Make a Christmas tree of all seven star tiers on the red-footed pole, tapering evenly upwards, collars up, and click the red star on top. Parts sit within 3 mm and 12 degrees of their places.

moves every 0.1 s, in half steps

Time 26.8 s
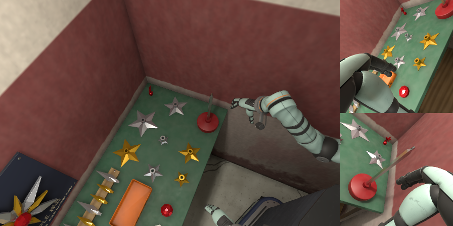C560 R556700358500600500433500574081t513490603i518589604m503590605e626702320 L525700262500600500567500426081t513510603i518411604m503410605e528687178

R503496501 L503496501
R501490504 L495502503
R496480512e500482529 L485510510502498499500
R488466525500498500500e501464552 L467522519505496497500
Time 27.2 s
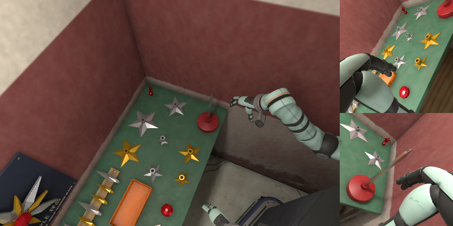C560 R555697360500600500433500574081t513490603i518589604m503590605e625700323 L522702263501600501568500426081t513510603i518411604m503410605e529689179

R478450536500494500500e495442563 L449534531508496495500
R467436541500492500500e491422568 L437544536509494492500
R459426536499490503500e490404569 L432550539512492490500
R454420528499488503500e489392560 L429554541517490489500
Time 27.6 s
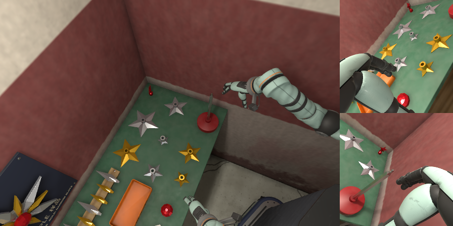C560 R547685367501600500429501570081t513490603i518589604m503590605e623683337 L509711271508599508570500429081t513510603i518411604m503410605e534700185

R452418517501486502500e484386541 L432556542518488488500
R453416502501486502500e473394513 L438558545519488485500
R452414486499484503500 L446560549522486483500
R457416471499482503500 L459558551524484482500
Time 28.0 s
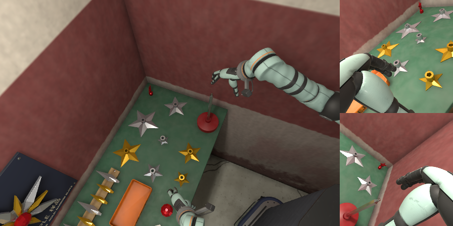C560 R535665367501600500421501561081t513490603i518589604m503590605e618659341 L494727283521595525578500437081t513510603i518411604m503410605e538708195

R463418462501484502500 L474554548522486483500
R475422459501486502500 L485542539518488488500
R486426457501488502500 L490532525513490491500
R497438466500492500500 L494518513
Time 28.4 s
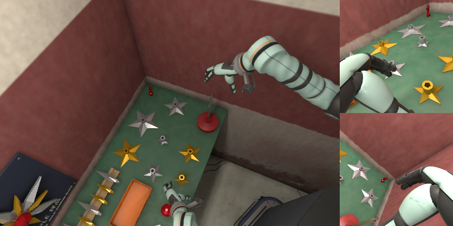C560 R529649359500600500415500553081t513490603i518589604m503590605e612644334 L490736290527588538582499443081t513510603i518411604m503410605e541713202

R504456476 L501504504
R506474487 L503498501
R504488495
R504496499
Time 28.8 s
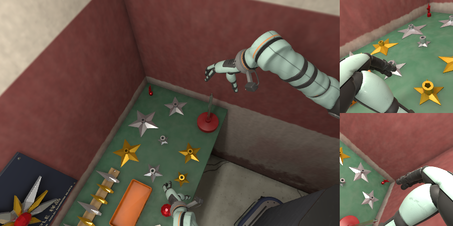C560 R529645356501600500415501552081t513490603i518589604m503590605e611638332 L490736291527589538582500443081t513510603i518411604m503410605e541713203

hold
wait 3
R509496499 L504492499
R511496498
L504494499
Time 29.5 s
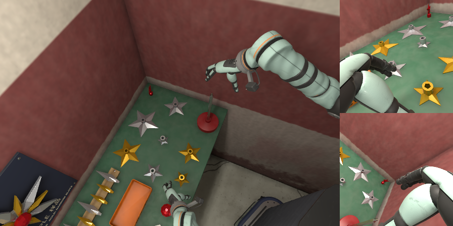C560 R529645356501600500415501552081t513490603i518589604m503590605e611639332 L490736291527589538582500443081t513510603i518411604m503410605e541713203

hold
hold
hold
B503501499
B512503496
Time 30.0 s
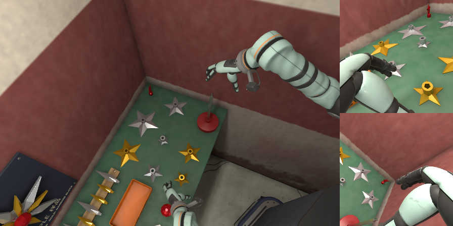C560 R530645356501600500415501552081t513490603i518589604m503590605e611639332 L490736291527589538582500443081t513510603i518411604m503410605e541713203

B524505493
B535507490
B545509487
B552510485
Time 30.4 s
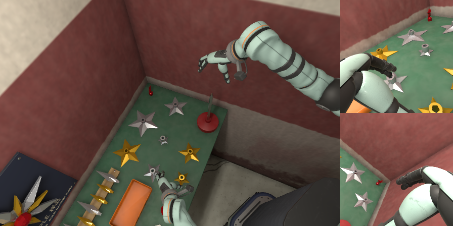C560 R522644368500600500416500555081t513490603i518589604m503590605e601639342 L480735304527588538581500441081t513510603i518411604m503410605e528713215

R497500507 B556511484
B557512483
B556512483
B552511485
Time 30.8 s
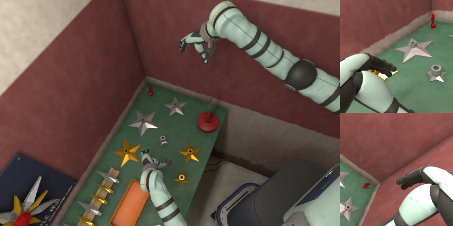C560 R506645390501600500419501559081t513490603i518589604m503590605e586639359 L462736328530589536577500437081t513510603i518411604m503410605e506713236

B546509487
B537507489
B527506491
B516504495
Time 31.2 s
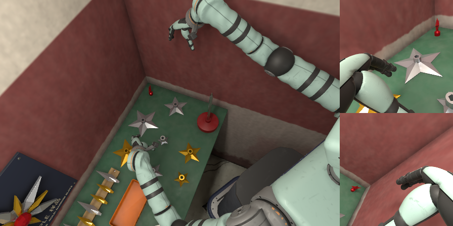C560 R497645406501600500421501562081t513490603i518589604m503590605e577640372 L451736345531589534575499434081t513510603i518411604m503410605e492713250

hold
hold
hold
hold
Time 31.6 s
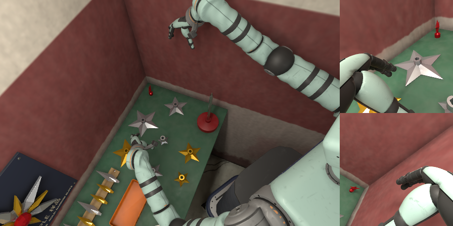C560 R498644405500600500422500562081t513490603i518589604m503590605e576640372 L451735345531589535575500434081t513510603i518411604m503410605e491713252

hold
hold
hold
hold
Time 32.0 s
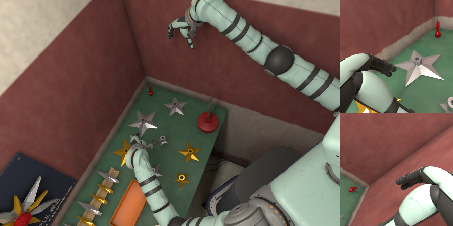C560 R497645406501600500422501562081t513490603i518589604m503590605e576639372 L450736346531589535575499434081t513510603i518411604m503410605e491713252

hold
hold
L499498513t500496501i500504501m500504500
L490504533502498499500t500490501i500510501m500510500
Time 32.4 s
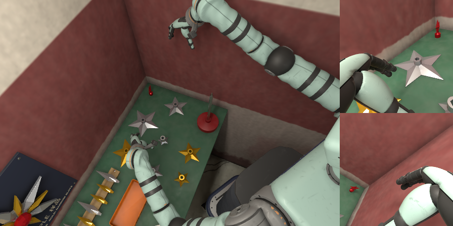C560 R498644406501600500422500562081t513490603i518589604m503590605e576639372 L450736346531589535575500434081t513509604i518412605m503411605e491713253

L482510552503496498500t500489501i500513501m500512500
L475516569505494497500t500488500i500512500m500512500
L469520573508490495500t500492500i500506500
L466522565512486492500t500489500i500506500
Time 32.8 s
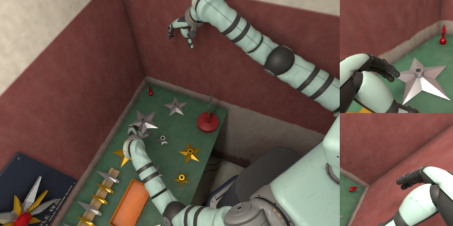C560 R497645406501600500422501562081t513490603i518589604m503590605e576639372 L444740361533586540578499437057t513495605i518427606m504426605e489710267

L474518548510488493500t500498500i500501500
L484512530508490497500t500494500i500503500m500503500
L493504514504494499500t501479497i500513499m500509499
Lt500498500i500501500m500501500
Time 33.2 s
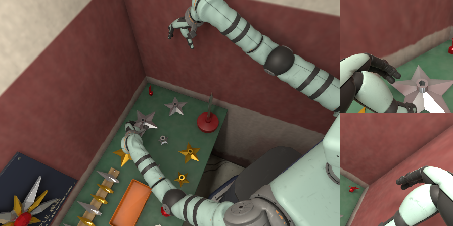C560 R497645406501600500422501562081t513490603i518589604m503590605e576639372 L440744368533582547582500443041t513485604i518433606m504430605e489708275

Lt500506500m500500501
L503496498m500498501
hold
L503496501t500497500i500503500m500503500
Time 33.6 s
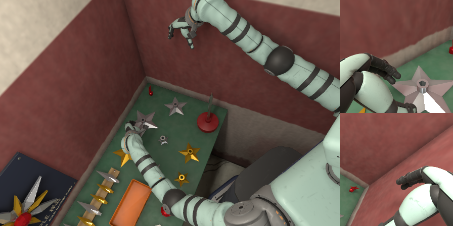C560 R497645406501600500422501562081t513490603i518589604m503590605e576639372 L439744368533582547582500443048t513490604i518430606m504430606e489708275

L499500513t500494500i500504500m500506500
L496506527i500505500
L499516539502500499500t500499500i500501500m500501499
L502524544t500494499i500505499m500503499
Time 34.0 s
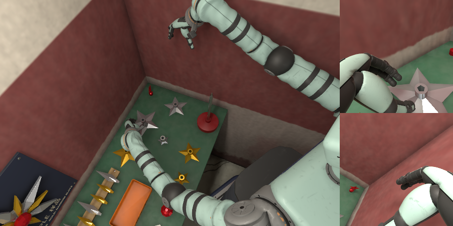C560 R497644406501600500422501562081t513490603i518589604m503590605e576639372 L438745373533582547582500443038t513485605i518435606m504435606e489704282

L509532539t500499500i500502500m500502500
L516536535t500494499i500505499m500504499
L516532525t500502500i500499500m500501500
L514524517i500499500m500499500
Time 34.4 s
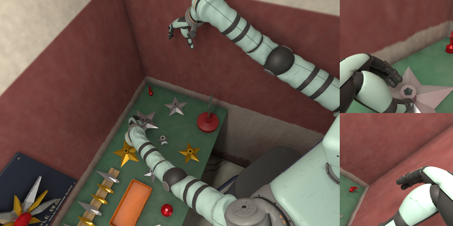C560 R497645406501600500422501562081t513490603i518589604m503590605e576639372 L440755382533581547582500443031t513481604i518439605m504438605e490698293

L510510508
Lm500499500
hold
Lt500498500i500502500m500502500
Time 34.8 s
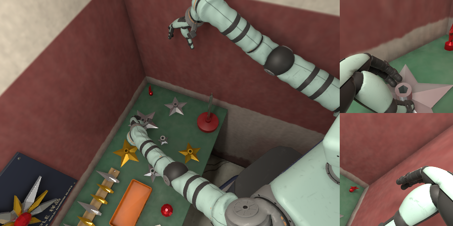C560 R497644406501600500422501562081t513490603i518589604m503590605e576639372 L441757383533582547582500443035t513484604i518437605m504437605e491696297

Lt500496500i500504500m500505500
Li500504500
Lt500496500i500504500m500505500
Li500504500m500505500
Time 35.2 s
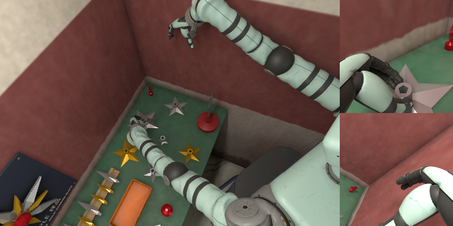C560 R497645406501600500422501562081t513490603i518589604m503590605e576639372 L441757383533582547582500443025t513480604i518442605m504443605e491696297

Lt500497500i500504500m500505500
Lt500497500i500505500m500505500
Lt500501500i500499500m500505500
Lt500498500i500501500m500500499
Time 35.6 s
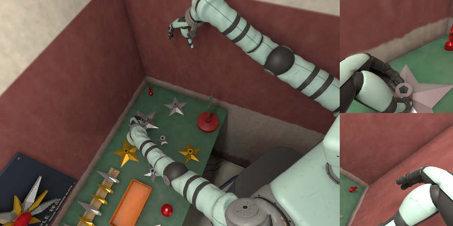C560 R497644406501600500422501562081t513490603i518589604m503590605e576639372 L441757383533582547582500443022t513480604i518444605m504447605e491696297

Lt500492498i500505498m500501499
Lt500488497i500507498m500501499
Lt500491498i500506499
Lt501491498i500506498m500502499
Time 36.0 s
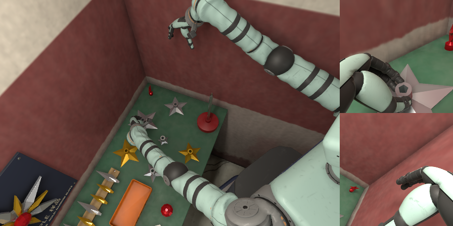C560 R497645406501600500422501562081t513490603i518589604m503590605e576639372 L441757383533582547582500443020t513478604i518445605m504447605e491696297

hold
Lt501490498i499508498m500503499
hold
hold
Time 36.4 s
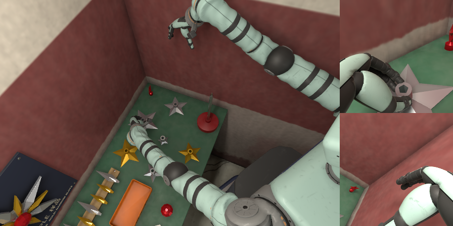C560 R497644406501600500422501562081t513490603i518589604m503590605e576639372 L441757383533582547582500443019t513478604i518445605m503447605e491696297

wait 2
Lt501489497
L507494496m500503499
hold
Lt502489497i500509497
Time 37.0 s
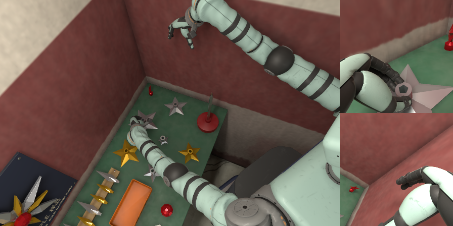C560 R497645406501600500422501562081t513490603i518589604m503590605e576639372 L441757383533582547582500443019t513477604i518445605m503447605e491697296

hold
hold
L505478497t501488497
L506458498
L511442495501504502500t502487496m500503499
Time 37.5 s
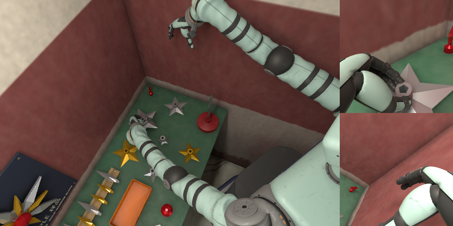C560 R497645406501600500422501562081t513490603i518589604m503590605e576639372 L441753383533582547582500443019t513477604i518445605m503447605e490699293

L520430494500510500500t502486496i499510497m500504499
L536418493500518500500
L552412492502522499500
L562412493502524499500
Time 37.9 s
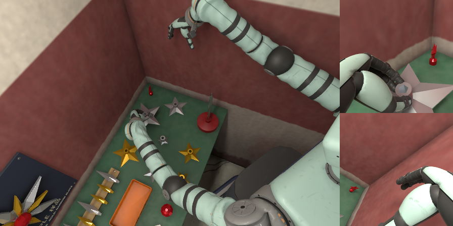C560 R497644406501600500422501562081t513490603i518589604m503590605e576639372 L448736382538582543575500434018t513477604i518445605m503448605e490704285

L566412495500524500500
L569412496499520498500
L570412497501518497500
L572414496501518497500
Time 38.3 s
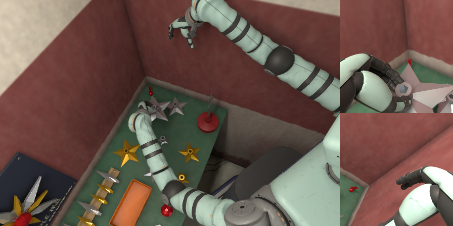C560 R497645406501600500422501562081t513490603i518589604m503590605e576639372 L463718381544582537565500424018t513477604i518445605m503448605e488704282

L573414498500516500500
L575416499500516500500
L575418499501516497500
L577418498501514497500
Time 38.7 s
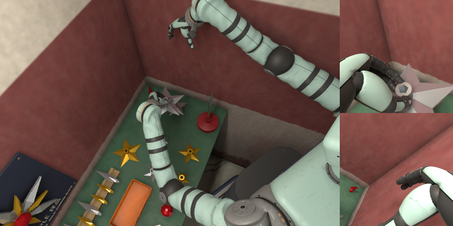C560 R497645406501600500422501562081t513490603i518589604m503590605e576639372 L478700380548582532556500417018t513477604i518445605m503448605e486701283

L578420499499512498500
L584426500500510500500e499478532
L588434500502510499500e506480534
L589444502501510497500e505480533
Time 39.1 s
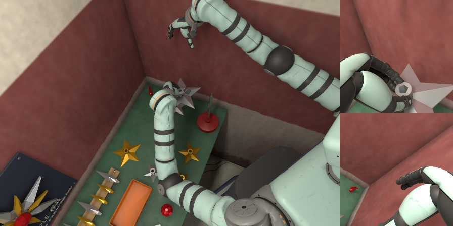C560 R497645406501600500422501562081t513490603i518589604m503590605e576639372 L496685380550582529550500413018t513477604i518445605m503448605e486697289

L587460501499508498500e508484531
L569478500500506500500
L546488501500504500500
L524494501
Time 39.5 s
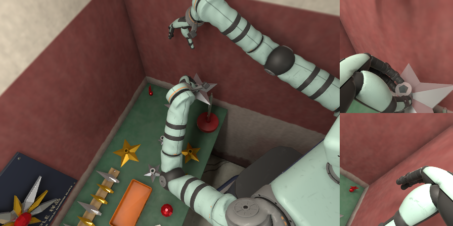C560 R498644406501600500422501562081t513490603i518589604m503590605e576639372 L511680380551582527546500411018t513477604i518445605m503448605e487695294

hold
L503498498
hold
L506496498500502500500
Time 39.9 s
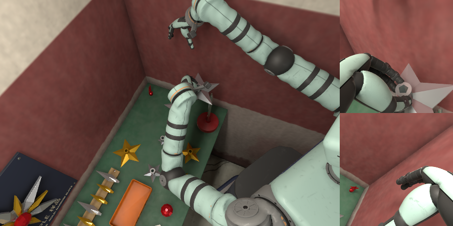C560 R497645406501600500422501562081t513490603i518589604m503590605e576639372 L512680380552582526546500411018t513477604i518445605m503448605e488695294

L518496498501504502500
L534496497501506504500
L548496497499508506500
L554500498499508506500
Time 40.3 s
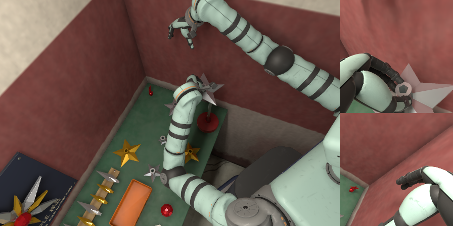C560 R497645406501600500422501562081t513490603i518589604m503590605e576639372 L518680380551583524542501409018t513477604i518445605m503448605e489694296

L549512499499508506500
L541522497498506504500
L524526496e519524497
L508526497500502500500
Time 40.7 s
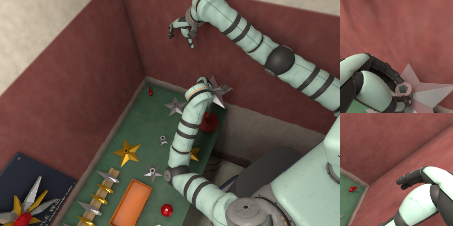C560 R498645406501600500422501562081t513490603i518589604m503590605e576639372 L526685380549585521538501408018t513477604i518445605m503448605e492697297

L502528499
L500528500
L502534499
L503542498
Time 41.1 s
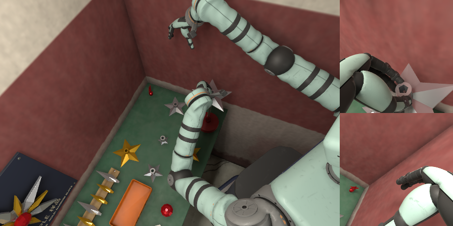C560 R498645406501600500422501562081t513490603i518589604m503590605e576639372 L526691380549584521537501407018t513477604i518445605m503448605e494702294

L503558498
L502574499
L502582499
L501584497
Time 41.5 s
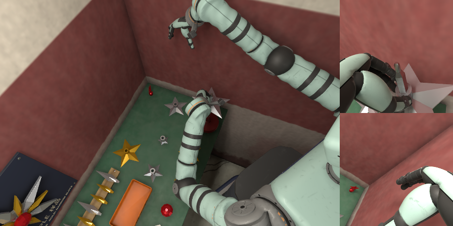C560 R498645406501600500422501562081t513490603i518589604m503590605e576639372 L526708380549584521537501407018t513477604i518445605m503448605e499710287

L502584496
L503582498
L502582499
L502582499
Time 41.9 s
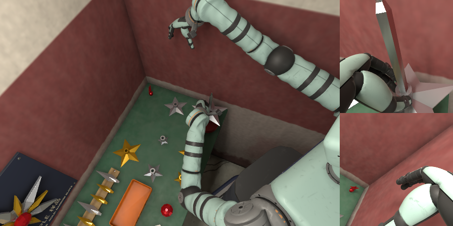C560 R498645406501600500422501562081t513490603i518589604m503590605e576639372 L526728380549584521537501407018t513477604i518445605m503448605e503716279

L502574499
L503564498
L502546499
L502528499t501489497i499508498m501503499
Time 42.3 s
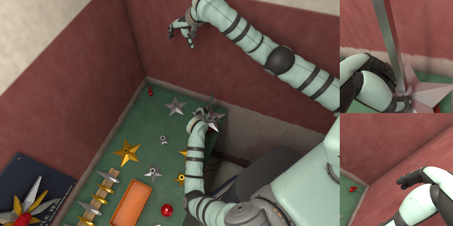C560 R498645406501600500422501562081t513490603i518589604m503590605e576639372 L526742380549584521537501407018t513477604i518445605m503448605e507719276

L503512498t500496499i500503499m500501499
Lt500501500i500499500m500499500
Lt500501500i500499500m500499500
Lt500502500i500499500m500498500
Lt500503500i500498500m500497500
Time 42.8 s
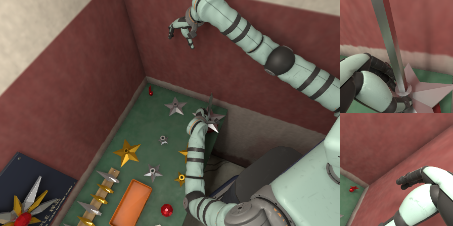C560 R498645406501600500422501562081t513490603i518589604m503590605e576639372 L526744380549584521537501407022t513479604i518443605m503446605e507719276

Lt500506500i500494500m500492500
L502496499i500494500m500490500
Lm500493500
hold
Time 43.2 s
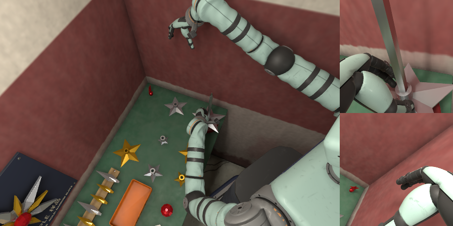C560 R498645406501600500422501562081t513490603i518589604m503590605e576639372 L526744380549584521537501407035t513484604i518437605m503437605e507719276

hold
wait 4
L500500500
L498500501
hold
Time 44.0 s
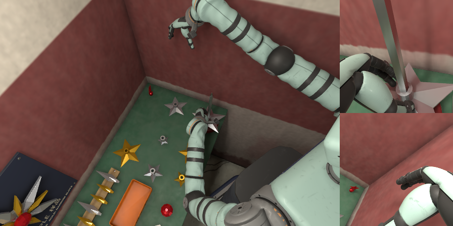C560 R498645406501600500422501562081t513490603i518589604m503590605e576639372 L526745380549584521537501407036t513485604i518436605m503436605e507719276

hold
hold
L488490493t500505500i500495500m500495500
L470484486t500506500i500494500m500494500
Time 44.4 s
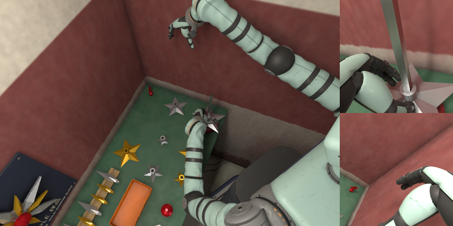C560 R498645406501600500422501562081t513490603i518589604m503590605e576639372 L525744379549584521537501407038t513486604i518435605m503435605e506719275

L446482476501496502500
L428480466500492500500e472494468
L414486460502486499500
L407492456502480499500
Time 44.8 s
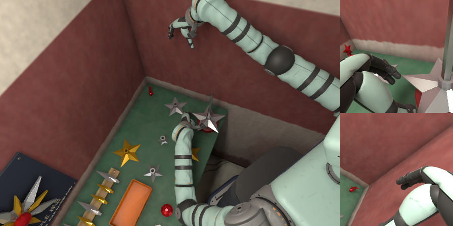C560 R498645406501600500422501562081t513490603i518589604m503590605e576639372 L506741372548584526545502411048t513490604i518431605m503430605e500718268

L406498454500476500500
L407500453500474500500
L408502450500472500500
L408504450502470499500
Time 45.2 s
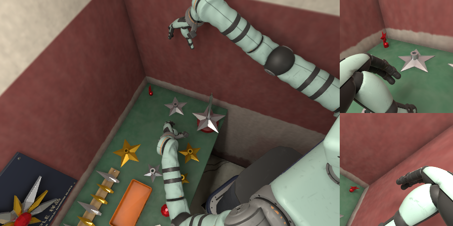C560 R497645406501600500422501562081t513490603i518589604m503590605e576639372 L485742361542584535562501422048t513490604i518431605m503430605e496716257

L410504449502470499500
L408504447500470500500
L408504447500470500500
L411502448500470500500
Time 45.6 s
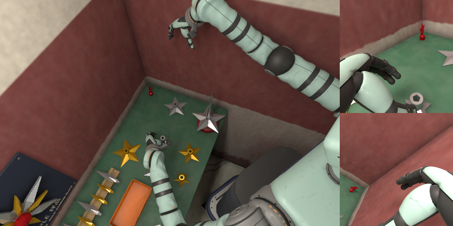C560 R497645406501600500422501562081t513490603i518589604m503590605e576639372 L463743350534583544578501438048t513490604i518431605m503430605e494715247

L412500445500470500500
L414500444500468500500
L414500444500468500500
L415500443502470499500
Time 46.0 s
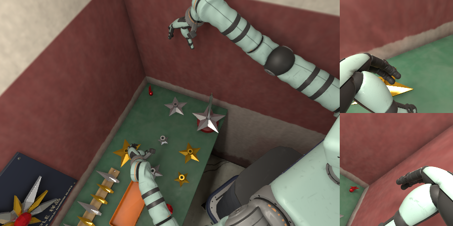C560 R497645406501600500422501562081t513490603i518589604m503590605e576639372 L443744337524582552591500458048t513490604i518431605m503430605e493713242

L419496445503470501500
L426496448501474502500
L446496461500480500500
L468498473498486501500
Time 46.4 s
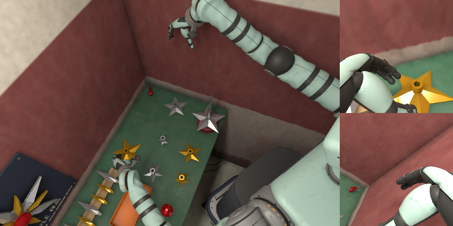C560 R497645406501600500422501562081t513490603i518589604m503590605e576639372 L428744327514582556597500475048t513490604i518431605m503430605e491711239

L486496485
L498496497
L503496501500500500500
hold
L501496502t500496500i500503500m500502500
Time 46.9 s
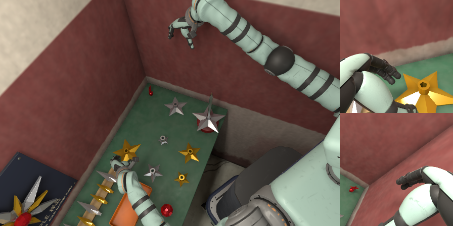C560 R498645406501600500422501562081t513490603i518589604m503590605e576639372 L426744326513582556597500476048t513490604i518431605m503430605e491711239

L496500512t500494500i500505500m500505500
L491506523i500505500
L489516534i500504500m500505500
L488526541500500500500t500498500m500501500
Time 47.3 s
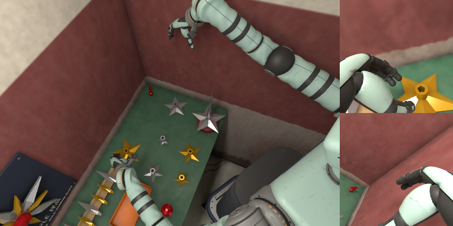C560 R497644406501600500422501562081t513490603i518589604m503590605e576639372 L424746331514582556597500476037t513485604i518436605m503435605e489711244

L496534541t500493499i500505499m500502500
L502536537t500499500i500502500m501500500
L506532527500500500500t500501500i500499500m500501500
L506522520
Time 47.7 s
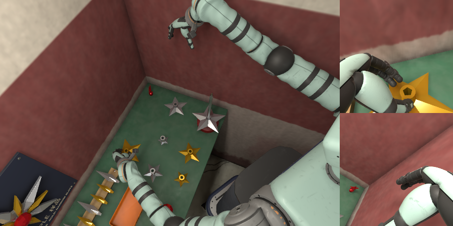C560 R497645406501600500422501562081t513490603i518589604m503590605e576639372 L423755339514582556597500476033t513483604i518438605m504436605e489712254

L507510510
L504500502
hold
Lt500498500i500503500m500502500
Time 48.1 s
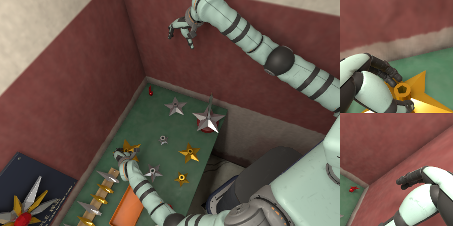C560 R497644406501600500422501562081t513490603i518589604m503590605e576639372 L423756341514582556597500476035t513484604i518437605m503437605e490712256

Lt500496500i500505500m500504500
Lm500504500
Lt500497500i500505500m500504500
Lt500497500i500505500m500504500
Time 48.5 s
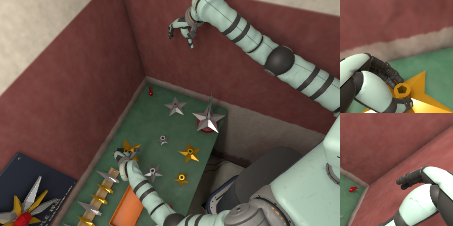C560 R497645406501600500422501562081t513490603i518589604m503590605e576639372 L424756341514582556597500476026t513480604i518442605m503441605e490712256

Li500505500m500504500
Lt500497500i500505500m500504500
Lt500502501i500499500m500504501
Lt500502500m500504500
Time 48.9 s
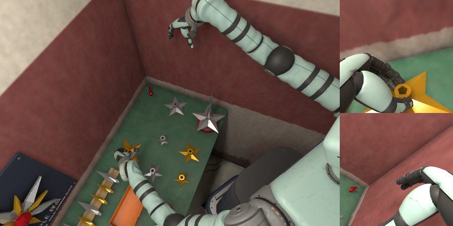C560 R497645406501600500422501562081t513490603i518589604m503590605e576639372 L424756341514582556597500476022t513480605i518445606m503446605e490712256

Li500499500m500505500
Lt500494499i500505499m500501499
Lt500488498i500508498
Lm500500499
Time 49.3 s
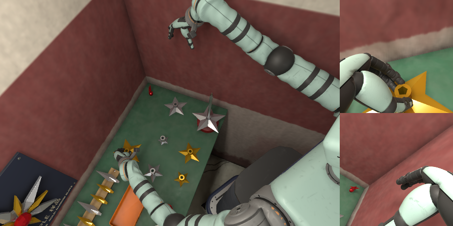C560 R497645406501600500422501562081t513490603i518589604m503590605e576639372 L423756341514582556597500476020t513479604i518447605m503447605e490712255

Lt501489498i499506498m500503499
Li499507498
hold
hold
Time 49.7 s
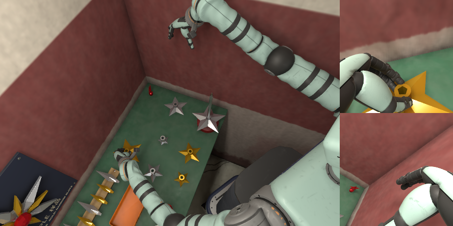C560 R497645406501600500422501562081t513490603i518589604m503590605e576639372 L424756341514582556597500476020t513479605i518446605m503447605e490712256

L503480498m501503499
L504460499
L509448503
L517442508500504500500
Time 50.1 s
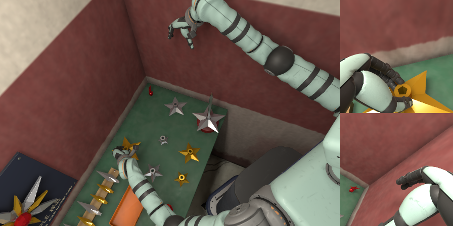C560 R497645406501600500422501562081t513490603i518589604m503590605e576639372 L424750341514582556597500476020t513479605i518446605m504447605e489712254

L538438518500512500500t501489497i500508498
L558434531500518500500t501487497m500504499
L572434537500524500500t501486496i499510497m500505498
L580434539502530499500t501485496
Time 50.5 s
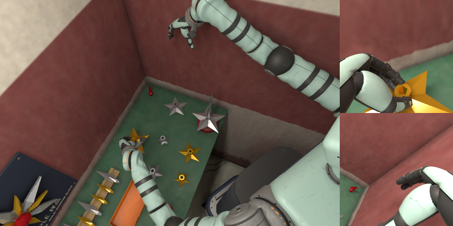C560 R497645406501600500422501562081t513490603i518589604m503590605e576639372 L435737347521582553593500464019t513478604i518447605m504447605e488711253

L583432536502532499500
L583432536500534500500
L585434535500534500500
L586434533502534499500e485486524
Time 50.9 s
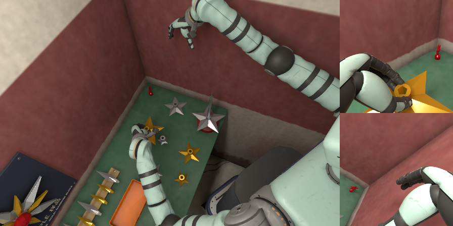C560 R497645406501600500422501562081t513490603i518589604m503590605e576639372 L456721356534582546580500440019t513478604i517447605m503447605e485708254

L585432531501534497500e484482530
L585430531499534498500e480476535
L585430528500534500500
L587430527502534499500
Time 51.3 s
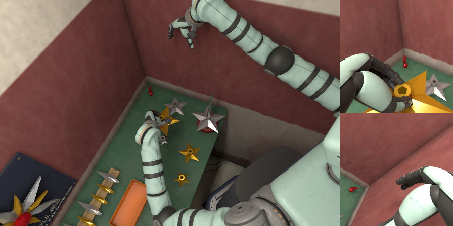C560 R497645406501600500422501562081t513490603i518589604m503590605e576639372 L475707362544582536563500422019t513478604i517447605m503447605e482704261

L586428525501534497500
L586430523499532498500
L586430523500528500500
L586430523502526499500e492468558
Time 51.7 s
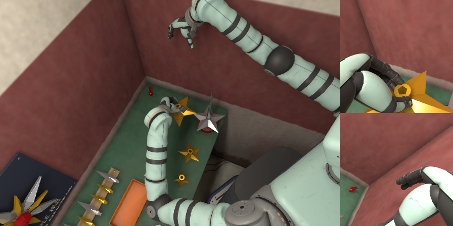C560 R497645406501600500422501562081t513490603i518589604m503590605e576639372 L493692367551582525544500410019t513478604i517447605m503447605e477696270

L585434521501524497500e498470559
L579442518499520498500e500468555
L564454513500514500500
L543470508
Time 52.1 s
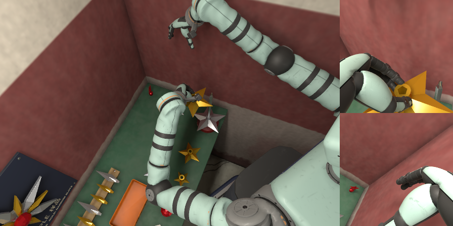C560 R498644406501600500422501562081t513490603i518589604m503590605e576639372 L507682370554582518532499405019t513478604i517447605m503447605e477689282

L521484503502502499500t501488497i500509498m500504499
L507492500t501489498i500508498m500503499
Lt501490498i500507498
hold
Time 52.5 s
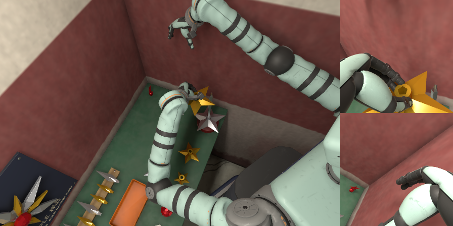C560 R497645406501600500422501562081t513490603i518589604m503590605e576639372 L510680371555582518531500405019t513479605i518447606m503447605e477689283

L506498501
L517496508
L531496515
L542496520501500502500
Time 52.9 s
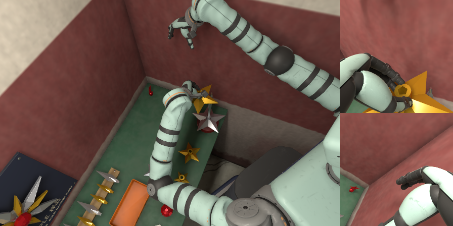C560 R497644406501600500422501562081t513490603i518589604m503590605e576639372 L513680373555582518531500405019t513479605i518447606m503447605e478688285

L550496525
L552498526501502502500
L551504524e527506537
L541514519501500502500e526516526
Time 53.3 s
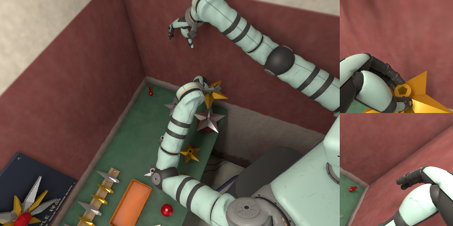C560 R498645406501600500422501562081t513490603i518589604m503590605e576639372 L524682379554582518530500405019t513479605i518447606m503447605e482689293

L527522511e522518512
L513526506
L504528499
L502528496
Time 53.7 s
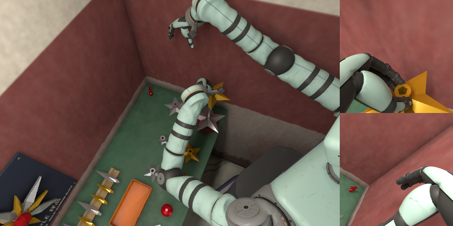C560 R498645406501600500422501562081t513490603i518589604m503590605e576639372 L526688380554582518531501405019t513479605i518447606m503447605e486693293

L502528499
L502538499
L502550499
L503564498
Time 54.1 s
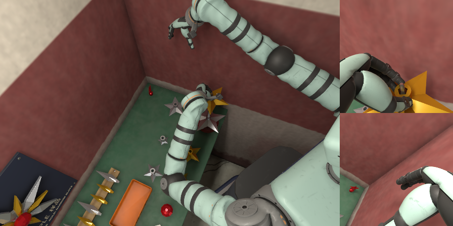C560 R498645406501600500422501562081t513490603i518589604m503590605e576639372 L526698380554582518531501405019t513479605i518447606m503447605e488698290

L503576498
L502582499e529544474
L502582499e531542475
L504582499t502489497i500508497
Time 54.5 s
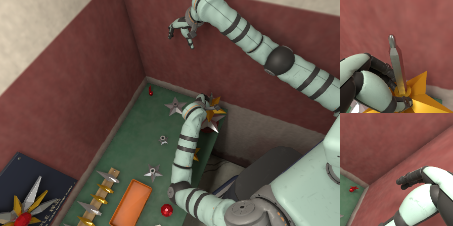C560 R498645406501600500422501562081t513490603i518589604m503590605e576639372 L526717380554582518530501405019t513479605i518447606m503447605e494708283

L502582499t502487496i500509497
L502576499t501489497i500507498
L503564498i499507498
L502544499
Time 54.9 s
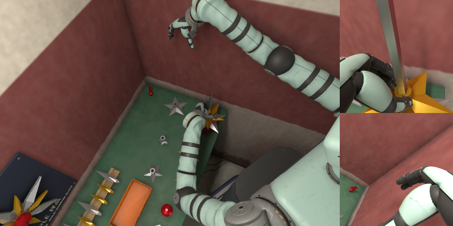C560 R498645406501600500422501562081t513490603i518589604m503590605e576639372 L526733380554582518531501405019t513479604i518447605m503447605e499714279

L502526499t501492498i499505498m500502499
L503512498t500497500i500502500m500501500
Lt500501500i501500500m500499500
Lt500501500i501499500
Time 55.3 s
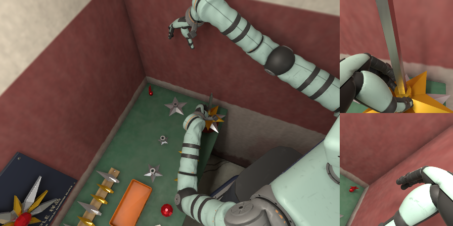C560 R498644406501600500422501562081t513490603i518589604m503590605e576639372 L526736380554582518531501405021t513480605i518446606m503447605e500715278

Lt500502500i500498500m500498500
Lt500502500i500497500m500497500
Lt500505500i500493500m500493500
Lt500505500i500492500m500491500
Lt500503500i499494500
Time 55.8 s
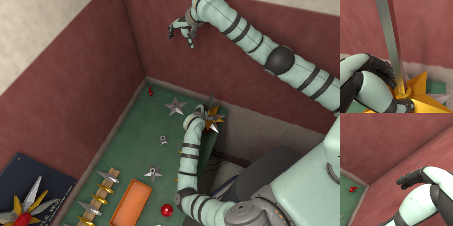C560 R498645406501600500422501562081t513490603i518589604m503590605e576639372 L527736380554582518531501405030t513483605i519440606m503441605e500715278

hold
hold
hold
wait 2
L488490496t500505500i500495500m500495500
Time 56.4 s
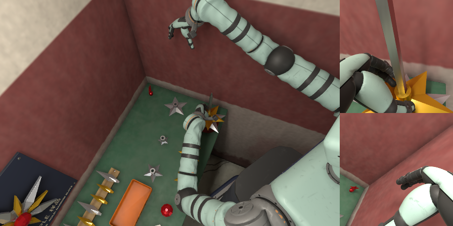C560 R498645406501600500422501562081t513490603i518589604m503590605e576639372 L526736380554582518531501405038t513486605i518436606m503436605e500715278

L473486491t500506500i500494500m500494500
L464482488
L456482488500498500500
L451486501500492500500
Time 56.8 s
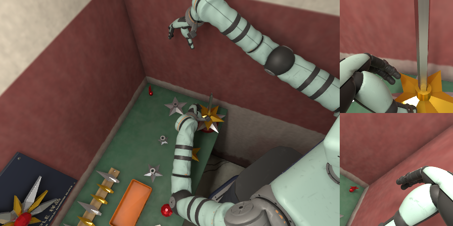C560 R498645406501600500422501562081t513490603i518589604m503590605e576639372 L517733378554582519532501405048t513491605i518430606m503430605e495712275

L446492516500488500500
L431500526500480500500
L418510532498470501500
L414518532500466500500
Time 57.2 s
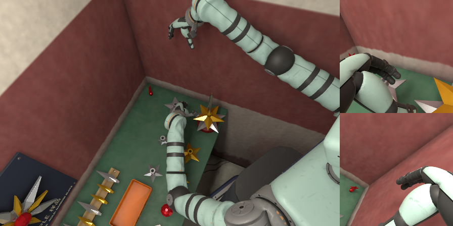C560 R498645406501600500422501562081t513490603i518589604m503590605e576639372 L500734385550582527548500412049t513491605i518430606m503430605e493710278

L415524531500466500500
L421532530500468500500
L430534529501472502500
L449526521499480503500
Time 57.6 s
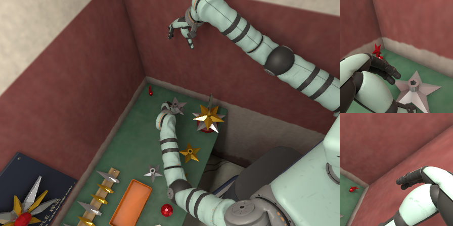C560 R497645406501600500422501562081t513490603i518589604m503590605e576639372 L484741391544582537565499424049t513491605i518430606m503430605e494708284

L471518514499488503500
L487508506
hold
hold
hold
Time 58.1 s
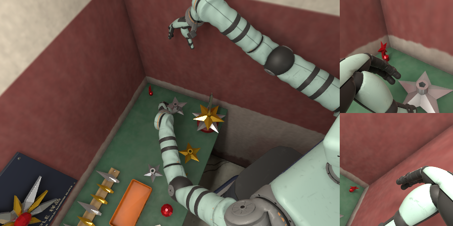C560 R498644406501600500422501562081t513490603i518589604m503590605e576639372 L480744393542582539568500427049t513491605i518430606m503430605e494707286

L503502512t500496500i500502500m500503500
L503508527t500494500i500504500m500505500
L507518536t500494500i500504500m500505500
L510526541i500505500m500504500
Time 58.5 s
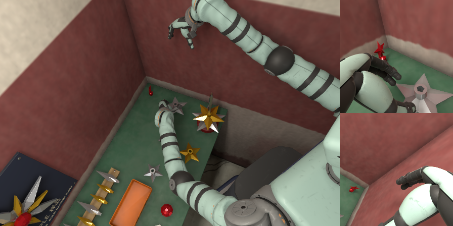C560 R497645406501600500422501562081t513490603i518589604m503590605e576639372 L480746398542582539568500427040t513487605i518433606m503434605e496704292

L517532537502498499500t500497500i500503500m500502500
L521536529t500499500i500502500m500502500
L520532520t500496499i500504499m500502499
L518524512t499500500i500501500m500501500
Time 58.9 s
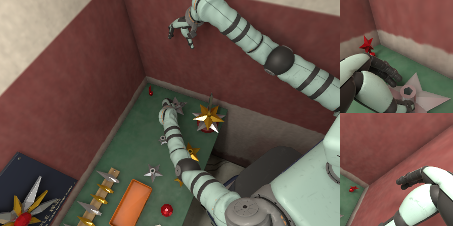C560 R498645406501600500422501562081t513490603i518589604m503590605e576639372 L483755405542582540569500427034t513484604i518437605m503437605e502700302

L510510505t500501500
hold
hold
Lt500497500i500504500m500503500
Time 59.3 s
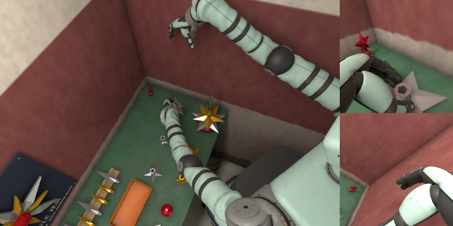C560 R498645406501600500422501562081t513490603i518589604m503590605e576639372 L484757406542582540569500428035t513484604i518437606m503437605e503699304

Lt500495500i500506500m500505500
Li500506500m500505500
Lt500496500i500507500m500505500
Lt500496500i500507500m500505500
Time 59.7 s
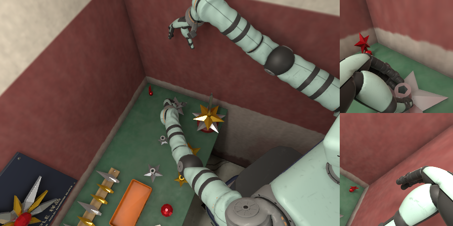C560 R498645406501600500422501562081t513490603i518589604m503590605e576639372 L484757406542582540569500428023t513480605i518445606m503444605e503699304

Lt500496500m500505500
Lt500501500i500501499m500505500
Lm500506500
Lt500495499i500506499m500501500
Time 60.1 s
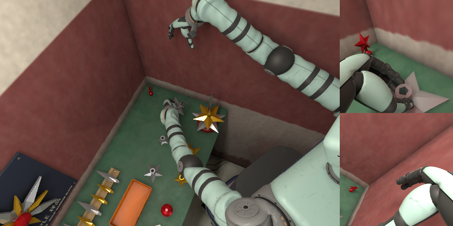C560 R498644406501600500422501562081t513490603i518589604m503590605e576639372 L484757406542582540569500428022t513482605i518446605m503449606e503699304

Lt501487497i500510498m500501499
Lt501481495i499512497m501502498
Lt501481495i499512496m501504498
hold
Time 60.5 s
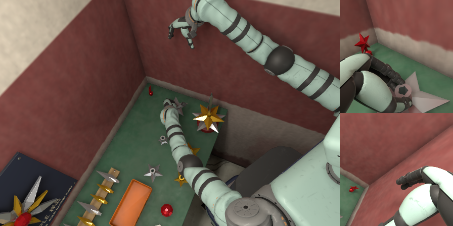C560 R498645406501600500422501562081t513490603i518589604m503590605e576639372 L484757406542582540569500428019t512479604i518447606m504448605e503699304

Lt502483496
hold
hold
hold
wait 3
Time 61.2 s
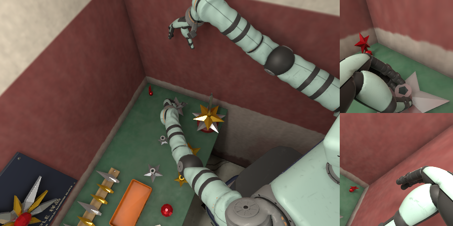C560 R498645406501600500422501562081t513490603i518589604m503590605e576639372 L484757406542582540569500428019t512479605i518447606m504448605e503699304

L504478495
L504456495
L508432495
L516412492500502500500
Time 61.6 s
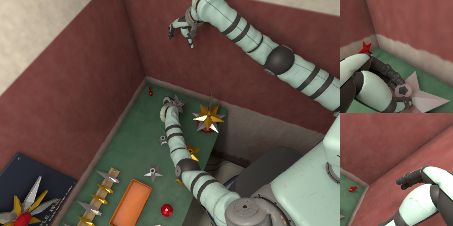C560 R497645406501600500422501562081t513490603i518589604m503590605e576639372 L485748406542582540569500428019t512479605i518447606m504448605e500702300

L520398487
L523394480500502500500t503483495i499513495m500504498
L524392478500504500500
L521392474500506500500
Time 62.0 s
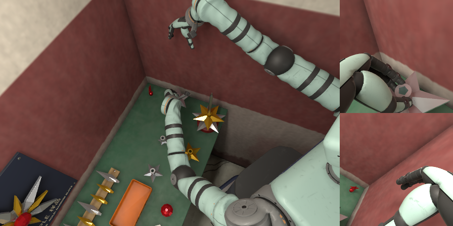C560 R498644406501600500422501562081t513490603i518589604m503590605e576639372 L489726402542582539568500427019t513479605i518448606m504448605e496703295

L523392473
L524392470499506498500
L529394467499508498500
L532398465499508498500
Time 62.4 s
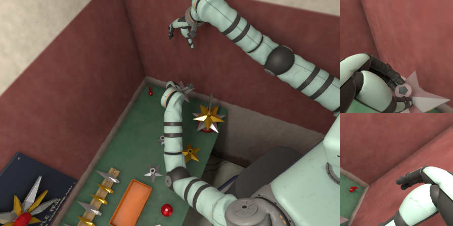C560 R497645406501600500422501562081t513490603i518589604m503590605e576639372 L494703395543582537565500424019t513479605i518448606m504448605e492699294

L540402462500508500500
L549408458500508500500
L559424455499508498500
L564442451
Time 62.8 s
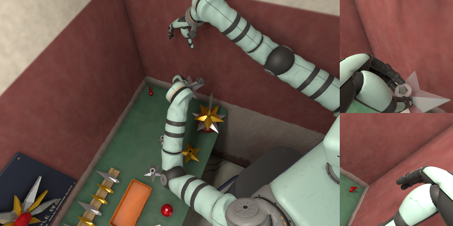C560 R498645406501600500422501562081t513490603i518589604m503590605e576639372 L504684386545582536562500421019t513479605i518448606m504448605e488695294

L555464460499504498500
L540484474499504498500
L522494486
hold
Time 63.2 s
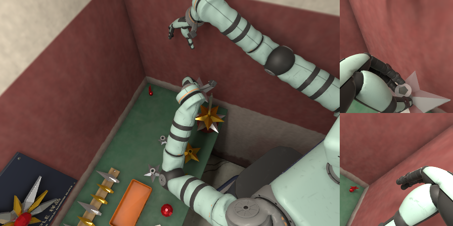C560 R498644406501600500422501562081t513490603i518589604m503590605e576639372 L512680380546582535560500420019t513479605i518448606m504448605e487694294

L504496499500502500500
L503496501
hold
L506496498
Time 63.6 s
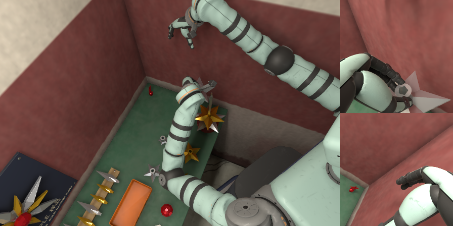C560 R497645406501600500422501562081t513490603i518589604m503590605e576639372 L512680380547582534560500420019t513479605i518448606m504448605e487694294

L521496499
L535496499498502501500
L549498499t504483495m500503499
L557502499498502501500
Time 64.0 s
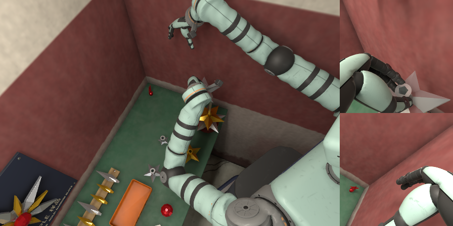C560 R497645406501600500422501562081t513490603i518589604m503590605e576639372 L519680380546582533559499419019t513479605i518448606m504448605e488694296

L549512499
L535524499498502501500
L518528498
L506528498t501484495i499514495
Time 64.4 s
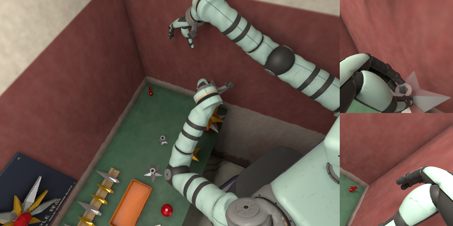C560 R498644406501600500422501562081t513490603i518589604m503590605e576639372 L526684380546583532558499419019t514479605i518447606m503448605e492697297

L503528498
L501530497
L502538499
L503552498
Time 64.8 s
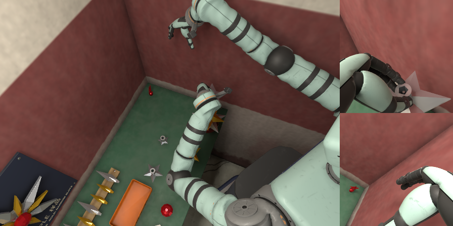C560 R498645406501600500422501562081t513490603i518589604m503590605e576639372 L526692380546583532558499419019t513479604i518447606m503448605e493701293

L503568498
L502580499
L502584499
L503586498
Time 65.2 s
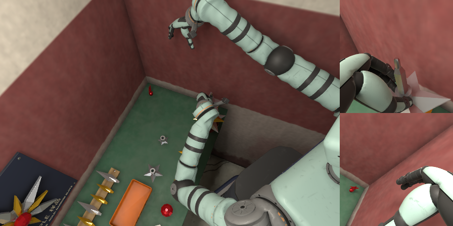C560 R498644406501600500422501562081t513490603i518589604m503590605e576639372 L526711380546583532558499419019t513479604i518447606m503448605e497709285

L503578498
L502570499
L502550499
L503528498t502488498i499511497m500502500
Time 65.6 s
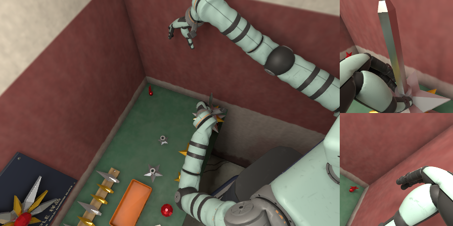C560 R498645406501600500422501562081t513490603i518589604m503590605e576639372 L526725380546583532558499419019t513479604i518447606m503448605e500714279

L503510498t501496499i500504499m500501500
Lt500501500i500499500m500499500
L502498499t500501500i500499500
Lt500501500i500498500m500498500
Lt500502500i500498500m500497500
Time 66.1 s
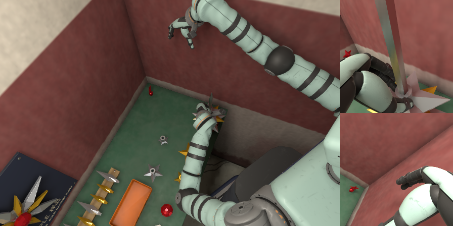C560 R498645406501600500422501562081t513490603i518589604m503590605e576639372 L526728380546583532558499419022t513481605i518446606m503447605e500715278

Lt500505500i500493500m500493500
Lt500507500i500491499m500491500
Lt500503500i499493499
hold
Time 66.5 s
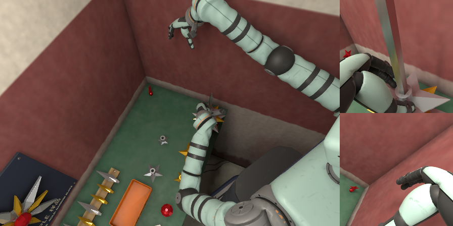C560 R498645406501600500422501562081t513490603i518589604m503590605e576639372 L526728380546583532558499419036t513486605i518437605m503438605e500715278

Lt500499500
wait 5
L501498502
hold
hold
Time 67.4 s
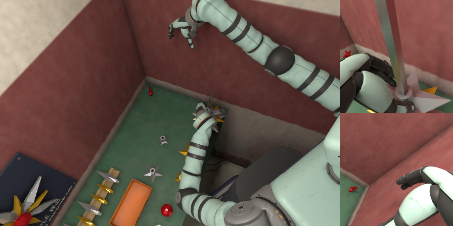C560 R498645406501600500422501562081t513490603i518589604m503590605e576639372 L526728380546583532558499419037t513485605i518436605m503437605e500715279

hold
L491492489t500505500i500495500m500494500
L477486479t500506500i500494500
L467480471m500495500
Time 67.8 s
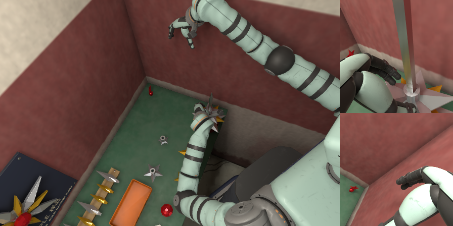C560 R498645406501600500422501562081t513490603i518589604m503590605e576639372 L522727377546583532558499419046t513490605i518431605m503432605e498714276

L460480461
L458486446
L459498429500498500500
L459512419500494500500
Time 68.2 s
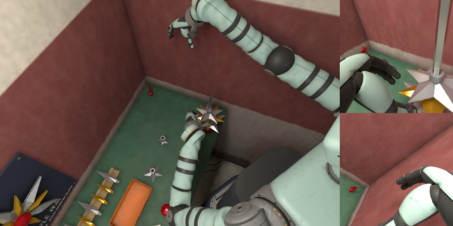C560 R497645406501600500422501562081t513490603i518589604m503590605e576639372 L513725364546583533559499419049t513491605i518430605m503430605e492713264

L462526415500490500500
L466536415500486500500
L470542414501480502500
L474544412503476501500
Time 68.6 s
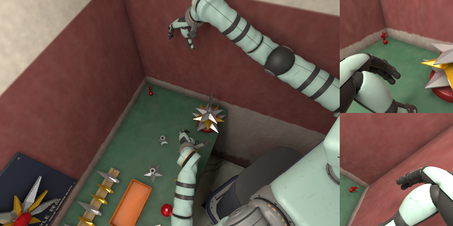C560 R497645406501600500422501562081t513490603i518589604m503590605e576639372 L505734345541582539569500428049t513491605i518430605m503430605e495715242

L478544412502472499500
L486538416500474500500
L490532423500478500500
L492522441500486500500
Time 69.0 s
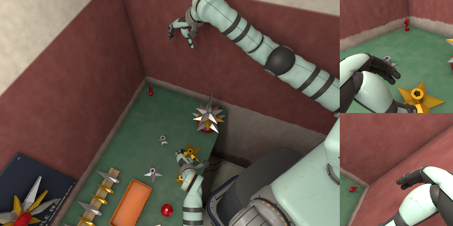C560 R498644406501600500422501562081t513490603i518589604m503590605e576639372 L501742327534582547581500441049t513491605i518430605m503430605e506715221

L498512461500492500500
L500506481
hold
L503498501
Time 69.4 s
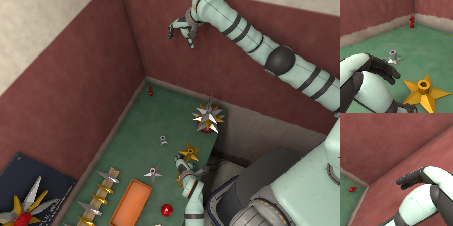C560 R498645406501600500422501562081t513490603i518589604m503590605e576639372 L500744324533582548582500443049t513491605i518430605m503430605e509713215

hold
hold
hold
L502500513t500494500i500505500m500505500e491504515
L499506527e489512531
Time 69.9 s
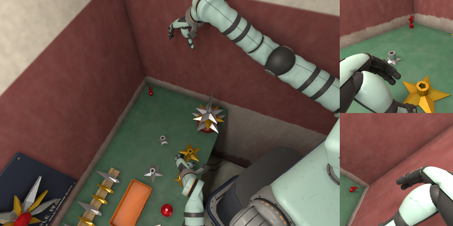C560 R498644406501600500422500562081t513490603i518589604m503590605e576639372 L500744326533582548582500443044t513489605i518433605m503433605e509714217

L499516539498500501500i500505500m500505500e496520541
L502526544i500501500m500501500e503524546
L510534541t500493499i500504500m500502500e510524541
L516536535t500498500i500501500m500501500e516522535
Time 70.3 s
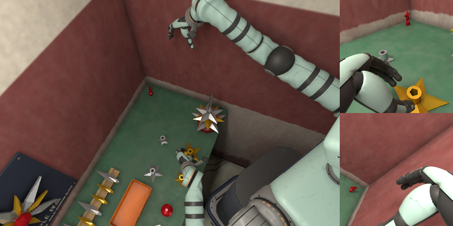C560 R497645406501600500422501562081t513490603i518589604m503590605e576639372 L501752335533582547582500443034t513483604i517437605m503436605e509719226

L516532525t500493499i500505499m500504499e515516526
L514524517t500502500i501500500m500501500
L508512509i500499500
Lm500499500
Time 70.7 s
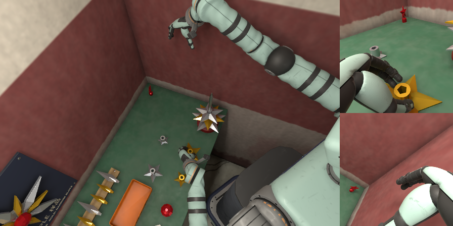C560 R498645406501600500422501562081t513490603i518589604m503590605e576639372 L503756339533582547582500443034t513483604i518437605m503438605e512721230

L502498499m500499500
Lt500498500i500502500m500503500
Lt500495500i500504500m500505500
hold
Lt500496500i500504500m500505500
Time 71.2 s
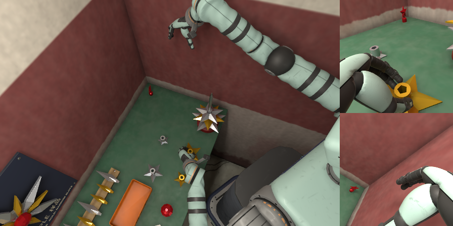C560 R498645406501600500422501562081t513490603i518589604m503590605e576639372 L503756338533582547582500443026t513480604i518441605m503442605e512721230

Lt500496500i500504500m500505500
Li500504500m500505500
Lt500501500i500504500m500505500
Lt500497500i500501500m500501500
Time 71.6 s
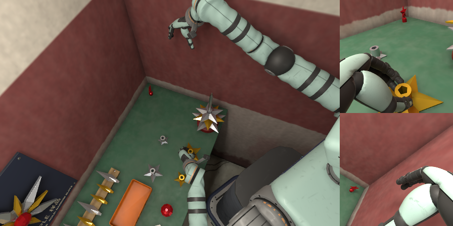C560 R498645406501600500422501562081t513490603i518589604m503590605e576639372 L503756338533582547582500443022t513480605i518444605m503447606e512721230

Lt500491498i500503499m500501499
Lt501484496i500506498m500502498
Li500508498m500504498
Lt501485496i500509498m500506498
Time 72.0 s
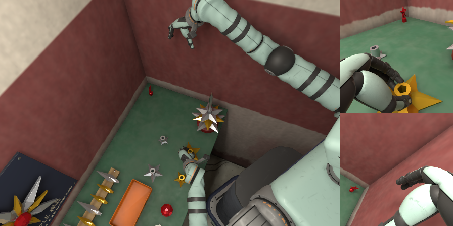C560 R498645406501600500422501562081t513490603i518589604m503590605e576639372 L503756338533582547582500443019t513476604i518444605m503445605e512721230

Lt501486496
Lt501491498i499507498m501504499
hold
L503494498
L503480498t501490497
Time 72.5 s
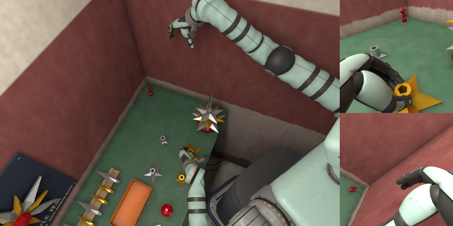C560 R498645406501600500422501562081t513490603i518589604m503590605e576639372 L503756338533582547582500443019t513477605i518444605m504446605e512721230

L503462501
L502440511500506500500
L503422519500512500500
L502410532500520500500
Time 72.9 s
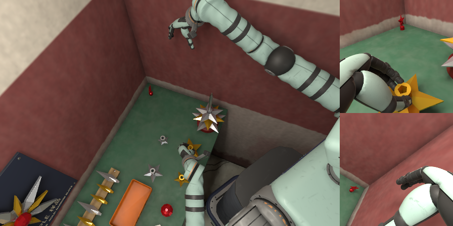C560 R498644406501600500422501562081t513490603i518589604m503590605e576639372 L503747340534582546580500441019t513477604i518444605m504446605e507720232

L501404542500526500500t501489497e419468555
L500400548500528500500t501487497i500507498m500504499e416458565
L500398548500528500500t501486496i500508497m500505498e420452568
L502398547500530500500t501485496i499509497
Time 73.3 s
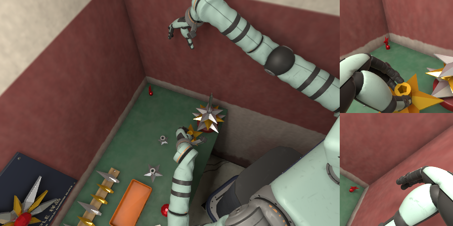C560 R497645406501600500422501562081t513490603i518589604m503590605e576639372 L503726349542582538568500426019t513476604i518444605m504446605e490711246

L503398548502530499500
L504398550502530499500
L507400551500532500500
L511402553500532500500
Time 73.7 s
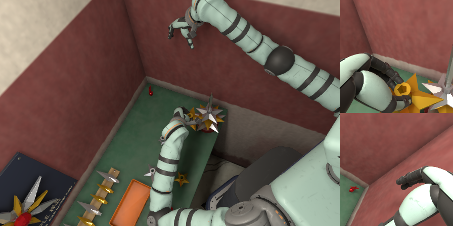C560 R497645406501600500422501562081t513490603i518589604m503590605e576639372 L503701361550582526546500411019t513476604i517444605m503446605e476697263

L517404556502534499500e481440589
L528410561502536499500e496446596
L541422566502536499500e508448600
L552448569500530500500e524460596
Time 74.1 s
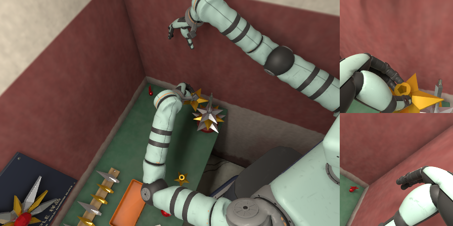C560 R497645406501600500422501562081t513490603i518589604m503590605e576639372 L508682375556582512520500402019t513476604i517444605m503446605e474684284

L558474567500524500500
L551492553502516499500
L538502533502508499500
L519504514
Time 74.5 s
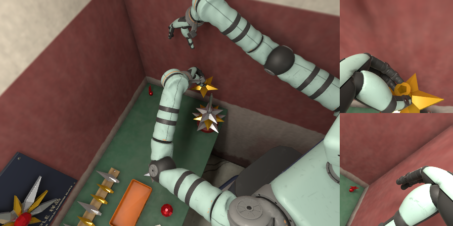C560 R498645406501600500422501562081t513490603i518589604m503590605e576639372 L518680386557582504507500400019t513476604i517444605m503446605e481680298

hold
hold
hold
L514496489501500504500
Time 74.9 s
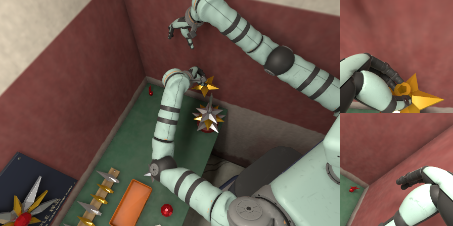C560 R497644406501600500422501562081t513490603i518589604m503590605e576639372 L519680387558582504507500400019t513476604i517444605m503446605e481680298

L528496477501500509500
L535502470499502510500
L536510467498502508500
L525520476499500506500
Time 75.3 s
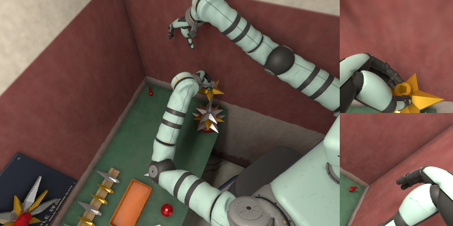C560 R498644406501600500422501562081t513490603i518589604m503590605e576639372 L525681381552585503506500400019t513476604i517444605m503446605e480680296

L511528491499500503500
L503528498
L502528499
L502528499e511526495
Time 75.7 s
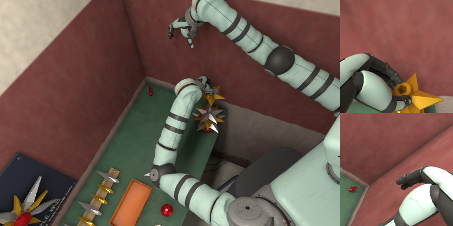C560 R497645406501600500422501562081t513490603i518589604m503590605e576639372 L526688380551586503506500400019t513476604i517444605m503446605e480685294

L502532499
L503546498
L503562498
L502574499
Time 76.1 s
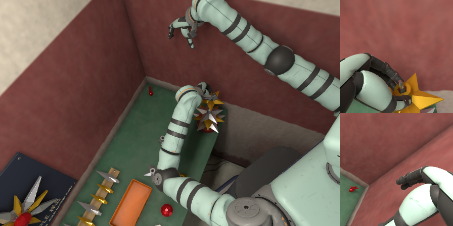C560 R498644406501600500422500562081t513490603i518589604m503590605e576639372 L526699380551586503506500400019t513476604i517444605m503446605e483692291

L502578499
L502574499
L502564499e523538485
L503544498e520528490
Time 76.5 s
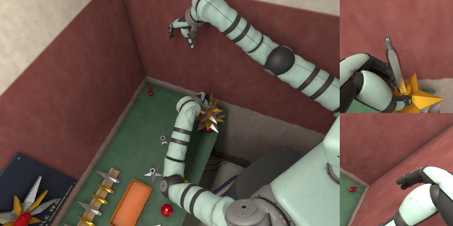C560 R498644406501600500422501562081t513490603i518589604m503590605e576639372 L526716380551586503506500400019t513476604i517444605m503446605e488701287

L502526499t500489497i500507499m500504499
L502510499t500496499i500502499m500501499
Lt500501500i500499500m500499500
Lt500501500m500499500
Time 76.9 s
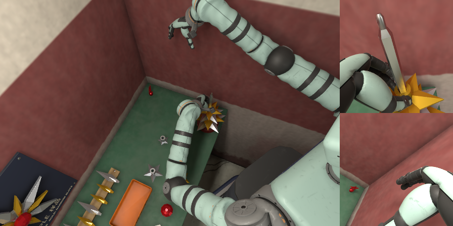C560 R498644406501600500422501562081t513490603i518589604m503590605e576639372 L526720380551586503506500400021t513478604i517443605m503445605e490703286

Lt500502500i500498500m500498500
Lt500502500i500498500m500497500
Lt500506500i500494500m500493500
Lt500506500m500493500
Li500497500
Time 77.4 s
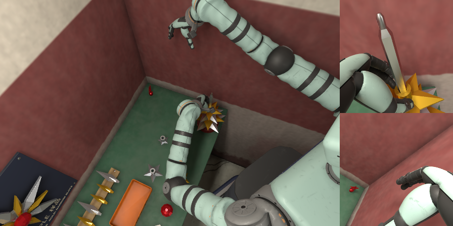C560 R498645406501600500422501562081t513490603i518589604m503590605e576639372 L526720380551586503506500400032t513483604i517437605m503439605e489703286

hold
hold
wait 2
L487492499t500505500i500495500m500495500
L471486495t500506500i500494500m500494500
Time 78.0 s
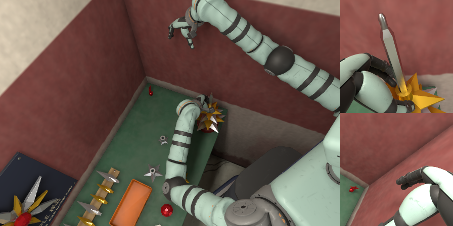C560 R498645406501600500422501562081t513490603i518589604m503590605e576639372 L525720380551586503506500400038t513486604i517436605m503435605e489703286

L456482491
L444482484t500503500i500497500
L433490467
L427500450500498500500
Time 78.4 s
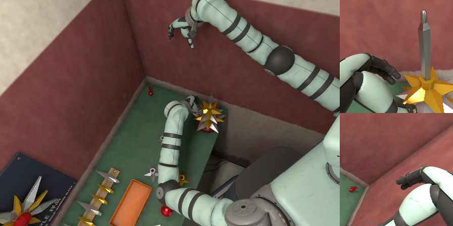C560 R498645406501600500422501562081t513490603i518589604m503590605e576639372 L512717376551586503506500400048t513491604i517430605m503431605e483699280

L425508439502496499500
L424512435e484504434
L428514433500496500500e488504434
L430518433499494498500e489500436
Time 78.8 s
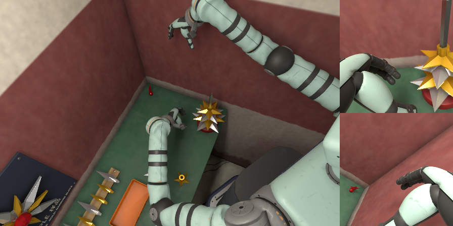C560 R497644406501600500422501562081t513490603i518589604m503590605e576639372 L495720362552585506509501400048t513491605i517430605m503431605e479700265

L432520432499494498500e492498436
L433522429500494500500e496498436
L434524428499492498500e500500438
L436526427499492498500e502500441
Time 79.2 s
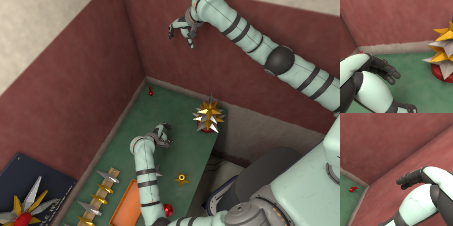C560 R497645406501600500422501562081t513490603i518589604m503590605e576639372 L480725346553585509515501401048t513491605i517430605m503431605e478700249

L438528426499490498500e506500443
L440528427499490498500e511498447
L442530426499490498500
L444532424501488497500
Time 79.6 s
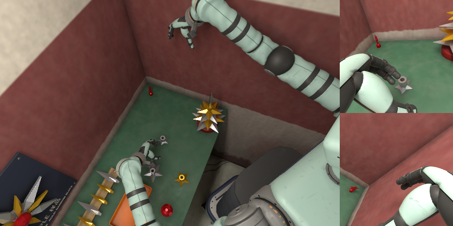C560 R497644406501600500422501562081t513490603i518589604m503590605e576639372 L465732330553584513522501402048t513491605i517430605m503431605e480699237

L445532423501486497500
L447532422499486498500
L452532426499486498500
L459530434501488497500
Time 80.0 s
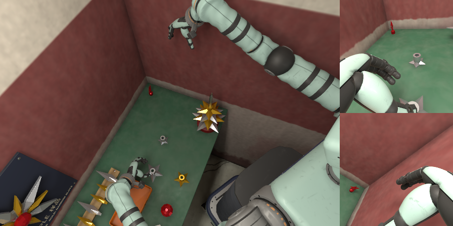C560 R497645406501600500422501562081t513490603i518589604m503590605e576639372 L453740313554582519533500405048t513491605i517430605m503431605e484699227

L469520449500490500500
L481512467
L493504485500498500500
L499498496
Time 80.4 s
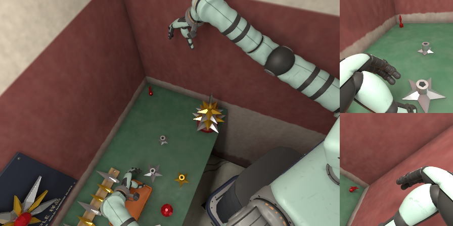C560 R497644406501600500422501562081t513490603i518589604m503590605e576639372 L448744305553582522537501407048t513491605i517430605m503431605e485700225

hold
hold
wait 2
L509500513t500494500i500505500m500505500
L515506526498500501500
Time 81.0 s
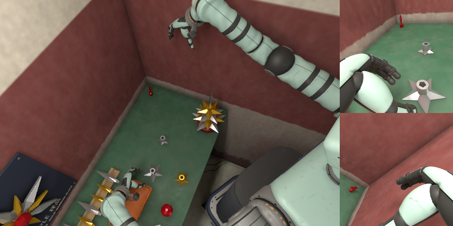C560 R497644406501600500422501562081t513490603i518589604m503590605e576639372 L448744306553582522537501407046t513490605i517431605m503432605e485700225

L522516534i500505500m500505500
L527524535i500502500m500501500
L530532531t500493499i500505500m500502500
L531536523t500499500i500501500m500501500
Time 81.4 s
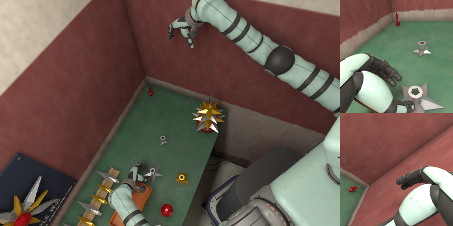C560 R497645406501600500422501562081t513490603i518589604m503590605e576639372 L453750313553582521537500407035t513484604i517437605m503436605e487704230

L529532515t500493499i500505499m500503499
L523524509t500502500i500499500m501500500
L512512504
Lm500499501
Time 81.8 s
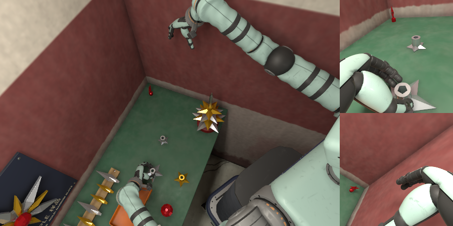C560 R498644406501600500422501562081t513490603i518589604m503590605e576639372 L457756316553582521537500407032t513482604i517438605m504437605e489707231

hold
Lt500498500i500502500m500503500
Lt500496500i500504500m500506499
Lt500496500i500504500
Lt500496500i500504500m500505500
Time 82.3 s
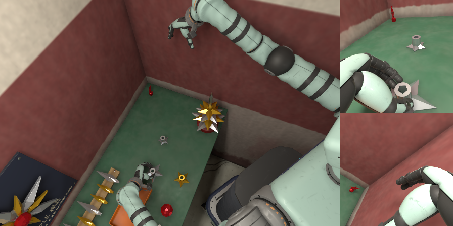C560 R497645406501600500422501562081t513490603i518589604m503590605e576639372 L457756316553582521537500407027t513481604i517440605m504442605e489707231

Lt500497500i500504500m500504500
Lt500497500i500504500m500504500
Lt500497500i500505500m500505500
Lt500501500i501500500m500500501
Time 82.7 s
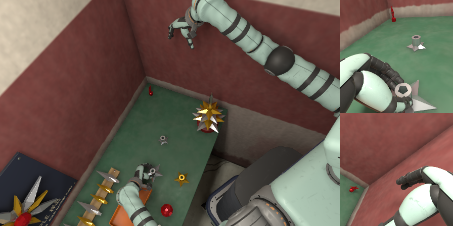C560 R497645406501600500422501562081t513490603i518589604m503590605e576639372 L457756316553582521537500407021t513479605i518445606m504446605e489707231

Lt500495499i500503499m500500499
Lt501488497i500506498m500502498
Lt501484496i499509497m500504498
Lt501486496
Li499510497m500505498
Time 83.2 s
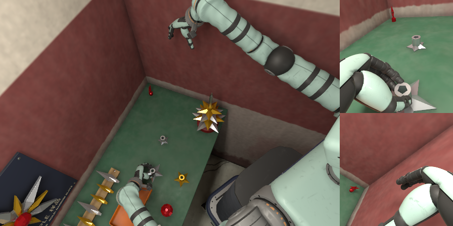C560 R497645406501600500422501562081t513490603i518589604m503590605e576639372 L457756316553582521537500407019t513477604i517445605m503446605e489707231

Lm500505499
hold
L504494499
L504480499
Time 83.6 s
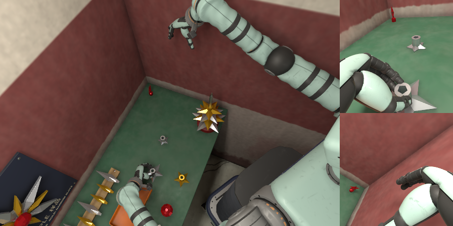C560 R497645406501600500422501562081t513490603i518589604m503590605e576639372 L457756316553582521537500407019t513477604i517445605m503446605e489707231

L503464501
L504448507e488488496
L506438517500504500500
L515432538500508500500
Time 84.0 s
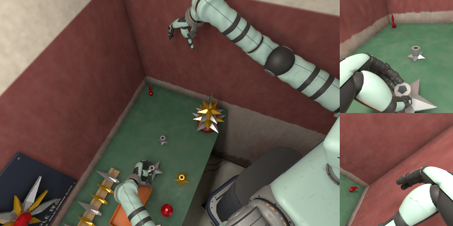C560 R497645406501600500422501562081t513490603i518589604m503590605e576639372 L458746318553582520536500407019t513477604i517445605m503447605e487704230

L524428559500514500500
L535428568500518500500
L544430571500520500500
L550432570500522500500
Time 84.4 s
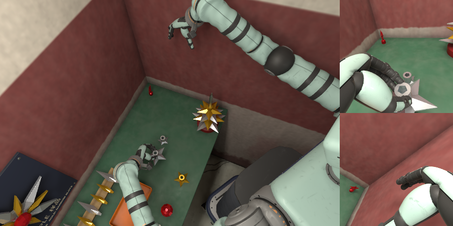C560 R497645406501600500422501562081t513490603i518589604m503590605e576639372 L465732332555582513524499403019t513477604i517445605m503447605e479699239

L553432566502524499500
L554432565502524499500
L558430563500522500500
L559430562500522500500
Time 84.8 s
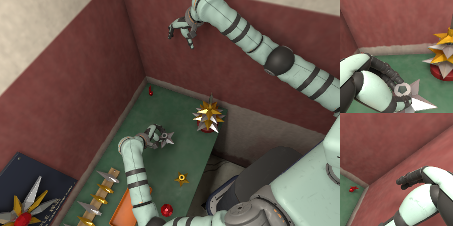C560 R497645406501600500422501562081t513490603i518589604m503590605e576639372 L475719345557582504508500400019t513477604i517445605m503447605e474694253

L559430562502522499500e491478578
L560430559502520499500e495476580
L561430558500520500500e497470580
L563430557500518500500
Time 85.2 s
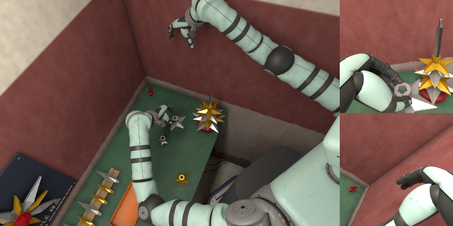C560 R497645406501600500422501562081t513490603i518589604m503590605e576639372 L489702360557582494490499401019t513477604i517445605m503447605e472687270

L563432557500516500500
L566434557502516499500
L569438558502516499500
L573444557501514502500
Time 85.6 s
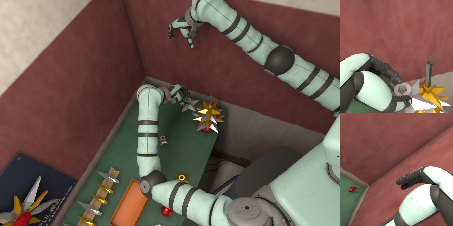C560 R497645406501600500422501562081t513490603i518589604m503590605e576639372 L503688373556582486477499403019t513477604i517445605m503447605e474679288

L576450558501512502500
L576462558502510499500
L572476551502508499500
L557486537
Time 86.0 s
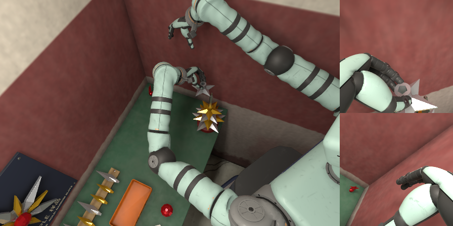C560 R498645406501600500422501562081t513490603i518589604m503590605e576639372 L519681385554582482469499405019t513477604i517445605m503447605e482672304

L540494524501502502500
L521496510
L506496501
hold
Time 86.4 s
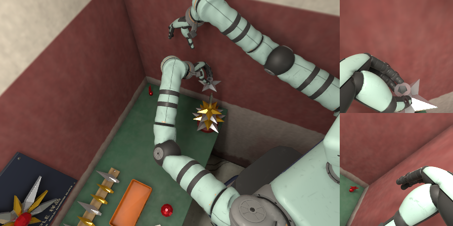C560 R498644406501600500422501562081t513490603i518589604m503590605e576639372 L524680389554582481468499405019t513477604i517445605m503447605e485671307

hold
L506498484503500501500
L513498468505502504500
L514506460505504504500e489524479
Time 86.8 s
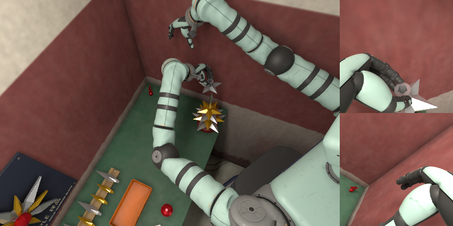C560 R498645406501600500422501562081t513490603i518589604m503590605e576639372 L524680387553583482468501405019t513477604i517445605m503447605e483672305

L513518461503504505500e492530477
L508524476
L505526492
L504528499
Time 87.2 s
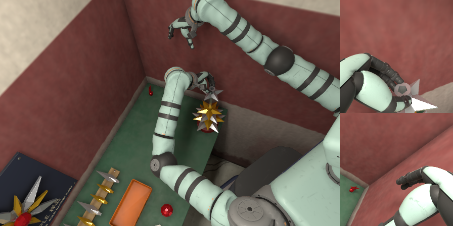C560 R497644406501600500422501562081t513490603i518589604m503590605e576639372 L526686380550585483466502406019t513477604i517445605m503447605e482678300

L503528501
L502530499
L503534498
L503550498
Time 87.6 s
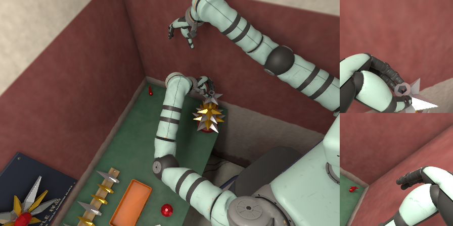C560 R498645406501600500422501562081t513490603i518589604m503590605e576639372 L526693381550585483466502406019t513477604i517445605m503447605e483682299

L502566499
L502568499t500487496i500509498m501504498
L502562499
L502546499
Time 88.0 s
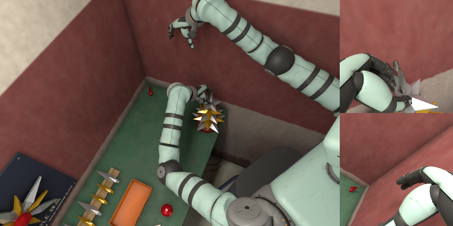C560 R498645406501600500422501562081t513490603i518589604m503590605e576639372 L526708381550585483466502406019t513477604i518445605m504447605e486690296

L502528499t500490498i500507498m500504499
L502510499t500497499i500502499m500501499
Lt500501500i500499500m500499500
Lt500501500i499499500m500498500
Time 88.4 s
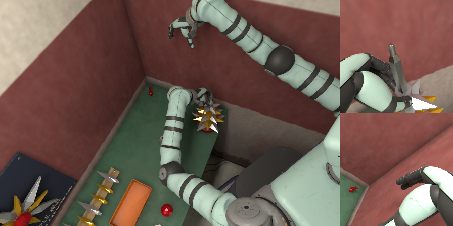C560 R498644406501600500422500562081t513490603i518589604m503590605e576639372 L526712381550585483466502406021t513478604i518444605m504446605e487692296

L503498498t500502500i499498500m500498500
Lt500502500i500498500m500497500
Lt500505500i500494500m500493500
Lt500505500i500494500m500493500
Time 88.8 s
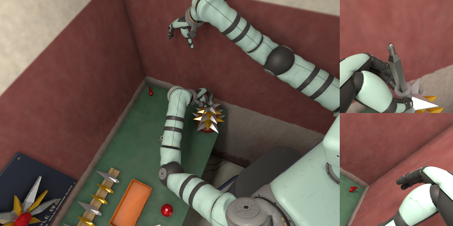C560 R497645406501600500422501562081t513490603i518589604m503590605e576639372 L526712380550585483466502406027t513481604i518440605m504442605e487692296

hold
Lm500497500
hold
hold
hold
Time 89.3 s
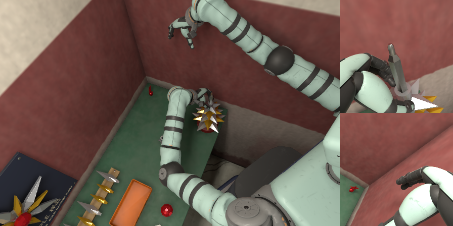C560 R498645406501600500422501562081t513490603i518589604m503590605e576639372 L526712380550585483466502406036t513484604i517436605m504436605e487692296

L488492503t500503500i500497500m500497500
L472486509t500507500i500494500m500494500
L463482510
L458480506
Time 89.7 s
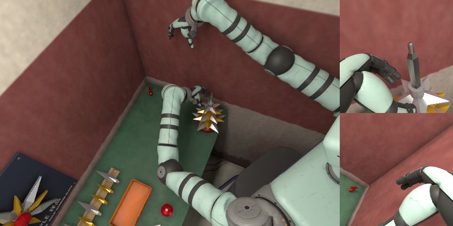C560 R498645406501600500422501562081t513490603i518589604m503590605e576639372 L520710382550585483466502406047t513490604i517431605m504431605e486690297

L455486482500502500500
L452492452500504500500
L446502432499506498500
L440512422499506498500e475514440
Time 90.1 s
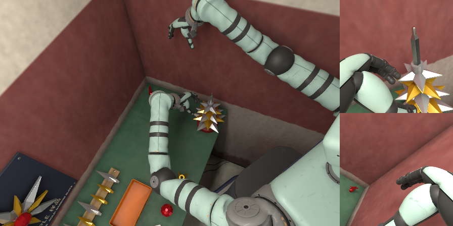C560 R498645406501600500422501562081t513490603i518589604m503590605e576639372 L508710371551584481463502407048t513491604i517430605m504430605e480689289

L441524417499508498500e480518437
L444534417496508498500e483516437
L448540420496508498500
L453544421497508499500
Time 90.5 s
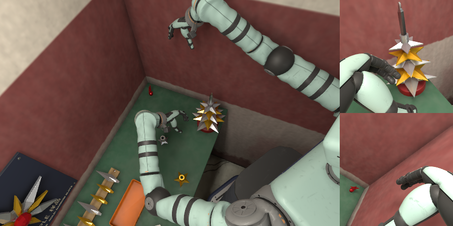C560 R497645406501600500422501562081t513490603i518589604m503590605e576639372 L495718353551583478458501409048t513491604i517430605m504430605e476693274

L458548417497506499500
L461550418499506498500
L463552417499506498500
L467550416497504499500
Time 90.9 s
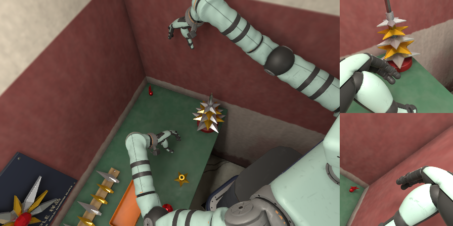C560 R497644406501600500422501562081t513490603i518589604m503590605e576639372 L486730335551582475455501411048t513491604i517430605m504430605e475696259

L470550414497504499500
L473548415
L477542417
L479536420498502501500
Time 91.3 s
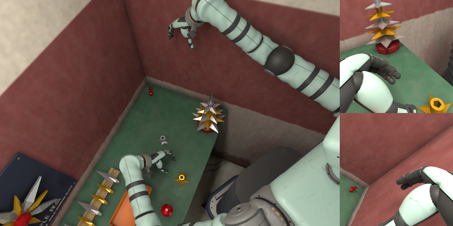C560 R497645406501600500422501562081t513490603i518589604m503590605e576639372 L480740316551582474453501412048t513491604i517430605m504430605e477698245

L484526439
L491514461
L500506481
hold
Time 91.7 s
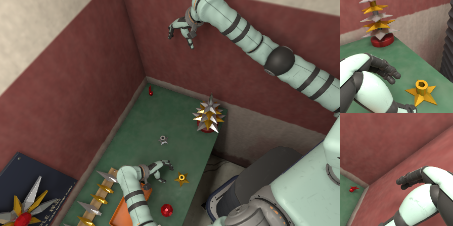C560 R497644406501600500422501562081t513490603i518589604m503590605e576639372 L477744308551582474453501412048t513491604i517430605m504430605e478698239

hold
L502496499500502500500
hold
hold
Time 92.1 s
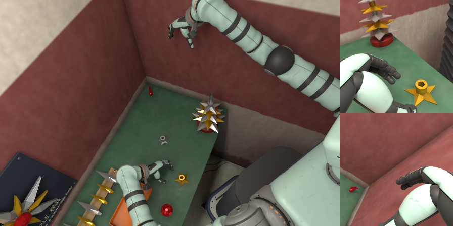C560 R497645406501600500422501562081t513490603i518589604m503590605e576639372 L477744308551582473452501412048t513491604i517430605m504430605e478698239

L515502505t500496500i500503500m500502500
L530508509t500494500i500505500m500505500e512518504
L540516510t500494500i500505500e518524502
L545524507498500501500i500504500m500505500e521526499
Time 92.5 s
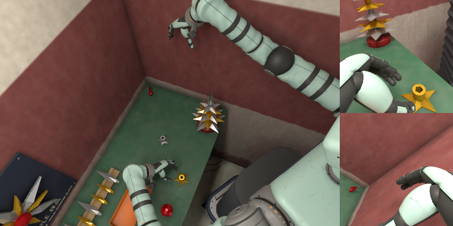C560 R497644406501600500422501562081t513490603i518589604m503590605e576639372 L484747310550582473452500412039t513486604i517435605m504435605e481701239

L544532498t500497500m500501500
L538536492t500499500m500501500
L530532490t500497500i500503500m500501500
L521526491t500491499i500507499m500503500
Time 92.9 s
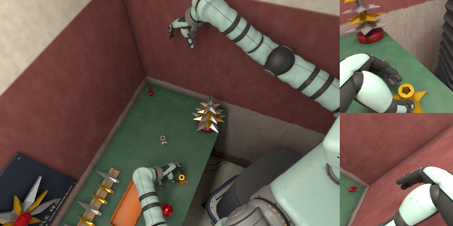C560 R498644406501600500422501562081t513490603i518589604m503590605e576639372 L491755309550582472452500412033t513483604i517438605m504437605e485706237

L513512494t500501500i501500500m500501500
L506502498i500497500
hold
Lt500498500i500503500m500502500
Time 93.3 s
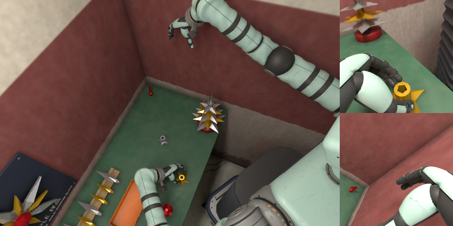C560 R497645406501600500422501562081t513490603i518589604m503590605e576639372 L492757308550582472452500412034t513484604i518437605m504438605e487707237

Lt500496500m500504500
Lt500496500i500505500
L502496499t500496500i500505500m500504500
Li500505500m500504500
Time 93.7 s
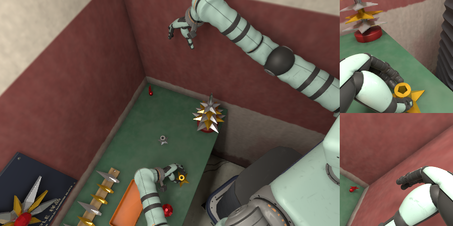C560 R497645406501600500422501562081t513490603i518589604m503590605e576639372 L492757308550582472452500412024t513479604i518443605m504442605e486707237

Lt500497500i500505500m500504500
Lt500502500i500500499m500504500
Lm500504500
Li500499500m500504500
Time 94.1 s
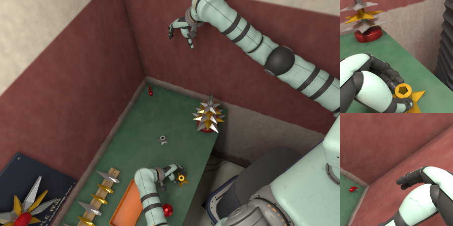C560 R497645406501600500422501562081t513490603i518589604m503590605e576639372 L491756308550582472452500412023t513481604i518444605m504447605e486707237

Li500498500m500504500
Lt500497500i500499500m499500500
Lt500492498i500503499m500500499
hold
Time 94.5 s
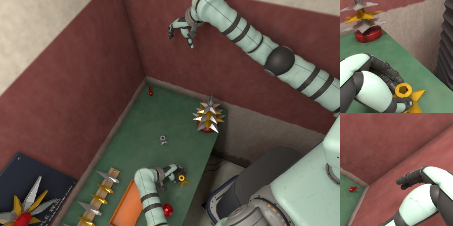C560 R497645406501600500422501562081t513490603i518589604m503590605e576639372 L491756308550582472452500412022t513480604i518444605m503447605e486707237

Lt500494499i500503500m500502499
Lt500494500i500504500m500504499
Lt500493499i500505499m500505499
Lt500492498
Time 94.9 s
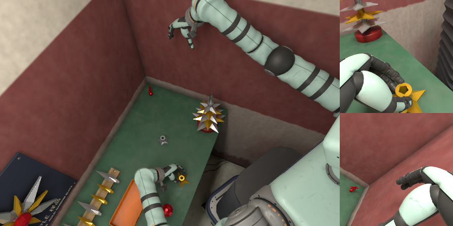C560 R497645406501600500422501562081t513490603i518589604m503590605e576639372 L491756308550582472452500412019t513478604i518445605m503448605e486707237

L502494499t500490498i499506499m500505499
L502480499
L503464501
L505448508
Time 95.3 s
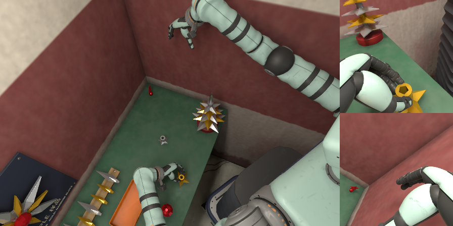C560 R497645406501600500422501562081t513490603i518589604m503590605e576639372 L491751309550582472452500412019t513478604i517445605m503448606e485705236

L508436519500498500500
L509428539t500488497i500507498m501505498
L514424558t500487496i500508497m501506497
L519422569t501486496
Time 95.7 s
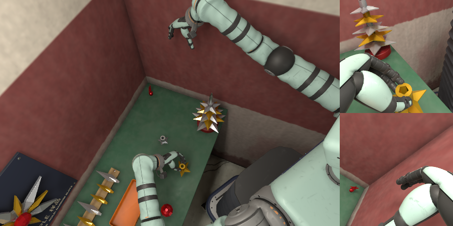C560 R497644406501600500422501562081t513490603i518589604m503590605e576639372 L494736319550582472453499412019t513478604i518446605m503448605e479700240

L519420573
L521420572502498499500e482482567
L523422571e487482568
L524422570e485476572
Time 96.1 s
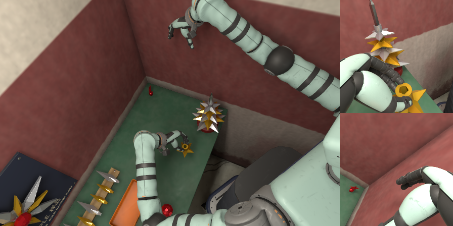C560 R497645406501600500422501562081t513490603i518589604m503590605e576639372 L497721333551582473453500412019t513478604i518446605m504448605e475695254

L527422571
L530422571
L530422571502498499500
L530424571
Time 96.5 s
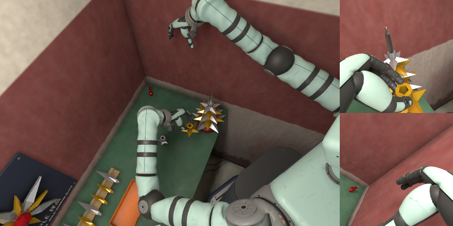C560 R497645406501600500422501562081t513490603i518589604m503590605e576639372 L503702352551582473454500411019t513478604i518446605m504448605e472687271

L532424572503498501500
L537428571
L541432574
L543436577500496500500
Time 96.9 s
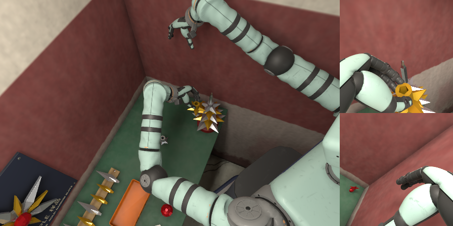C560 R497645406501600500422501562081t513490603i518589604m503590605e576639372 L511687368551582474454500411019t513478604i518446605m504448605e474677289

L545444580
L543462581503498501500
L540478579
L531490563
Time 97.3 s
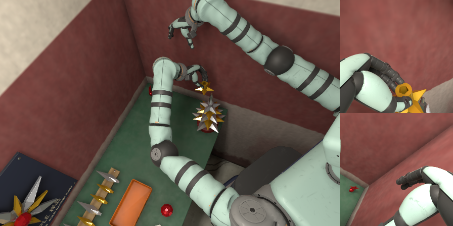C560 R498645406501600500422501562081t513490603i518589604m503590605e576639372 L519680386551582474455501411019t513478604i518446605m504448605e483668306

L522500541
L511502517
hold
hold
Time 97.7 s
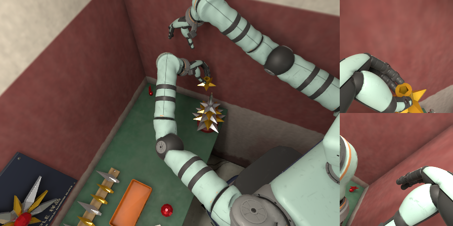C560 R498644406501600500422501562081t513490603i518589604m503590605e576639372 L521680390551582475455501411019t513478604i518446605m504448605e487667311

L501498497
L503498498
L510496486501500502500
L516496473502500503500
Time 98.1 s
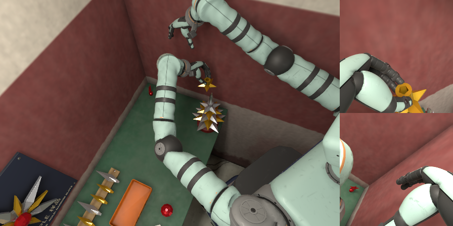C560 R498645406501600500422501562081t513490603i518589604m503590605e576639372 L522680389551583476455501411019t513478604i518446605m504448605e486667310

L522498464502502503500
L523506459502502503500e487528477
L518516469502502503500
L510524482
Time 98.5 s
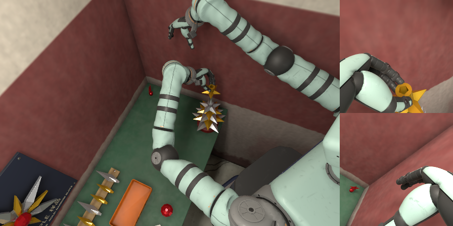C560 R498644406501600500422501562081t513490603i518589604m503590605e576639372 L526683381548585477454502411019t513478604i518446605m504448605e483673305

L507526493
L505526497
L503526498
L502526499
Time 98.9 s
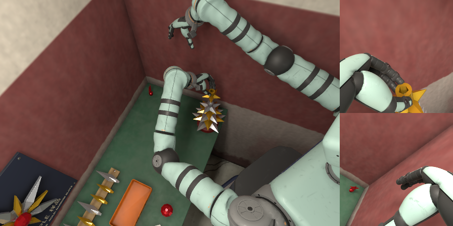C560 R498645406501600500422501562081t513490603i518589604m503590605e576639372 L526690381548584476454501411019t513478604i518446605m504448605e483677303

L502532499
L503538498
L503546498
L502548499
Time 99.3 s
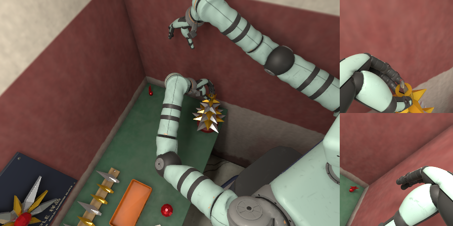C560 R498644406501600500422501562081t513490603i518589604m503590605e576639372 L526700381548584476454501411019t513478604i518446605m504448605e485682302

L501536497
L501522497t500489497i500506498m500505498
L502510499t500496499i500502499m500502499
Lt500501500i500499500m500499500
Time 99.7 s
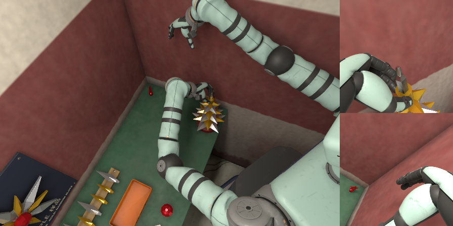C560 R498644406501600500422500562081t513490603i518589604m503590605e576639372 L526704381548584477454502411020t514479604i518445605m503448605e486685301

Lt500501500
Lt500502500i500498500m500498500
Lt500503500i500498500m500497500
Lt500506500i500495500m500493500
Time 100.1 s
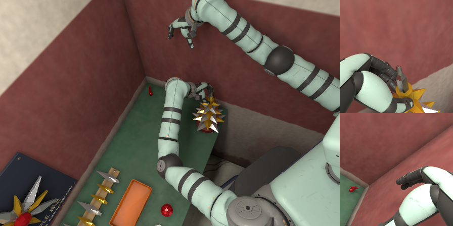C560 R497645406501600500422501562081t513490603i518589604m503590605e576639372 L526704381548584477454501411025t513481604i518442605m503445605e486685301

Li500494500m500490500
Lt499503500
Lm500496500
hold
Li500499500
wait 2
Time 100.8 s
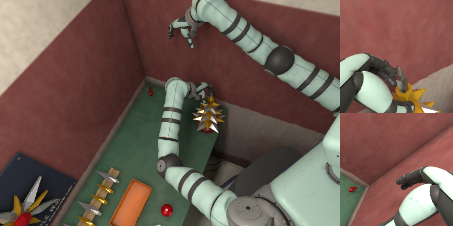C560 R498645406501600500422501562081t513490603i518589604m503590605e576639372 L526704381548584477454501411036t513485604i518437605m503436605e486685301

L489492505t500505500i500494500m500494500
L474486512t500506500
L464482514
L454486513500498500500
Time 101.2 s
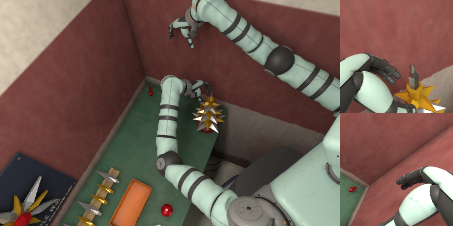C560 R498644406501600500422501562081t513490603i518589604m503590605e576639372 L521702383548584476454502411047t512490604i518431605m503431605e486682303

L441502498500492500500
L431518478500488500500
L422530465500484500500
L419540460500482500500
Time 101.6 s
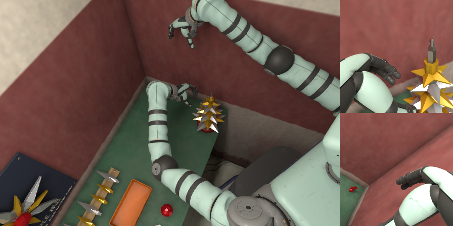C560 R498645406501600500422501562081t513490603i518589604m503590605e576639372 L505706380551584480462502408048t512491604i518431605m503430605e481683296

L419548457499482498500
L422552458499480498500
L425556458499478498500
L428558456497480499500
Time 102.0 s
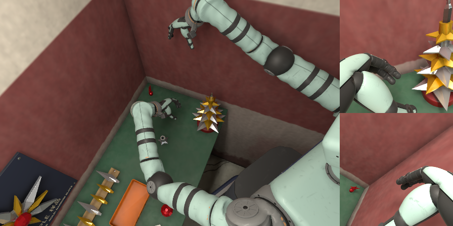C560 R497645406501600500422501562081t513490603i518589604m503590605e576639372 L487718371555583488477502403048t512491604i518431605m503430605e477689284

L430558455498480501500
L430558455500480500500
L430556455499480498500
L432556454499482498500
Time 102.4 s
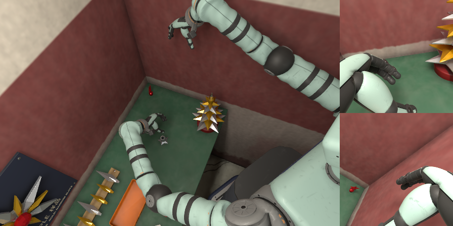C560 R497644406501600500422501562081t513490603i518589604m503590605e576639372 L471732361557582496492501400048t512491604i518431605m503430605e477693276

L434552454498484501500
L440546456498488501500
L457532466500492500500
L476520478
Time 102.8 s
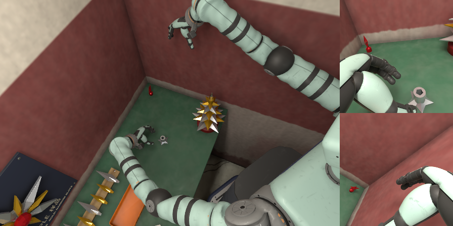C560 R497645406501600500422501562081t513490603i518589604m503590605e576639372 L457742352558582501501501400048t512491604i518431605m503430605e477695274

L490508488
L499498496
hold
hold
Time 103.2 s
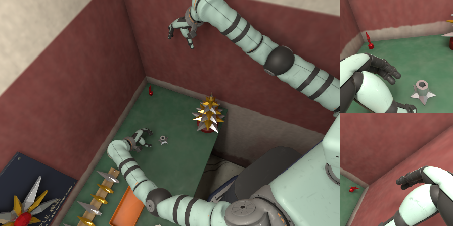C560 R497645406501600500422501562081t513490603i518589604m503590605e576639372 L456744351558582501502501400048t512491604i518431605m503430605e477695274

hold
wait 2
L504494499
hold
hold
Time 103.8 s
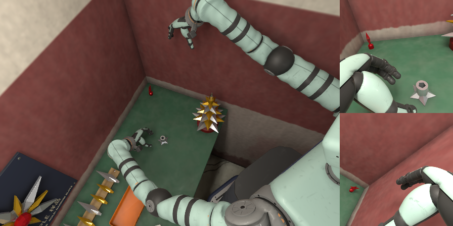C560 R497645406501600500422501562081t513490603i518589604m503590605e576639372 L456744351557582501502501400048t512491604i518431605m503430605e477695274

L513500508t500496500i500503500m500503500
L522508519t500494500i500505500m500505500
L530516524498498501500i500505500m500505500
L537526524t500498500i500501500m500501500
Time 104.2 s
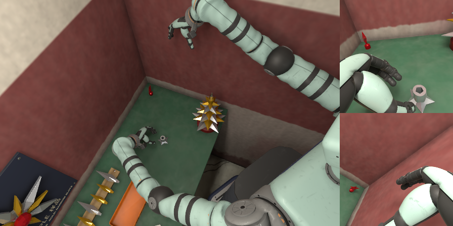C560 R497645406501600500422501562081t513490603i518589604m503590605e576639372 L460747355557582501502500400039t513486604i518435605m503435605e478696276

L540534517t501494499i500504500m500502499
L540536510t500499500i499500500m500501500
L531530504t500494500i500504500m500503500
L524524501t500501500i500500501m500501500
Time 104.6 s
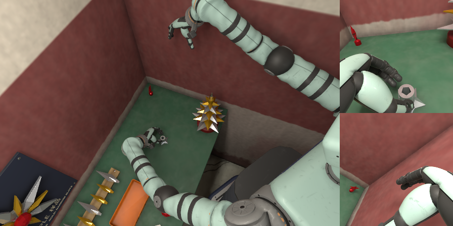C560 R497644406501600500422501562081t513490603i518589604m503590605e576639372 L467755357557582501502500400032t513482604i518438605m503437605e482700277

L514512500t500501500
Li500499500
hold
Lt500498500i500505499m500502500
Lt500496500i500505500m500504500
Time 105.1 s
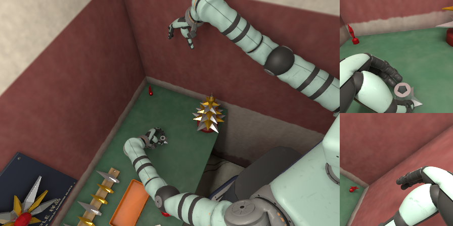C560 R497645406501600500422501562081t513490603i518589604m503590605e576639372 L468757358557582501502500400033t513484604i518438605m503437605e483701277

Lm500504500
Lt500496500i500504500m500504500
Lt500497500i500505500m500504500
Lt500497500i500505500m500504500
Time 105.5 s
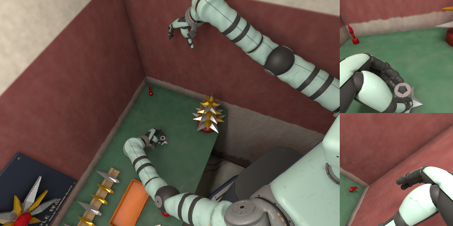C560 R497645406501600500422501562081t513490603i518589604m503590605e576639372 L468756357557582501502500400024t513479604i518444605m503443605e483701277

Lt500501500i500499500m500504500
Li500499500m500504500
Lm500504500
Li500501500m500500501
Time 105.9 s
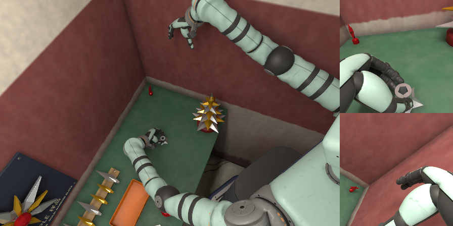C560 R497645406501600500422501562081t513490603i518589604m503590605e576639372 L468756357557582501502500400023t513481604i518444606m503447605e483701277

Lt500494499i500504499m500500499
Lt500490498i500506498m500501499
Lt500493499i500504499
Lt501493499i499505499m500503499
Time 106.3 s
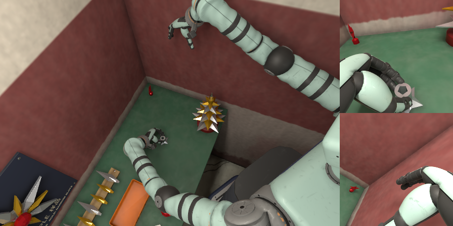C560 R497645406501600500422501562081t513490603i518589604m503590605e576639372 L468756357557582501502500400020t513479604i518445605m503446605e483701277

Lt501492499
Lt501491498i499506498
Lt501489498i500508498m500504499
L503494498t501489497m500505499
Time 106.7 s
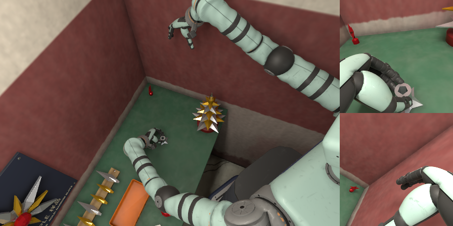C560 R497645406501600500422501562081t513490603i518589604m503590605e576639372 L468756357557582501502500400020t513478604i517446605m503447605e483701277

L503480498i500508498
L504464499t501488497
L507450503500502500500i499509497
L512440507t501486496
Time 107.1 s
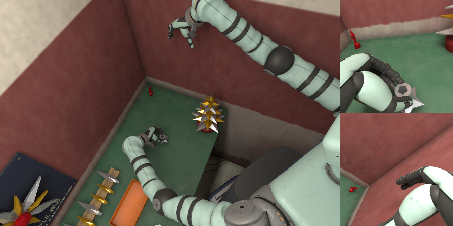C560 R497645406501600500422501562081t513490603i518589604m503590605e576639372 L469750358557582501502500400019t513478604i518446605m503448605e481700274

L526430521500504500500t501485496i499510497m501505498
L538424533500508500500i500510497
L547418539500510500500
L551414541500512500500
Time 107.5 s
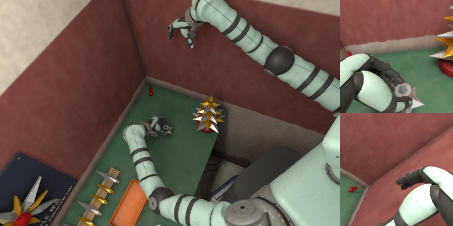C560 R497645406501600500422501562081t513490603i518589604m503590605e576639372 L476734364557582498497500400019t513478604i518446605m504448605e478696276

L551412541500514500500
L551412538501512497500
L555414536502512499500
L556414535500514500500
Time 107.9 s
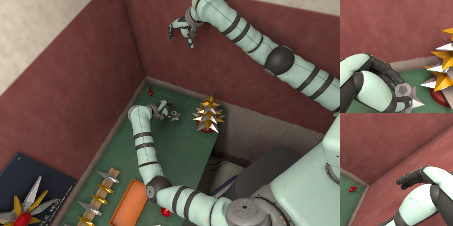C560 R497645406501600500422501562081t513490603i518589604m503590605e576639372 L487715373556582493487500401019t513478604i518446605m504448605e477689284

L558416531500514500500
L560416530500512500500
L563418528500512500500
L569420525502512499500
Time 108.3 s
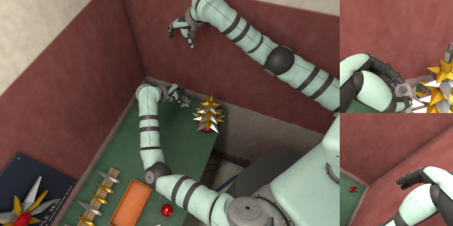C560 R497645406501600500422501562081t513490603i518589604m503590605e576639372 L499698380555582487477499403019t513478604i518446605m504448605e477680293

L575424523502512499500
L578430521499510498500
L580444517500508500500
L581458511500508500500
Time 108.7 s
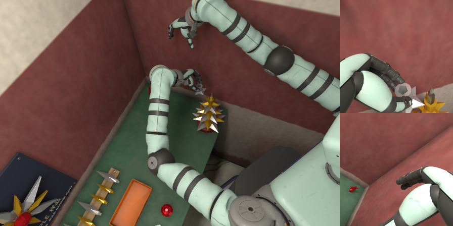C560 R497644406501600500422501562081t513490603i518589604m503590605e576639372 L516683385554582482470499405019t513478604i518446605m504448605e480672302

L565474508500506500500
L545488504
L524494501
hold
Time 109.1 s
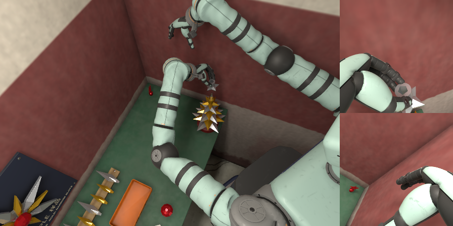C560 R498644406501600500422501562081t513490603i518589604m503590605e575639372 L526680386553582481467499406019t513478604i518446605m504448605e483671306

L501498497
hold
hold
hold
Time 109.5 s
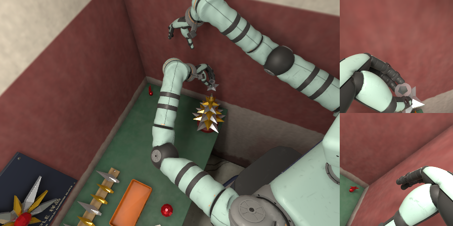C560 R497645406501600500422501562081t513490603i518589604m503590605e576639372 L526680386554582481467499406019t513478604i518446605m504448605e483671305

L504496488502500503500
L505498478503498508500
L504510473504496509500
L504522473504496509500
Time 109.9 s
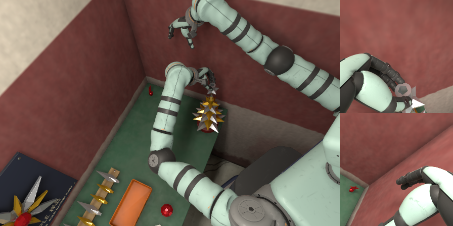C560 R498644406501600500422501562081t513490603i518589604m503590605e576639372 L526682382549586484469500405019t513478604i518446605m504448605e480672302

L504526483
L504526495
L504526499
L503526501
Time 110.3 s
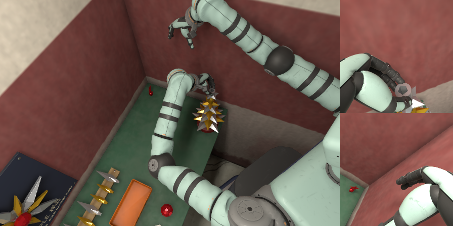C560 R498645406501600500422501562081t513490603i518589604m503590605e576639372 L526689381548586484469500405019t513478604i518446605m504448605e480676299

L502528499
L503530498
L503524498
L502518499t502488497i499507498m500503499
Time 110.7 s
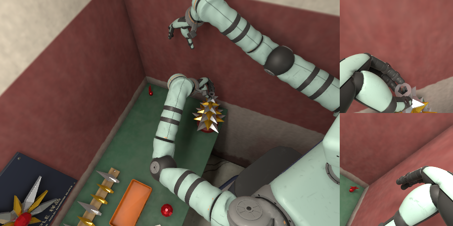C560 R498644406501600500422501562081t513490603i518589604m503590605e576639372 L526695381548586484469500405019t513478604i518446605m504448605e481680298

L502510499t501496499i500503499m500501499
Lt500501500i500499500m500499500
Lt499501500i500499500m500499500
Lt499502500i500498500m500498500
Lt500502500i500498500m500497500
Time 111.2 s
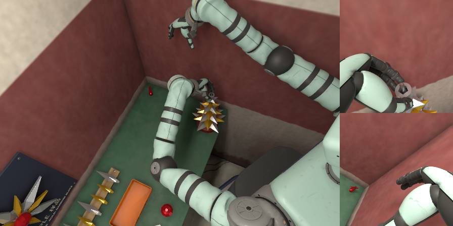C560 R498645406501600500422501562081t513490603i518589604m503590605e576639372 L526696381548586484469500405023t513481604i518444605m504446605e481681298

Lt500505500i500494500m500493500
Lt500506500i500493500m500491500
Lt500503500
hold
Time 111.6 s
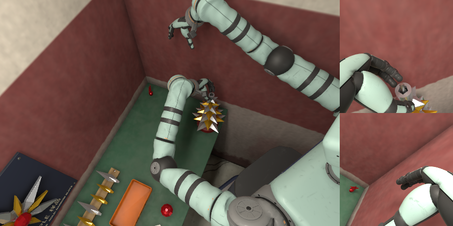C560 R498645406501600500422501562081t513490603i518589604m503590605e576639372 L526696381548586484469500405035t513485604i518437605m504437605e481681298

Li499499500
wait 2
L488492503t500503500i500497500m500497500
L469484508t500506500i500494500m500494500
L447474511500498500500
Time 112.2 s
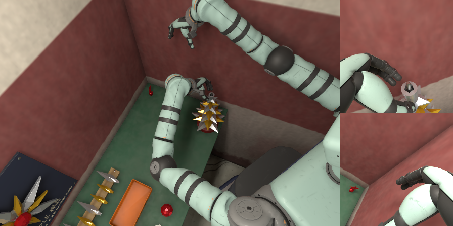C560 R498644406501600500422501562081t513490603i518589604m503590605e576639372 L523695382548586484469500405042t513487604i518434605m504433605e481680298

R502500496 L429466508500494500500
R496506483 L414462496501488502500
R491516468 L407462482501482502500
R483534449500496500500 L407464463500476500500
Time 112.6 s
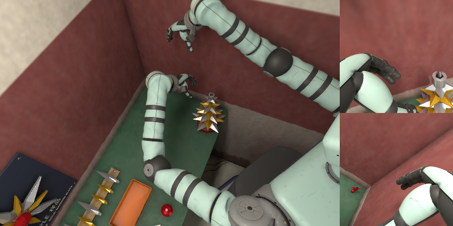C560 R496647403500600500422500562081t513490603i518589604m503590605e575642372 L504687381549586489478500403048t513491604i518431605m504430605e475673294

R475552433500494500500 L410470446500472500500e466496436
R476566427500492500500 L419482434500468500500e466504422
R484574427500488500500 L426490427500466500500
R495580429500484500500e509568503 L436496424500464500500
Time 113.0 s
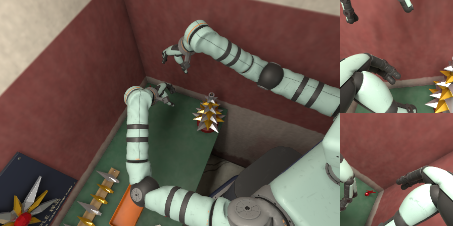C560 R491659390501600500418500558081t513490603i518589604m503590605e572657369 L487684370551586500498501400048t513491604i518431605m504430605e467673276

R505582435498482501500e526556521 L444502422499464498500
R516584437497478499500e537548531 L453508421499464498500
R528582437497472499500e543540537 L459512422500464500500
R537578436497470499500e549532539 L462516420500464500500
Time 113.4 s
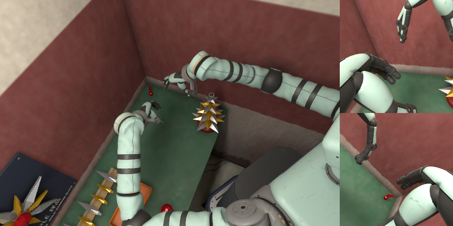C560 R492679372500600501409500542081t513490603i518589604m503590605e580668374 L473685350549586517530501405048t513491604i518431605m504430605e465673252

R504498502500500500500 L506496506500502500500
hold
hold
hold
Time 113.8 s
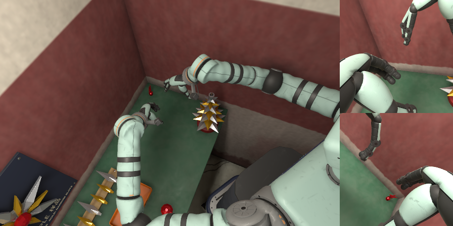C560 R492680373500600501409500542081t513490603i518589604m503590605e580668374 L474685351549586516530501404048t513491604i517431605m504430605e464673253

hold
hold
B497504495
B489513485
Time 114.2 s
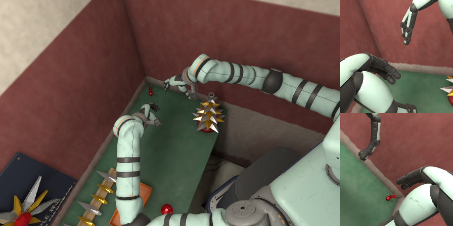C560 R492680373500600501410500543081t513490603i518589604m503590605e580668374 L474685352549586516529501404048t513491604i517431605m504430605e464673252

B480524472
R502490484 B473534461
B468542454
B466546450
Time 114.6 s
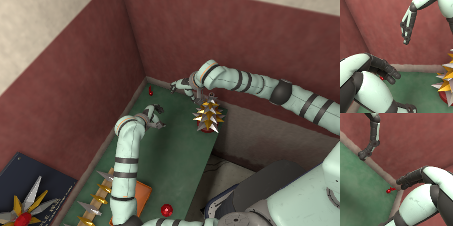C560 R499679367500600501415500553081t513490603i518589604m503590605e584668357 L478685347550586510518501402048t513491604i517431605m504430605e456673249

B466545450
B469541454
L505500511 B474534462
B482524472
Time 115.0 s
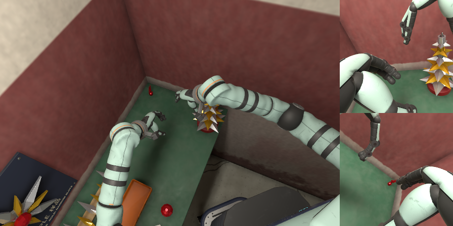C560 R502679356501600501423500564081t513490603i518589604m503590605e587668336 L478685340552585503504501400048t513491604i517431605m504430605e445673248

B491512486
hold
hold
hold
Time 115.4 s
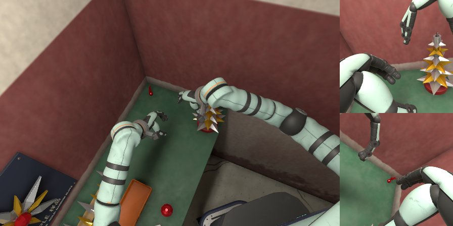C560 R503679355500600501425500566081t513490603i518589604m503590605e588668333 L480685340552586502502501400048t513491604i517431605m504430605e443673249

hold
hold
hold
hold
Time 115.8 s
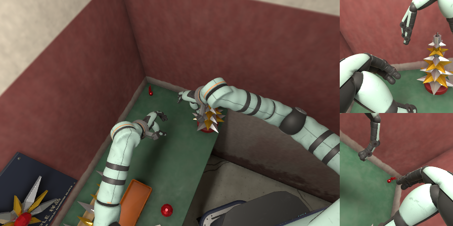C560 R503679355501600501425500566081t513490603i518589604m503590605e587668333 L479685340552586502502501400048t513491604i517431605m504430605e443673247

hold
R507498500 L503498501
R510500486e509498506 L492502491500496500500
R514502467498498501500e521492515 L479506478500490500500
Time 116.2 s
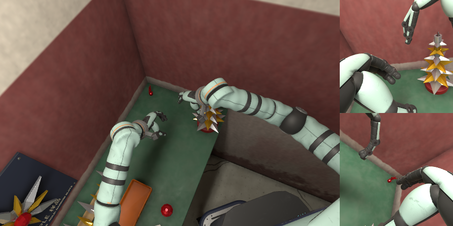C560 R504680355500600501425500566081t513490603i518589604m503590605e589668333 L478686340552586502503501400048t513491604i517431605m504430605e443673246

R520508442497494502500e537492521 L463510472502482499500
R524516420492488505500e546492523 L448516472502474499500
R528528410487482509500e544516517 L446520476502468499500
R529534409485478510500 L450520482502466499500
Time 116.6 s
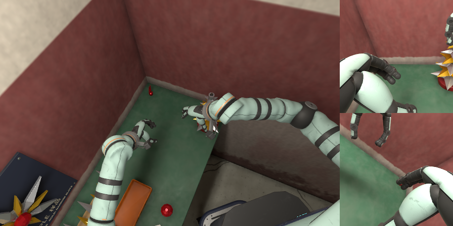C560 R508684339496600496419499559081t513490603i518589604m503590605e598668338 L468690334551585513521502402048t513491604i517431605m504430605e441673235

R527534413484478508500 L455522486501466497500
R524526420485482507500 L458522487501464497500
R518516436492488505500 L461526485502464499500
R509508456495494503500 L467528479500466500500
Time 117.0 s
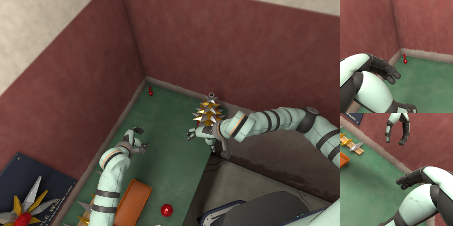C560 R513690323492599487413499549081t513490603i518589604m503590605e603677337 L458695332548584526544502410048t513491604i517431605m504430605e441673226

R505502475 L469530475500464500500
L473532473502464499500
L477536468502466499500
L477538460501466497500e514528460
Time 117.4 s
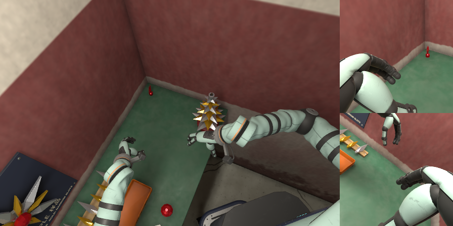C560 R513691319491599485412499548081t513490603i518589604m503590605e603678337 L450704326539583540569502427048t513491604i517431605m504430605e442674217

L476538451501468497500
L477534446502470499500
L479524454500478500500
L484512468500488500500
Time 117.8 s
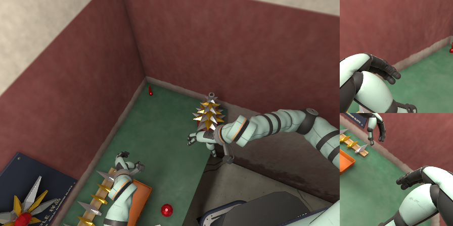C560 R513691319491599485412500548081t513490603i518589604m503590605e603678337 L444711316531582548583501444048t513491604i517431605m504430605e446679207

L494504483
hold
L502496499
hold
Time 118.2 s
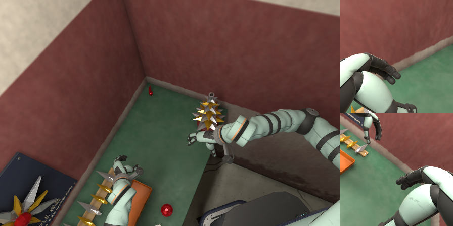C560 R513691319491599485412500548081t513490603i518589604m503590605e603678337 L443712314531582549584501446048t513491604i517431605m504430605e447679205

hold
hold
hold
R502496499
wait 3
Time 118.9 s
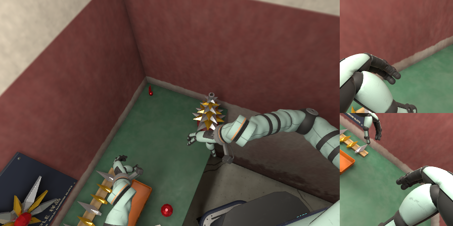C560 R513691319491599485412500548081t513490603i518589604m503590605e602677337 L443712314531582549584501446048t513491604i517431605m504430605e447679205

B501500497
B504500488
R502498499 B507501475
B511501462
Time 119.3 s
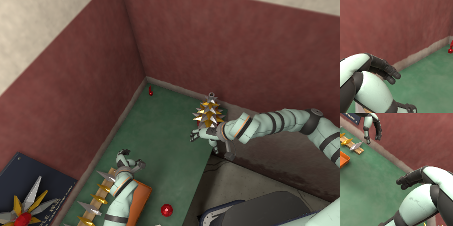C560 R516691323491599486415499552081t513490603i518589604m503590605e605677337 L446712322533582547581501441048t513491604i517431605m504430605e445679211

B515501450
B518501441
B519501434
B521500430
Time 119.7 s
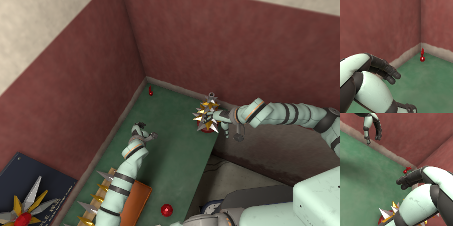C560 R530691341488599487426500567081t513490603i518589604m503590605e619678337 L461713353541582540568501427048t513491604i517431605m504430605e439679241

B522500427
B521501427
B520501430
B519501437
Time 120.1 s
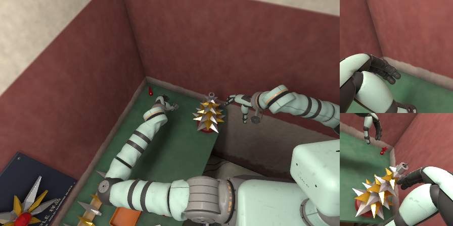C560 R550691357486599490443500582081t513490603i518589604m503590605e637677333 L485712384549582530551501414048t513491604i517431605m504430605e440679280

B517500445
B513500454
B510501465
B506501478
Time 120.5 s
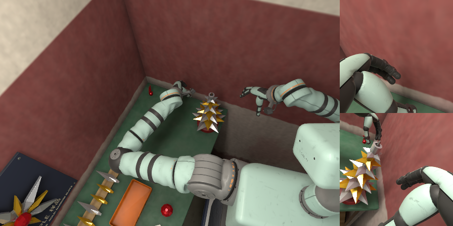C560 R564691364484598492454500589081t513490603i518589604m503590605e647677329 L503712399552582523539501408048t513491604i517431605m504430605e445679305

hold
hold
hold
hold
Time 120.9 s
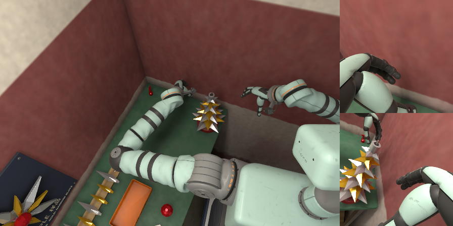C560 R564691364485599493454499589081t513490603i518589604m503590605e648677328 L503712399553582523539501408048t513491604i517431605m504430605e445679307

hold
hold
hold
hold
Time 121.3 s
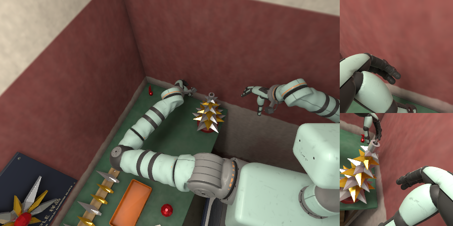C560 R564691364485599492454500589081t513490603i518589604m503590605e648677328 L503712399553582523539501408048t513491604i517431605m504430605e445679307

hold
L491508497500498500500
L479524497498494501500
L466542496499488503500
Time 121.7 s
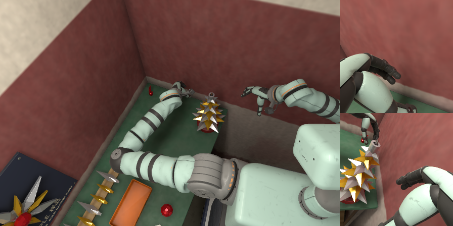C560 R564691364485599493454500589081t513490603i518589604m503590605e648677328 L500716399551582524541501409048t513491604i517431605m504430605e445680306

L452560493499480503500
L442568492498474504500
L440568492497470507500
L442560492495466508500
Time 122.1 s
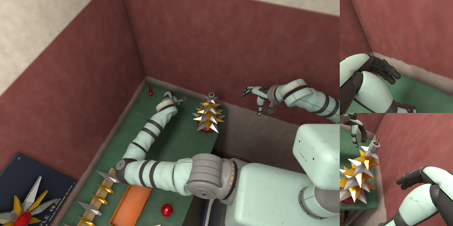C560 R564691364485599493454500589081t513490603i518589604m503590605e648677328 L488730398544584531556501417048t513491604i517431605m504430605e448690299

L445552496495464508500
L448542498497464507500
L451532501497464507500
L451524506497464509500
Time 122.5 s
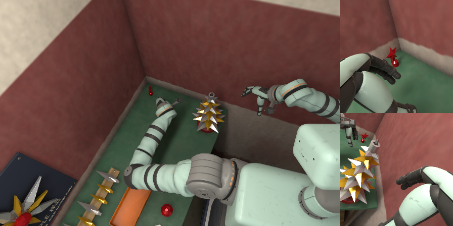C560 R564691364485599493454500589081t513490603i518589604m503590605e648677328 L476741398531587539576501435048t513491604i517431605m504430605e454699296

L453518509497464509500
L454510513497464507500e524522525
L452502517497464507500
L451492524497464507500
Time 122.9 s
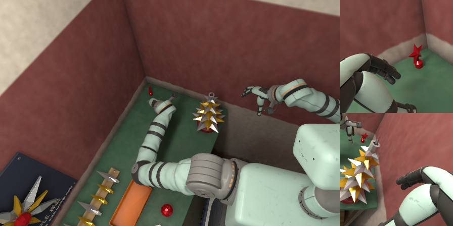C560 R564691364485599493454500589081t513490603i518589604m503590605e648677328 L463744402514589543592504461048t513491604i517431605m504430605e459705301

L454486532497466507500
L455480544495468508500
L457476552497470507500
L470476546499478506500
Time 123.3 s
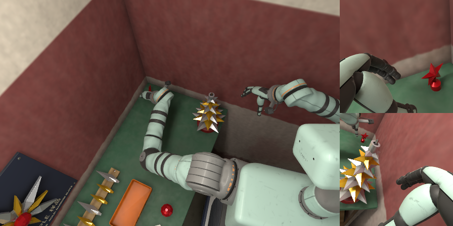C560 R564691364485599493454500589081t513490603i518589604m503590605e648677328 L452741412500591542598508483048t513491604i517431605m504430605e465706314

L484480534499488503500
L494486516
L499492503501498502500
hold
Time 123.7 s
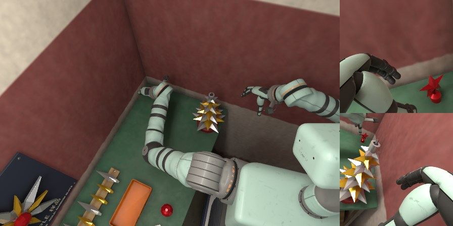C560 R564691364485599493454500589081t513490603i518589604m503590605e648677328 L450740416497591541599509487048t513491604i517431605m504430605e468705319

hold
L499502513503500501500t500496500i500503500m500503500e499490513
L494512528t500494500i500505500m500505500
L492524536504502499500i500505500m500505500
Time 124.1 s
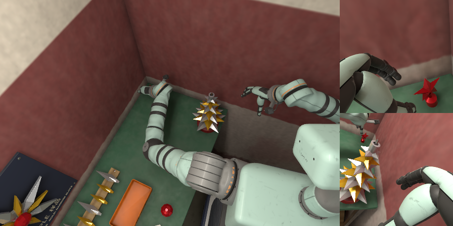C560 R564691364485599493454500589081t513490603i518589604m503590605e648677328 L449743420497590543599509487041t513487604i517434605m504434605e468704322

L493534538t500499500i500501500m500501500
L497542535t500495500i500503500m500502500
L501544531503500501500t500499500i500501500m500501500
L504538521t500496500i500504500m500502500
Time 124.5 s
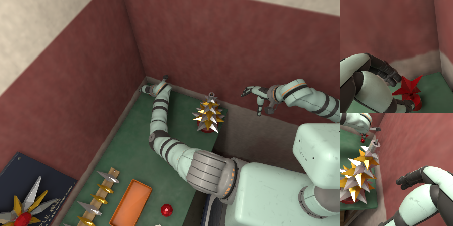C560 R564691364485599493454500589081t513490603i518589604m503590605e648677328 L449753428498590544599509487035t513484605i517437605m504436605e474702331

L504530514t500501500i500501500
L502514506t500501500
L503500501i500499500
L502496496
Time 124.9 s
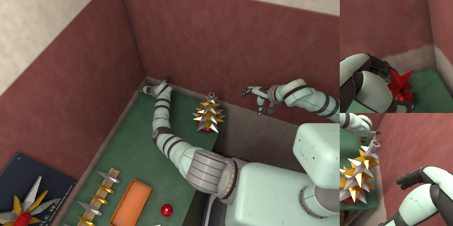C560 R564691364485599493454500589081t513490603i518589604m503590605e648677328 L449756430498590544599509487035t513484605i517437605m504437605e477702334

Lt500497500i500503500m500503500
Lt500495500i500505500m500505500
Lt500495500i500505500m500505500
Lt500495500i500505500m500505500
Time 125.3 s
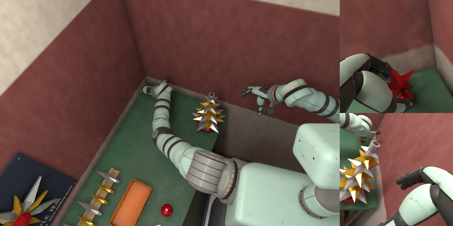C560 R564691364485599493454500589081t513490603i518589604m503590605e648677328 L449756430498590544599509487026t513480605i517442605m504442605e477702334

Lt500496500i500505500m500505500
Lt500496500i500505500m500505500
Lt500496500i500505500m500505500
Lt500496500i500506500m500505500
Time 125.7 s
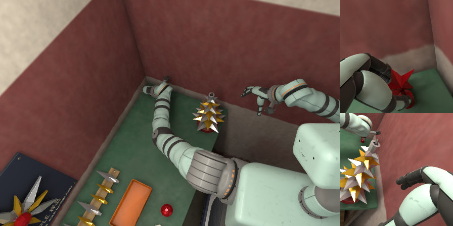C560 R564691364485599493454500589081t513490603i518589604m503590605e648677328 L449756430498590544599509487016t513476605i517448605m504447605e477702334

Lt500495500i500506500m500505500
Lt500495500i500506500m500505500
Lt500495500i500506500m500505500
Lt500495500i500506500m500505500
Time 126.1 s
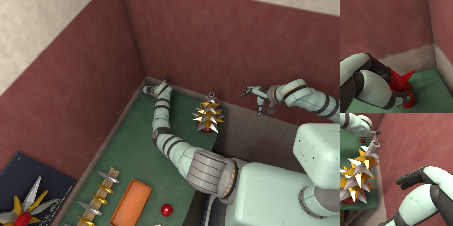C560 R564691364485599493454500589081t513490603i518589604m503590605e648677328 L449756430498590544599509487005t513471605i518454606m504453605e477702334

Lt500498500i500503499
Lt500493498i500505498m500500499
Lt501487496i500505498m500500499
Lt501484494i500505497m500501499
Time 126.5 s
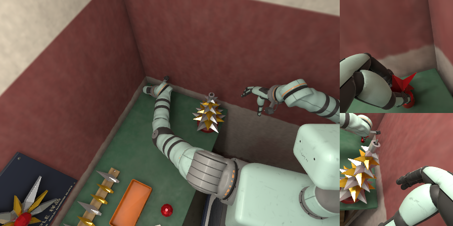C560 R564691364485599493454500589081t513490603i518589604m503590605e648677328 L449756430498590544599509487004t513473606i518458605m504455605e477702334

Lt501485495i500504498
Li499503498
hold
hold
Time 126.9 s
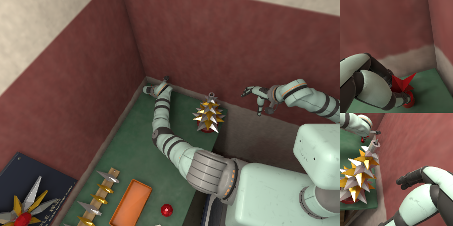C560 R564691364485599493454500589081t513490603i518589604m503590605e648677328 L449756430498590544599509487004t513473605i517458605m504455604e477702334

L502484499
L501468497
L501452494
L503442491
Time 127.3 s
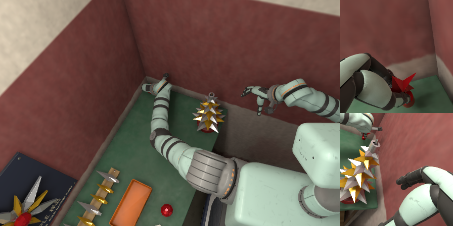C560 R564691364485599492454500589081t513490603i518589604m503590605e648677328 L449749429498590544599509487004t512473605i517458605m504455605e475702332

L506434477502502499500e469496475
L513426465502506499500
L517418460500508500500
L524410463500510500500
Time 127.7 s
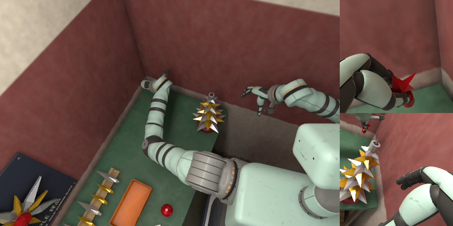C560 R564691364485599493454500589081t513490603i518589604m503590605e648677328 L451735423499589545598509483004t512473605i517458605m504455605e468702325

L532406472500510500500e480492484
L536404482500510500500e488486500
L539404494500510500500e499486517
L542404502500510500500e508486531
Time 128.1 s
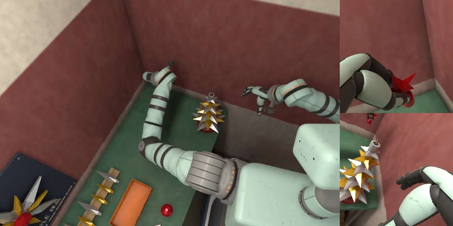C560 R564691364485599492454500589081t513490603i518589604m503590605e648677328 L460712420503589545596509475004t512473605i517458605m504455605e465700323

L540410507498508501500e513484539
L534416509500506500500
L523436506500504500500t503485495m500501500
L514458503
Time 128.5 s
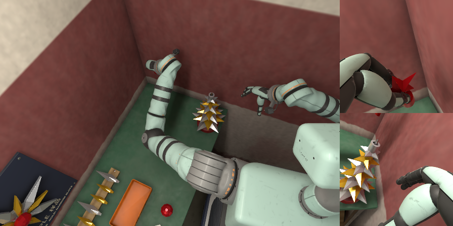C560 R564691364485599493454500589081t513490603i518589604m503590605e648677329 L466697422505589544595510471004t513473605i517458605m504455605e468697331

L506476501
hold
hold
hold
L502496496 B498498502
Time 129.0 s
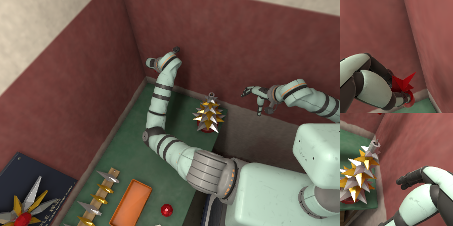C560 R564691364485599493454500589081t513490603i518589604m503590605e648677329 L466695422505589544595509471004t513472605i517458605m504455605e469696333

B492491509
B483481518
B475472527
B468464534
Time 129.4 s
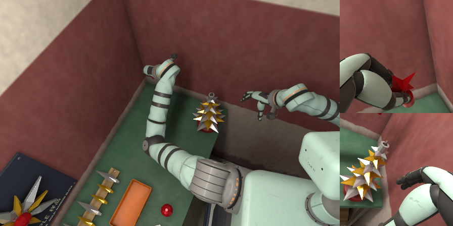C560 R564691356485599491450500586081t513490603i518589604m503590605e651677324 L463696409503590544597509476004t513472605i517458605m504455605e471696319

B464458539
B461455542
B460454544
B461456543
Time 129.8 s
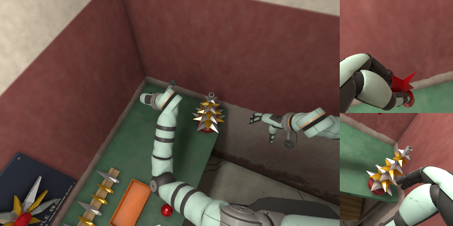C560 R568691335486599490440499580081t513490603i518589604m503590605e657677312 L462695376497589545599510487004t513472605i517458605m504455605e480696285

B465459539
B469465533
B475472527
B483481519
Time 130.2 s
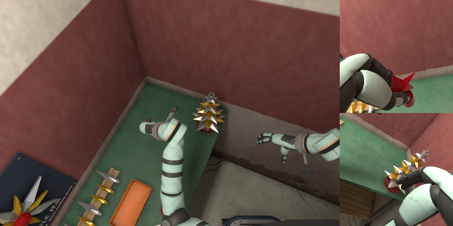C560 R573691314487599489431499572081t513490603i518589604m503590605e663678304 L463695342492589544600510499004t513472605i517458605m504455605e491696258

B492491509
L494504506499500498500
hold
hold
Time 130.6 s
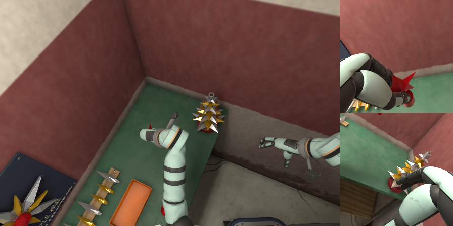C560 R574691312487599488430500571081t513490603i518589604m503590605e664678303 L463696338492590544600509500004t513472605i517458605m504455605e492696254

Lt501485495i500503498
hold
hold
hold
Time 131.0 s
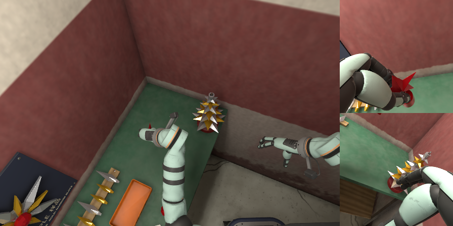C560 R574691312487599489430499571081t513490603i518589604m503590605e665677303 L463695338492589544600509500004t513472605i517458605m504454605e492696254

hold
L511496510499504498500
L528492520498512497500
L547488536497520495500
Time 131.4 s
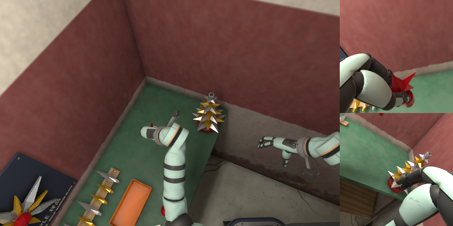C560 R573691312488599488430500571081t513490603i518589604m503590605e664677303 L465695340494590543600508498004t513472605i517458605m504454605e493696256

L566484550497526492500
L576482558496528491500
L580482560495528492500
L581480562496526493500e526476555
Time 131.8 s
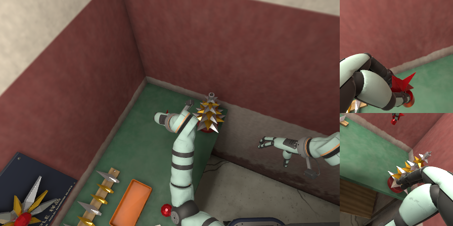C560 R574691312487599488430500571081t513490603i518589604m503590605e664677303 L482692353509592539597501476004t513472605i517458605m504454605e498693267

L583478561497524492500
L583476558497520492500
L582472556498518494500
L585470557499516496500
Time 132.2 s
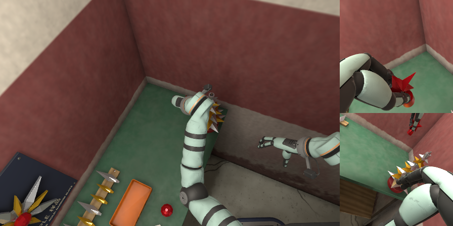C560 R574691312488599488430500571081t513490603i518589604m503590605e664677303 L500688367520592534592495461004t513472605i517458605m504454605e506687280

L584470555499512496500
L580468550499510496500
L573468543499508498500
L556474531500506500500
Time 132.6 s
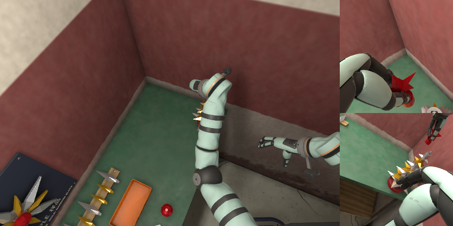C560 R574691312487599488430500571081t513490603i518589604m503590605e664677303 L517682379524592531588492454004t513472605i517458605m504454605e517679291

L536482519
L519488507
hold
hold
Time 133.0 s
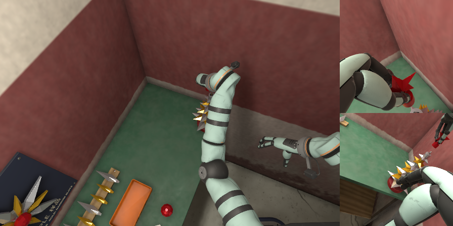C560 R574691312487599488430500571081t513490603i518589604m503590605e664677303 L522680382525592531588492452004t513472605i517458605m504454605e521677294

hold
hold
hold
L515498490
L527500483e502512496
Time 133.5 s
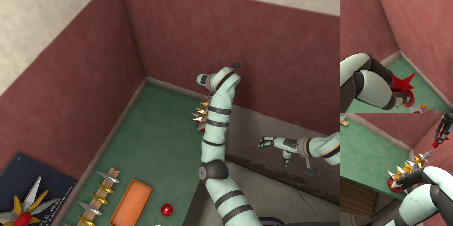C560 R574691312487599488430500571081t513490603i518589604m503590605e664677303 L523680382525592531588492452004t513472605i517458605m504454605e521677293

L523510485502500499500
L515520490
L507520493
L502514496
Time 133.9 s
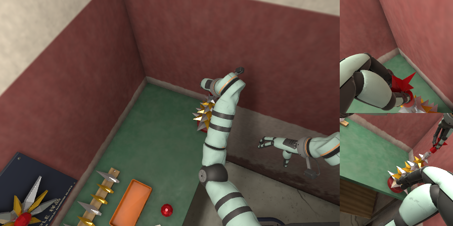C560 R574691312487599488430500571081t513490603i518589604m503590605e664677303 L526684380525591532587492452004t513472605i517458605m504454605e521681292

hold
L501500497
hold
L503496498
L503496498
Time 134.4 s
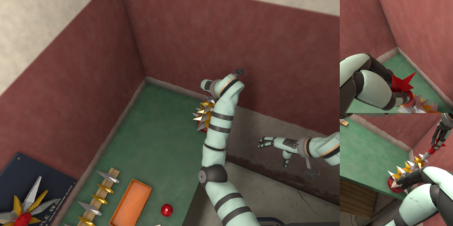C560 R574691312487599488430500571081t513490603i518589604m503590605e664677303 L526686380526591532588492452004t513472605i517458606m504454605e521682291

L502504496
L502510496
L503510498
L503506498
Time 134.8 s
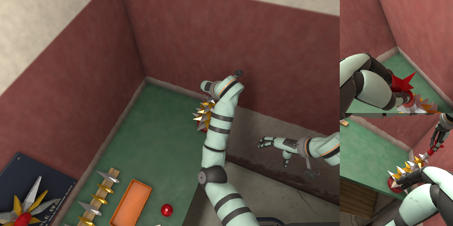C560 R574691312487599488430500571081t513490603i518589604m503590605e664677303 L526687380525591532588492452004t513472605i517458606m504454605e520683291

L503498498
L503488498
hold
L502488496
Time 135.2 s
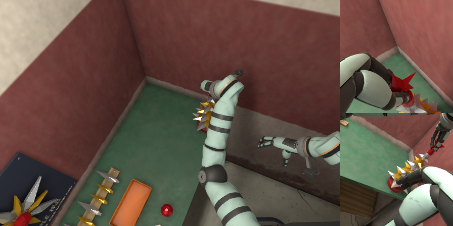C560 R574691312487599488430500571081t513490603i518589604m503590605e664677303 L526687380525591532588492452004t512471605i517457606m504454605e521683291

hold
hold
hold
hold
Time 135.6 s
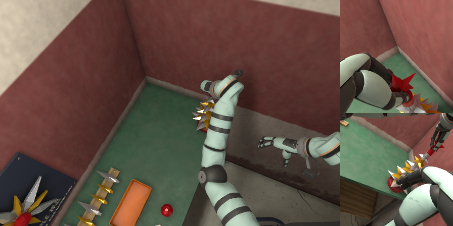C560 R574691312488599488430500571081t513490603i518589604m503590605e664677303 L526687380526591532588492452003t512471605i517456606m504454605e521683291

hold
L504494495
Lt503486495i500505498m500501500
hold
hold
L502496496
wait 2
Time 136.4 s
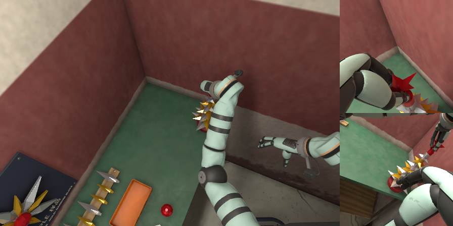C560 R574691312487599488430500571081t513490603i518589604m503590605e664677303 L526687380526591532587492452003t513471605i518456606m504455605e521683291

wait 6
Lt502492498i500503499
Lt500499500i500501500
Lt500501500i500499500m500499500
Lt500501500i500498501m500498500
Lt500502500i500497501m500497500
Lt500503499i500497500m500496500
Lt500507499i500489499m500492500
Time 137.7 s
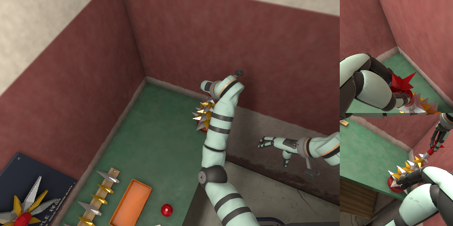C560 R574691312487599488430500571081t513490603i518589604m503590605e664677303 L526687380526591532587492452009t512474605i518453607m504452605e521683291

Lt500511499i500483498m500487500
Lt500512500i500483497m500487500
Lt500507500i500489499
Lt500502500i500496500
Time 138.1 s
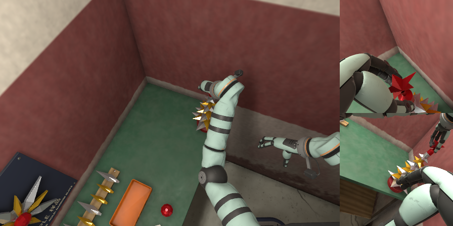C560 R574691312487599488430500571081t513490603i518589604m503590605e664677303 L526687380526591532587492452036t512486604i518436605m504438605e521683291

hold
L501488494t500503500i500497500m500495500
L496470491t500506500i500495500m500493500
L492450484
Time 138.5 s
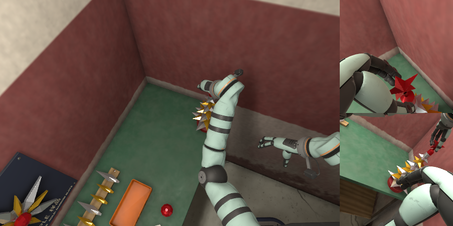C560 R574691312487599488430500571081t513490603i518589604m503590605e664677303 L526685379526591532587492452043t512488604i518433605m504433605e521682291

L487434477
L485432474t500503500i500497500m500497500
L486446478t500508500i500492500m500492500
L483460478t500513500i500487500m500487500
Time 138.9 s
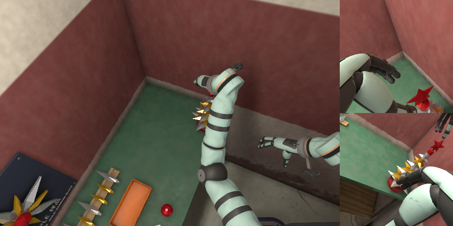C560 R574691312487599488430500571081t513490603i518589604m503590605e664677303 L523673375526591532587492452051t512492604i518429605m504429605e520678293

L471468471t501516499i500487500m500484500
L456472462t501513499i500491500m500488500
L442478452i500493499e463504479
L441482453
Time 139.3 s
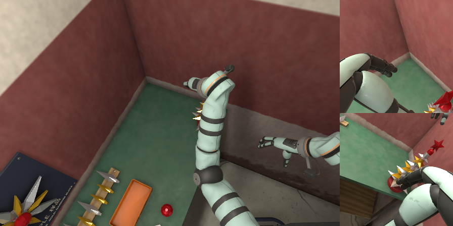C560 R574691312487599488430500571081t513490603i518589604m503590605e664677303 L512666367526591532587492452081t513510603i518413605m503411605e515679290

L454484466
L474486481
L490492492
hold
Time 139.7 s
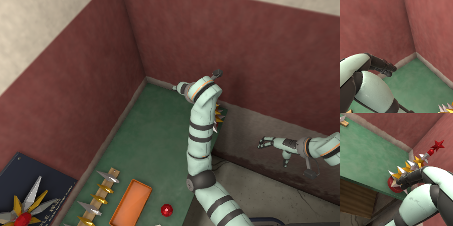C560 R574691312487599488430500571081t513490603i518589604m503590605e664677303 L505664362526591532587492452081t513511603i518411604m503411605e511679288

hold
hold
hold
hold
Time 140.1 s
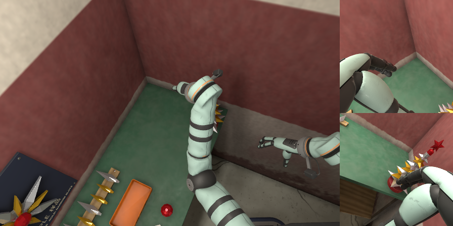C560 R574691312487599488430500571081t513490603i518589604m503590605e664677303 L505665362526591532587492452081t513511603i518411604m503411605e511679288

hold
hold
hold
hold
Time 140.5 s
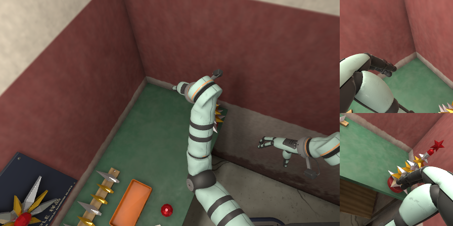C560 R574691312487599488430500571081t513490603i518589604m503590605e664677303 L505665362526591532587492452081t513511603i518411604m503411605e511679288

hold
hold
hold
hold
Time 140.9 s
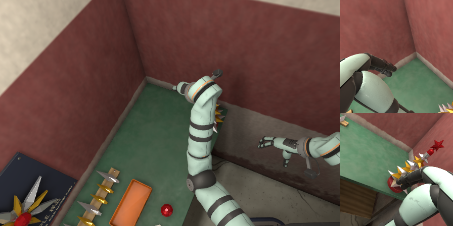C560 R574691312487599488430500571081t513490603i518589604m503590605e664677303 L505665362526591532587492452081t513511603i518411604m503411605e511679288

done
